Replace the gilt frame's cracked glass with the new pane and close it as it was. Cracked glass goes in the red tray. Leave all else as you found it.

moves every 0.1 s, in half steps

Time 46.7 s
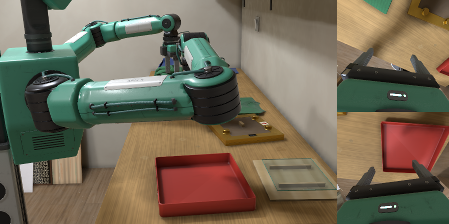C517 R516586524500600499530499405110e518544432 L500576650500600500530500404110e414533683

R499498498 L499498498
B501503499
B504511497
B508521493
B513532489
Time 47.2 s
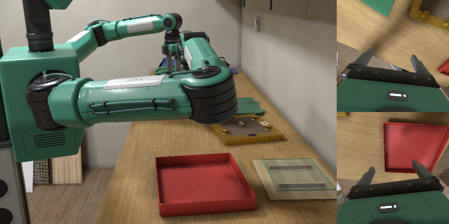C517 R517586527500600500528500404110e518544435 L502576654500600501528501404110e416533688

B517542487
B519550484
B521555482
B523558481
L496496498 B525561480
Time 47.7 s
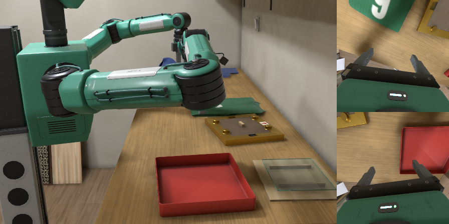C517 R519586551500600499522499403110e515544457 L513576678500600500522500402110e429533715

B525561480
B524561481
B522556482
B520550484
B517543486
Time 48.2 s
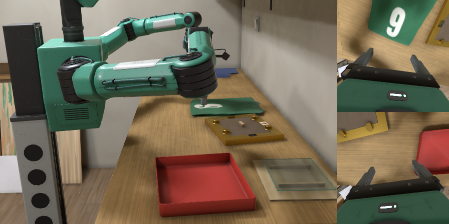C517 R524586575499600499516499401110e513544482 L527576703500600500515500401110e445533745

B513535488
B509525491
B506514496
hold
hold
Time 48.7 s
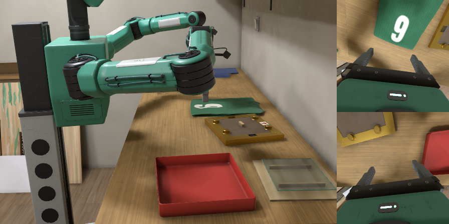C517 R526586582499600499514499401110e513544491 L531576710500600500513500401110e452533756

hold
hold
hold
hold
hold
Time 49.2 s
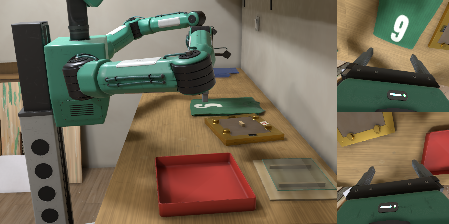C517 R526586582499600499514499401110e513544491 L531576709500600500513500401110e452533756

hold
R499498498500518500491 L498498497500514500491
R503498501500542500471 L499498494500532500471
R511502503502572499500 L500502484499556498500
R520506507502596499491 L503506473499576498491
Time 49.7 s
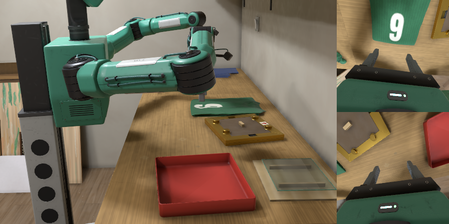C517 R528586582500600500474500403074e513543491 L531577707500600500482500402074e453534756

R534512511502606499500e508492514 L506516458500584500500e527502487
R546520515500612500494e513494523 L509526442502586499494e537500481
R552526519500612500500e516500528 L509532435502586499500e543504478
R555528519500612500494 L510534432500586500494
R558526520502612499500 L509536431500586500500
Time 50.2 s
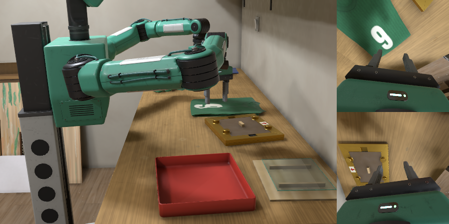C517 R541593587499600499404499474062e516543497 L534585692500600500417500445062e462536751

R558526520502612499494 L509536431499586498494
R556526521500612500500 L509534431499588498500e546512472
R556528521500612500494 L510534432500588500494e547510469
R555528519499612498500 L510534432500586500500e549514465
R555526519499612498500 L510536432500586500500e550518462
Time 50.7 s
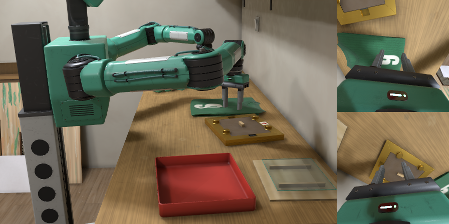C517 R557601593499600499429500570050e521545506 L538595673500600500403500523050e475539743

R555524519502610499500 L511534434499586498500e547518462
R552526519502612499500 L509534435499586498500e546520460
R551526517500612500500 L508532438499586498500e541520463
R550524520500612500500 L508532438499588498500e540520461
R550524520499612498500 L508532438500586500500e543524455
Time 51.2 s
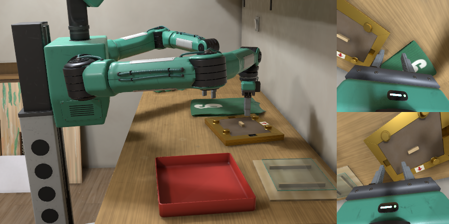C517 R572608598499600500525500597050e524547517 L541605656500600500450500587050e486544733

R550526520499612498500 L508534438500586500500e542526453
R552526519502612499500 L509532439499586498500e537524456
R552524519502614499500 L508532438499588498500e537520451
R549524518500612500500 L508532438499586498500e536524450
R549526518500610500500 L508532440499586498500e532524452
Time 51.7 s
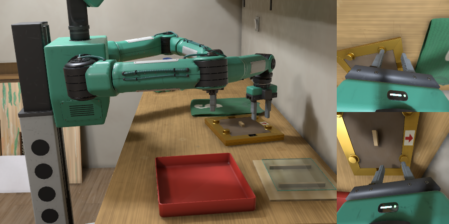C517 R587615603499600500597501526050e527551530 L543614639500600500529500596050e496550721

R544522516500610500500 L509530447499586498500e530520451
R536520514500604500500 L506526453500582500500e523516459
R524514509499582498500 L501514469500562500500
R512504505499556498500 L500506484499542498500
R503500501500528500500 L499502494499522498500
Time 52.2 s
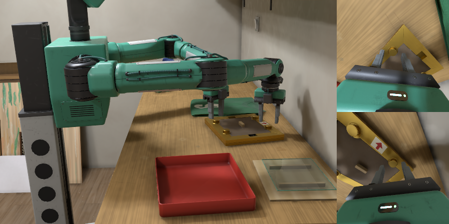C517 R594620606500600500588500453050e528554540 L545619631500600500577500564050e501553712

hold
hold
hold
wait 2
R495496499 L496498500
hold
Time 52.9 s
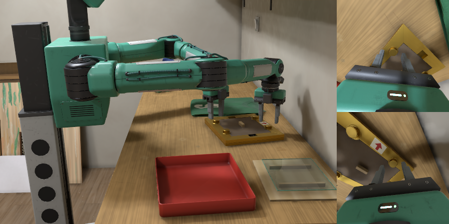C517 R594620606499600500588500452050e528554540 L545619631500600500577500564050e501553712

hold
hold
R496510500500500500496 L498508501500500500496
R495520499500500500486 L498516501500500500486
R496524498 L498520501
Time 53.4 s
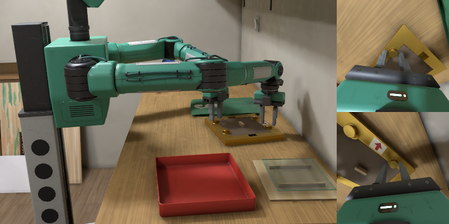C517 R594623606499600500588501452036e528555540 L545622631500600500577500564036e501555712

R499518498501500497479 L500518500500500500479
R497510499
R496504500500500500500 L497504499
hold
R496504500498492501500 L497504499500492500500
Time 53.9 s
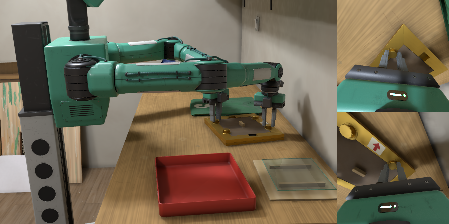C517 R594624606501600500588500452024e528556540 L545623631500600500577500564024e501556712

R496504500498450501500 L497504499500450500500
R496504500500404500500 L497504499501404502500e502502496
R496504500500382500500 L497504499501384502500
R496504500500376500500 L497502499501378502500e502500499
R494504501500376500500 L497502499500376500500
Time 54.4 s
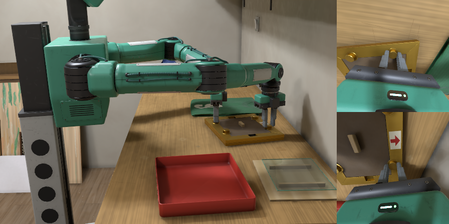C517 R594624606500600500592500540024e528557540 L545623631500600500497500600024e501555712

R493504499499378498500 L498502501500376500500
R493504499499378498500 L498502501498378501500e502504499
R493504499498378501500 L498502501500378500500
R493504499498378501500 L498502501501378502500
R493504499498378501500 L498502501501378502500e500504500
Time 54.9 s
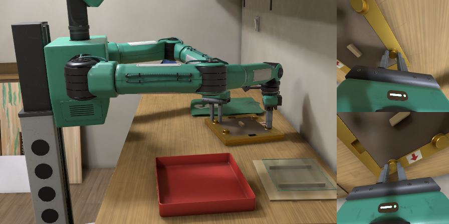C517 R594624606501600501504499600024e528558540 L545623631500600500409500541024e501556712

R492504498498378501500 L497502502501378502500
R494504497498378501500 L497502502501378502500e502500499
R494504497498378501500 L497502502501378502500
R494504497497378499500 L497502502501378502500
R495504499497378499500 L497502502499380503500e502504496
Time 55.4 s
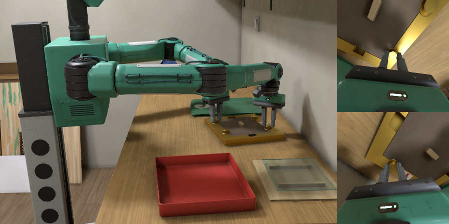C517 R594624606501600500412500547024e528558539 L545623631501600500423501436024e501556712

R495504499497378499500 L497502502499378503500
R496504498498378501500 L497502502501378502500
R496504498498378501500 L496502500501378502500e502504496
R496504498500378500500 L496502500499378503500
R496504498500378500500 L496502500499378503500e502502496
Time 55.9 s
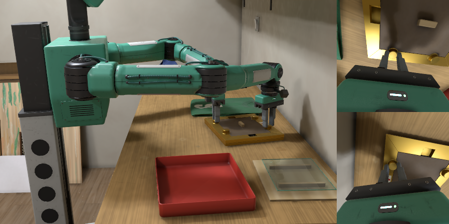C517 R594624606500600500420500440024e528559540 L545623631500600500525500403024e501556712

R496504498499380498500 L496502500499380503500
R496504498499380498500 L496502500501378502500
R496504498500378500500 L497502499501378502500e502502499
R496504498498378501500 L497502499501380502500
R496504498499378498500 L497502499500380500500
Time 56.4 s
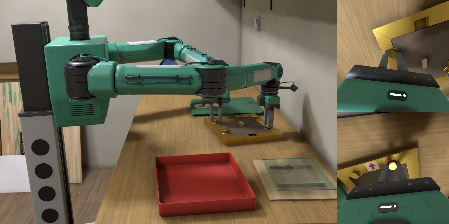C517 R594624606500600500519500402024e528559539 L545623631500600500598500480024e501556712

R497504499499388498500 L497502499500386500500e500504500
R497504499498430501500 L497502499498428501500
R497504499498472501500 L497502499498472501500
hold
hold
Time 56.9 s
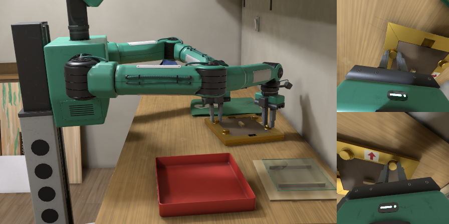C517 R594624606500600500558500418024e528559539 L545623631500600500597500523024e501556712

R497506499500550500510 L497502499500550500510
R497508499500598500508 L497502499500600500508e502502496
R497506499501618502500 L497500499500618500500
R497498499501620502500e500498509 L497496499500618500500
R496496498500620500500 L497496499500620500500
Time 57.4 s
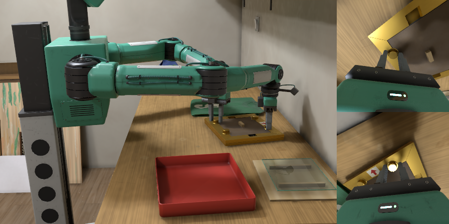C517 R594625606500600500471500404032e528560540 L545623631500600500578500437032e501556712

R496496500500620500500 L498498501499620498500e502500496
R497498499500622500500 L498500501499622498500
R497498499500620500500 L498498501501620497500
R497498499500620500500 L497498499502620499500e502500496
R497498499500620500500 L499498498500620500500
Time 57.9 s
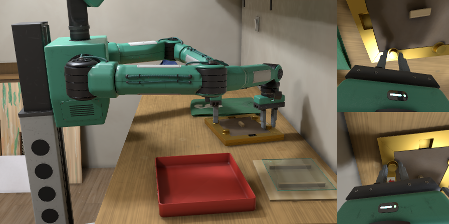C517 R594625606500600499401500485032e528559540 L545623631500600500476500403032e501556712

R497498499500620500500 L499498498500620500500e502500496
R497498499502620499500 L498500501499620498500
R498498501502620499500 L497498499499620498500e502500499
R497498499501620502500 L497498499500620500500
R497498499501620502500 L497498499502620499500
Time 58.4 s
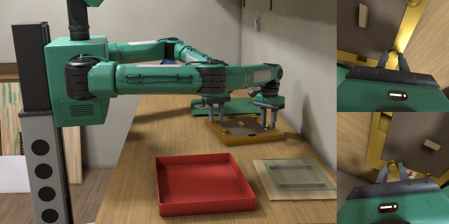C517 R594625606499600500443500582032e528559540 L545623631500600500402500479032e501556712

R497498499500622500500 L497500499501622497500e502502496
R497498499500620500500 L497498499499620498500
R497498499500618500500e501496511 L498498501500618500500e501500497
R497498499500620500500 L498498501500620500500
R498496501500620500500 L499498498499620498500
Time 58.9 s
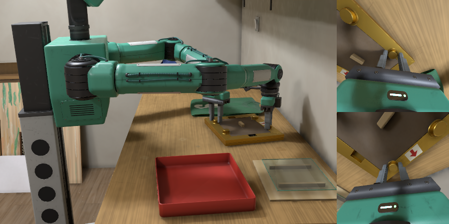C517 R594625606500600500550500587032e528557540 L545623631499600500439500579032e501556712

R497498499501620502500 L497500499499620498500e502502496
R497498499501620502500 L498498501499620498500
R497498499500622500500 L500496500499620498500
R497496499500604500483 L497498499500604500483e502500496
R497498499500520500500 L497500499502522499500
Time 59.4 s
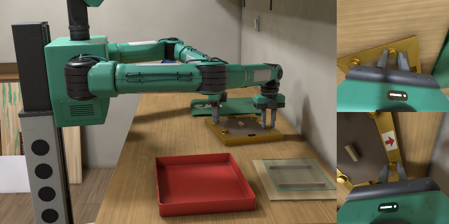C517 R594625606500600500600500506024e528557539 L545623631499600500532500595024e501556712

R497498499500430500500 L497498499500430500500
R497498499500388500500 L497498499500388500500e500504500
R497498499499380498500 L497498499500380500500
R497498499499380498500 L497498499500380500500e502500496
R497498499499380498500 L497498499501378502500
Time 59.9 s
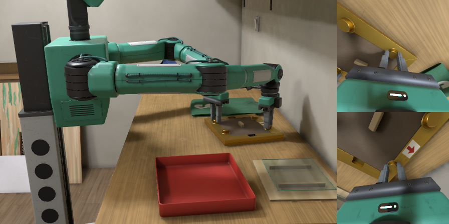C517 R594625606500600500546500589024e528558540 L545623631500600500435500576024e501556712

R497498499500380500500 L497498499501380502500e502502496
R497498499500380500500 L499498498500380500500
R498498501499378498500 L499498498500380500500e502502496
R498498501499378498500 L499498498498380501500
R498498501502380499500 L499498498498380501500e502502496
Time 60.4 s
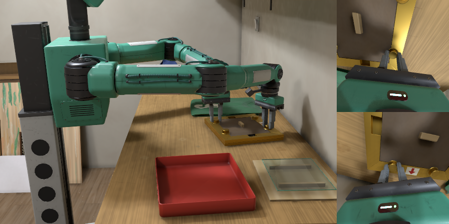C517 R594625606500600499440500580024e528558540 L545623631501600500403501475024e501556712

R498498501502380499500 L499498498499378503500
R497498499501380497500 L499498498499380503500e502502496
R497498499500380500500 L499498498498380501500
R497498499500380500500 L499498498500378500500
R498498501499380498500 L499498498500380500500e502502496
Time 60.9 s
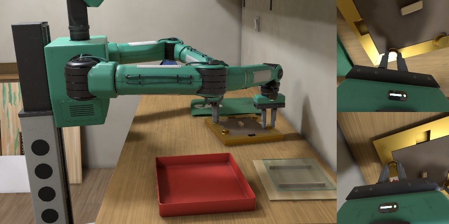C517 R594625606500600500402500481024e528559539 L545623631500600501481501402024e501556712

R498498501499380498500 L499498498500380500500
R497498499502380499500 L499498498500380500500e501500497
R497498499502378499500 L499498498500378500500
R497498499500380500500 L499498498500380500500e502502499
R497498499499380498500 L498498501500380500500
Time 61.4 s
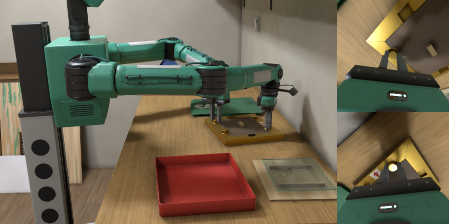C517 R594625606500600500474500403024e528559540 L545623631500600501580500440024e501556712

R497498499501378497500 L498498501500380500500e502502499
R497498499500378500500 L498498501500380500500
R497498499500388500500 L497498499500386500500e501500497
R497498499500430500500 L497498499498428501500
R497498499500474500500 L497498499498474501500
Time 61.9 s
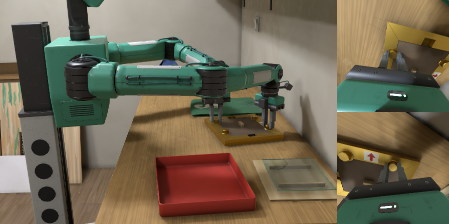C517 R594625606500600500558500418024e528560539 L545623631500600500597500522024e501555712

hold
hold
R497498499500550500510 L497498499500550500510
R497498499500600500508 L497498499500600500508e502502496
R497498499500618500500 L498496501500618500500
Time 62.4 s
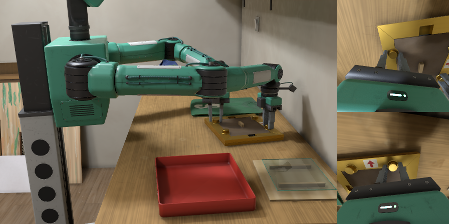C517 R594625606500600500515500401032e528560539 L545623631500600500597500477032e501556712

R497498499500620500500 L500496500500620500500
R497498499501620502500 L499498498499620498500e502502499
R497498499501620502500 L497500499499620498500
R497496499500620500500e500496509 L498498501500620500500
R497498499500620500500 L498498501500620500500e502500496
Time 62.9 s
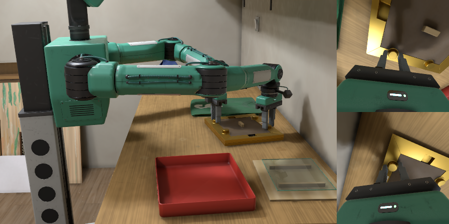C517 R594625606500600500418500443032e528559539 L545623631500600500521500402032e501556712

R498498501500622500500 L497498499499622498500
R497498499500620500500 L497498499501620497500
R497498499500620500500 L497500499501620497500e502502496
R499498498500620500500 L499498498500620500500
R497498499500620500500 L499498498500620500500e502500496
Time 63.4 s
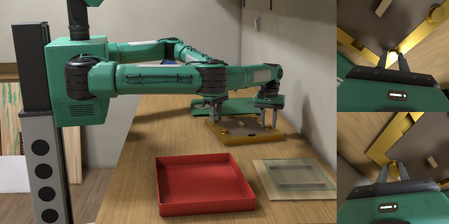C517 R594625606500600499413500550032e528559540 L545623631500600500421500438032e501556712

R497496499502620499500 L498498501500620500500
R497498499502620499500 L498498501501620497500
R497498499500620500500 L497498499499620498500e502502499
R498498501501620502500 L497498499499620498500
R498496501501620502500 L498498501501620497500e502500496
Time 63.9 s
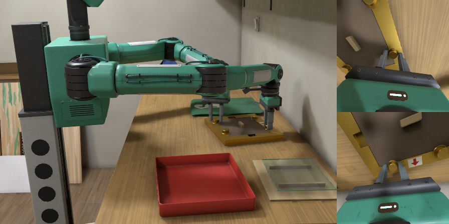C517 R594625606500600500507500600032e528558540 L545623631500600499410500544032e501556712

R497498499500620500500 L498498501502620499500
R497498499500622500500 L497498499500622500500
R497498499500620500500 L497498499500620500500e503502498
R497498499501618502500e501494511 L500498500499618498500
R497496499501620502500 L499498498499620498500
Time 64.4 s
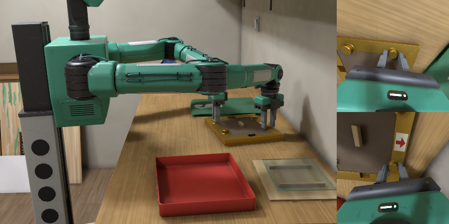C517 R594625606500600500593500537032e528557540 L545623631500600500501500600032e501555712

R497496499500604500483 L497500499499604498483
R497498499500522500500 L497498499500522500500e502502496
R497500499500432500500 L498498501500432500500
R497500499499388498500 L497498499500388500500e502500499
R497500499499380498500 L498498501500380500500
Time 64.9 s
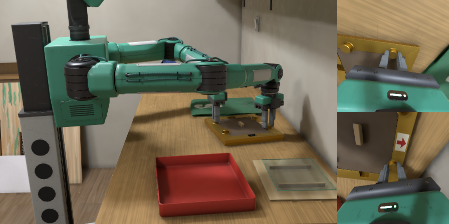C517 R594625606500600500580500560024e528557540 L545623631500600500475500597024e501556712

R497500499499378498500 L497498499501378502500e502500496
R497500499499378498500 L497498499501378502500
R497500499499380498500 L497498499500380500500
R497500499500380500500 L497498499501380502500e502502496
R497500499500380500500 L498498501499380503500
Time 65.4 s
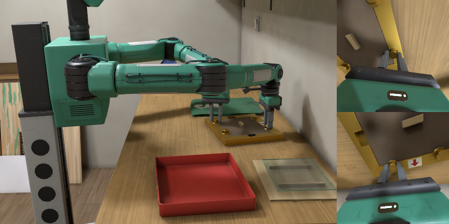C517 R594625606500600500481500598024e528558540 L545623631500600500402500519024e501556712

R497500499499380498500 L497498499500380500500e502500499
R497500499499380498500 L498498501501380502500
R497500499500378500500 L498498501499380503500e502500496
R497500499500380500500 L499498498500380500500
R497500499499380498500 L500498500500378500500
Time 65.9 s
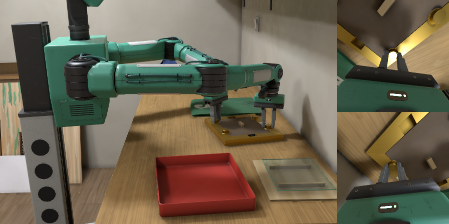C517 R594624606500600500403500525024e528558540 L545623631500600500440501420024e501555712

R497500499500380500500 L500498500498380501500e502504499
R497500499500380500500 L498498501498380501500
R497500499499380498500 L498498501500380500500e502502496
R497498499500380500500 L498498501500380500500
R497498499500380500500 L498498501498380501500e502502499
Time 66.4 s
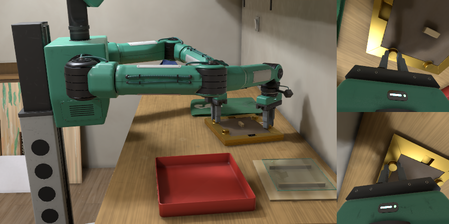C517 R594624606500600500435500424024e528559540 L545623631500600500546500411024e501556712

R497498499502380499500 L498498501499380503500
R497498499501380497500 L498498501501380502500e502500496
R497498499499380498500 L498498501500378500500
R497498499500380500500 L498498501500380500500e502500496
R497498499500386500500 L498498501501388502500
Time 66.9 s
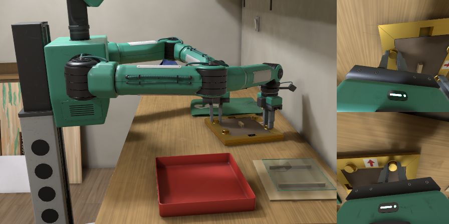C517 R594624606500600500539500408024e528559539 L545623631500600500600500502024e501556712

R497498499499428498500 L498498501501428502500
R497498499500474500500
L498498501500496500500
hold
hold
R497498499500550500510 L498498501500550500510
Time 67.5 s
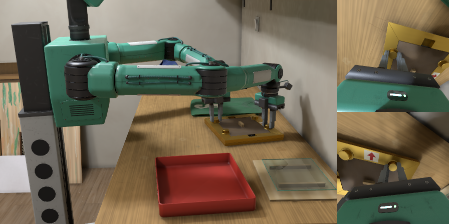C517 R594624606500600500558500419024e528559539 L545623631500600500597500523024e501556712

R497498499500600500508 L498498501500600500508e504500495
R497498499500618500500 L497498499502618499500
R497498499500620500500 L499498498499620498500e504500495
R497498499501622502500 L497498499500622500500
R498498501501618502500 L498498501500618500500
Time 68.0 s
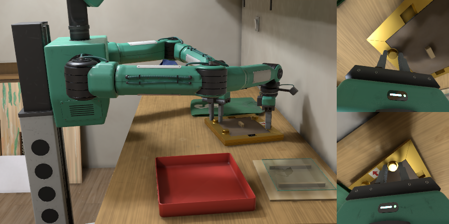C517 R594625606500600500460500408032e528559539 L545623631500600500570500428032e501555712

R498498501500620500500 L497498499499620498500e502502496
R497498499500620500500 L499498498499620498500
R497496499500620500500 L497498499501622497500
R497498499500620500500 L497500499502620499500e502502496
R497498499500620500500e501498511 L498498501500620500500
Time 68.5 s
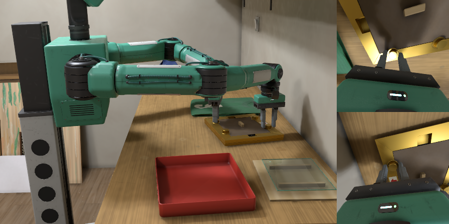C517 R594625606500600499400500496032e528559540 L545623631500600500466500406032e501556712

R497498499502622499500 L499496498500620500500
R497498499502622499500 L497498499500620500500e502502499
R497498499501620502500 L497500499499620498500
R497498499501620502500 L498498501499622498500e503502498
R498498501500620500500 L498498501501622497500
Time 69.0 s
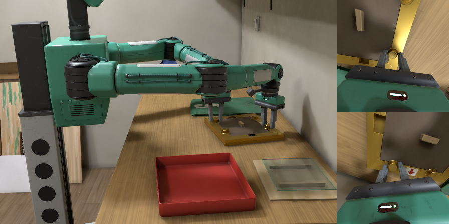C517 R594625606499600500453500588032e528558540 L545623631500600499400500490032e501556712

R497496499500620500500 L499498498501620497500e502500496
R497496499500620500500 L497498499500618500500
R497498499500620500500 L497498499500620500500e502500496
R498498501501620502500 L497500499499620498500
R497498499501618502500 L497498499499620498500
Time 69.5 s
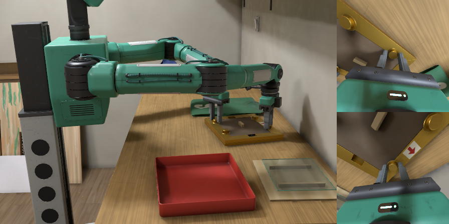C517 R594625606500600500560500580032e528558540 L545623631500600499448500586032e501556712

R497498499500618500500 L498498501502620499500e502502496
R497498499500622500500e500494509 L500498500501620497500e504498495
R497498499500606500483 L499498498499604498483
R497496499500520500500 L497498499500520500500
R497498499500430500500 L498498501500432500500e502502496
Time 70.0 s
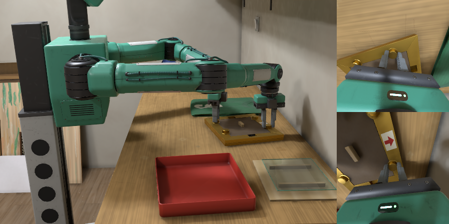C517 R594625606500600500599500512024e528556539 L545623631500600500527500596024e501556712

R497498499500388500500 L498498501500388500500
R497498499500380500500 L498498501500380500500e501500497
R497498499499380498500 L498498501501378502500
R497498499499380498500 L498498501501380502500e502500496
R497498499499380498500 L497498499500380500500
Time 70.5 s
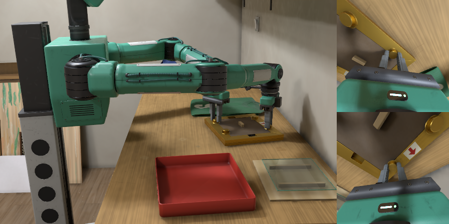C517 R594624606500600500536500593024e528557540 L545623631500600500427500569024e501556712

R497498499499380498500 L497498499500380500500e501500497
R497498499500378500500 L498498501501378502500
R497498499500380500500 L498498501501380502500
R497498499499380498500 L498498501500380500500e501502497
R497498499499378498500 L500498500500378500500
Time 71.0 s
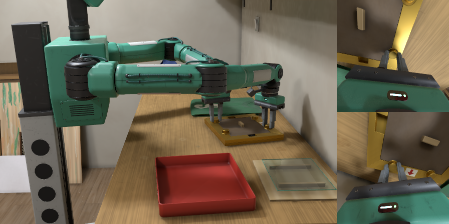C517 R594624606500600500432500573024e528558540 L545623631501600500406501465024e501556712

R497498499499378498500 L500498500499378503500e502502496
R497498499499380498500 L500498500498380501500
R497498499499382498500 L500498500500380500500e502502499
R497498499499380498500 L500498500500380500500
R497498499499380498500 L500498500500380500500e501500497
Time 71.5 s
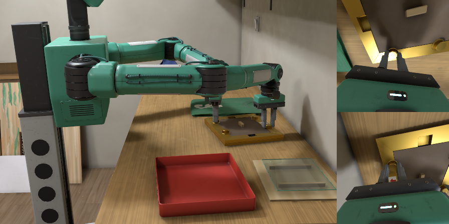C517 R594624606500600500405500470024e528559539 L545623631500600500491500400024e501556712

R497498499500380500500 L500498500500380500500
R497498499500378500500 L498498501500380500500e502502499
R497498499499378498500 L498498501500378500500
R497498499499380498500 L498498501500378500500e501500497
R497498499500380500500 L498498501500380500500
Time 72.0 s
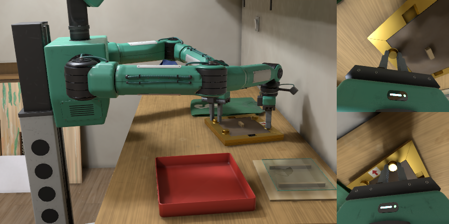C517 R594624606500600500485500401024e528559539 L545623631500600500586500449024e501556712

R497498499500378500500 L498498501501380502500e502502496
R497498499500388500500 L498498501499388503500
R497498499500430500500 L498498501500428500500
R497498499500474500500 L498498501500474500500
hold
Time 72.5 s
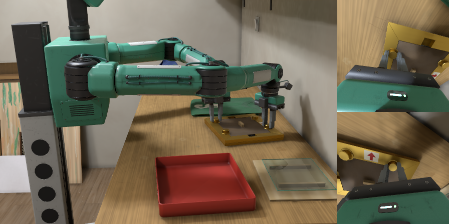C517 R594624606500600500558500419024e528559539 L545623631500600500597500523024e501556712

hold
R497498499500550500510 L498498501500550500510e502496496
R497498499500600500508 L498498501500600500508
R497496499500620500500 L497496499500620500500
R497496499500620500500 L497498499499620498500e502502496
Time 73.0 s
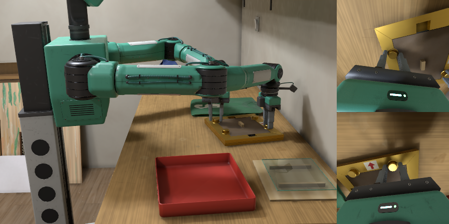C517 R594624606500600500504500400032e528559539 L545623631499600500594501466032e501556712

R498496501500620500500 L499498498499622498500
R498498501502620499500 L497498499501622497500e502500496
R497498499502620499500 L497498499502618499500
R496498498501620502500 L498498501500620500500e502502496
R497498499501620502500 L498498501500620500500
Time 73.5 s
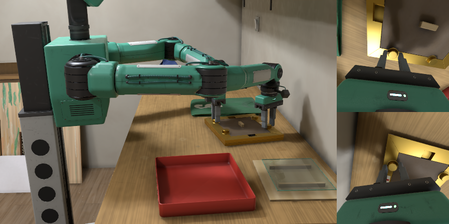C517 R594624606500600500412500453032e528559539 L545623631500600500509500400032e501555712

R498498501500620500500 L498498501499620498500e502502499
R498498501500620500500e498496508 L497498499499620498500
R497498499500620500500 L499498498500620500500
R497498499500620500500 L499500498502620499500
R497500499500620500500 L497500499501620497500
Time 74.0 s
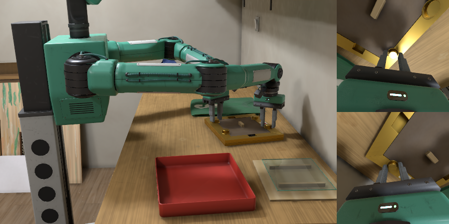C517 R594624606500600499420500559032e528558540 L545623631500600500414500448032e501555712

R497496499500620500500 L498496501499620498500
R497496499500620500500 L498498501500620500500e502500499
R497498499500620500500e499498507 L497498499500620500500
R497498499501620502500 L499496498499620498500
R498494501502620499500 L497496499499620498500e502502499
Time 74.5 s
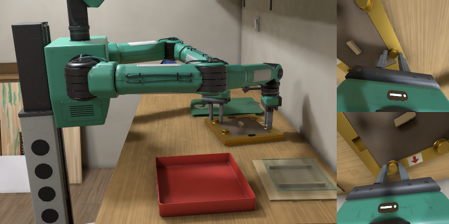C517 R594624606499600500518500598032e528557540 L545622631500600500416500554032e501556712

R497498499500620500500 L497500499501620497500
R499498498500620500500 L497500499501620497500e502500496
R497498499501620502500 L497500499500620500500
R497498499501620502500 L498498501500620500500
R497498499500604500483 L498498501500604500483e502502499
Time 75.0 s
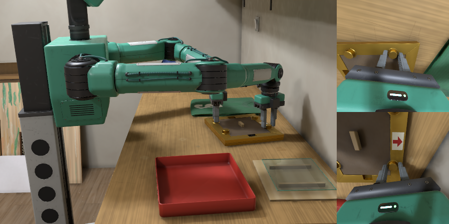C517 R594624606500600500597500526032e528556540 L545623631500600500513500599032e501556712

R497498499500520500500 L500498500500520500500
R497498499500432500500 L499496498500430500500
R497498499500388500500 L499496498500388500500e502502496
R497498499499380498500 L499496498500380500500
R497498499499380498500 L499496498500380500500e501498497
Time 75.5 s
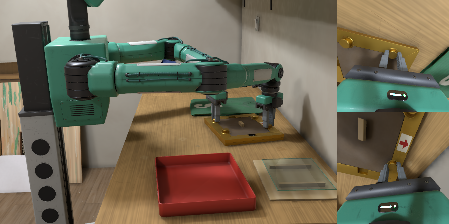C517 R594624606500600500573500568024e528557540 L545623631500600500465500594024e501556712

R497498499499380498500 L497496499500378500500
R497498499500378500500 L497496499500378500500e502500496
R497498499500378500500 L497496499501378502500
R497498499502380499500 L497496499501380502500e502502496
R497498499501380497500 L497496499501380502500
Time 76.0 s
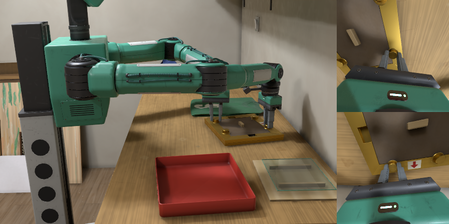C517 R594624606499600500470500595024e528558540 L545623631500600500400500508024e501556712

R497498499499380498500 L497496499501380502500e502500496
R497498499500378500500 L497496499500378500500
R497498499500378500500 L497496499498378501500e502502499
R497498499499380498500 L497496499499380503500
R497498499499380498500 L497496499499380503500e501502497
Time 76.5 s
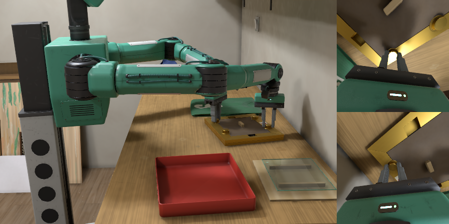C517 R594624606500600500401500514024e528558540 L545623631500600500449500414024e501556712

R497498499500380500500 L497496499498380501500
R497498499502380499500 L497496499500380500500e500498500
R497498499501380497500 L497496499500380500500
R497498499499380498500 L497496499498380501500e501500497
R497498499499380498500 L497496499498378501500
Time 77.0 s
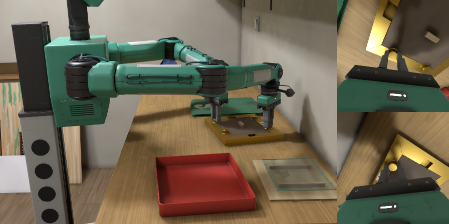C517 R594624606500600500444500417024e528559539 L545623631500600500555500416024e501555712

R497496499500378500500 L497496499500378500500
R497494499500378500500 L497494499500380500500e500500500
R497492499500380500500 L497494499500380500500
R497492499499388498500 L497492499500388500500e503496494
R497494499499430498500 L497496499500430500500e503498494
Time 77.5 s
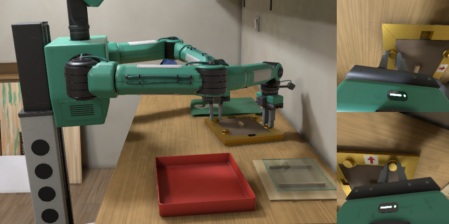C517 R594623606500600500549500413024e528559539 L545622631500600500599500512024e501555712

R497496499500474500500 L500496500500474500500
hold
hold
R497492499 L497492499
R497486499500504500500 L496486500500504500500
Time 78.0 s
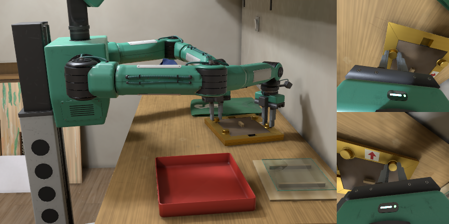C517 R594623606500600500558500419024e528559539 L545621631500600500597500523024e501554712

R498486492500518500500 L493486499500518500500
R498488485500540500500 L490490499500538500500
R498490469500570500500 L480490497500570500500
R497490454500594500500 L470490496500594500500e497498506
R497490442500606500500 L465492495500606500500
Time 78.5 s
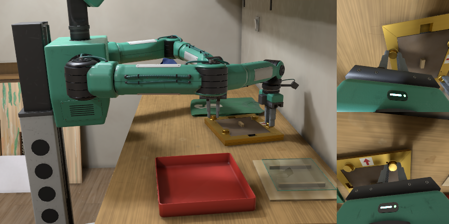C517 R594620600500600500513500401024e528557533 L541619631500600500597500475024e501553713

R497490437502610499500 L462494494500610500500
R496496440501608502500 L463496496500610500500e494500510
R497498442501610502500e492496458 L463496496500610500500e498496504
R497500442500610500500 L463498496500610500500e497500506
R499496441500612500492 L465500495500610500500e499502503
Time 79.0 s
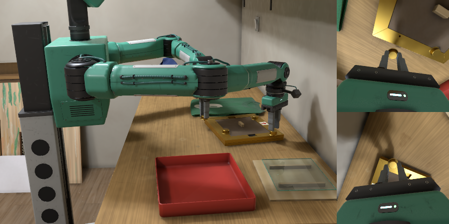C517 R594619584500600500422500437025e526555519 L532618629500600500528500404024e499552715

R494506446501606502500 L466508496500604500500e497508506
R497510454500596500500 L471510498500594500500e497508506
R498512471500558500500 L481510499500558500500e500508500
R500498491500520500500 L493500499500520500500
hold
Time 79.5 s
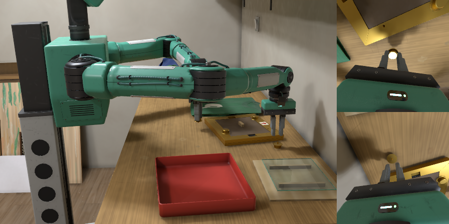C517 R593621574500600500400500499017e523555512 L526620628500600500464500407024e499553716

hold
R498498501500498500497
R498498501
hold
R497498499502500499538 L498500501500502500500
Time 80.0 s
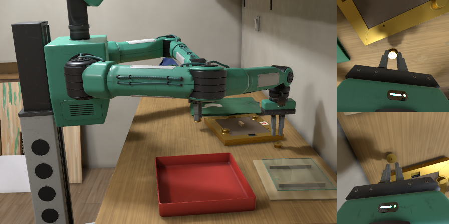C517 R593622574500600500400500498014e523555512 L526620628500600500464500407024e499553716

R498496497507500501500 L496506500500508500500
R499496494516500500536 L491512500500514500500
R499496489530500499500 L490522499500516500500
R499496482539498501500 L490526499500516500500
R501496481545498502500 L495522499500510500500
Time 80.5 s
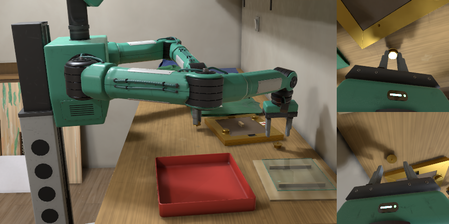C517 R593621572500598520400500497060e520559503 L525625628500600500453500412024e499556716

R501498481545498502500 L498516501
R500502484544498500500 L498510501
R500504484541500500500 L497508502499500498526
R499504489533500502500
R499502494522498502500 L498502501500500500500
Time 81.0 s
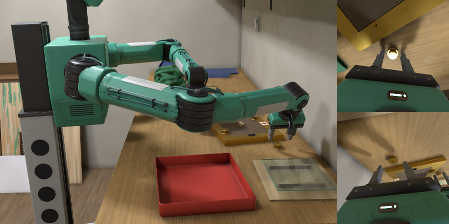C517 R594622567498583555400500496060e513570492 L524628628500600500452500412050e499558716

R498502501
R498500501
R497500502
hold
hold
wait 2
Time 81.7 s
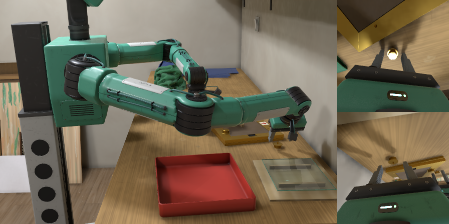C517 R594623567497581558400500496060e512572491 L524628628500600500452500412050e499558716

hold
R498496504
hold
hold
R499498503500500500497
R499502505500500500497
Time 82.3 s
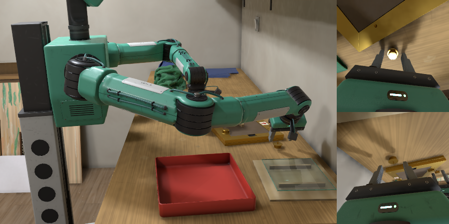C517 R594623567497581558400500496057e513572492 L524628628500600500452500412050e499558716

R496508509500500500494
R494516513
R496520516500500500492
R496518518
R497516515
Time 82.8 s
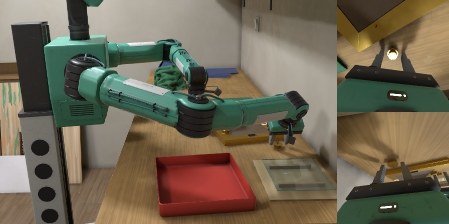C517 R593628571497581558400500496045e513574494 L524628628500600500452500412050e499558716

R497512511
R497506506
R498502504
hold
hold
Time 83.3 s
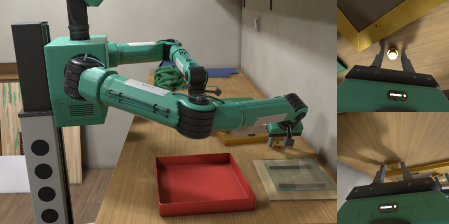C517 R593630572497581559400500496045e514575495 L524628628500600500452500412050e499558716

R498496501500502500492
hold
R498496501499500498492
R498498501499500498492
R497498499500500500492
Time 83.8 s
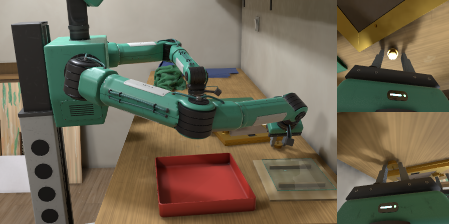C517 R594630572498581558400500496032e514575494 L524628628500600500452500412050e499558716

hold
hold
R497498502500500500492
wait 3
R498492501
R498486501497500499500
R496482500486500499500
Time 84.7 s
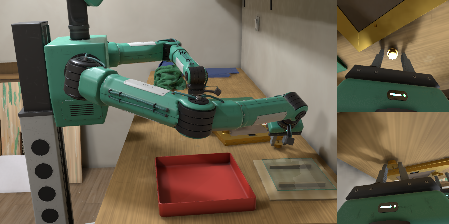C517 R594629572498581558400500496032e514574494 L525628628500600500452500412050e499558716

R493484499471500498500
R492486498455500498500
R491492496443500498500
R491494496436500497500e536442563
R489496497436500497500e532448569
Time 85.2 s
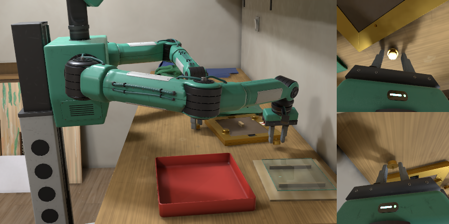C517 R592627571499598519400500496032e519562502 L524628628500600500452500412050e499558716

R490494494438500496500e532456576
R490494494439500498500
R490496494439500498500
R489498497439500498500
R491498496443500498500
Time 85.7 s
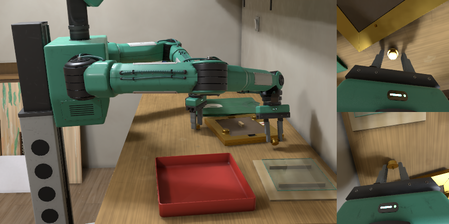C517 R590626569502593463400500496032e526553523 L524628628500600500452500412050e499558716

R491500496455500498500
R494506497472500500500
R495512499488500500500
R497510499
R497506499500500500500
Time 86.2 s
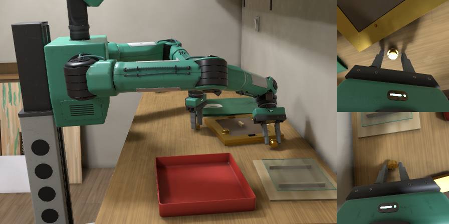C517 R589628569502582443400500496032e528554534 L524628628500600500452500412050e499558716

R497502499
R497500499500500500528
hold
hold
hold
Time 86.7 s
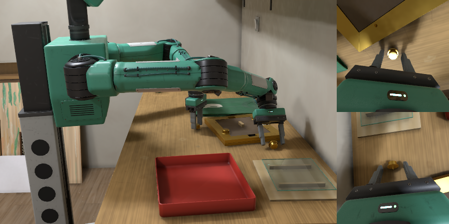C517 R589628569502582443400500496060e528554534 L524628628500600500452500412050e499558716

hold
R497492502509500500500
R497484506519500501500
R498474508533500502500
R498470508547500501500
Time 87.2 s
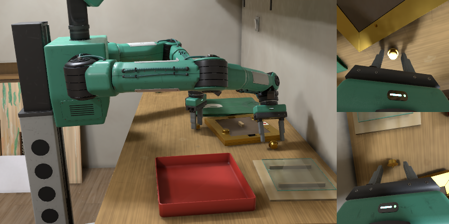C517 R589625570502591458400500496060e527552528 L524628629500600500452500412050e499558716

R498474501556500501500
R499484494561500502500
R499494489564500503500
R499498487565500505500
R499498487566500504500
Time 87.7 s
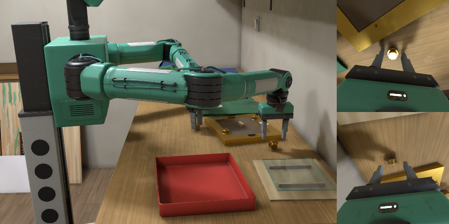C517 R589622568499599515400500496060e520557502 L524628628500600500452500412050e499558716

R499498487565500502500
R498498485565500502500
R499496487561500502500
R500498488547500501500
R499498494532500500500
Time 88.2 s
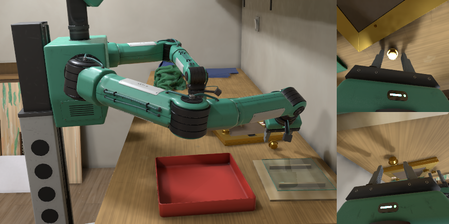C517 R589622564498579562400500496060e509571486 L524628628500600500452500412050e499558716

R497500499
R497502502504500500500
hold
hold
hold
R499502505500500500497
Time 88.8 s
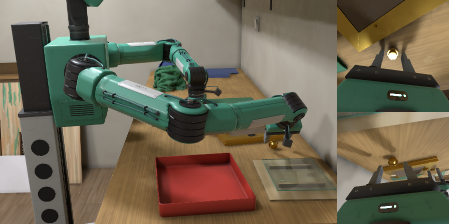C517 R589623564498575566400500496060e508574485 L524628628500600500452500412050e499558716

R497506511
R496512516500500500495
R495516519500500500492e511502515
R496518518500500500491
R497514515
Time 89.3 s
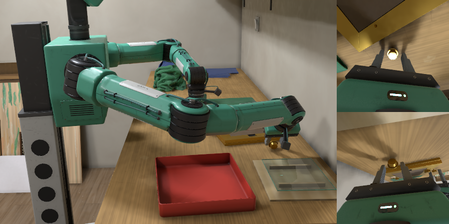C517 R589627568498575566400500496044e509575487 L524628628500600500452500412050e499558716

R497510511
R498506508
hold
hold
R498496501500500500492
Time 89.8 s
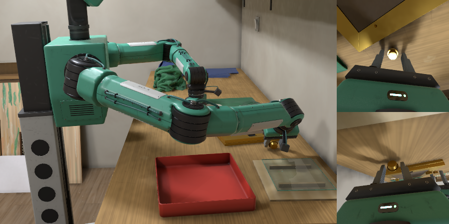C517 R589629570498575566400500496044e509576488 L524628628500600500452500412050e499558716

hold
R498498501500500500492
R497498502500500500492
hold
R498498501
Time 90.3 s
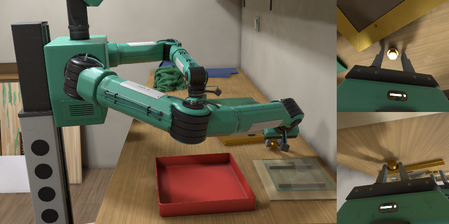C517 R589629570497575566400500496032e509576488 L524628628500600500452500412050e499558716

R498498501499500498492
hold
hold
R498492501498500501500
R498486501496500500500
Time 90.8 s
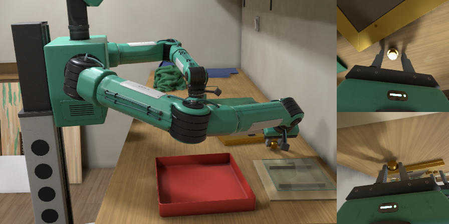C517 R589628570498576565400500496032e509575488 L524628628500600500452500412050e499558716

R498482501483500498500
R496484500467500498500
R497490502449500499500
R498496501439500498500
R499500498435500498500
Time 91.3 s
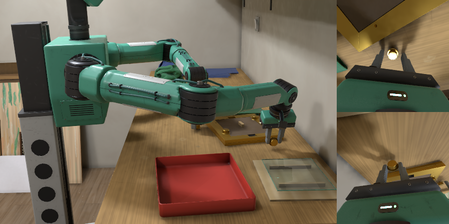C517 R589626569499595530400500496032e515565494 L524628628500600500452500412050e499558716

R498500497434500496500
R497500499434500496500
R497500499432500497500
R498500497432500497500
R498500497435500498500
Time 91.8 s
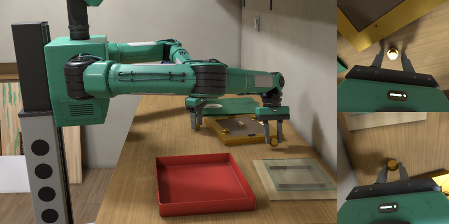C517 R589627568501595469400500496032e525554516 L524628628500600500452500412050e499558716

R497500499441500497500
R496504500448500497500
R497508499467500498500
R497512499484500500500
R496512498
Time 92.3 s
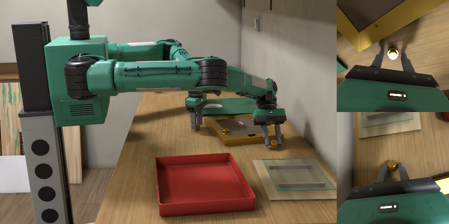C517 R589629568502580440400500496032e528554535 L524628628500600500452500412050e499558716

R497508499
R497502499
R498500501500500500528
hold
hold
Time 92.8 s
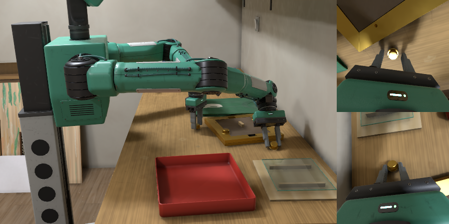C517 R589630568502580440400500496032e528555536 L524628629500600500452500412050e499558716

R497496499
hold
hold
hold
R498492504503500501500
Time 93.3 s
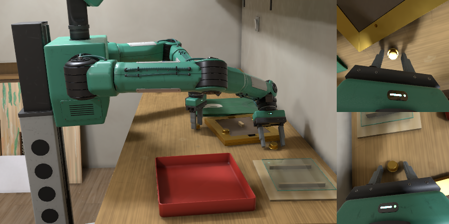C517 R589630568502580440400500496060e528555535 L524628628500600500452500412050e499558716

R498484508507500501500
R496472514516500500500
R496468514525500500500
R496468505538500502500
R497472495549500502500
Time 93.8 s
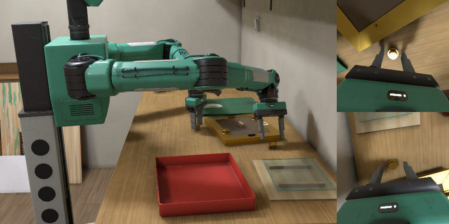C517 R589623571502592460400500496060e527552527 L524628629500600500452500412050e499558716

R498478492544500500500
R497486495531500501500
R497492499515500503500
R500496500505500501500
R498498501
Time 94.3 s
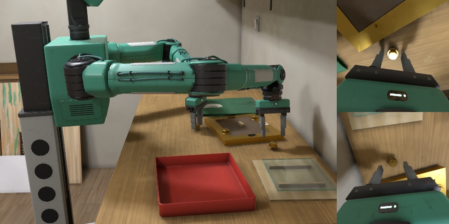C517 R589621570501598479400500496060e524552515 L524628628500600500452500412050e499558716

hold
hold
hold
R497498499
hold
hold
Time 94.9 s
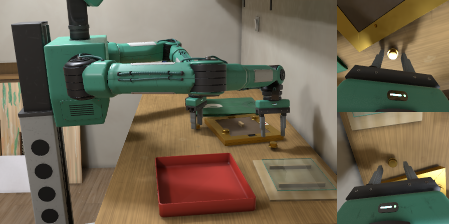C517 R589621569501598479400500496060e524552514 L524628628500600500452500412050e499558716

R497496499506510499495 L501488502500510500500
R494494501515524498500e498504488 L504474502500524500500
R489494504524546498500 L514460504500542500500
R483492507529566495495 L526454508500562500500
R469492511521586493500 L546464520499582498500e498482504
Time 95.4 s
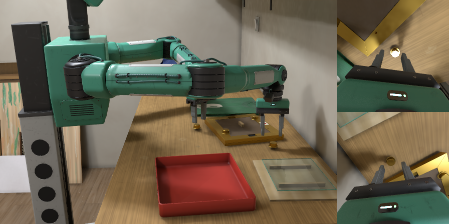C517 R587620570499600495404500528050e522553507 L528621629500600500428500431050e499554717

R458492515511602496500 L568480530499598498500e498486504
R451494519504612500500e493494483 L580490540499606498500e500496500
R451496519501614502500 L582496539500606500500e502506496
R448494522500614500500 L584496535501606497500e508508486
R448496525500614500500 L583498529501608497500e514508476
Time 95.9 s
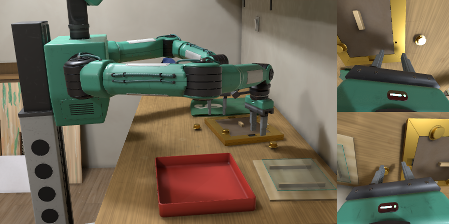C517 R575619575500600500473500596050e519551501 L549618638499600500402499519050e499553716

R445500536501614502500 L585498516501608497500e519508464
R445500550501614502500 L587500503501608497500e526508448
R442502556501614502500 L588502496501608497500e529510438
R443498558500614500500 L587500492499608498500e529512430
R443500558501614502500 L583502492499608498500e527512427
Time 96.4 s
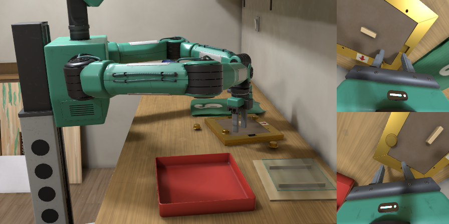C517 R560619588500600500571500570050e520550504 L573618640499600500463500593050e505555703

R446500554501612502500 L579502494500606496500
R456502544501598502500 L566504495500594496500
R472502527500572500500 L542504497501568497500
R485502513500544500500 L521502500501542497500
R491500505501518502500
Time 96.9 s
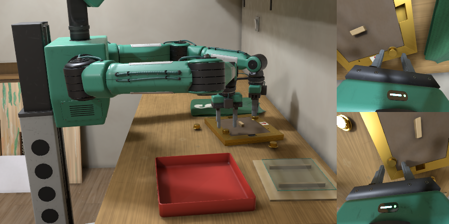C517 R551620597501600500600499502050e522550510 L588619639500600500534500594050e509558689

L498500501500504500500
hold
R499498498500500500500 L497498499
R497504502500500500496 L497502499499500498496
R494514506 L499510498
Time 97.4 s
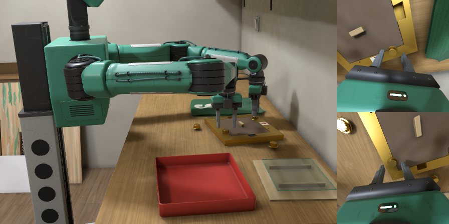C517 R550621597500600501600500500046e522550510 L588620639500600500536500593050e509558689

R494520506500500500490 L499518498500500500486
R497520502 L497518499
R498516501500500500479 L497512499500500500479
L498504501
hold
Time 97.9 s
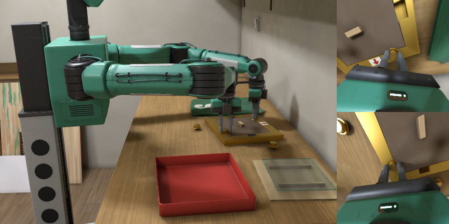C517 R550625598500600501600500500024e523552510 L588623638500600500536500593024e510560688

hold
R496502500500474500500 L498500501500472500500e501498493
R496502500499426498500 L498500501500426500500
R496502500499390498500e502498508 L498500501500390500500
R496502500499380498500 L497500502500380500500e501500495
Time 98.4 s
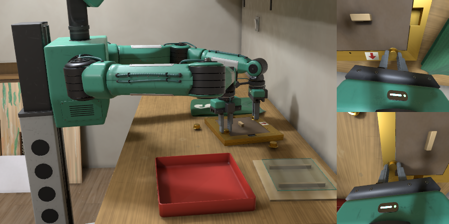C517 R550625598500600500590500544024e523552510 L589624639500600500490500600024e510560688

R496502500499376498500 L497500502500378500500
R496502500500378500500 L497500499501380502500
R496502500498378501500 L497500499499380503500e502500487
R496502500500378500500 L497500499498378501500
R497502502500378500500 L497500499500380500500
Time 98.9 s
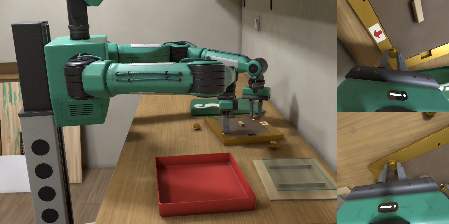C517 R550625598500600500500500600024e523552511 L588624639500600500406500534024e510559688

R496502500500378500500 L499500498500380500500e503502489
R496502500500378500500 L499500498500380500500
R496500500499376498500 L500500500500378500500
R496500500499378498500e503500505 L500500500500380500500e501502493
R496500500498378501500 L500500500500380500500
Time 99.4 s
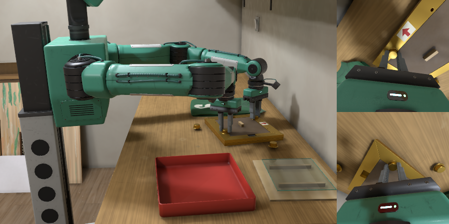C517 R550625598501600500409500542024e523553510 L588624639500600500429500430024e510559688

R496500500498378501500 L502500499500380500500
R496500500500380500500 L503500501499380498500e502502492
R497500499500378500500e500500500 L501500502499378498500
R497500499500378500500 L501500502500380500500
R497500499499378498500 L502500503500380500500
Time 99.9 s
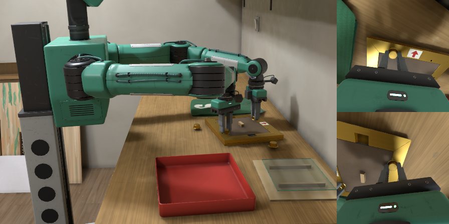C517 R550625598500600500423500437024e523553511 L588624638499600500532501405024e510558687

R497500499499380498500 L502500503499380498500e503502494
R497500499500378500500 L500500504500378500500
R497500499498378501500 L500500504500380500500
R497500499499380498500e502498503 L500498504500380500500e501498495
R497500499499378498500 L499500505500378500500
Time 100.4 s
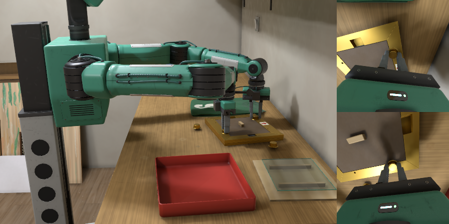C517 R550625598500600501523501403024e523553510 L588623638500600500599500487024e510558687

R497500499499380498500 L499500505502378499500
R497500499497380499500 L499498505501380502500e503500489
R497500499497406499500 L499498505501406502500
R497500499499452498500 L496498505500452500500
hold
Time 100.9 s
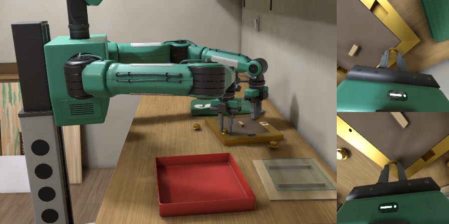C517 R550625598500600501590500456024e523553510 L589623638500600499573500568024e510557688

hold
hold
R497500499498552501510 L498500504503550501510
R497500499498600501508 L498500504502600499508e505504488
R498498501500618500500e501496506 L498498504500620500500
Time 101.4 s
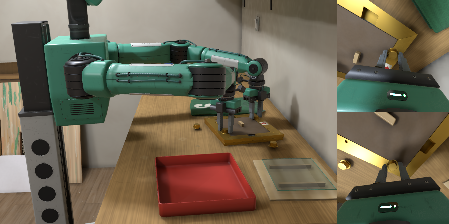C517 R550625598500600500569500427032e523553510 L588624638500600500592500539032e510557687

R498496501500620500500 L498496504500622500500e501504493
R498494501500622500500e501502502 L497496502500622500500
R498496501502622499500 L498496501499622498500
R497502499500620500500 L497502499500620500500
R498498501501620502500e502500503 L498498501502620499500e501502493
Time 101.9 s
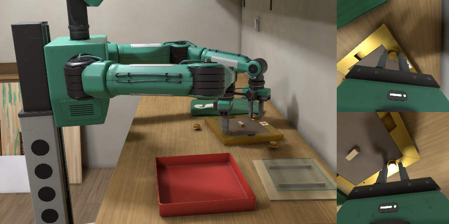C517 R550625598500600500464500407032e523553510 L589624639500600500574500433032e510558688

R497498502501620502500 L496498500500620500500
R498498501500620500500 L497496502499620498500
R498498501500620500500 L497498499499620498500e504504491
R498498501500620500500 L498500501500620500500
R497498499500620500500 L497498499502618499500
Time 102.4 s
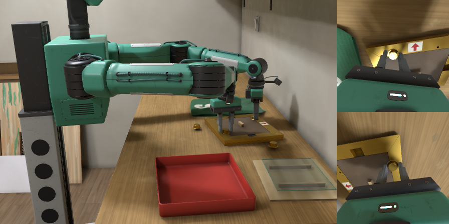C517 R550624598500600500400500492032e523552511 L589623639500600500473500404032e510558688

R497500499500620500500 L496500500502620499500
R498498501500620500500e501496502 L498496501500620500500e503504489
R498498501500620500500 L498498501500620500500
R498498501500620500500 L498496501499620498500
R498498501500620500500 L497498502499620498500e503500494
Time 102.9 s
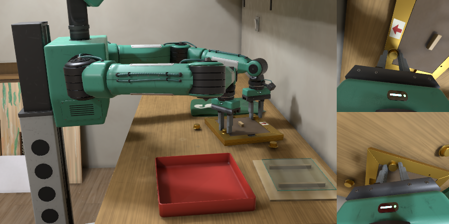C517 R550625598500600500449500586032e523552511 L589624639500600500402500482032e510560688

R498498501500622500500 L497498502500622500500
R498498501500620500500 L497496499501620497500
R497498499500620500500e501502502 L497500499499620498500
R497498499500620500500 L498498501500620500500
R498498501500622500500e500498504 L497498499502622499500
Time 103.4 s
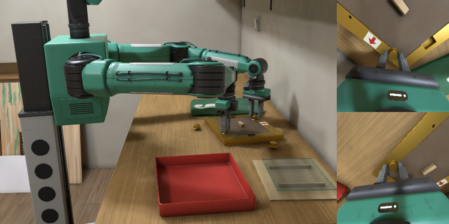C517 R550624598500600500555500583032e523552511 L589623639500600500441500581032e510559688

R498500501501604502483 L496500500501606497483e501504497
R498496501500520500500 L498498504499522498500
R498494501500432500500 L499494503500430500500
R496496500500388500500 L496496500500386500500e505502488
R496496500499378498500 L497494499500380500500
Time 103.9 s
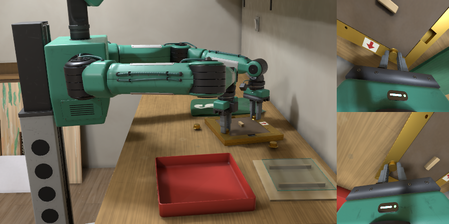C517 R550625598499600500553500585024e523552511 L588624639500600500439500579024e510560688

R496494500499378498500 L498494501500380500500
R497494499500380500500 L498494501500380500500e503498489
R497496499500380500500 L497494502500378500500
R497496499499380498500e501502502 L497494502500378500500
R498496501499378498500 L498494501500380500500
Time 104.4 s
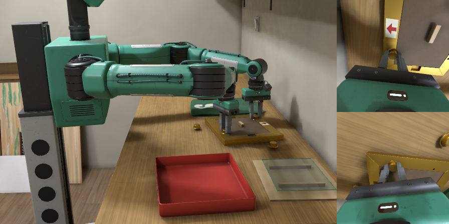C517 R550625598500600500446500584024e523553511 L588624639500600500402500479024e510559688

R496496500500378500500 L498494501500380500500
R496496500500380500500 L497496502498380501500
R497496499499382498500e502498503 L497494502498380501500e503500494
R497496499499380498500 L498494504500378500500
R497496499500380500500 L498494504500380500500
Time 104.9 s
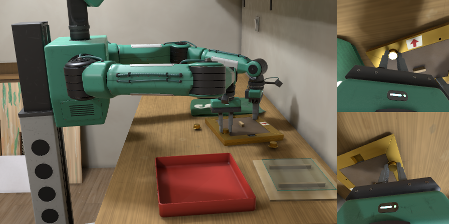C517 R550625598500600500401500488024e523553511 L588624638500600500477500403024e510559688

R497496499500380500500 L499494503500380500500e501498490
R496496500499380498500 L499494503500380500500
R496496500499380498500 L498494504500380500500
R496496500500380500500e501498502 L498494504500380500500e501496493
R496496500500378500500 L498494504500378500500
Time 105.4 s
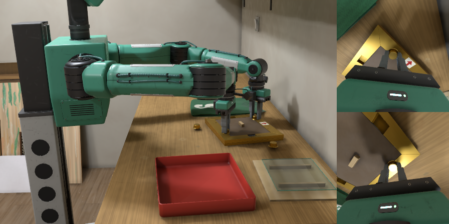C517 R550625598500600500468500405024e523553511 L588624638500600500577500436024e510558688

R495496499499378498500 L499494503500378500500
R495496499499380498500 L499494503500380500500e501498490
R495496499500380500500 L498494504500380500500
R496496500498380501500 L498494504500380500500
R497496499497388499500 L498494504500388500500e502502492
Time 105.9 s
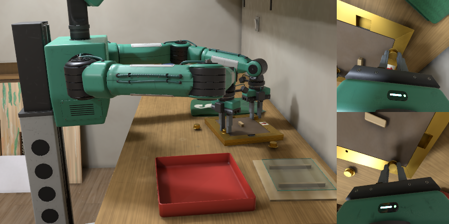C517 R550625598500600501571500430024e523553510 L588624638500600500591500541024e510557688

R497496499499428498500 L498494504500428500500
hold
R497496499500496500500 L499494503500496500500
Re502492508
hold
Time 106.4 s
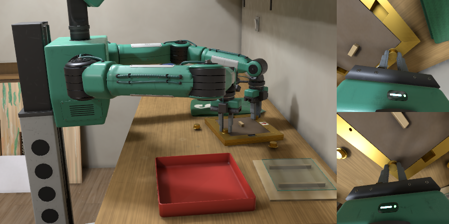C517 R550625598500600501590500456024e523553510 L588624638500600500573500568024e510557688

hold
R496496500500550500510 L497494502500550500510e501502493
R496496500500600500508 L497494502500600500508
R497496499498620501500 L497494502500620500500e503504489
R497498499499620503500 L497494502500620500500
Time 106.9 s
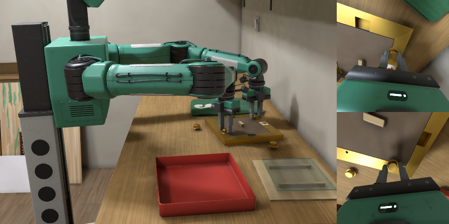C517 R550624598500600500551500414032e523552511 L588624638500600500599500517024e510558688

R497498499500622500500 L499494503500622500500e500502491
R497500499500622500500 L498494501500622500500
R498498501500620500500 L497496499500620500500
R498498501500620500500 L496500500500620500500e501508493
R498498501500620500500 L497500502500618500500
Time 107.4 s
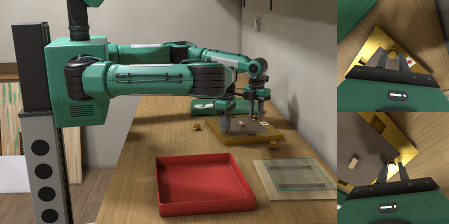C517 R550625598500600499444500417032e523552511 L589623639500600500557500418032e510558688

R498498501502618499500 L497498502499618498500e503502494
R498498501502620499500 L496500500499620498500
R498498501500620500500 L498498501502620499500
R498498501501620502500e502498503 L497498499502622499500e501504490
R498498501501620502500 L497498499500620500500
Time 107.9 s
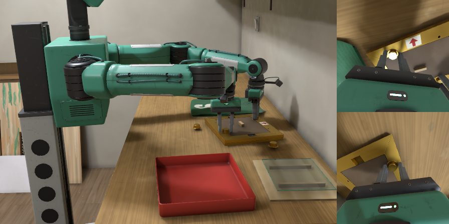C517 R550625598500600500401500514032e523552511 L589624639500600500451500413032e510559688

R497498499500620500500 L497498502500620500500
R496498500500620500500 L497500502500620500500e499504494
R498498501500620500500 L498498501499620498500
R498498501500620500500 L498496501499620498500
R498498501500620500500e502498503 L496498500502620499500e501504493
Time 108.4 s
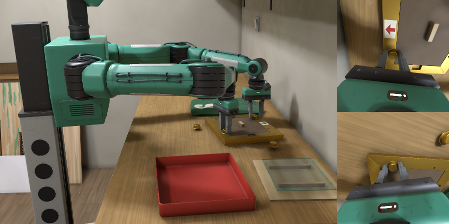C517 R550625598500600500469500595032e523553511 L588624639500600500400500505032e510560688

R498498501500622500500 L498498501501620497500
R498498501500620500500 L497496499499620498500
R497498499500620500500 L496498500500620500500e501502493
R497498499501620502500e501496502 L498498501500620500500
R498496501501604502483 L498496501499604498483
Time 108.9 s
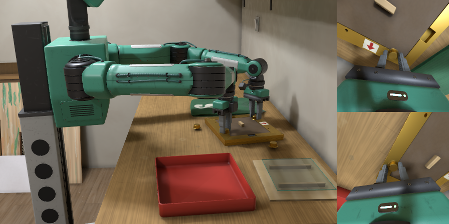C517 R550625598500600500573500569032e523552510 L588624639499600500462500592032e510559688

R498496501500520500500 L497498499499522498500
R496502500499432498500 L497500502500432500500
R496500500499388498500 L498500501501386502500
R496500500498378501500 L498500501501378502500
R496500500498376501500 L498500501500378500500e504498491
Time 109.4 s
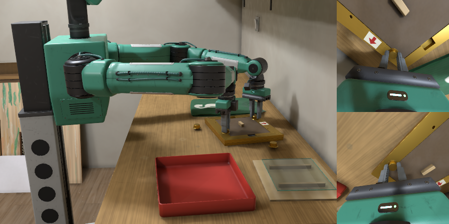C517 R550624598500600500533500594024e523552511 L588623639500600500423500564024e510560688

R496500500500376500500e500504500 L498500501500378500500
R496500500500376500500 L498500501500376500500
R496500500500378500500 L498500501500376500500
R496500500500376500500 L498500501500376500500
R496500498499378498500e502498503 L498500501500378500500e504504491
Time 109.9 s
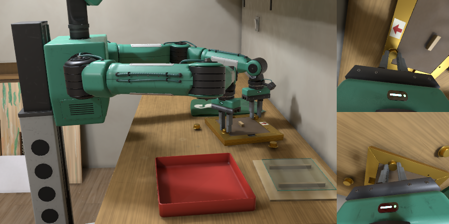C517 R550624598500600500429500570024e523553511 L588623639500600500409500458024e510559688

R496500498499378498500 L498500501498378501500
R496500498497378499500 L498500501498380501500
R497500499497378499500 L498500501501378502500e502502487
R497500499498376501500 L498500501500376500500
R497500499500378500500 L498500501500378500500e501500493
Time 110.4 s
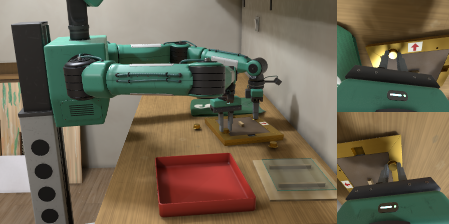C517 R550624598500600500406500467024e523553511 L588623639500600500498500400024e510558688

R497500499499378498500 L498500501500378500500
R497500499499378498500e502498503 L498500501500380500500e502500492
R497500499500378500500 L499500503498380501500
R497500499500380500500 L499500503498378501500
R497500499499378498500 L499500503500378500500e502502492
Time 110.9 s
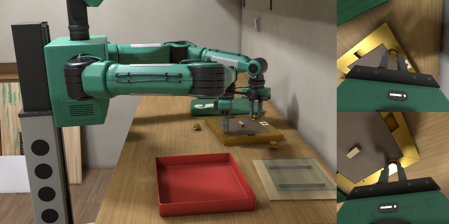C517 R550624598500600500490500401024e523553510 L588623638500600500589500455024e510558688

R497500499499380498500 L499500503500380500500
R497500499497378499500e502500503 L499500503500378500500e504496491
R497500499497380499500 L499500503500380500500
R497500499497388499500 L498500501500388500500
R497500499498428501500 L497500502501428502500
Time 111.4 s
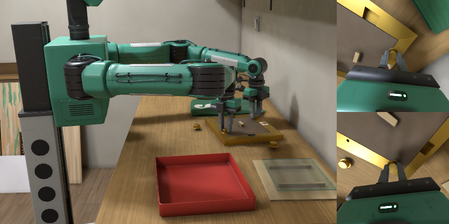C517 R550624598500600500584500445024e523553510 L588623638500600500581500559024e510557688

R497500499500472500500
L497500502500496500500
hold
hold
R497500499498550501510 L498500501500550500510e501500490
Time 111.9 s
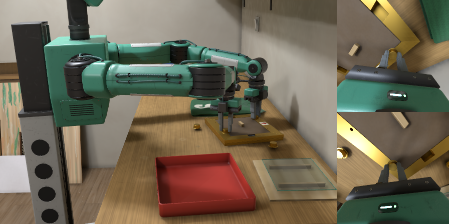C517 R550624598500600501590500456024e523553510 L588623638500600500573500568024e510557688

R497500499498600501508 L498500501500600500508
R497500499500620500500e501500502 L498498501500620500500
R497498499500620500500 L497498502500620500500
R498496501500620500500e500496504 L497496502499620498500
R497498502500622500500 L497500502499622498500e503506494
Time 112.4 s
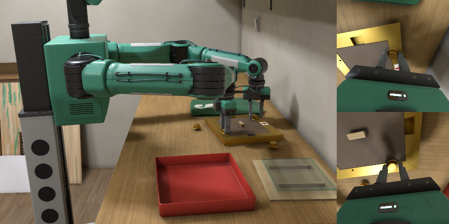C517 R550624598500600500508500400032e523552511 L588623639500600500596500472032e510558688

R498496501500620500500 L498498501500620500500
R498496501502620499500 L497494499501620497500
R497502499503620501500 L495502499502620499500
R498498501501622502500 L498498501500620500500e501502490
R498498501500620500500 L497498499500620500500
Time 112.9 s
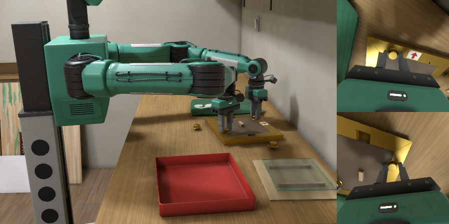C517 R550624598500600500414500449032e523552510 L588624638500600500517500401032e510558688

R498498501500620500500 L498496501499620498500
R498498501500620500500 L497498502500620500500
R498498501500620500500e501496502 L497498502502620499500e502504492
R498498501500620500500 L497498499502620499500
R497496499500620500500 L498496501499622498500e504500491
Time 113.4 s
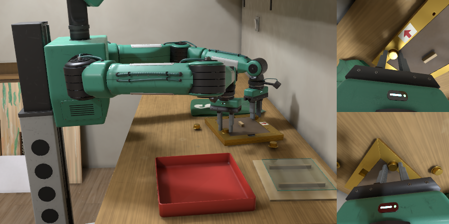C517 R550624598500600500417500555032e523552511 L589623639500600500418500442032e510559688

R497498499500620500500 L497498499500620500500
R498498501500620500500 L497498502500620500500
R498500501500620500500 L496500500500620500500
R498498501500622500500 L499498503499620498500e500504496
R498498501500620500500e500498500 L498498501499620498500
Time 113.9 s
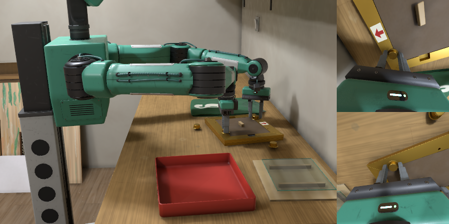C517 R550624598500600500514500599032e523552511 L588624639499600500412500548032e510560688

R498498501500620500500 L497496499499622498500
R498498501500620500500 L497498499501620497500
R497498499500604500483 L498498501501604497483e504500491
R497498499500522500500 L498498501500522500500
R498498501500432500500 L496496500500430500500
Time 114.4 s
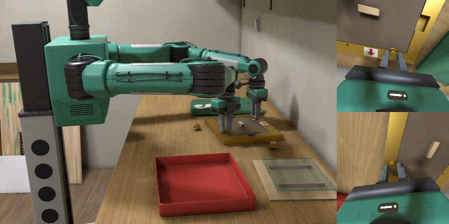C517 R550624598500600500582500557024e523552511 L589623639500600500476500597024e510559688

R496498500500388500500e501502502 L497496502500386500500
R496498500500378500500 L497496502498380501500
R496498500500380500500 L498496501500380500500
R496498500500378500500 L498496501500378500500e505500488
R496498500499378498500e501498506 L498496501500380500500
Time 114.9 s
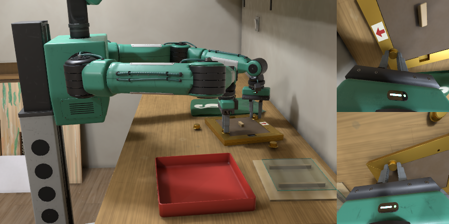C517 R550624598500600500487500599024e523552511 L588623639500600500403500523024e510559688

R496498500499380498500 L498496501500380500500e501498493
R496498500500380500500 L498496501500380500500
R497498499500380500500 L498496501498380501500
R496498498499380498500 L498496501498380501500e503500489
R496498498499380498500 L498496501498380501500
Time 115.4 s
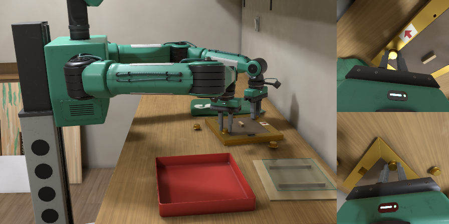C517 R550624598500600500405500532024e523552511 L588623638500600500436500423024e510558688

R496498498497378499500 L499496503500378500500
R496498498497380499500 L499496503500380500500
R497498499499380498500 L499496503500380500500e505502488
R497498499499380498500e500504500 L499496503500380500500
R497498499499380498500 L499496503500378500500
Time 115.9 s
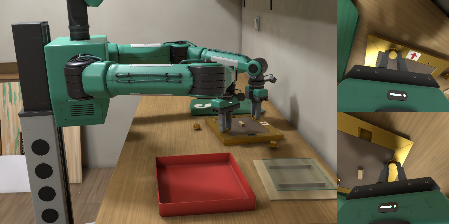C517 R550624598500600500430500428024e523553511 L588623638500600500542500409024e510558688

R497498499499380498500 L499496505498380501500e501498495
R497498499500378500500e500500500 L498496504498380501500
R497498499498380501500 L498496504500380500500
R497498499499380498500 L498496504500378500500
R496498500499380498500 L498496504501380502500
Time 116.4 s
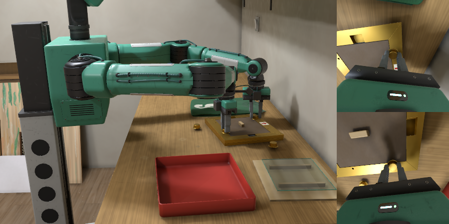C517 R550624598500600501534501406024e523553510 L588623638500600500600500498024e510557688

R496498500499380498500 L498496504501380502500e501502490
R496498500497388499500e502498508 L498496504500388500500
R496498500497428499500 L498496504500428500500
hold
R496498500500496500500 L498496504500496500500
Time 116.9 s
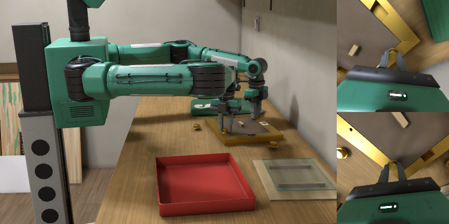C517 R550624598500600500590500456024e523552510 L588623638500600500574500568024e510557688

hold
hold
R496498500500550500510 L498496504500550500510
R496498500500600500508 L498496504500600500508
R498498501501620502500 L497498502500620500500e503504489
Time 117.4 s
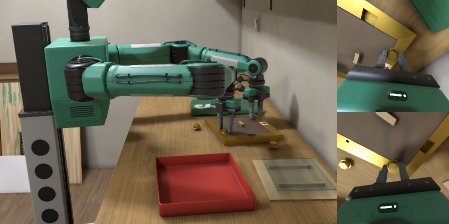C517 R550624598500600500569500427032e523553510 L588623639500600500592500538032e510558688

R498498501501620502500 L497500499500620500500
R498498501500620500500 L497498499500620500500
R498498501500620500500e502494508 L497498499499620498500
R498498501501620502500 L498498501499620498500e502502492
R498498501501620502500 L497498502502620499500
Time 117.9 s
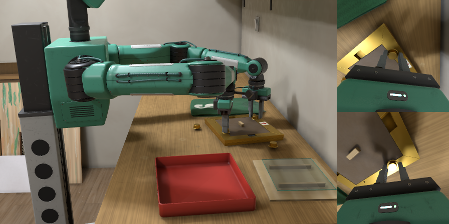C517 R550624598500600500465500406032e523551511 L589623639500600500575500434032e510558688

R497498499500622500500 L497496499502622499500
R497498499500620500500 L496498500500620500500
R498498501500620500500 L497498502500620500500e502504492
R498498501500620500500 L497500502499620498500
R498498501500620500500 L497498499499620498500
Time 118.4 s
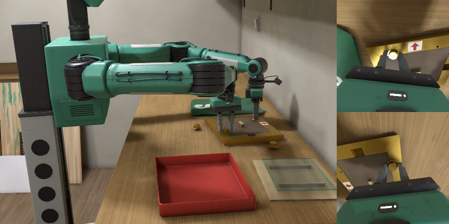C517 R550624598500600500400500492032e523551511 L588623639500600500472500404032e510559688

R498500501500620500500 L498500501500620500500e500502491
R498498501500622500500e501496506 L498498501502622499500
R497496499502620499500 L497496499502620499500
R498496501502620499500 L496496500500620500500
R498498501501622502500 L497498499499622498500e500504496
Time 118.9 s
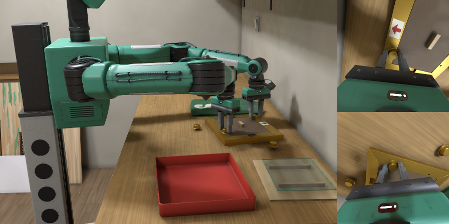C517 R550624598500600500449500586032e523551511 L588623638500600500401500483032e510560688

R498498501501620502500 L498500501499620498500
R498498501500620500500e502492508 L498498501500620500500
R497498499500620500500 L498496501502620499500
R497498499500620500500 L497498502501620497500
R498500501501618502500 L497500502499618498500e503502494
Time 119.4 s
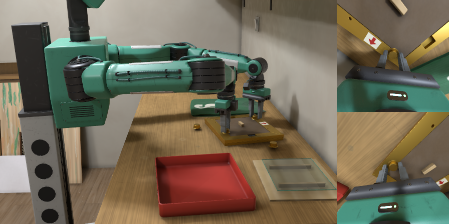C517 R550624598500600500556500583032e523549511 L588623639500600500443500582032e510560688

R498498501501602502483 L498498501500602500483
R498498501500522500500 L497496499500522500500
R497498499499432498500 L496498500500432500500
R497498499497388499500 L496498500500388500500e500502496
R497498499497380499500e502504508 L497498499500380500500
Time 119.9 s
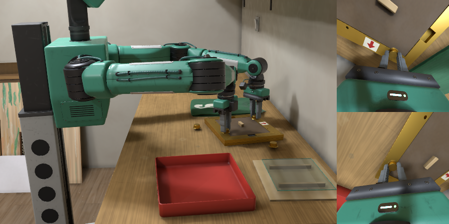C517 R550624598500600500553500585024e523550511 L588623639500600500439500579024e510560688

R497498499500378500500 L497498499498378501500
R497498499500378500500 L497498499500380500500e503500489
R497498499500378500500 L499498498500380500500
R497498499500378500500 L499498498500378500500
R497498499500380500500 L497498499498378501500e502504492
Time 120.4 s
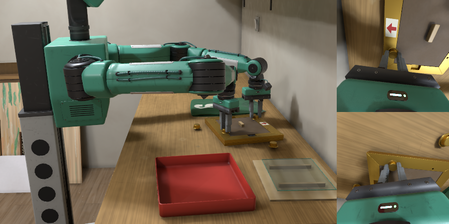C517 R550624598500600500445500584024e523550511 L588623639500600500402500479024e510560688

R497498502500382500500 L498498501498380501500
R497498502500378500500e501502502 L498498501500378500500e502500492
R497498502500378500500 L500498500500378500500
R496498500500380500500 L500498500500380500500e504500486
R496498500500380500500 L501498502500382500500
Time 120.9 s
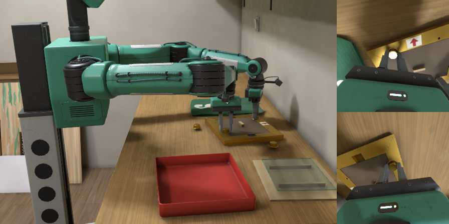C517 R550624598500600500401500487024e523551511 L588623638500600500476500403024e510559688

R496498500500380500500 L499498503500380500500
R496498500500380500500e501502502 L500498504500380500500e502500492
R496498500502380499500 L500498504500380500500
R496498500502380499500 L500498504500378500500
R496498500499380498500 L500498504500378500500e502498492
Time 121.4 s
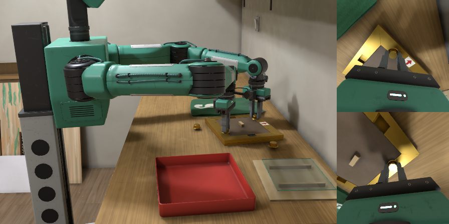C517 R550624598500600500468500405024e523552510 L588623638500600500577500436024e510559688

R497500499499380498500 L499498505500380500500
R497498499500380500500e501500506 L499496505502380499500
R497496499498380501500 L499496505501378502500e503500489
R497494499497380499500 L499494505501380502500
R497492499499388498500 L497490506500388500500
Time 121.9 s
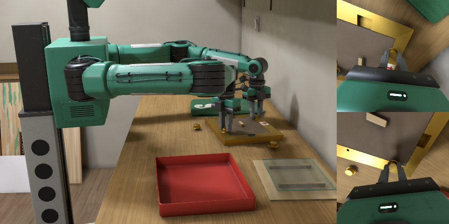C517 R550623598500600500572500430024e523551511 L589623638500600500591500542024e510557687

R496496500500430500500 L496490505500428500500
R498496501500474500500
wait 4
R497496502
hold
hold
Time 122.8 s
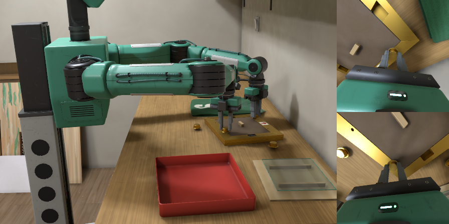C517 R550623598500600500590500456024e523552510 L588622639500600500574500568024e510557688

hold
R498492501 L498492501
R497486499 L497486502
R499484494500504500500e500498500 L483484503500510500500e498488508
R502488483500508500500 L465488506500520500500
R506490467500514500500 L436490513500530500500
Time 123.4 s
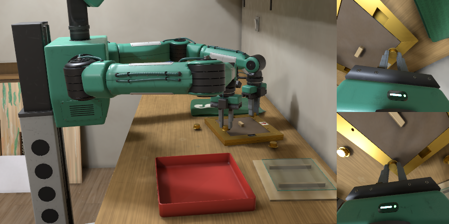C517 R550620596500600500588500453024e522551509 L585620639500600500578500562024e509555692

R508492449500518500500 L408490520500538500500
R511492438500518500500 L390490526500542500500e462484595
R512492436499518498500 L386492526498542501500e462488586
R513494438499516498500 L384494522499540503500e459492578
R513496442500518500500 L382496519501542502500e461492568
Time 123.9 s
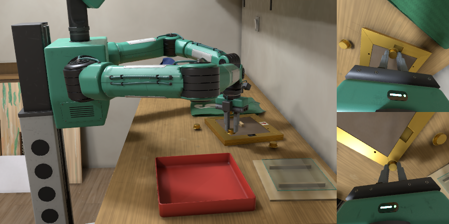C517 R554619581500600500580500439024e516551496 L558618645501600500596499530024e499551716

R511502447500520500500 L378500512501544502500e464498557
R513502454500520500500 L380502508499544503500e463498553
R513504458500518500500 L387504504499542503500
R510508462500516500500 L398510503500540500500
R508522470500512500500 L423522502500532500500
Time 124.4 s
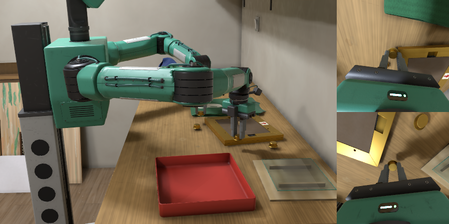C517 R557621568500600501568500427024e511552488 L528620647501600500600499490024e489550731

R505532481500510500500 L454532503501522502500
R501532490 L476532502501512502500
R500524496499502498500 L489524501498506501500
R497514499e503498505 L494514501
R497508502500500500526e505496509 L497510502500502500526e504504495
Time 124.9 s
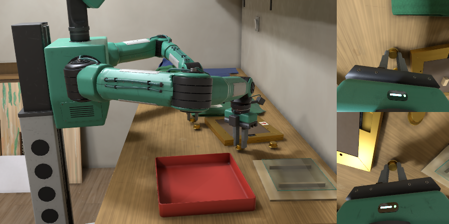C517 R558628565500600500564500423024e511554487 L521627648500600500598500479024e487555733

Re506504506
hold
hold
hold
hold
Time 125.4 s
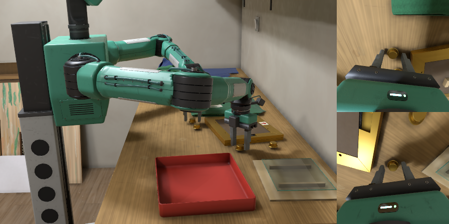C517 R558629566500600500564500423050e511555487 L521628648499600500598501479050e488553732

hold
hold
R498490501506502506503 L499488498498502492503
R499478503513504511509 L503478498496508481510
R501464506524506518500 L508464498492514470500
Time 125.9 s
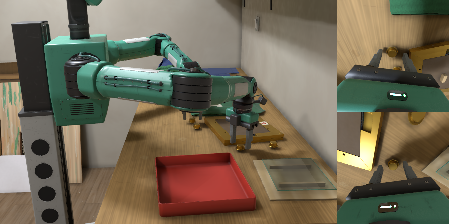C517 R558627566496600505563506423059e510555486 L522626648506600499597494476060e487552734

R505458513529510523507 L517456497488522463506
R513464532524516518500 L543462494489536469500
R522476550516522512505 L568476491492552482505e494494506
R529488564507526505500 L589488486495562491500e512498489
R532494572503528501500 L596494482498566497500e529504470
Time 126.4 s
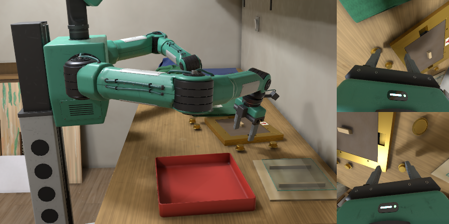C517 R563619576485596525547529417071e513557490 L536618646523596483578471444071e483551737

R528496578502530499500 L597498477499568498500
R524500578500530500500 L598500474499570498500
R523500577499530498500 L594500472499568498500
R521502569499528498500e527494560 L582504474502562499500
R514502549502520499500 L556506482502546499500
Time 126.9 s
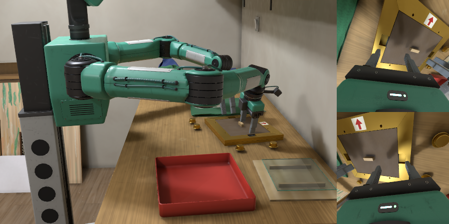C517 R571620596493596527523528407071e521556505 L562619639508596472531471409071e495555723

R507502528502512499500 L533504488499530498500
R501504511 L511502496499514498500
R499502503 L502502499
R498502501 L498502501
L498502501
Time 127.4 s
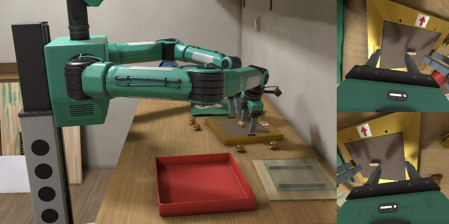C517 R572621600495596528518529406071e522556508 L566620637505596471518471406071e498558718

hold
R497498499
hold
hold
R499512498500502500500 L496510500502502499500e501500497
R500524496 L494522501
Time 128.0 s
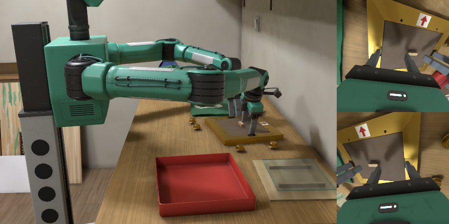C517 R572623600495596528517529406071e522557508 L566622638505596472517471406071e498558718

R498526497500502500500 L496524500
R497518499 L497518499
R498510504 L497510495
R498502508 L498502492
R495502512 L500504488
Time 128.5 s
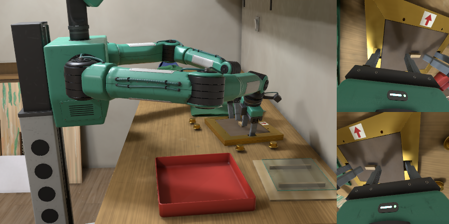C517 R572626600495596528517528406071e522559509 L566625637505596472517472406071e498559718

R496502514 L500502488
R496502509 L500502488
R497502506 L500502491
hold
hold
R496496505 L500496491
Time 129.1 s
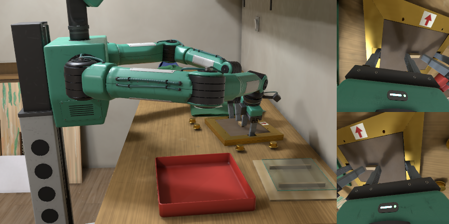C517 R572626601495596527517527405072e523559510 L566625636505596474517473405072e499559716

R496490505 L500490491
R496476505 L500476491
R492462507 L496462493
R485458502 L489458488
R475464493 L476464479
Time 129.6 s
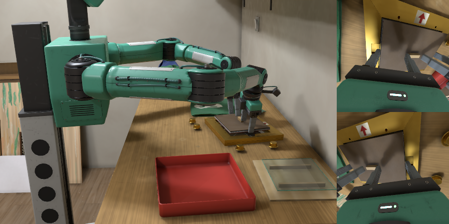C517 R571620600495596527517527405072e522556508 L565619635505596473517473405072e499557717

R456476479 L460474465
R439486466 L441484453e499492503
R424490456e485498465 L426490443e500490500
R418492452e463498431 L419494438e502492496
R415496452e458500427 L418496436e506496487
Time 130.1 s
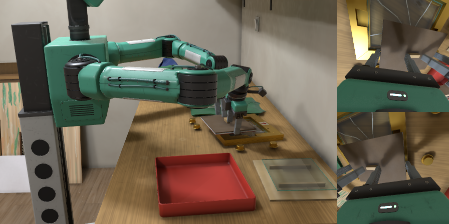C517 R554618588496596527517528405072e515554493 L548617623505596473517473405072e498553718

R416496449 L418494436e508498486
R414498450 L416496437e511498480
R415496452503498501500 L416496437e511498480
R415498452 L416496437e513496474
R416498453e445508439 L418496436
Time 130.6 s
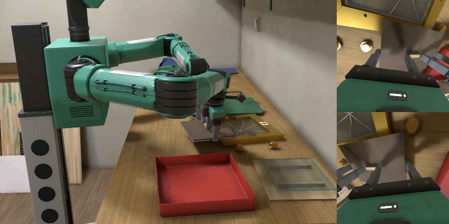C517 R532618573495596527517528405073e501554474 L526617608505596473517473405072e501551713

R423502458 L426500443e517502465
R434512464e453504458 L435512450e516516468
R448530477 L450532461
R468536488 L469536474
R477542497 L480542481
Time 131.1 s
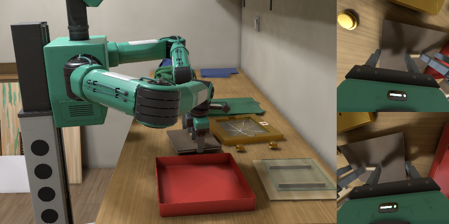C517 R519625564495596527517528405073e490556464 L513624599505596474517473405072e504554705

R487534501 L489534488
R491524505 L493522492
R492510507 L496510493
R495506507
hold
hold
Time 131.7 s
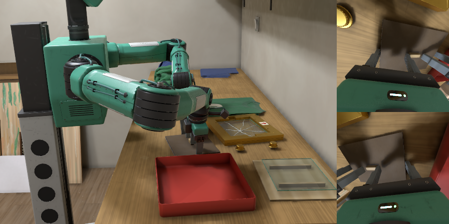C517 R518629564495596527517527405072e489558464 L512628599505596474517473405072e505557704

R495504503 L498500497
R497502499 L498500501
R497502495 L498498504
R499500494 L497496506
R497488495 L497486506
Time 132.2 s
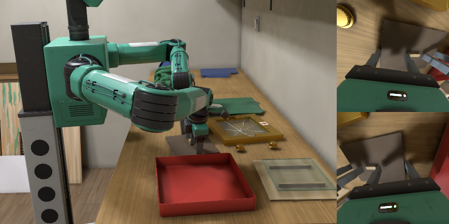C517 R518629563495596528518529406070e488558463 L512628600505596473517472405071e504557705

R498476497498500501500 L499472503500500500500
R501470502489500497500 L499468503510500501500e506468483
R505472509478500494500 L504474507523500503500e514456460
R520470519469500494500e567468556 L523472517531500506500
R540470530467500494500 L542470529532500507500
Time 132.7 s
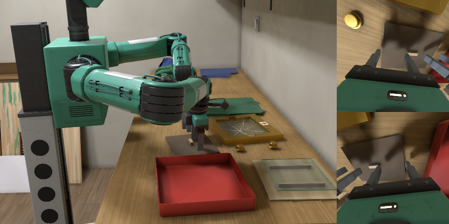C517 R521622564497599514518515403071e495554469 L514621601503599486517486403071e506548700

R563478547476500495500 L563478547521500504500
R578488559 L579490561510500501500
R585492564 L588494565
R588494565e552496576 L589494564e488506532
R589496564e550498580 L589498564e490506527
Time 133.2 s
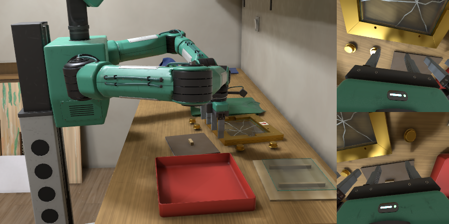C517 R542619579499600504518504402071e513550490 L536618616500600496518496402071e504546704

R588498562e546502580 L588500562e491508521
R588500562 L588502562e495512515
R588502562 L587504563e496512509
R579508558 L579508558
R566512547 L567510549
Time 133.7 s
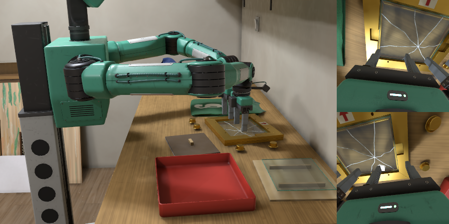C517 R566620595499600504518504402071e523552511 L559619633500600496518496402071e503549707

R543514531 L543512531
R521512513 L520512514501502497500
R506510503 L504508502
R500506500 L498504501
R497502499500502500500 L497502499
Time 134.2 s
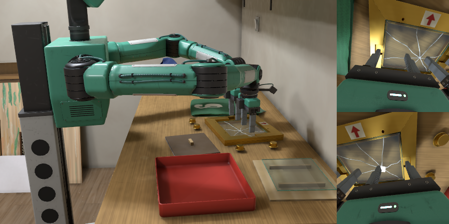C517 R572623600499600504518504402071e525554518 L566622637501600496517496401071e503551707

R497500499
hold
hold
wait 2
R500512500 L500512500
R500526500 L500524500
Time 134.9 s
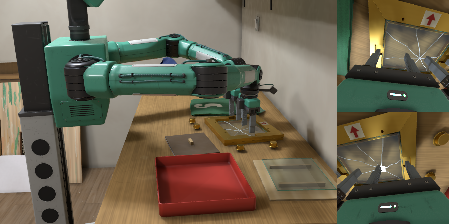C517 R572625600499600504517504402071e525555518 L566623637501600497517496401071e504552707

R500528500 L500528500
R498520501 L498522501
R496510505 L498512497
R495502507 L498502492
R495502512 L500502488
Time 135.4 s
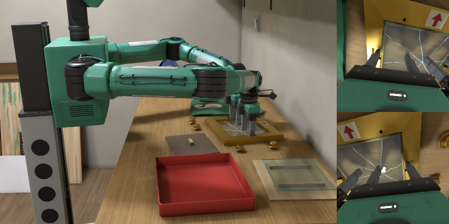C517 R572629600499600503517503402071e526557519 L566628637501600497517497401071e504555706

R495502512 L500502488
R496502509 L500502491
hold
hold
R496496509 L500496491
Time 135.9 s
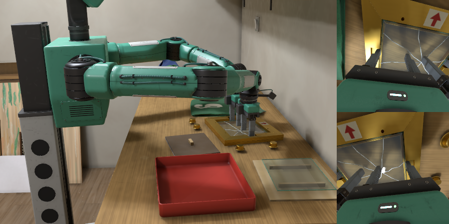C517 R572629601499600502517502402072e526557521 L566628636501600498517498401072e505555704

R496490509 L500490491e501492495
R496476509 L500476491
R493464508 L497464490
R490456506504498500500e500476500 L493454488
R486454503e498478492 L488454486496498500500
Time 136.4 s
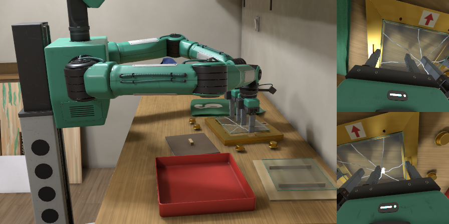C517 R572623601499600503518503402073e526554520 L566621635501600498517498402073e504551705

R475458493503496501500e496480484 L474458475496496500500
R462466482503494501500e490488466 L459466464497496499500
R445478472503492501500e485492453 L440478451497494499500
R435486463503490501500 L428484442496492498500
R429494460503488501500 L419492438496490500500
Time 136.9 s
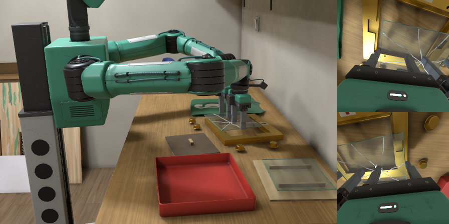C517 R560617592499600502524502403073e522549509 L552616626501600498524498403073e504546706

R426494459503488501500 L418492436496490500500
R425496457503490501500 L418496436497490499500
R426496459503490501500 L419496438497490499500e509494476
R430496462504490502500 L422496441496492500500e508488474
R437496467504490502500 L431494447496492500500e508494474
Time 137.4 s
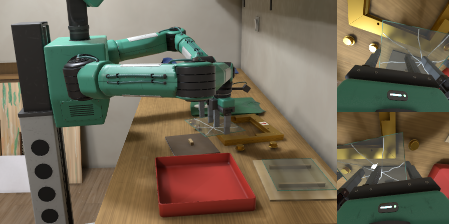C517 R542617579499600503533503405073e514549492 L531616612501600498533498405073e505543701

R453498478503492501500 L449496460496494500500e507500480
R469496490 L470496471e505502485
R482496501503498501500 L486496483495498499500
hold
hold
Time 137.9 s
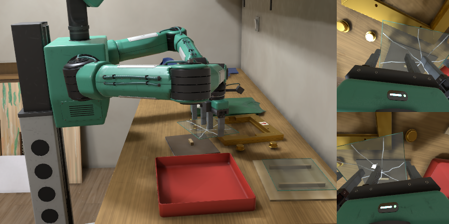C517 R537617575499600502535503406073e510549486 L525616608501600498535498407073e506543698

hold
B500497497
B499487490
B497474480
B495460471
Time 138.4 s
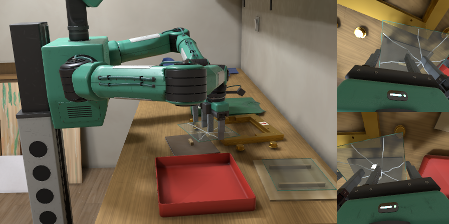C517 R536617563499600502531502405073e507549477 L526616597501600497531497405073e509543690

B493450462
R494496501 B492443457
B491440454
B491439453
B492444456
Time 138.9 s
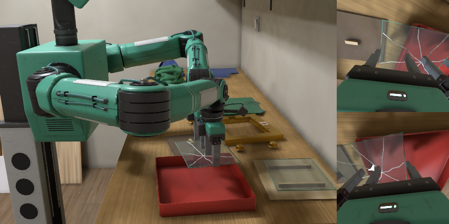C517 R526617509500600503515503401073e484549432 L521616543501600498515498401073e520543641

B493449460
B495459468
B497472478
B498485488
hold
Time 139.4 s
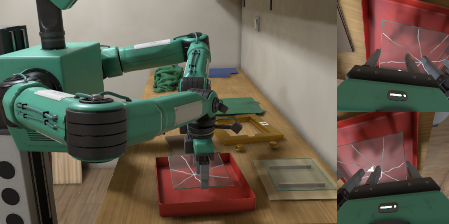C517 R517617482500600503506503400073e466549405 L515616517500600498507498400073e523543610

hold
hold
hold
hold
hold
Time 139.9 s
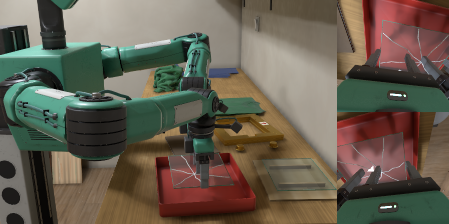C517 R517617482500600503507503400073e465549405 L515616517500600498507498400073e523543609

hold
R498496513
R497504511 L499502494
R496514509 L497512495
R498526508 L499526494
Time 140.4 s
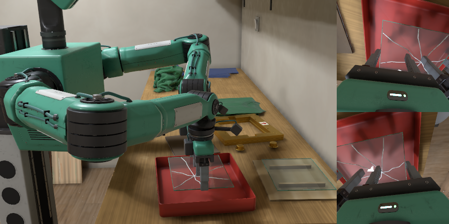C517 R517619483500600503507503400073e465550405 L515618518500600497507497400073e523544609

R499536510 L500536496
R499542510 L500542496
R496540509 L499540494
R496530509 L497530495
R499520510 L497520495
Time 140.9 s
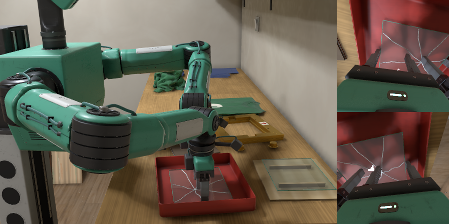C517 R517630482500600503507503400073e466555405 L515628518500600497507497400072e524550608

R499512510 L497512495
R497506511 L497506495
hold
hold
R497500506 L500498500
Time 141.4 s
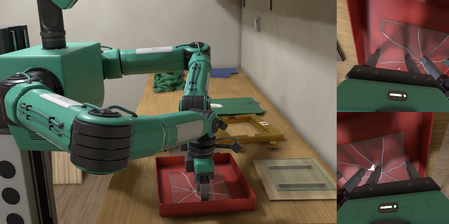C517 R517631483500600502507502400073e467556406 L515630518500600498507497400072e524551608

R497500502 L499498505
R497498499 L498496508
R499496498 L499494510
R499490498 L499488507e499490507
R497478499 L498478504
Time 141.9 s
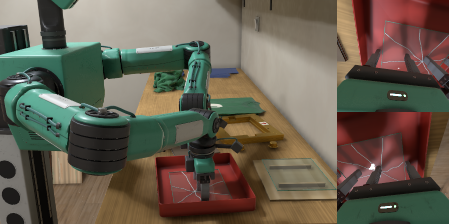C517 R517630482500600504507504400071e465556405 L515628519501600496507496400071e524550610

R498460501 L499462503
R504450502 L504450502
R522452506 L524452505500502500500
R542464506502502499500 L545464507501502497500
R568478510501504497500e533488530 L571480512500502496500e499494510
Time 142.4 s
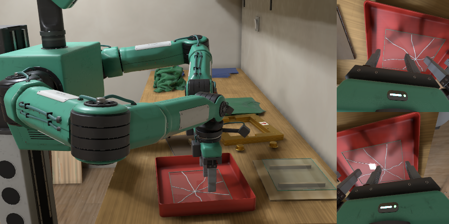C517 R524619482501600505506505400071e467551406 L522618520502600496505496400071e523545613

R587490511500504496500e543492540 L590490513498504497500e499498514
R593494514500504496500 L598494515498504497500
R595494513501504495500 L600496514500504496500
R594494511501504495500 L597496514499504494500
R593494509501504495500 L599496513499504494500e501506493
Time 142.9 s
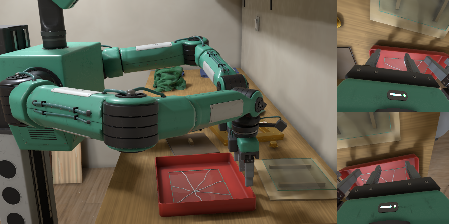C517 R550618485504600506502506400071e478551417 L549617523505600495501495400071e523546615

R594496511501504495500 L600496514499504494500
R595496513501504493500 L598496515499504494500
R596496512499504494500 L600496514499504494500
R594496511500504496500 L598496515500504496500
R589496511501504495500 L595494513500504496500e501516461
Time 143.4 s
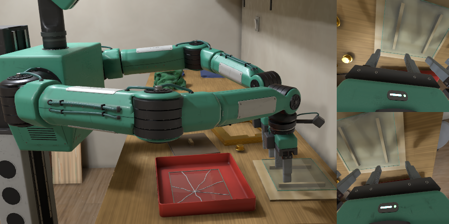C517 R576617488508599506499506400071e490553434 L577616527508600494497494400071e524550610

R583496508501504493500 L588496512499504494500e502514455
R563496506 L565496509e501510458
R537496504 L538498506
R515496503499502498500 L517496502
hold
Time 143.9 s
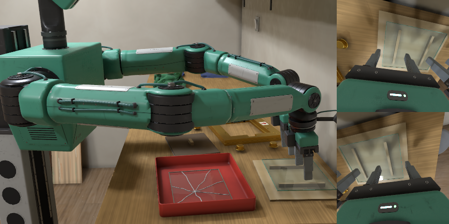C517 R588617489510599506497506400071e497555447 L590616528510599493496494400071e524551602

L497496499499500498500
hold
L498498501
R498498501
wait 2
L496498500
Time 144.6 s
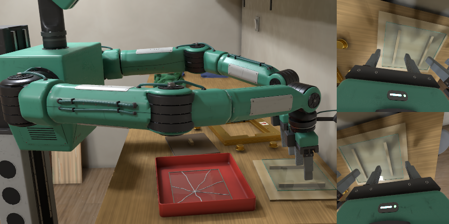C517 R588617489511599506497506400071e497555447 L590616528510599493496493400071e524551603

hold
L497498499
hold
hold
R499514503 L498512501
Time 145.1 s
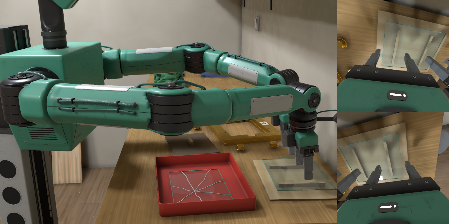C517 R588617489511599506497506400071e497555447 L590616528510599493496493400071e524551602

R502530503500498500500 L500528500502500499500
R502540503 L502540499
R500540504499498498500 L502540499
R498530504 L499530503499498498500
R498520504 L497520502
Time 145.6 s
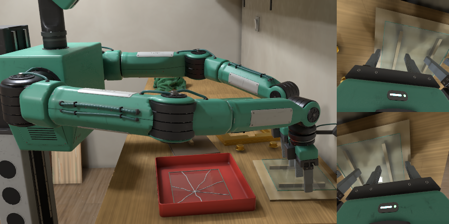C517 R589627490511599506498506400071e498560449 L590625528511599493496494400071e524557601

R499508505 L496510498
R498502508 L498502492
R499500510 L499500489
R499500510 L499498489
R499500510
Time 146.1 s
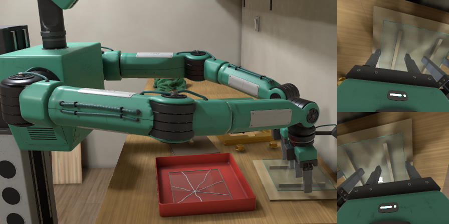C517 R589628491511599505498506400071e498560450 L590626526511599494497494400072e523558599

hold
hold
R496492509 L494492494
R493482511 L492482493500502500500
R486464512 L487464494
R478450515502500499500 L480450497
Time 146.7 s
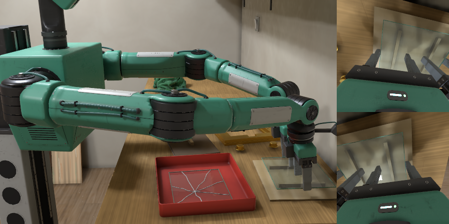C517 R589626491511599505498505400072e498558449 L590625526511599494496495400072e524556600

R464450521502502499500 L464450502497504499500e500466525
R448458525 L451458507
R426472531503504501500e480476456 L431472512498506501500
R409486534503506501500 L417484515498508501500
R405492536503506501500 L413492517497508499500
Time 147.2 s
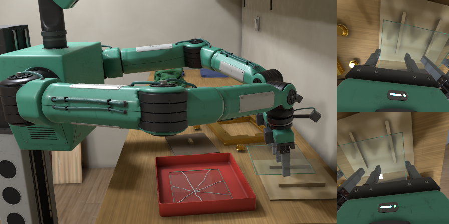C517 R573617496512599504493505400073e492551437 L576616531511599494492495400072e523548614

R413494533501506502500 L418494514496508500500
R435496528 L439494510497506502500e495494532
R459498521503500501500 L458496503e497494515
R478498515 L479496496498502501500
hold
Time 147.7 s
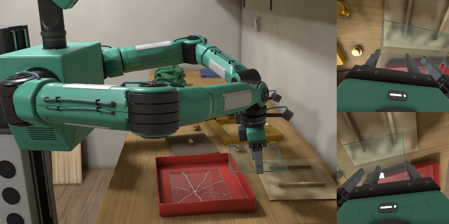C517 R559617500511599503489505401073e488550431 L563615535511599494489495401073e522546623

hold
hold
B500503502
R496496509 B501513510
B503527520
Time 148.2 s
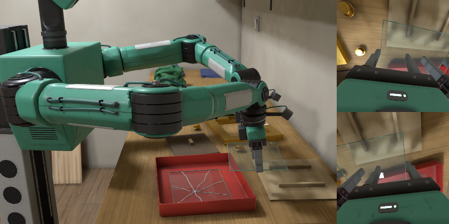C517 R560617505511599504491505401073e490550434 L563615540511599495490496401072e522546626

B504540530
B504551538
B504558543
R494494510502500499500 B504561546
L494492490497502499500 B504560546
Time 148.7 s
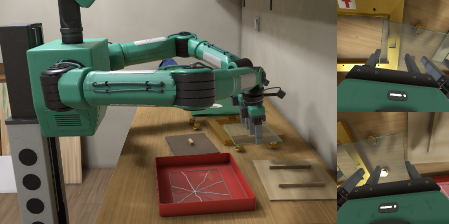C517 R570617561510599505506505400073e511550475 L569616596511599496506495400072e515546670

B503556543
R495496507 B503549537
B503538529
B503525520
B501511509
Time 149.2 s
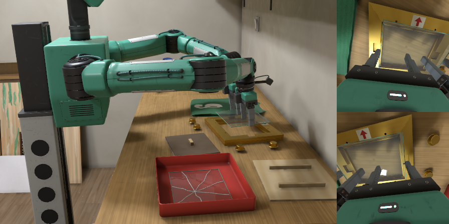C517 R572617601510599506517504402073e524550513 L567615636512599496516494401073e503546707

hold
hold
hold
hold
hold
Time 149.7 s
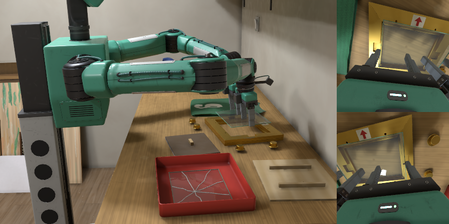C517 R572617600510599506517505402073e524550514 L567615635512599497516495401073e503546708

hold
hold
R496510514508498498500 L499504498502500496500
R498524522511498496500 L499514507506500494500
R500530521511498496500 L500520504506500494500
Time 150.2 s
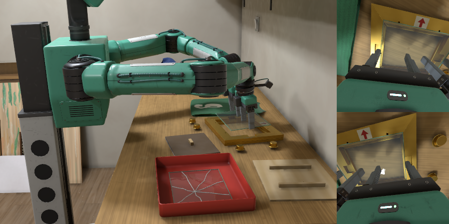C517 R573621602511599511518508402072e524552514 L567618636514599501516499401072e503546708

R499528514509498495500 L500522500502500496500
R495522507 L496518493
R491512505 L494512490499500498500
R489504501 L492506486
R489500501 L492502486
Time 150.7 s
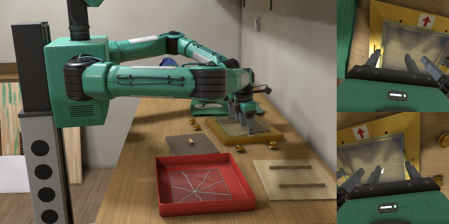C517 R572625601513598513518510402072e524555512 L566622636515599503517500401072e504548707

R492500502501498502500 L495502487496502500500
R494502506499498503500 L497504490494500501500
R496504509497498506500 L499510494491500505500
R496506509495500507500 L500514496490500506500
R496508509495500507500 L499514494490500506500
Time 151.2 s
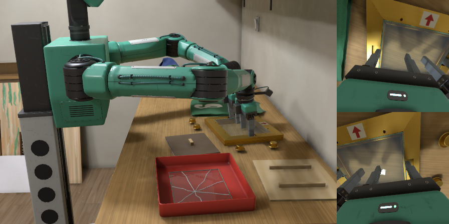C517 R572628601509599508518507402072e525556514 L566626636511599498517496402072e504551708

R494506510496498505500 L497512495491502505500
R495502507498498504500 L499506494
R495500507 L498500492496500500500
hold
hold
L498498492
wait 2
R497496502 L497496495
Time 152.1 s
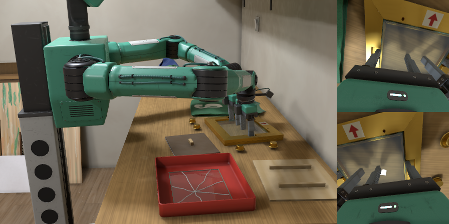C517 R572629601506600506518504402072e525556517 L566627636509600496517495402072e503553708

R498496497 L497496499
R499496494 L497496502
R499492494 L496492505
R499480494 L496480505e500488500
R498468497 L497470502
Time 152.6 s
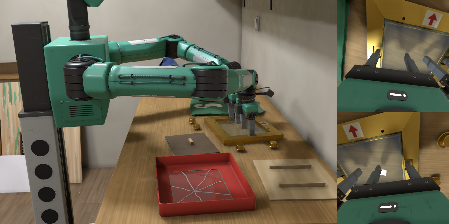C517 R572627600506600506519505402071e525556515 L566626637509599495517493402071e503552710

R494468497505500504500 L495468499495500503500
R487472494509500508500 L489472493490500506500
R470476480510500510500 L471476482489500509500
R451476466509498511500 L451476466489502509500
R430482450507498508500 L428482451e498494504
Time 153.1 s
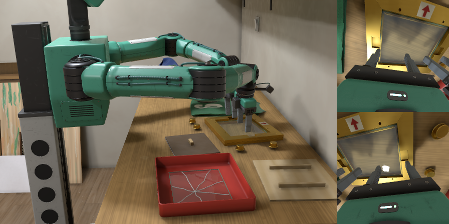C517 R566620596499599513518513403071e522554507 L560619633503599487517487402071e501550712

R416488442 L414490441497500502500e501490497
R410494439 L409494437e504488491
R409498437 L410496439
R410500439e455496425 L410498439
R409502437e451494431 L407500438
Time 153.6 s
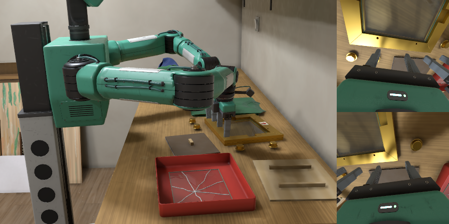C517 R543618580498599515518515403071e511553485 L536617616503599486517485403071e502547710

R410502439 L408500440500498500500
R410506439 L409504441
R421504446 L421504446
R430512454 L430514454e517502461
R456514472 L455514473
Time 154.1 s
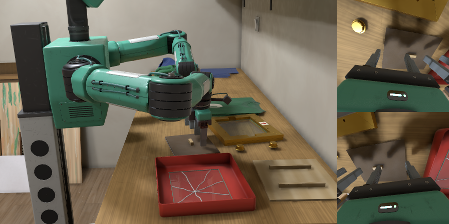C517 R521620564498599515519515403071e496554468 L514619601504599486518486403071e507547700

R477512488 L477514488
R492510498 L492512498
L498506501
R498502501
hold
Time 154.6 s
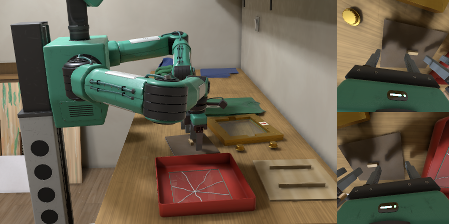C517 R518623562498599515518515403071e494555466 L512622600503599486518485403071e508548698

hold
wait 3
L499500505
R498498504
hold
hold
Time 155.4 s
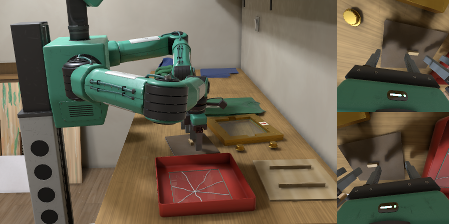C517 R518623563498599515518515403071e494555466 L512622600503599486518485403071e507548698

hold
R499518503 L498518504
R500538504497498499500 L499536505502498499500
R501538502 L500538504
R498526501 L501528502
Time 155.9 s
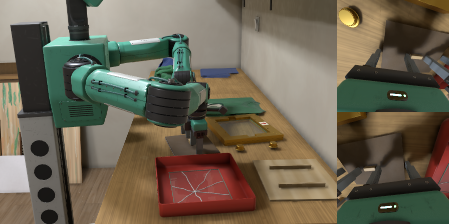C517 R519629563498599514519514403071e496557467 L512628601504599487519486403071e508551698

R496512505 L498514497
R495502512 L498502492
R495502515 L499502489
R496502514 L500502488
hold
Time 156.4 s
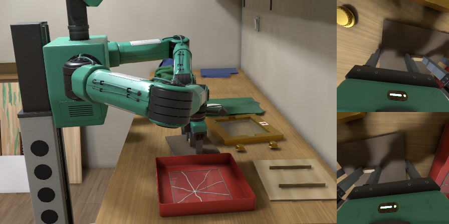C517 R518630564498599512519512403072e497558469 L512630599503599488519488403072e509552695

R496502509
hold
L500502496495500499500
hold
R496500509505500501500
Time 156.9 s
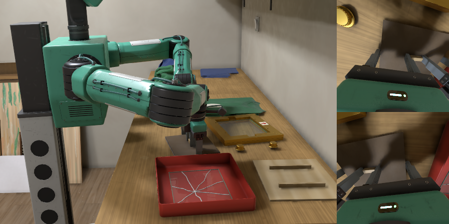C517 R518631564498599512519512403072e498558469 L512630599503599488519488403072e508552695

R496496509 L500496496
R496490509 L500490496
R499474510 L502474496
R502460512 L504460500e496476509
R509454520 L513454506
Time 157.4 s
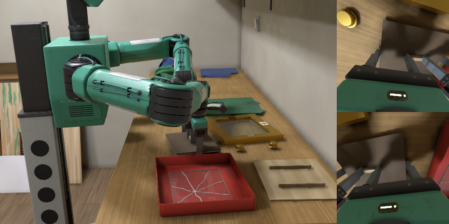C517 R519626565498599513519513403072e497557469 L513626600503599488519487403072e508550696

R522456527504500500500e517478518 L527454515499500498500e494488513
R541466539506500499500 L545464527e490482522
R555478549505500497500 L559476535498502497500
R567488556505500497500 L571484545500502496500
R571494561506500499500 L576490549
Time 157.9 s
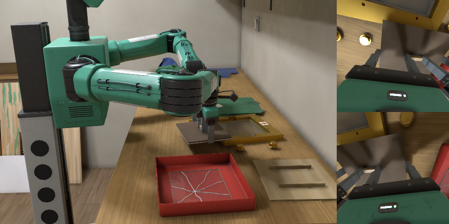C517 R532620573499599515519514403072e505554477 L526619608505599490518489402072e505545703

R573496564508500498500e544504558 L580494551500500496500
R573496564507500496500e543502563 L579494549500500496500
R572498562507500496500e540502562 L579494549501500495500
R575498563507500496500 L579494549
R575494563 L580492551500502496500
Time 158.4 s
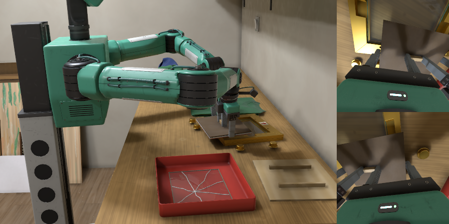C517 R553620588501598518518517403072e516554493 L547618623507599492517491402072e503546709

R572496562505500497500 L577494550500502496500
R569496560507502496500 L575494547501500495500e502506496
R561496555 L567494540e503502494
R544494541505500497500 L548492528501502497500
R526494529 L529494515
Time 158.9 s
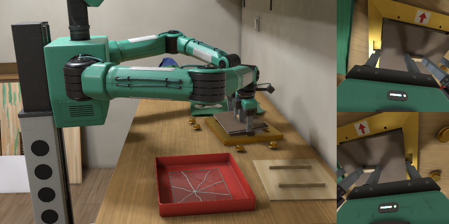C517 R570621601503598520518519403072e523556509 L565618636509600495516493402072e503547709

R510496517 L511498503
R499498510 L502500496
R495500507
L498498492
R497496506
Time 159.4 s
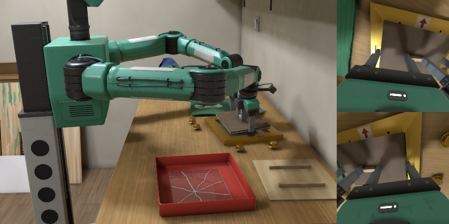C517 R572622602504598520518519403072e523557510 L567618637509599495516494401072e503548709

hold
hold
hold
R496498505504496500500 L495498491497498499500
R496504505504494500500 L494504490497496499500
R495506503 L493508488497496499500
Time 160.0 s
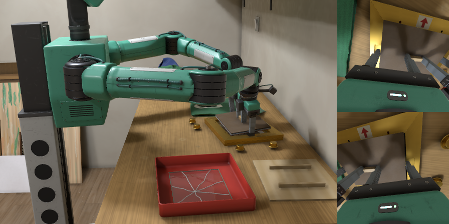C517 R572623602504598521520520404072e523557510 L567620636509599495518494402072e503548709

R492506502 L493508488
R491502500 L492502486
R491498500 L492498486
R492498502499498503500 L496500489496500500500
R494502506498498504500 L498504492494500501500
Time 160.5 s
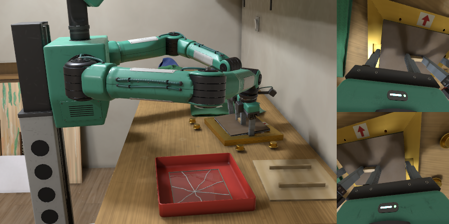C517 R571624600503598520520519404072e523558509 L566622635508600495519493402072e503549709

R495506507496500505500 L499510494490500503500
R495506507495500507500 L500514496490500506500
R496506509495498507500 L499514494490500506500
R496506509497498506500 L499512494491500505500
R495502507 L499506494
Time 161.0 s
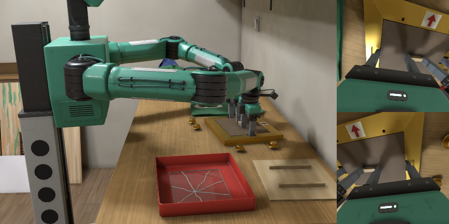C517 R572627601497599514519515403072e524559514 L566626635503599489519488403072e503554710

R495500507
L498496492
hold
hold
R497496502 L498496497
R496496498 L498494501
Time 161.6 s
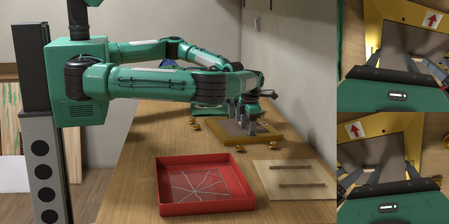C517 R572627600497599515519515403071e524559514 L566626636503599489519488403071e503554710

R497496495 L496494505
R499494494 L497492506
R500480496500500500500 L496482505
R498468497497500499494 L497470502500498500494e501480497
R494468494490496499500e504474511 L490468503508492502500e505472488
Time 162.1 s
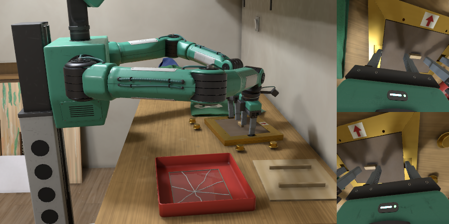C517 R572623599497599514520514403071e524558513 L565622637503599489520488403065e502552711

R492474486484492496485 L481474506515482505491
R486478464480484493500 L453478515516462507500
R477482439483476494479 L424480525515444505495
R472486422489472497500 L402484530509434504500
R467492413495470499500 L390490533504430502500e462480558
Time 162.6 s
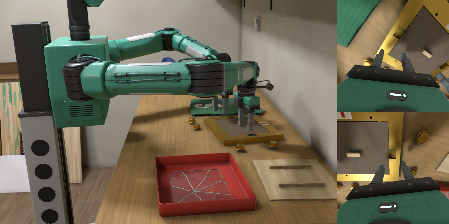C517 R567619585501600500539500408050e522550507 L548617642501600501561500421051e498544716

R464498412500468500500 L384498531501424502500e457482561
R462502418500466500500 L386502526498420501500e459490553
R465512430500468500500 L398512519498428501500e464496546
R472518447500474500500 L421520515499442503500
R484520468498484501500 L452522509499462503500
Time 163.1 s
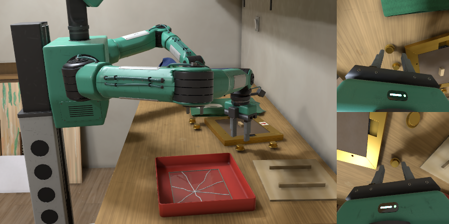C517 R558622566501600501562500422050e512551487 L522620648500600501596500472051e488542730

R491516484 L478520506501480502500
R495508496500498500500 L492510502
L496502500500498500500
R498498501
hold
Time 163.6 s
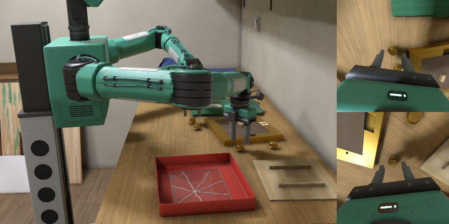C517 R558623565501600501564500423050e511552486 L521622648500600501597500477051e488543731

R498500501500500500496 L498500501500500500495
R500510500 L497510499
R502520499500500500492 L497518499500500500492
R502522499 L497522499
R500518500 L497520499
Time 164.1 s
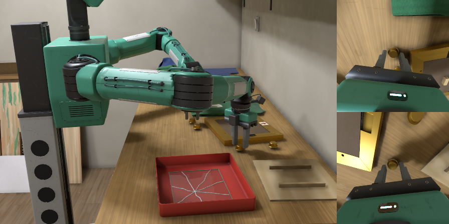C517 R558628565500600501564500423038e511554486 L521627648500600501597501477037e488545731

R498510501
hold
hold
R497498499500500500492 L498498501500500500492
hold
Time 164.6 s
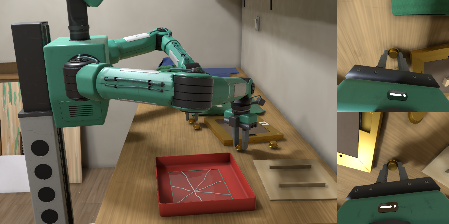C517 R558629565500600501564500423030e512555486 L521627648500600501597501477029e488546730

R498498501500500500492 L500500500500500500492
hold
R498498501500500500492 L497500499499500498492
hold
hold
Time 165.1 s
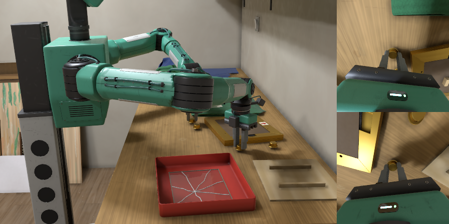C517 R558629565500600501564500423024e512555486 L521627648500600501597500477024e488546731

hold
R498488501 L500490500500498500500
R497476502499498498500 L504478500500494500500
R495462507499494498500 L515462498500486500500
R492458514500490500500 L530454497500480500500
R490466527500488500500 L560464496500472500500e517482477
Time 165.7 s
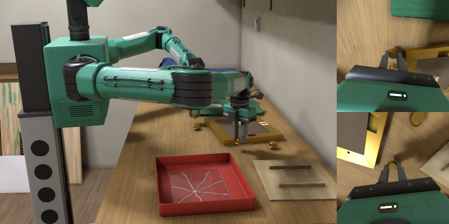C517 R558622567501600500567500426024e512552487 L525621648500600501599500487024e489543730

R488480535500486500500 L589482495500466500500e530492460
R487490542500484500500e518492531 L607490494500462500500e536504454
R485494546500482500500 L612494494500460500500e539510448
R483496551500482500500 L614494490501458497500e542510440
R483498556500482500500 L613498484501458497500e542514432
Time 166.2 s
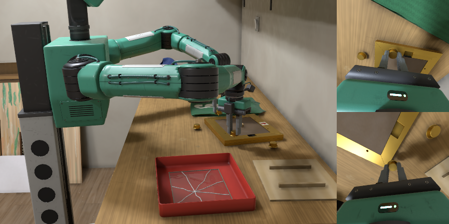C517 R554619578501600500577500437024e516550494 L553618646499600501598501522024e498543717

R484498560500484500500 L610500479501458497500e545518421
R483500563500482500500 L610502474499458498500e547518409
R485502562500482500500 L605504475499458498500
R486502556502484499500 L597504477501460497500
R489502541502486499500 L572502484501468497500
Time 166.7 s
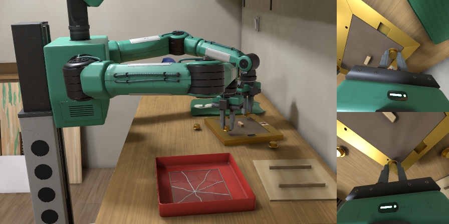C517 R551620595500600500587500450024e522551507 L582619640499600500582501557024e509548694

R491502524500490500500 L541502491501480497500
R494502510 L516502496501490497500
L503502501
R498500501 L498502501
hold
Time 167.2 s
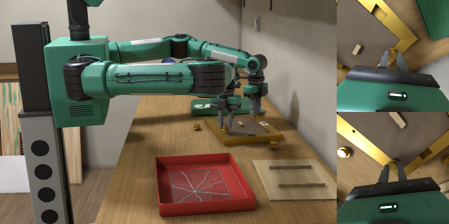C517 R550621598500600500589500454024e523551510 L588620638500600500576500565024e510550688

R498500501 L497500499
hold
hold
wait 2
R499498498
hold
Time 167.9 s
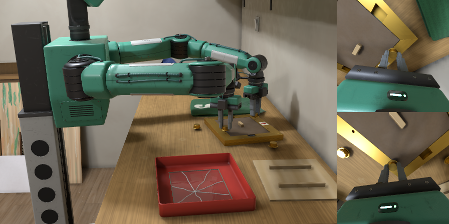C517 R550621598500600500589500454024e523551510 L588620638500600500576500565024e510550688

R497498499 L496498500
hold
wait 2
R497500499 L497498499
R497504499 L497502499
R497506499 L498506501
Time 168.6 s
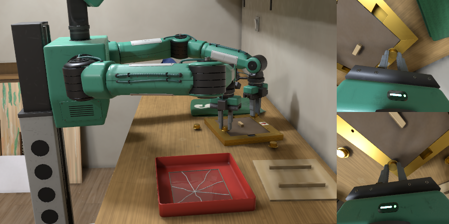C517 R550622597500600500589500454024e523552509 L588620638500600500576500565024e510550688

R497508499 L498508501
R497510499 L498508501
R498510501 L497508499
L497504499
R498502501
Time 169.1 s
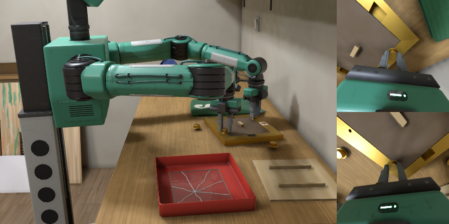C517 R550624597500600500589500454024e523553509 L588623638500600500576500565024e511552688

hold
hold
R498500501500550500500 L497500499500550500500e501502493
R498500501500600500500 L497498499500600500500
R498500501500618500500e502496508 L497498499500618500500
R498500501501620502500 L497498499500620500500
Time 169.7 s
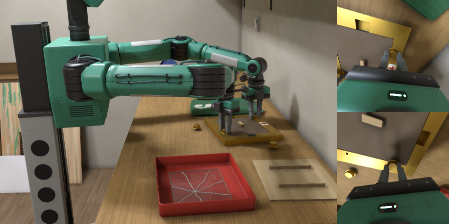C517 R550624597501600500549500413024e523553510 L588623638500600501599500513024e510553688

R498500501501622502500 L496498500500622500500e503506494
R498500501500622500500 L496498500500620500500
R498500501500622500500 L496498500500620500500
R497500499502620499500 L496498500500620500500e499512498
R497500499502620499500 L497498499499620498500
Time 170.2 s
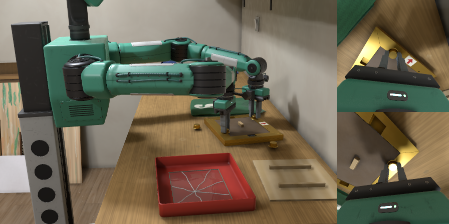C517 R550624598500600499442500418024e523552510 L587623638500600501554500416024e510554689

R497500499501620502500e500506500 L498498501499620498500e501506497
R497500499501622502500 L498498501499622498500
R497500499500620500500 L498498501500620500500
R497500499500618500500 L498498501499618498500e502508496
R497500499501620502500 L498498501499620498500
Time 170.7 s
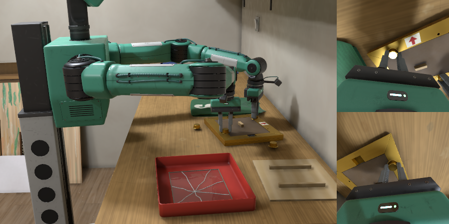C517 R550624598500600500401500516024e523553510 L587623638500600500449500414024e510555690

R497500499501622502500e501498506 L498498501501622497500
R497500499501620502500 L498498501501620497500e501506495
R497500499501620502500 L498498501500620500500
R497500499501620502500 L498498501500620500500
R496500500501622502500 L497498499499622498500e504508491
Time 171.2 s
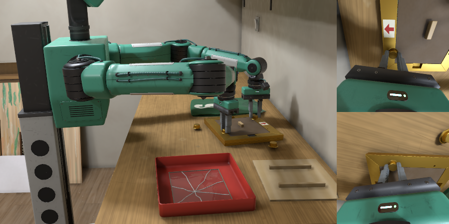C517 R550624598500600500471500596024e523551510 L588623638500600499400500509024e510557690

R496500500499622503500 L497498499499620498500
R496500500501620502500 L497498499501620497500e502504492
R496500500501620502500 L497498499499620498500
R496500500501622502500 L497498499499622498500e502508492
R496500500501620502500 L497498499499620498500
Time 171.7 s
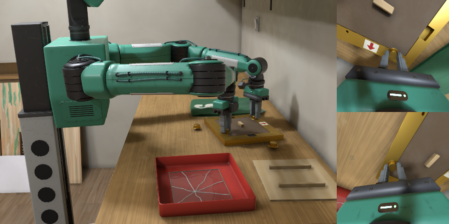C517 R550624597500600500574500567024e523551510 L588623638499600500465500593024e510558689

R496500500501620502500 L497498499499622498500e502502492
R496500500501612502500 L497498499499612498500
R497498502500570500500 L497498499500570500500
R498498501500526500500 L497498499500526500500
hold
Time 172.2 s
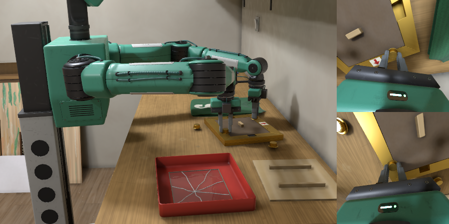C517 R550624597500600500600500497024e523551510 L588623638499600501539500592024e510558689

hold
R497498502500450500510 L496498500500450500510
R497498502500400500508 L496500500500400500508e501500495
R497498502500380500500 L496500500500382500500
R497498502500380500500 L497496502500380500500
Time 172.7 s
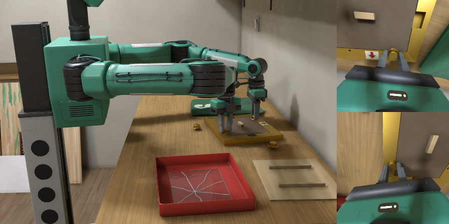C517 R550624597500600501585500552024e523552510 L588623638499600500483500598032e510558689

R497498502500380500500 L498496501500380500500e502500492
R496498500499378498500e501500502 L498498501500380500500
R497496499499378498500 L498498501500380500500
R498498501500380500500 L498498501500380500500
R498500501500380500500 L497500502500380500500
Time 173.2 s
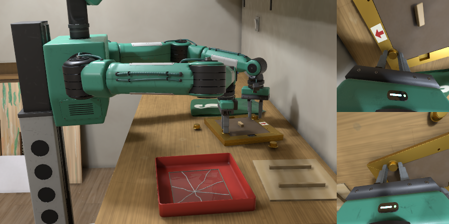C517 R550624598499600500490500599032e523552510 L588623638500600500404500527032e510557689

R498498501500380500500 L498498501500380500500e501500495
R497498499499380498500e501500506 L498498501500380500500
R497498499501380497500 L498496501500380500500e502496492
R498494501502380499500 L496496500498380501500
R498498501500380500500 L497496499498380501500
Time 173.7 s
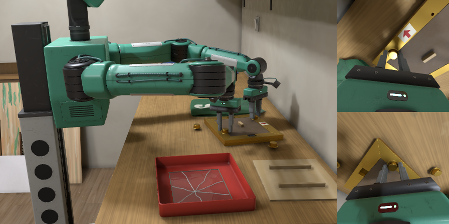C517 R550624598500600500406500534032e523552510 L588623638501600500434500425032e510555690

R500500500499380498500 L498500501500380500500e504502491
R500498500499380498500 L498498501500380500500
R497498499500380500500 L496498500500380500500
R497500499500378500500 L496500500498378501500
R498498501499382498500 L498498501498380501500
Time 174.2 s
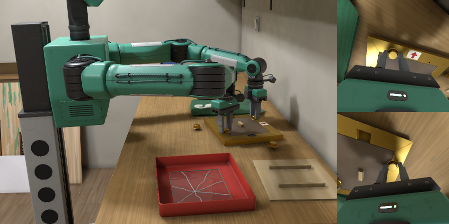C517 R550624597500600500429500430032e523553510 L588623638501600500539500408032e510556689

R498498501499380498500 L498498501500380500500
R498498501500378500500 L496498500500380500500
R497498499500380500500 L496498500500382500500
R497498499499380498500 L498496501500380500500
R498498501499398498483e503504501 L498496501500396500483e504468482
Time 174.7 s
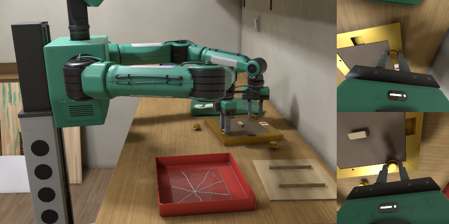C517 R550624597500600500533500405032e523554509 L588623638500600501600500495032e510557689

R498498501500480500500e502490508 L498498501500480500500
R498498501500568500500 L498494501499568498500
R497498499498612501500 L498494501500612500500
R497498499500622500500 L498494501500620500500e501506493
R497498499500622500500 L497494499499622498500
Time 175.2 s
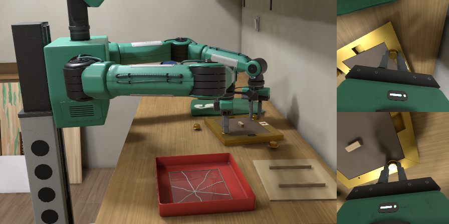C517 R550624598501600500484500401024e523553510 L588623638500600501586501449024e510554688

R497498499501620502500 L498494501499622498500
R497498499501620502500e501500506 L498496501500620500500e502510496
R497498499500622500500 L498496501501620497500
R497498499500620500500 L497496499501620497500e502506496
R496498500500620500500 L497496499500622500500
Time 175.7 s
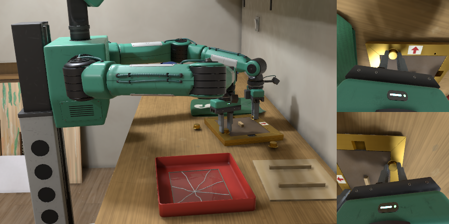C517 R550624598500600500404500472024e523552510 L588623638501600500490500400024e510555690

R496498500500620500500 L497496499500620500500e502506492
R496498500501620502500 L497496499499620498500
R497498499501622502500e500500500 L497496502499620498500
R497498499501620502500 L497496502501620497500
R497498499500622500500 L497496502502622499500e501502493
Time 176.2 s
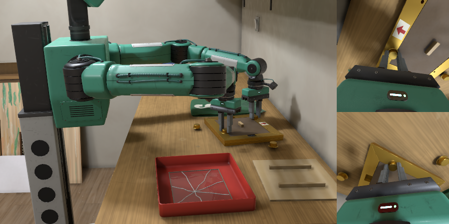C517 R550625598500600500433500574024e523552510 L588623638500600499406500466024e510557690

R497498499501620502500 L497496499502620499500
R497498499501620502500e501500502 L497496499501620497500
R496498500500620500500 L497496499499620498500
R497498502500622500500 L498496501499622498500
R497498502501620502500e501498506 L496496500499620498500
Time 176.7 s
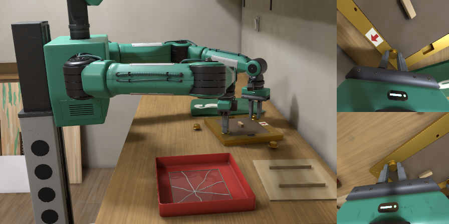C517 R550625597500600500538500593024e523552510 L588623638499600500428500569024e510557689

R498498501501620502500 L498496501499620498500e502504492
R498498501500620500500 L498496501499620498500
R498498501500620500500 L497496499499620498500
R496498500501612502500 L496496500500612500500e503504489
R496498500500572500500 L496496500500572500500
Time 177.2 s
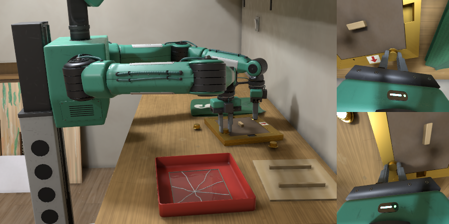C517 R550625598500600500600500508024e523550510 L588623638499600500529500596024e510558689

R497498499500526500500
hold
R498498501
R498498501500492500510 L496496500500492500510
R498496501500450500508 L496496500500450500508
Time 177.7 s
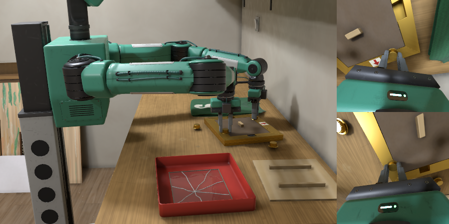C517 R550625598500600500600500499024e523550510 L588623638499600500537500593034e510558689

R498496501500404500500 L498496501500406500500e502502492
R497496499500384500500 L498498501500384500500
R497498499500380500500 L498498501500380500500e500498496
R498498501499380498500 L498498501500380500500
R498498501499380498500 L498498501500380500500
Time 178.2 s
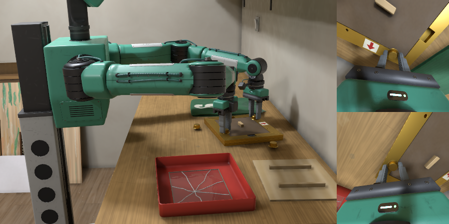C517 R550624598499600500554500584032e523552510 L588623638500600500442500581032e510557689

R498498501500380500500 L497498499500380500500e502500492
R497498499500382500500 L498498501500382500500
R497498499502380499500e501502502 L498496501500380500500e501498495
R497498499502378499500 L496498500498380501500
R498496501499380498500 L497496499498380501500e501498495
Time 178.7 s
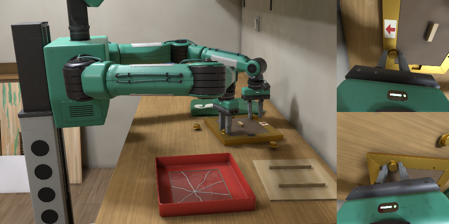C517 R550624597499600500447499585032e523552510 L588623638500600499402500483032e510557690

R498498501499380498500 L497498502500380500500
R498498501500380500500e501502502 L498498501501380502500
R499498498500380500500 L498498501498380501500
R498498501499380498500 L497498499500380500500
R498500501499380498500 L496500500500380500500e504502491
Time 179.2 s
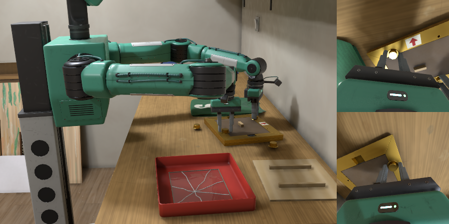C517 R550624597500600499400500490032e523553510 L588623638501600500472500404032e510556689

R498498501500378500500 L497498499500378500500
R497498499500380500500 L498498501498380501500
R497498499500380500500e500498504 L498498501498380501500e504498491
R498498501500380500500 L497498502500380500500
R498498501500380500500e501502502 L496496500500380500500e503494489
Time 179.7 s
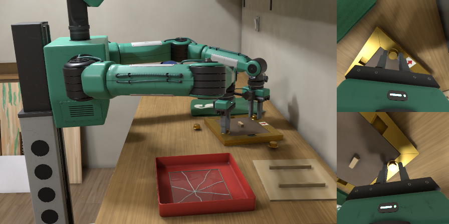C517 R550624598500600500466500406032e523553510 L588623638500600501575500433032e510554689

R498498501499380498500 L497496499500378500500
R498498501499382498500 L498496501500380500500
R498498501500396500483 L497498499500398500483e501500490
R497498499500480500500 L498500501500480500500
R497498499500570500500 L497498499500568500500
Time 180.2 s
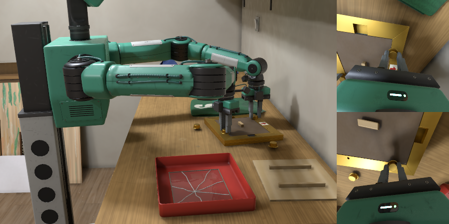C517 R550624598500600500545500411024e523553510 L588623638500600501600500509024e511553688

R497498499500612500500e501498506 L497498502500612500500e501510497
R497498499500620500500 L497498502500620500500
R497498499501622502500 L497498502500622500500e500506496
R497498499501622502500 L498498501500622500500
R497498499500620500500 L498498501499620498500
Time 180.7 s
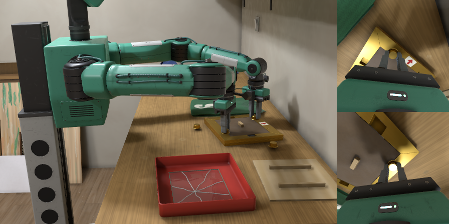C517 R550624598500600500443500418024e523553510 L588623638500600501555501416024e510554689

R497498499500620500500e501500502 L498498501499620498500e502512499
R497498499500622500500 L498498501499622498500
R497498499500620500500 L498498501499620498500e503504494
R497498499501622502500 L498498501501622497500
R497498499501620502500e501500502 L498498501502620499500
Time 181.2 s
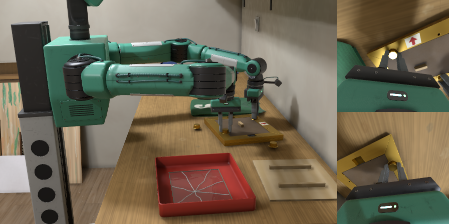C517 R550624598500600500401500516024e523553510 L588623638501600500448500414024e510555690

R497498499500620500500 L498498501500620500500
R497498499500620500500 L497498499499620498500
R498498501501622502500e500500504 L497498499501620497500e500510496
R498498501501620502500 L496498500501620497500
R498498501500618500500 L496498500502620499500e501504493
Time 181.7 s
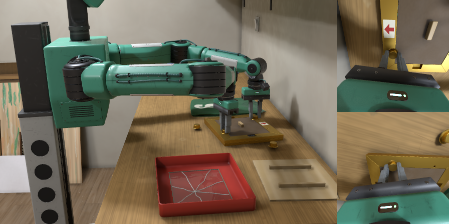C517 R550624598500600500471500596024e523552510 L588623638500600499400500509024e510557690

R498498501500620500500 L497498499500622500500
R498498501501620502500 L497498499499620498500e502504492
R498498501501620502500 L497498499499620498500
R498498501500620500500 L497498499500620500500
R498498501500620500500 L496498500499620498500e503508494
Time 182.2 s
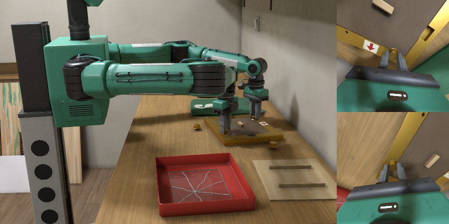C517 R550624598500600500574500567024e523552510 L588623638499600500465500594024e510558689

R498498501500620500500 L496498500499620498500
R497498499500614500500 L496498500500612500500e501506493
R497498499500570500500e500496500 L496498500500570500500
R497498499500526500500 L496498500500528500500
hold
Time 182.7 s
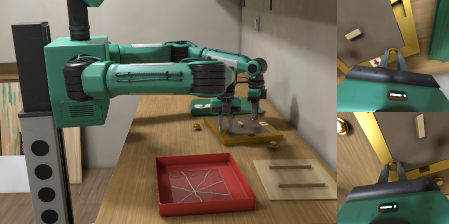C517 R550624598500600500600500498024e523551510 L588623638499600500540500592024e510558689

hold
R498498501500450500510 L498498501500450500510
R498498501500400500508 L498498501500400500508e502500492
R497498499500382500500 L498498501500380500500
R497498499499380498500 L497498499500378500500
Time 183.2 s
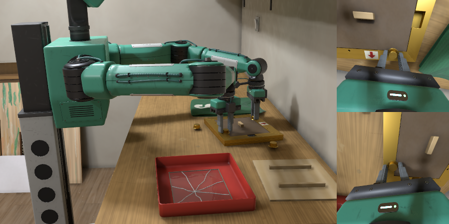C517 R550624598499600500585500553032e523552510 L588623638500600500482500598032e510558689

R498498501499380498500e502500503 L497498499498380501500e503502494
R498498501500380500500 L497498502498380501500
R498498501500380500500 L499496503500380500500
R497498499500380500500 L498498501501380502500e503500489
R498498501501378497500e501502502 L497498499501378502500
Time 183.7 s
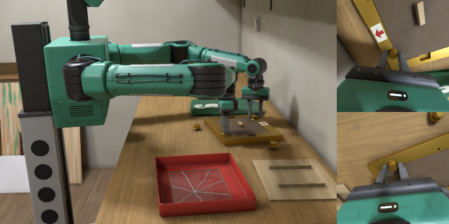C517 R550624598499600500490500599032e523553510 L588623638500600499404500528032e510557689

R498498501501378497500 L497496499500378500500
R497498499500380500500 L496498500500380500500
R497500499500380500500 L497502502500380500500
R498498501500380500500 L498498501500380500500e501500495
R498498501499382498500e502498508 L498496501498382501500
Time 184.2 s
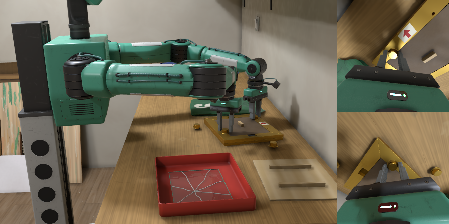C517 R550625598499600500406499534032e523554510 L588624638501600500433500425032e510556690

R498496501499378498500 L498496501498378501500
R498496501500380500500 L498496501500380500500
R497500499500382500500 L496500500500382500500
R499498498500380500500e499506498 L497498499500380500500e503496489
R497498499499378498500 L497498499498378501500
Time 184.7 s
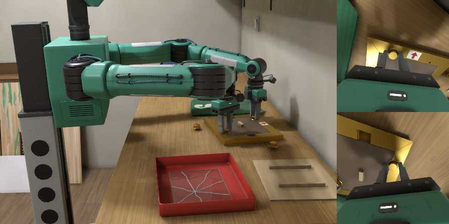C517 R550624597500600500428500430032e523553510 L588623638501600501538500408032e510555689

R498498501499378498500e500498504 L498496501500378500500e505496488
R498500501500380500500 L497498502500380500500
R498498501500380500500 L497496499500380500500
R498498501500380500500 L497498499498380501500e501498490
R498498501499396498483 L497498499498396501483
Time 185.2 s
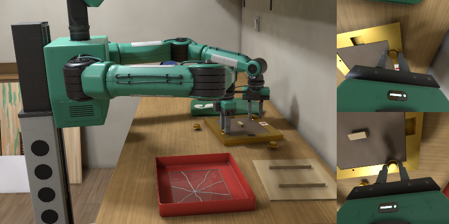C517 R550624598500600500532500405032e523553510 L588623638500600501600500495032e510554688

R498498501499480498500 L498498501500478500500
R497498499500568500500 L497500502500568500500e502508492
R497498499501612502500e501496506 L497500502500614500500
R497498499501620502500 L497500502501620497500e502510499
R497498499500620500500e501504502 L497500502501622497500
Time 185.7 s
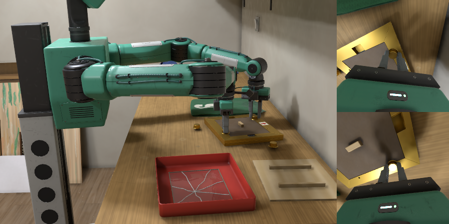C517 R550624598500600500484500401024e523552510 L588623638500600501586500449024e510554689

R497498499500620500500 L498500501500622500500
R497498499500620500500 L498500501500620500500e501512495
R497498499501620502500 L498500501499620498500
R496498500501622502500e501500502 L498500501499622498500e502508496
R496498500500620500500 L498500501500620500500
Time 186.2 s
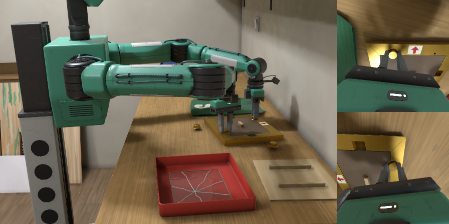C517 R550624598500600500404500472024e523553510 L588623638500600500490500400024e510555689

R496498500500618500500 L498500501501620497500e502504496
R496498500501620502500e501502502 L498500501499620498500
R496498500501620502500 L498500501500620500500
R496498500501622502500 L497500499501620497500
R497498499501620502500e501496506 L497500499501620497500
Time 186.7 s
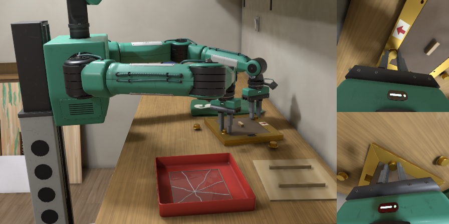C517 R550624598500600500433500574024e523553510 L588623638500600499406500465024e510556689

R497498499501620502500 L496500500500620500500e502512492
R498498501501620502500 L497500502500620500500
R498498501501620502500 L498500501499620498500
R498498501501620502500 L498500501499620498500e502506492
R498498501500622500500 L497500499501622497500
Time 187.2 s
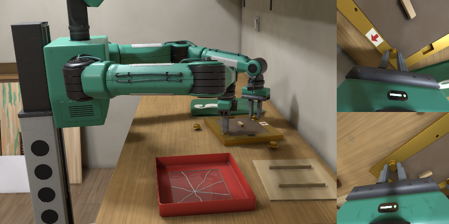C517 R550624598500600500537500593024e523552510 L588623638499600499428500569024e510558689

R498498501500622500500 L497500499501622497500
R498498501500620500500 L497500499499620498500e504504491
R498498501501618502500 L497500502500620500500
R498498501501612502500 L497500502500612500500
R497498499500572500500 L497500502500570500500
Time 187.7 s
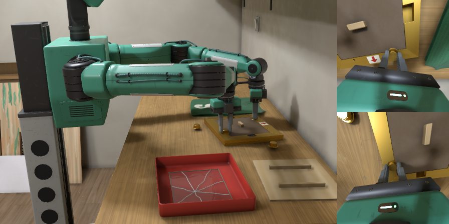C517 R550625598500600501600500509024e523552510 L588623638499600500529500596024e510558689

R497498499500526500500 L496500500500526500500
hold
hold
R497500499500450500510 L497500502500450500510e500500496
R498502501500400500508e502498508 L497500502500400500508
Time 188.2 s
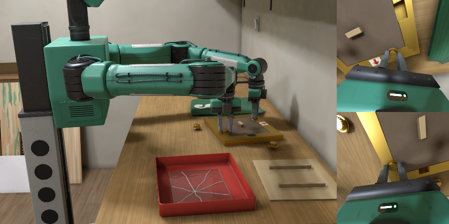C517 R550625597500600501599500512034e523552509 L588623638499600500527500596024e510558689

R498500501499382498500 L498500501500380500500
R498498501499380498500 L498500501498376501500e500502496
R496498500500380500500 L497500499498376501500
R498498501500380500500 L498500501501378502500
R498498501499378498500 L497498499500378500500e501500495
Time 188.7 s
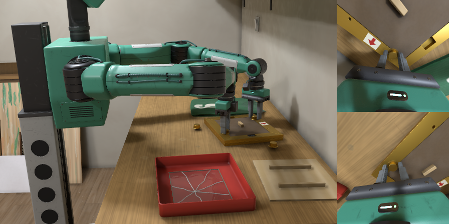C517 R550625598499600500534500594032e523552510 L588624638499600499425500566032e510558689

R497498499499380498500 L497496499500378500500
R497498499500382500500e502500503 L497496502500380500500e503498494
R498498501500380500500 L497498502498380501500
R498498501502378499500 L498498501498380501500
R498500501501380497500 L498500501501380502500e503498489
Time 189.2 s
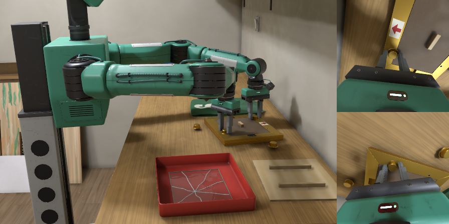C517 R550625598499600500429499571032e523553510 L588624638500600499408500461032e510557690

R499498498499382498500e501502502 L497496499501382502500
R497498499499380498500 L497496499500382500500
R498498501500380500500 L497498502500380500500
R498502501500380500500 L497502502500380500500
R500496500500380500500 L498496501500380500500
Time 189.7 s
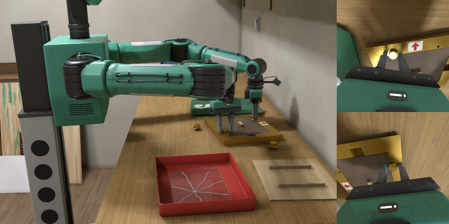C517 R550625598500600500405500468032e523553510 L588624638501600501494501400032e510555689

R497498499499380498500e500498504 L497498499498380501500e504498491
R498498501499380498500 L497498499498380501500
R498496501500380500500 L498496501500380500500
R498496501500380500500 L498496501500380500500e501496490
R497500499499380498500 L497498499500380500500
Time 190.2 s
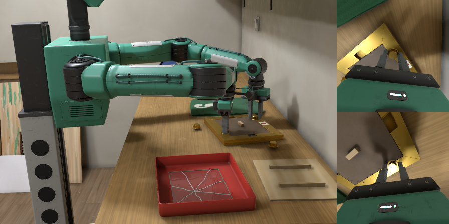C517 R550625598500600500488500401032e523553510 L588624638500600501588500452032e510554688

R498500501499380498500 L497496499500380500500
R498498501500396500483e503500505 L496498500500394500483e501500490
R498498501500478500500 L497498502500478500500
R498498501500564500500 L498498501500564500500
R497498499500606500500 L498498501500608500500e501508493
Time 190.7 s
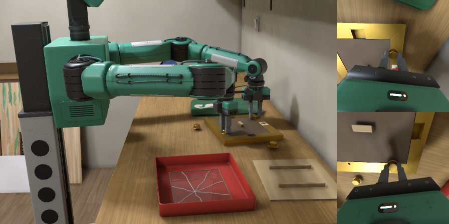C517 R550625598500600500529500404024e523553510 L588624638499600501600501492024e511554688

R497498499500614500500 L498498501499616498500
R497498499501614502500 L498498501499616498500
R497498499501614502500e501498506 L498498501499614498500e502508499
R497498499500614500500 L498498501501614497500
R497498499500616500500 L498498501501616497500
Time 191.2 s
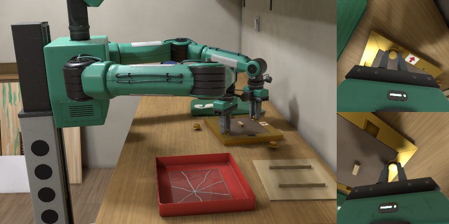C517 R550625598500600500431500428024e523553510 L588624638500600501540500409024e510555689

R497498499500616500500 L498498501500616500500e501508495
R497498499500616500500 L498498501500616500500
R497498499501614502500 L498498501499616498500
R497498499501616502500e501498502 L498498501499616498500e504508495
R497498499500614500500 L498498501499614498500
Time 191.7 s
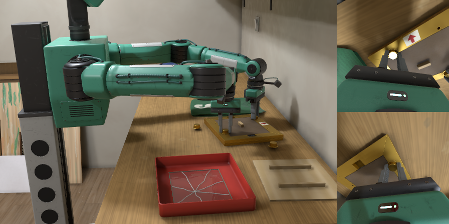C517 R550625598500600500404500526024e523553510 L588624638500600500439500421024e510556690

R497498499500614500500 L498498501499616498500
R497498499500614500500 L498498501502616499500e503506489
R497498499501616502500 L497498499502616499500
R497498499501614502500 L497498499499616498500
R498498501501614502500 L497498499499614498500e500504496
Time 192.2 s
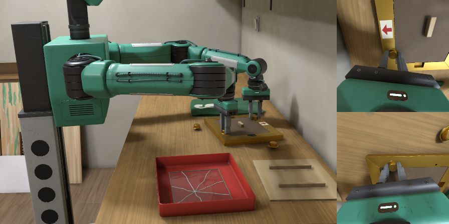C517 R550625598500600500476500597024e523552510 L588624638500600499401500517024e510558689

R498498501501616502500e501498506 L497498499499616498500
R498498501501614502500 L497498499501616497500
R498498501501614502500 L497498499499616498500e501502493
R498498501500616500500e502504503 L497498499499616498500
R498498501500616500500 L496498500499616498500
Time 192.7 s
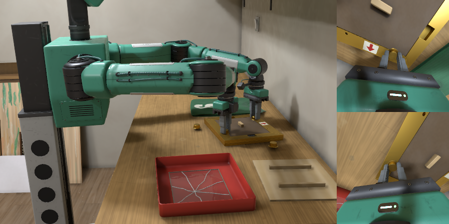C517 R550625598499600500573500568024e523551510 L588624638499600500467500594024e510557689

R497498502500608500500 L497498502499608498500
R497498499500568500500 L498498501500568500500
L497498502500528500500
R499498498500506500500
hold
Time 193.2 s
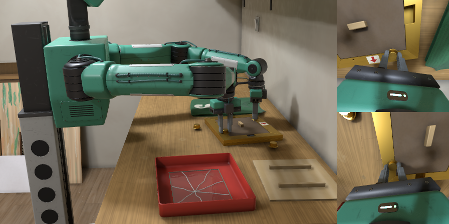C517 R550625598500600501597500523024e523552510 L588624638499600500519500598024e510559689

L497498502500504500500
L497498502500528500500
L497498502500550500500e502500492
L498498501500538500500
L498498501500516500500
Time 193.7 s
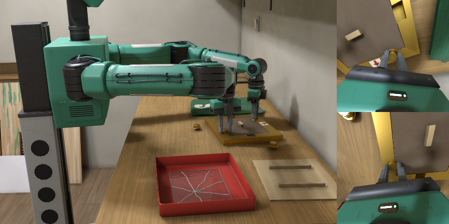C517 R550625598500600501597500523024e523553510 L588624638499600500542501591024e510558689

hold
hold
R500498500500500500526 L497498499502502499526
hold
hold
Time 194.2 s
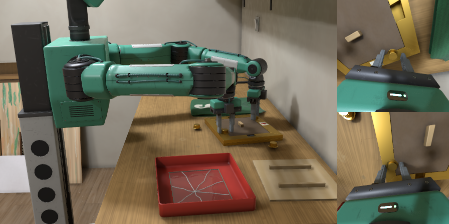C517 R550625598500600501597500523049e523553510 L588624638499600501543500590050e510558689

hold
R496496500499498498500 L497496502500498500500
R499488498499486498500 L494488501500486500500
R504480495500470500500 L487480498498468501500
R518472483500444500500 L468474500498440501500
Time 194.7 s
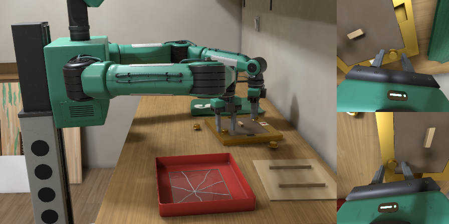C517 R550623597500600500594500533050e523552509 L587622638499600500533500594050e510557690

R532472468500420500500e493488483 L445472504500414500500e489478550
R544480452500408500500 L423478507500402500500e478478566
R554490442499402498500 L407488507500398500500e472482571
R560494436499398498500 L401496508501394502500e470488568
R563494437500396500500 L398496507499392503500e472492560
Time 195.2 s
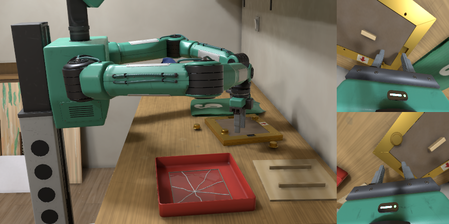C517 R563619584499600500537500593050e520551502 L566618640500600500447500585050e504552708

R559496446502396499500 L401496499498390501500e475490549
R554500458501396497500 L404498488499390503500e480490534
R549502470499396498500 L411502477499390503500
R548500479499394498500 L417502467499390503500
R546500483499396498500 L417502464499392503500
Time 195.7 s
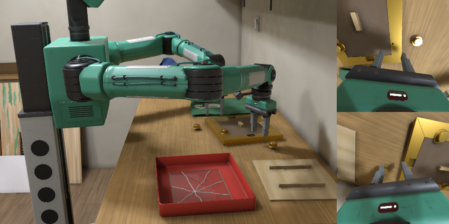C517 R579619573499600500444499583050e520553502 L542618636501600499400501499050e498549717

R544500484499398498500 L419502463499392503500e502494496
R538508485499404498500 L428508470501398502500e506494490
R530516488501416497500 L440514476501414502500e504504495
R522520490502442499500 L460520486499438503500e504514495
R510516494500466500500 L481518495498462501500e502512499
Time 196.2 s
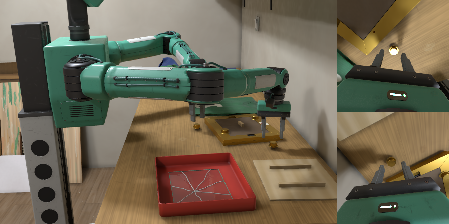C517 R588623569499600500402499519050e521555505 L525621629501600500433500425050e499549716

R502510499499484498500 L491510500500482500500
R497504499499494498500
hold
hold
R498498501
hold
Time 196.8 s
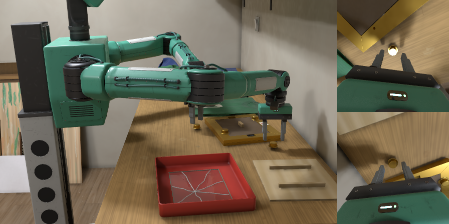C517 R589624569500600500401500511050e522556505 L524622629501600500440500420050e499550716

R498502501500500500495 L497504499500500500495
R497512502 L497514499
R498518504500500500492 L500520500500500500492
R499518503 L500520500
R498512501 L498514501
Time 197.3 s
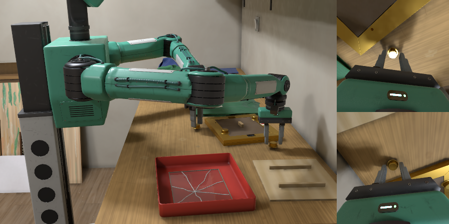C517 R589628569499600499401500511038e522558506 L524627628500600500440500420038e500552716

hold
hold
R498498501500500500492 L497498499500500500492
hold
R498498501500500500492 L498498501500500500492
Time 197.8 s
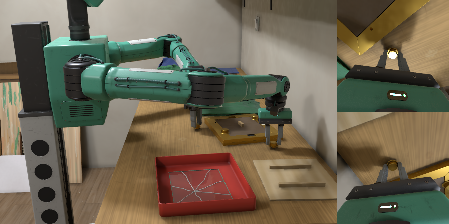C517 R589629569499600500401500511025e522558506 L524627628500600500440500420025e500553715

hold
R497496499500500500492 L498498501499500498492
hold
hold
R498498501
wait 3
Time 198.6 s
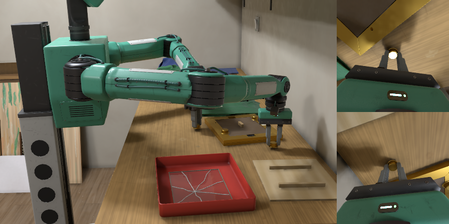C517 R589629569499600500401499511024e522558506 L524627628501600500440500420024e500553716

R498488504499494498500 L498488501500492500500
R499476505499484498500 L500478500500482500500
R498462513500466500500 L505464501500466500500
R500456521500450500500 L510458501500448500500
R502466536500432500500 L517466502500428500500e501478495
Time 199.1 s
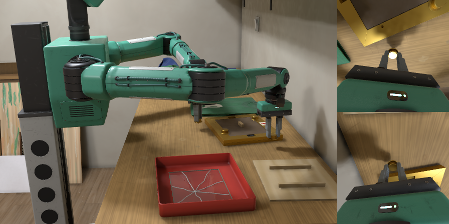C517 R589621573500600499402500481024e522556508 L526620629501600500468500405024e499550716

R504480551500414500500 L525480504501410502500
R504488560499404498500 L531490506501400502500
R505492562499400498500 L531496506500396500500
R505496562500398500500 L530496504499394498500e503498494
R504498560500396500500e511500563 L532496503499392498500e506494487
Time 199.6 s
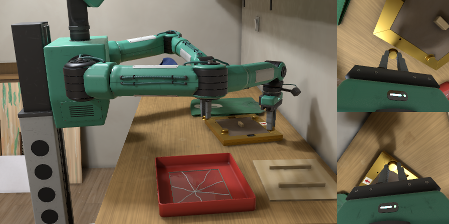C517 R591620589500600500455499411024e526555521 L535618630500600501558500419024e500548714

R503500558499398498500 L530498504500392500500e506498490
R505498557501398497500 L530502504500392500500e506500490
R504502555500400500500 L527504503500394500500
R504502551500404500500 L526502501500400500500
R500502541499424498500 L520502503500422500500
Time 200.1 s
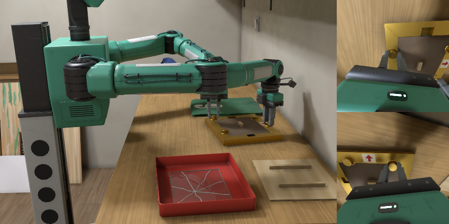C517 R593620604500600500543500410024e528556535 L543619631499600501600501501024e501547712

R499502526501450497500 L513502502500448500500
R499502510502476499500 L504500500499474498500
R498502501500492500500 L499500498
L497500499500498500500
L497500499
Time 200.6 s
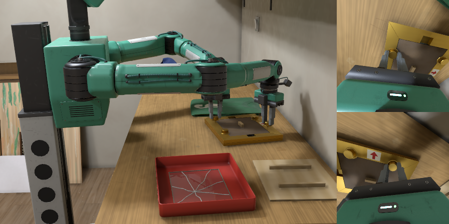C517 R593621606500600500557500418024e528557539 L544620631500600500598500519024e502548711

R497498499
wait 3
L500498500
L499498498e503496494
hold
hold
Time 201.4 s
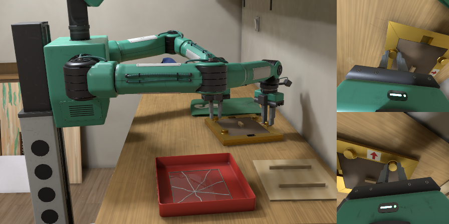C517 R593621606500600500557500418024e528557539 L544620630500600500598500519024e502547711

hold
hold
R497502495 L499502503
R498504492 L501504506
R497506495 L500506504
R496506498 L498508501
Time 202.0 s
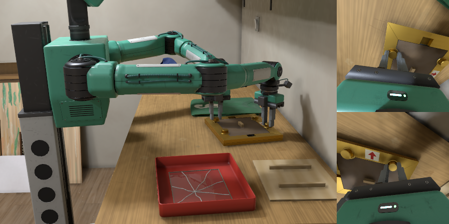C517 R593623605500600500557500418024e528557538 L545621631500600500598500519024e502548711

R497508499 L497510499
R499510498 L499510498
R497506499
L498504501
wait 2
R497500499500550500500 L498502501502550499500
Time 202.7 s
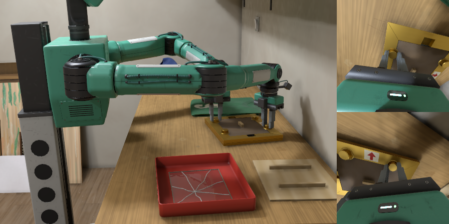C517 R593624605501600500557500418024e528558538 L545623631500600500598500519024e502549711

R497500499501600502500 L500502500502600499500e502508496
R497500499501620502500 L500500500500620500500
R497500499500620500500 L500500500499620498500e500504500
R497500499500620500500 L499500498499622498500
R497500499501618502500 L499500498501622497500
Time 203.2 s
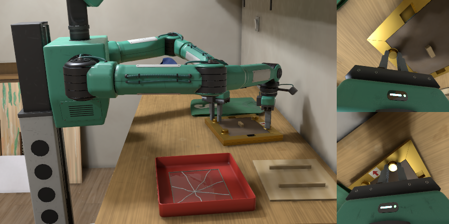C517 R593624605501600499459499409024e528558539 L545623631500600500567500426024e502550711

R497500499501620502500 L499500498499620498500e500504500
R497500499500620500500 L499500498500620500500
R497500499500620500500 L499500498500622500500
R497500499500620500500 L499500498499622498500e502506496
R497500499500620500500 L499500498499620498500
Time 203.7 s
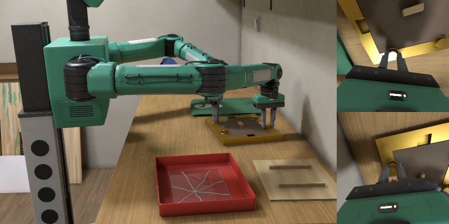C517 R593624605500600499400500497024e528558539 L545623631500600500462500408024e502551712

R497500499503622501500 L499500498499620498500
R497500499501622502500 L497500499499620498500e500504500
R497500499501620502500 L497500499499620498500
R497500499500620500500 L497500499500620500500
R497500499500620500500 L497500499502620499500e502508496
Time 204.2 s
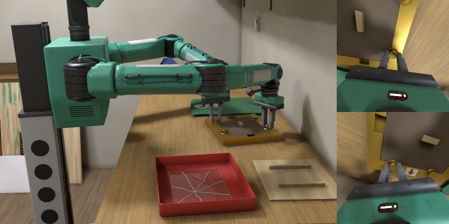C517 R593624605500600500454500589024e528558539 L545623631500600499400500494024e501552712

R497500499501620502500 L497500499501622497500
R497500499501620502500e501504511 L497500499499622498500e501502497
R499500498500622500500 L497500499500622500500
R499500498500620500500 L497500499500620500500
R499500498500620500500e500496509 L497500499499618498500e501506497
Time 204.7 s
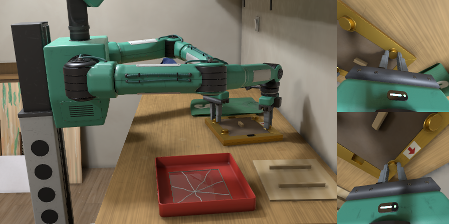C517 R593624605499600500560500580024e528557539 L545623631499600500452500588024e502553712

R499500498500620500500 L497500499499618498500
R499500498500620500500 L497500499499620498500e500502500
R499500498500620500500 L498500501500622500500
R499500498500620500500 L498500501500620500500e502506496
R497500499501614502500 L498500501500614500500
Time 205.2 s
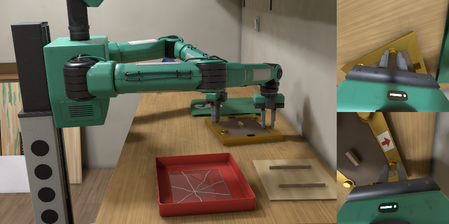C517 R593624605500600500598500480024e528555539 L545623631499600500558500582024e502553712

R497500499500570500500 L498500501500570500500
R497500499500526500500 L498500501500526500500
hold
hold
R497498499500450500510 L497502499500450500510
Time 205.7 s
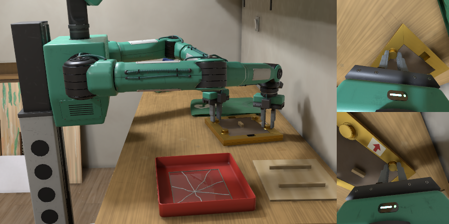C517 R593624605500600500587500451024e528555539 L545623631499600500580500559024e502554712

R497498499500400500508 L497502499500400500508
R497498499499382498500 L497502499500380500500e502504496
R497496499499378498500 L499498498500378500500
R497496499500380500500 L499496498500380500500e502500496
R497498499500380500500 L497498499500380500500
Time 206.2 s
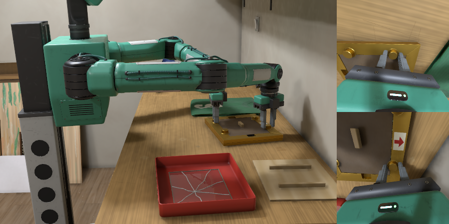C517 R593624605499600500587500550032e528556539 L545623631499600500490500599032e502555712

R497498499501380497500 L497498499500380500500e500500500
R497498499501382497500 L497498499501382502500
R497496499500380500500 L500498500501380502500e500500500
R497498499500378500500 L500498500500378500500
R497498499499378498500 L500498500500378500500
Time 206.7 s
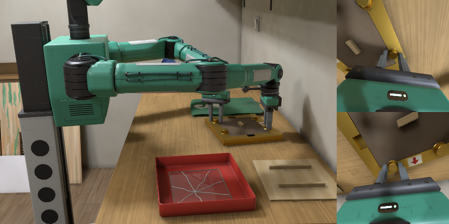C517 R593624605499600500493500600032e528557539 L545623631500600499406500534032e501554712

R499498498499380498500 L497498499500380500500e502502499
R499498498500382500500 L497498499500382500500
R497498499500380500500 L497498499500380500500e502500496
R497498499502380499500 L497500499499380503500
R498498501502380499500 L499498498498380501500e502500496
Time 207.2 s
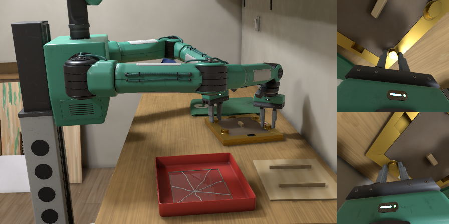C517 R593624605499600500407499537032e528557539 L545623631500600500428500430032e501555712

R497498499499380498500 L500498500500380500500
R497498499499378498500 L498498501501378502500
R497498499500380500500 L497500499501378502500e502502496
R499498498500380500500 L497498499500380500500
R497498499499380498500 L497496499500380500500
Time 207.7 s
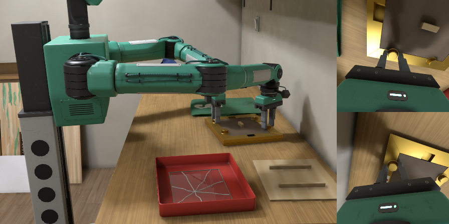C517 R593624605500600499426500433032e528558539 L545623631501600501532500405032e502554712

R497498499499380498500 L497498499500380500500e502502499
R497498499500378500500 L498498501500380500500
R497498499500396500483 L498498501500396500483
R497498499500478500500 L497500499500478500500e502502496
R497498499500570500500 L499498498500570500500
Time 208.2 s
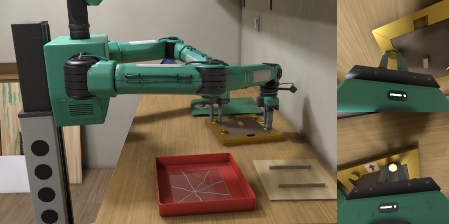C517 R593624605500600500499500400024e528558538 L545623631500600501591500458024e502555712

R497498499500612500500 L499498498500612500500
R497498499501620502500 L499498498499620498500e502502499
R497498499501620502500 L499498498499622498500
R498498501500620500500 L499498498500620500500e503500498
R498498501500620500500 L499498498499620498500
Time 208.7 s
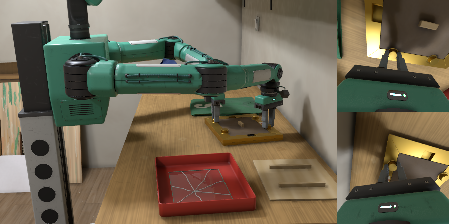C517 R593624605500600499411500455024e528558539 L545623631500600500505500400024e502555712

R498498501500620500500e499496510 L497498499499620498500e504500500
R497498499500622500500 L497498499499620498500
R497498499501622502500 L497500499500620500500
R498498501501620502500 L497498499500620500500e502502496
R498498501500620500500 L497498499499620498500
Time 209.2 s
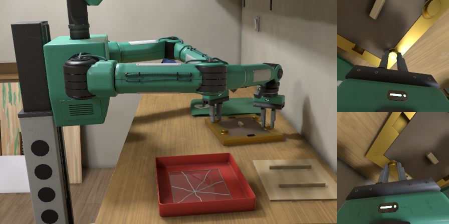C517 R593624605499600499420500560024e528557539 L545623631500600500413500451024e501555712

R498498501502620499500 L497498499499622498500e502500499
R498498501502618499500 L497498499499620498500
R499498498500622500500 L497498499501622497500
R500498500501620502500 L497498499499620498500e502502496
R499498498500620500500 L497498499499620498500
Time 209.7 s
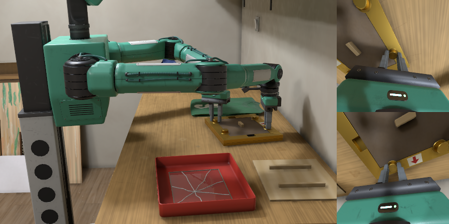C517 R593625605499600500519500598024e528557539 L545623631499600499418500558024e502555712

R499498498500622500500 L497498499499620498500e502500496
R499498498500620500500 L497498499499620498500
R499498498500620500500 L497498499499620498500e502502496
R499498498500622500500 L497498499499622498500
R499498498500620500500 L497498499499620498500e503502498
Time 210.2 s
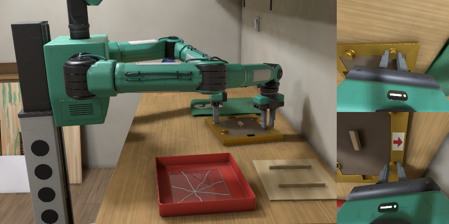C517 R593625605500600500597500525024e528556539 L545623631499600500517500599024e502555712

R499498498500620500500 L497500499499620498500
R499498498500612500500e500494509 L497500499500612500500e503500498
R497498499500572500500 L497498499500572500500
hold
hold
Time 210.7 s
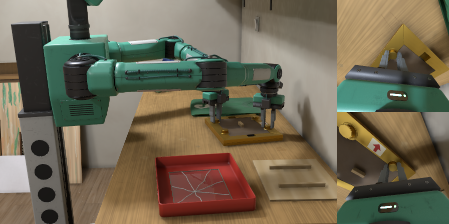C517 R593625605500600500587500451024e528555539 L545623631500600501580500560024e502554712

L497498499500500500500
hold
R497498499500492500510 L497498499500492500510
R497498499500450500508 L497500499500450500508
R497496499500406500500 L499500498500406500500e502504499
R497496499500384500500 L500498500500384500500
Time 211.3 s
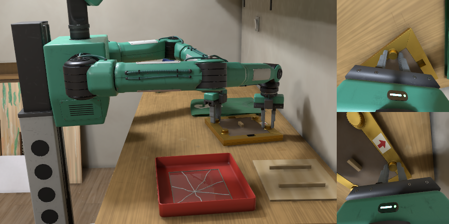C517 R593625605500600500599500485024e528555539 L545624631499600500554500584032e502554712

R499496498500380500500 L499498498500380500500e502502496
R497498499500380500500 L497498499501380502500
R497500499500380500500 L497498499500378500500e502502499
R497498499501380497500 L497498499500380500500
R497496499501380497500 L498498501500380500500e502502499
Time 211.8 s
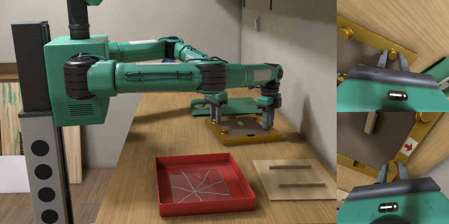C517 R593625605500600500557500582032e528556539 L545624631500600500448500585032e502555712

R497498499499380498500 L500498500500380500500
R497498499500380500500 L499498498500380500500e502500499
R497498499500378500500 L497500499499380503500
R499498498499378498500 L497498499499378503500e502500499
R497498499499378498500 L498498501500378500500
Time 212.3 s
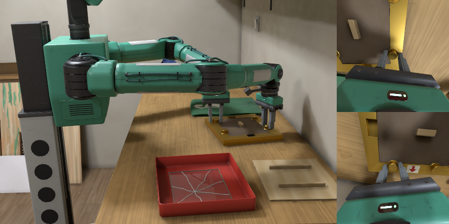C517 R593625605499600500450500587032e528557539 L545624631500600499401500490032e501555712

R497498499500382500500 L500498500502382499500
R497498499500380500500 L497498499501380502500e502502496
R497498499502380499500 L499498498498380501500
R497498499502380499500 L499498498500380500500
R499498498499380498500 L497498499501380502500e502502496
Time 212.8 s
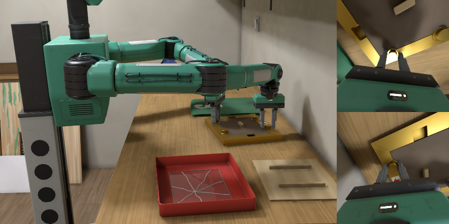C517 R593624605500600500400500493032e528558539 L545624631501600500466500406032e502555712

R497498499499380498500 L498498501500380500500
R497498499500382500500 L498498501500380500500e502500496
R497498499500382500500 L497498499500380500500
R497498499499380498500 L497498499500380500500
R497498499499380498500 L497500499498380501500e502502496
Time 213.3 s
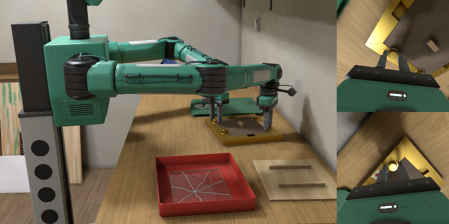C517 R593624605501600500463500407032e528558538 L545624631501600501570500429032e502555712

R497498499500396500483 L497498499498398501483
R497498499500478500500 L500496500500480500500
R499498498500568500500 L498498501500568500500
R499498498500612500500 L498498501502612499500e502500496
R497498499500622500500 L498498501501620497500
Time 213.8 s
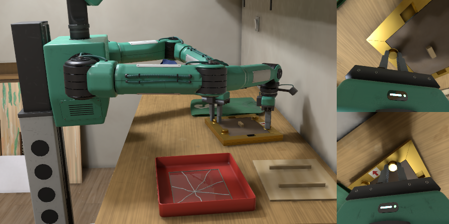C517 R593624605500600500459500409024e528558538 L545624631500600501567500426024e502555712

R497498499500622500500 L499498498499622498500e502500499
R497498499501620502500 L499498498500622500500
R497498499501620502500e498496508 L499498498500620500500e503500498
R497498499501622502500 L499498498499620498500
R497498499500620500500 L499498498499620498500
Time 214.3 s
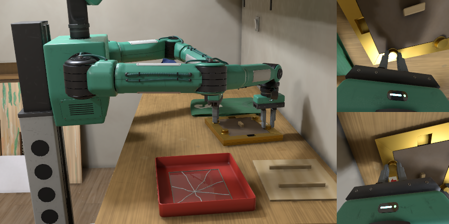C517 R593625605500600500400500497024e528557539 L545624631500600500462500407024e502555712

R497498499500622500500 L499498498499622498500e502500499
R497498499501622502500 L499498498499622498500
R497498499501620502500 L499498498499622498500
R497498499501620502500 L499498498499620498500e503502498
R497498499501620502500 L499498498499620498500
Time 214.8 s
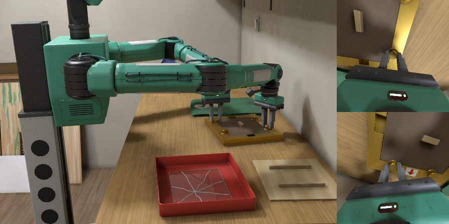C517 R593625605499600500454500589024e528557539 L545624631500600499400500494024e501555712

R497498499501622502500 L499498498499622498500
R497498499500622500500 L497498499499622498500e502502496
R497498499500620500500 L497498499499620498500
R497498499500618500500 L497498499499618498500e502500496
R497498499500620500500 L497498499499620498500
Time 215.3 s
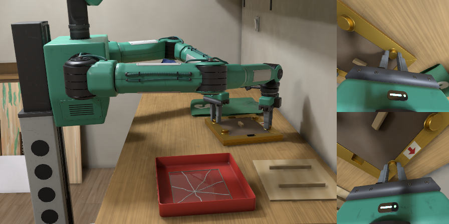C517 R593625605500600500560500580024e528557539 L545624631499600500451499587024e502555712

R497498499502620499500 L497498499499620498500e502502499
R497498499500620500500 L497498499497620499500
R497498499501620502500e501496511 L497498499497620499500e499502498
R497498499503622501500 L497498499499622498500
R497498499500612500500 L497498499499612498500
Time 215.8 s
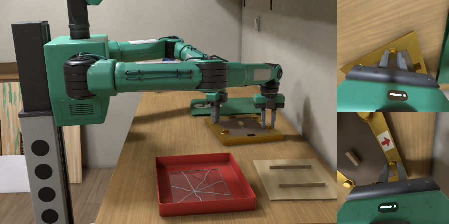C517 R593625605500600501598500480024e528555538 L545624631500600501558500582024e502554712

R497498499500570500500 L497498499500570500500
R497498499500526500500 L497498499500526500500
hold
hold
R497498499500450500510 L497498499500450500510e502496499
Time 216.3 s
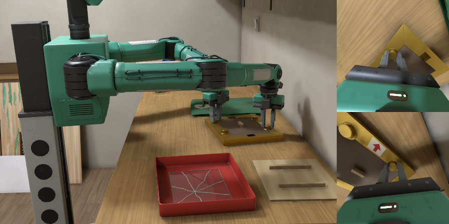C517 R593625605501600500587500451024e528555538 L545624631500600501580500560024e502555712

R497498499500400500508 L497498499500400500508
R497498499500382500500 L497498499500382500500e502502499
R497498499500380500500 L498500501498380501500
R497498499499378498500 L500498500498378501500e502502499
R498498501499380498500 L499498498501380502500
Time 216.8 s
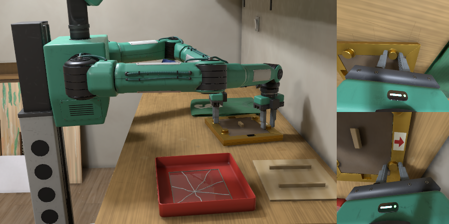C517 R593625605499600500592500540032e528556538 L545624631499600499501501600032e501555712

R497496499500380500500 L497498499501380502500
R499498498500380500500 L497500499500380500500e502500499
R499498498501382497500 L498498501500380500500
R497498499501380497500 L499496498500380500500
R497498499500380500500 L497498499501380502500e502502496
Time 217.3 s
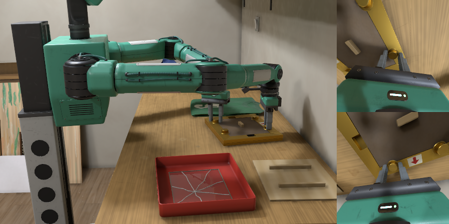C517 R593625605500600500493500600032e528557538 L545624631500600499406500534032e501555713

R497498499500380500500 L499498498501380502500
R497498499499380498500 L500498500500380500500
R497498499499380498500 L498500501500380500500e502502496
R497498499500380500500 L498498501500380500500
R497498499500378500500 L497496499500378500500e502500496
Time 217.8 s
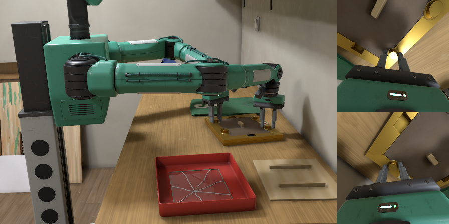C517 R593625605500600499407500538032e528558539 L545624631501600500428501431032e501555712

R499498498500378500500 L497498499499378503500
R497498499500380500500 L497498499498380501500e502502496
R497498499502382499500 L498500501500382500500
R497498499502380499500 L497498499500382500500
R499498498499380498500 L499498498501380502500e505500493
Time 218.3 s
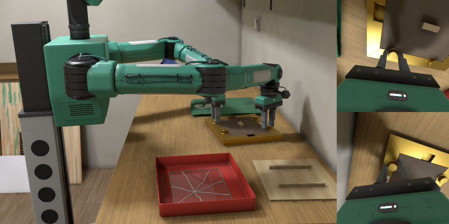C517 R593625605500600500426500432032e528558538 L545624631501600500532500405032e502555712

R497498499499380498500 L499498498501380502500
R497498499499380498500 L497498499500380500500
R497498499500396500483 L496500500500396500483e500506500
R497496499500478500500 L498498501500478500500
R497496499500568500500 L500498500499568498500
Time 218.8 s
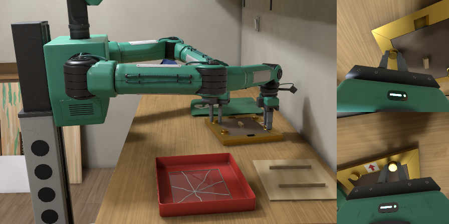C517 R593625605500600500499500400024e528559538 L545624631500600501591501459024e502555712

R497498499500614500500 L500498500499612498500e502498499
R497496499500620500500 L500498500499620498500
R497496499501620502500 L500498500499622498500
R497498499501620502500e499494510 L499498498499620498500e503500498
R497496499500620500500 L499498498499620498500
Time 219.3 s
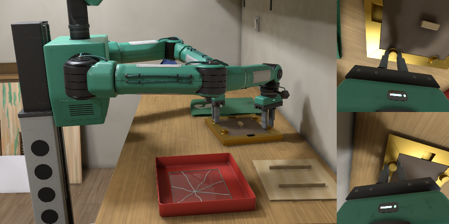C517 R593625605500600500411500454024e528558539 L545624631500600500506500400024e502555712

R497496499500622500500 L499498498499620498500
R497496499501620502500 L499498498499620498500e502502499
R497498499501622502500 L499498498499622498500
R498498501500620500500 L499498498499620498500
R498498501500620500500 L499498498499620498500e502500496
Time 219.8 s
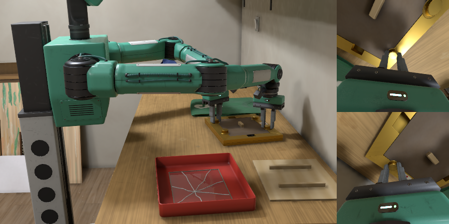C517 R593625605500600499420500560024e528558539 L545624631500600500413500451024e501555712

R498498501501622502500 L499498498499622498500
R497498499501620502500 L497498499499620498500
R497498499500620500500 L497498499499620498500e503500498
R497498499502620499500 L497498499499620498500
R497498499502622499500 L497498499499622498500
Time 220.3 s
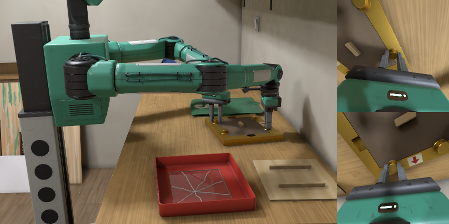C517 R593625605500600500520500598024e528557539 L545624631499600500418500558024e502555712

R497496499501620502500 L497498499499620498500e502502496
R497496499501620502500 L497498499499620498500
R497496499500620500500 L497498499499620498500
R497496499500620500500e500494509 L497498499499620498500e502500499
R497496499501622502500 L497498499499622498500
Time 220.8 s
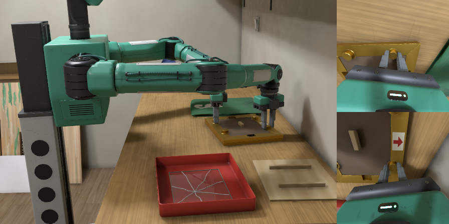C517 R593625605500600500597500525024e528556538 L545624631499600501516500599024e502555712

R497496499501622502500 L497498499499622498500
R497496499500612500500 L497498499498612501500e502500499
R497496499500570500500 L497498499500570500500
hold
hold
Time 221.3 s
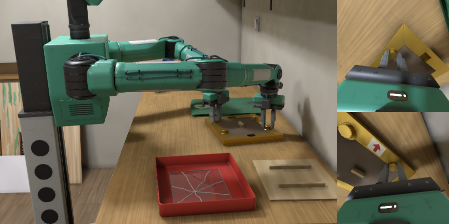C517 R593625605501600500587500451024e528555539 L545624631500600501580500560024e502554711

hold
hold
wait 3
R496494498500450500510 L497496499500450500510
R496494498500400500508 L497496499498400501508
R497494499500382500500 L497498499500382500500e501502502
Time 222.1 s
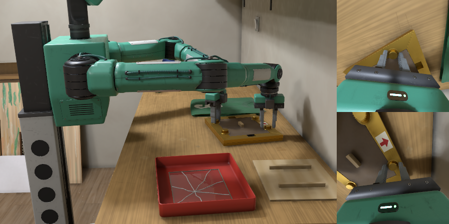C517 R593624605500600500600500496032e528555538 L545624631499600500544501590032e502555712

R497500499500380500500 L498498501500380500500
R497500499499380498500 L500498500500380500500
R497498499499380498500 L497500499501380502500e502502496
R497498499500380500500 L497498499501380502500
R497498499500380500500 L499496498500380500500e502498499
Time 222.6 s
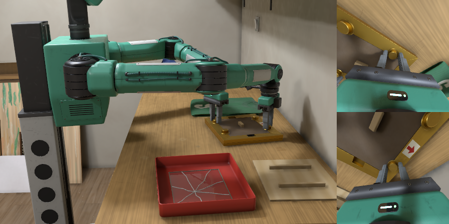C517 R593625605499600500547500588032e528557539 L545624631499600500439500579032e502555712

R497498499501380497500 L497498499500378500500
R497498499501380497500 L498498501500380500500
R499498498499380498500 L498500501501380502500e502502496
R497498499500380500500 L499498498501380502500
R497498499500380500500 L499498498500380500500
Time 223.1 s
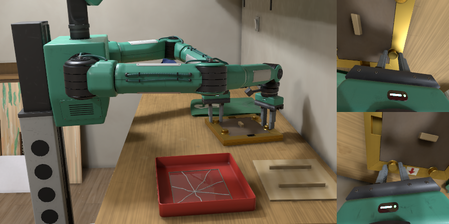C517 R593625605499600500441500581032e528557539 L545624631500600500402500479032e502555712

R497498499499380498500 L497498499500380500500e502502499
R497498499499380498500 L498498501500380500500
R497496499500380500500 L498498501500380500500e502500496
R499498498500380500500 L497498499500380500500
R497498499500380500500 L499498498500380500500
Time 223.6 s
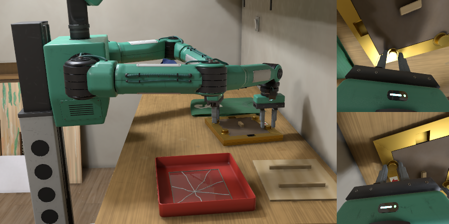C517 R593625605500600499402500482032e528558539 L545624631501600500477501403032e502555712

R497498499500380500500 L497498499498380501500e502502496
R497498499500380500500 L498498501498380501500
R497498499501380497500 L498498501500380500500
R497498499501380497500 L497500499501380502500e502502496
R499498498500378500500 L499498498501380502500
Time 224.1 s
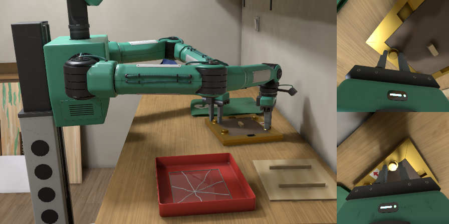C517 R593625605501600500473500404032e528558538 L545624631500600501577501437032e502555712

R497498499500394500483 L499496498500396500483
R497498499500478500500 L497498499500476500500
R497498499500564500500 L497498499499564498500e502496499
R497498499500606500500 L497498499499606498500
R497498499500616500500 L497498499500616500500
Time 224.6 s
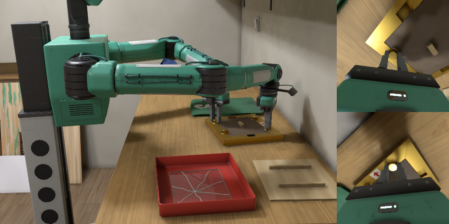C517 R593625605501600500452500412024e528559538 L545624631500600501561500421024e502555712

R497498499500614500500 L497498499500616500500e502502499
R497498499501614502500e500498512 L497498499499616498500
R497498499501614502500 L497498499499614498500
R497498499500616500500 L497498499500616500500
R497498499500614500500 L497498499500614500500
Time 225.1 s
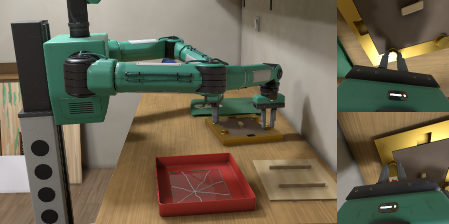C517 R593625605500600500400500500024e528558538 L545624631500600500459500409024e502554712

R497498499500614500500 L497498499500616500500
R497498499501614502500 L497498499499616498500e502500499
R497498499501616502500e501500511 L497498499499616498500
R497498499500616500500 L497498499500614500500
R497498499500616500500 L497498499502616499500
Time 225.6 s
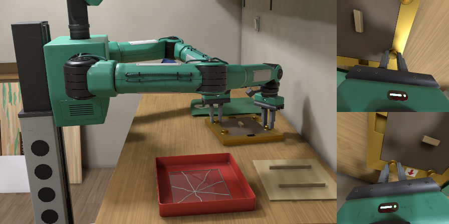C517 R593625605500600500452500588024e528557538 L545624631500600499400500493024e502555712

R497498499500612500500 L497498499501614497500e502500499
R497498499501614502500 L497498499499614498500
R497498499501616502500 L497498499499616498500
R497498499500616500500 L497498499499616498500e502502496
R497498499500614500500 L497498499499616498500
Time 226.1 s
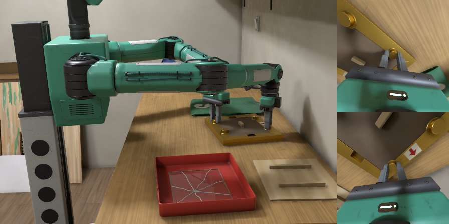C517 R593625605500600500553500585024e528557538 L545624631499600500445500584024e502555712

R497498499500614500500 L497498499499616498500
R497498499501614502500 L497498499499618498500e503500498
R497498499501614502500 L498498501499616498500
R497498499500616500500 L498498501500616500500
R498498501500608500500 L497498499500610500500e502500496
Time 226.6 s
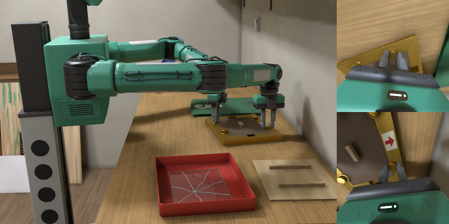C517 R593625605500600500600500495025e528556538 L545624631499600500547500588024e502555712

R497498499500568500500 L499498498499570498500
R497498499500526500500
L497498499500506500500
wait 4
R497500499
hold
hold
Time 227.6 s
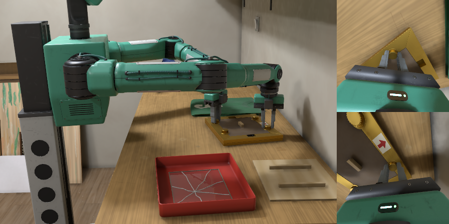C517 R593625605500600500597500475024e528556538 L545624631499600500564500577024e502554712

R497500499500528500500
R497500499500552500500
R497500499500542500500
hold
hold
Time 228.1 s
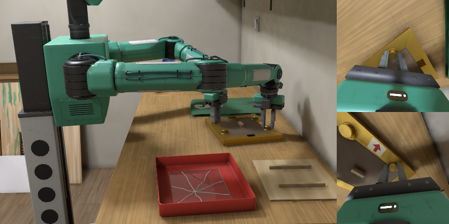C517 R593625605500600500587500451024e528556539 L545624631499600500564500577024e502554712

hold
R497500499500502500537 L497498499500502500537
hold
hold
R497496499
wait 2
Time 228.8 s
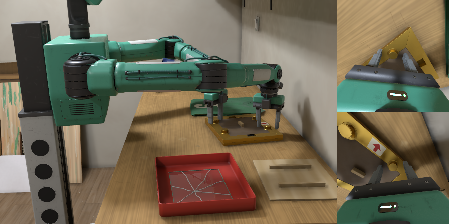C517 R593625605500600500587500451061e528556539 L545624631499600500565500576061e502554712

R497492499 L498494501
R497484499 L498484501
R497468499 L497468499
R495450499 L496450498
R487434498500500500506 L490434499500500500506
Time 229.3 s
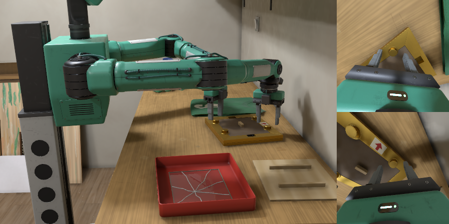C517 R593619605500600500587500451061e528552538 L544618631499600500565500576061e501551712

R478424498 L478424501
R466418501500500500516e496450484 L466418501500500500514e490456510
R459416505e488406491 L462418501e487456510
R462428501e480384502 L463428500e488464507
R472446500e480410509 L470450501
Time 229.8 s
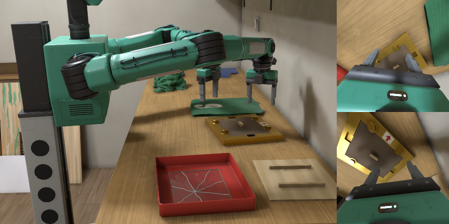C517 R586600605501600500587499451080e525531534 L538599631500600500565500576080e499541716

R483470498e488456507 L482472501
Re495484507 L493488499
R499498498
hold
hold
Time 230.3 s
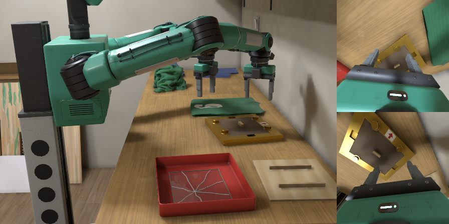C517 R583595605500600500587500450080e523524534 L535594631499600500565500576080e498539716

hold
R497498499
hold
hold
hold
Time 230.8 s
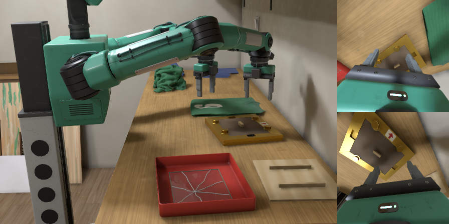C517 R583595605500600500587500451080e523524534 L535594631499600500565500576080e498539716

hold
hold
hold
hold
hold
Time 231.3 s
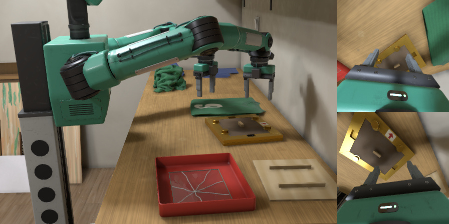C517 R583595605500600500587500451080e523524534 L535594631499600500565500576080e498539716

done
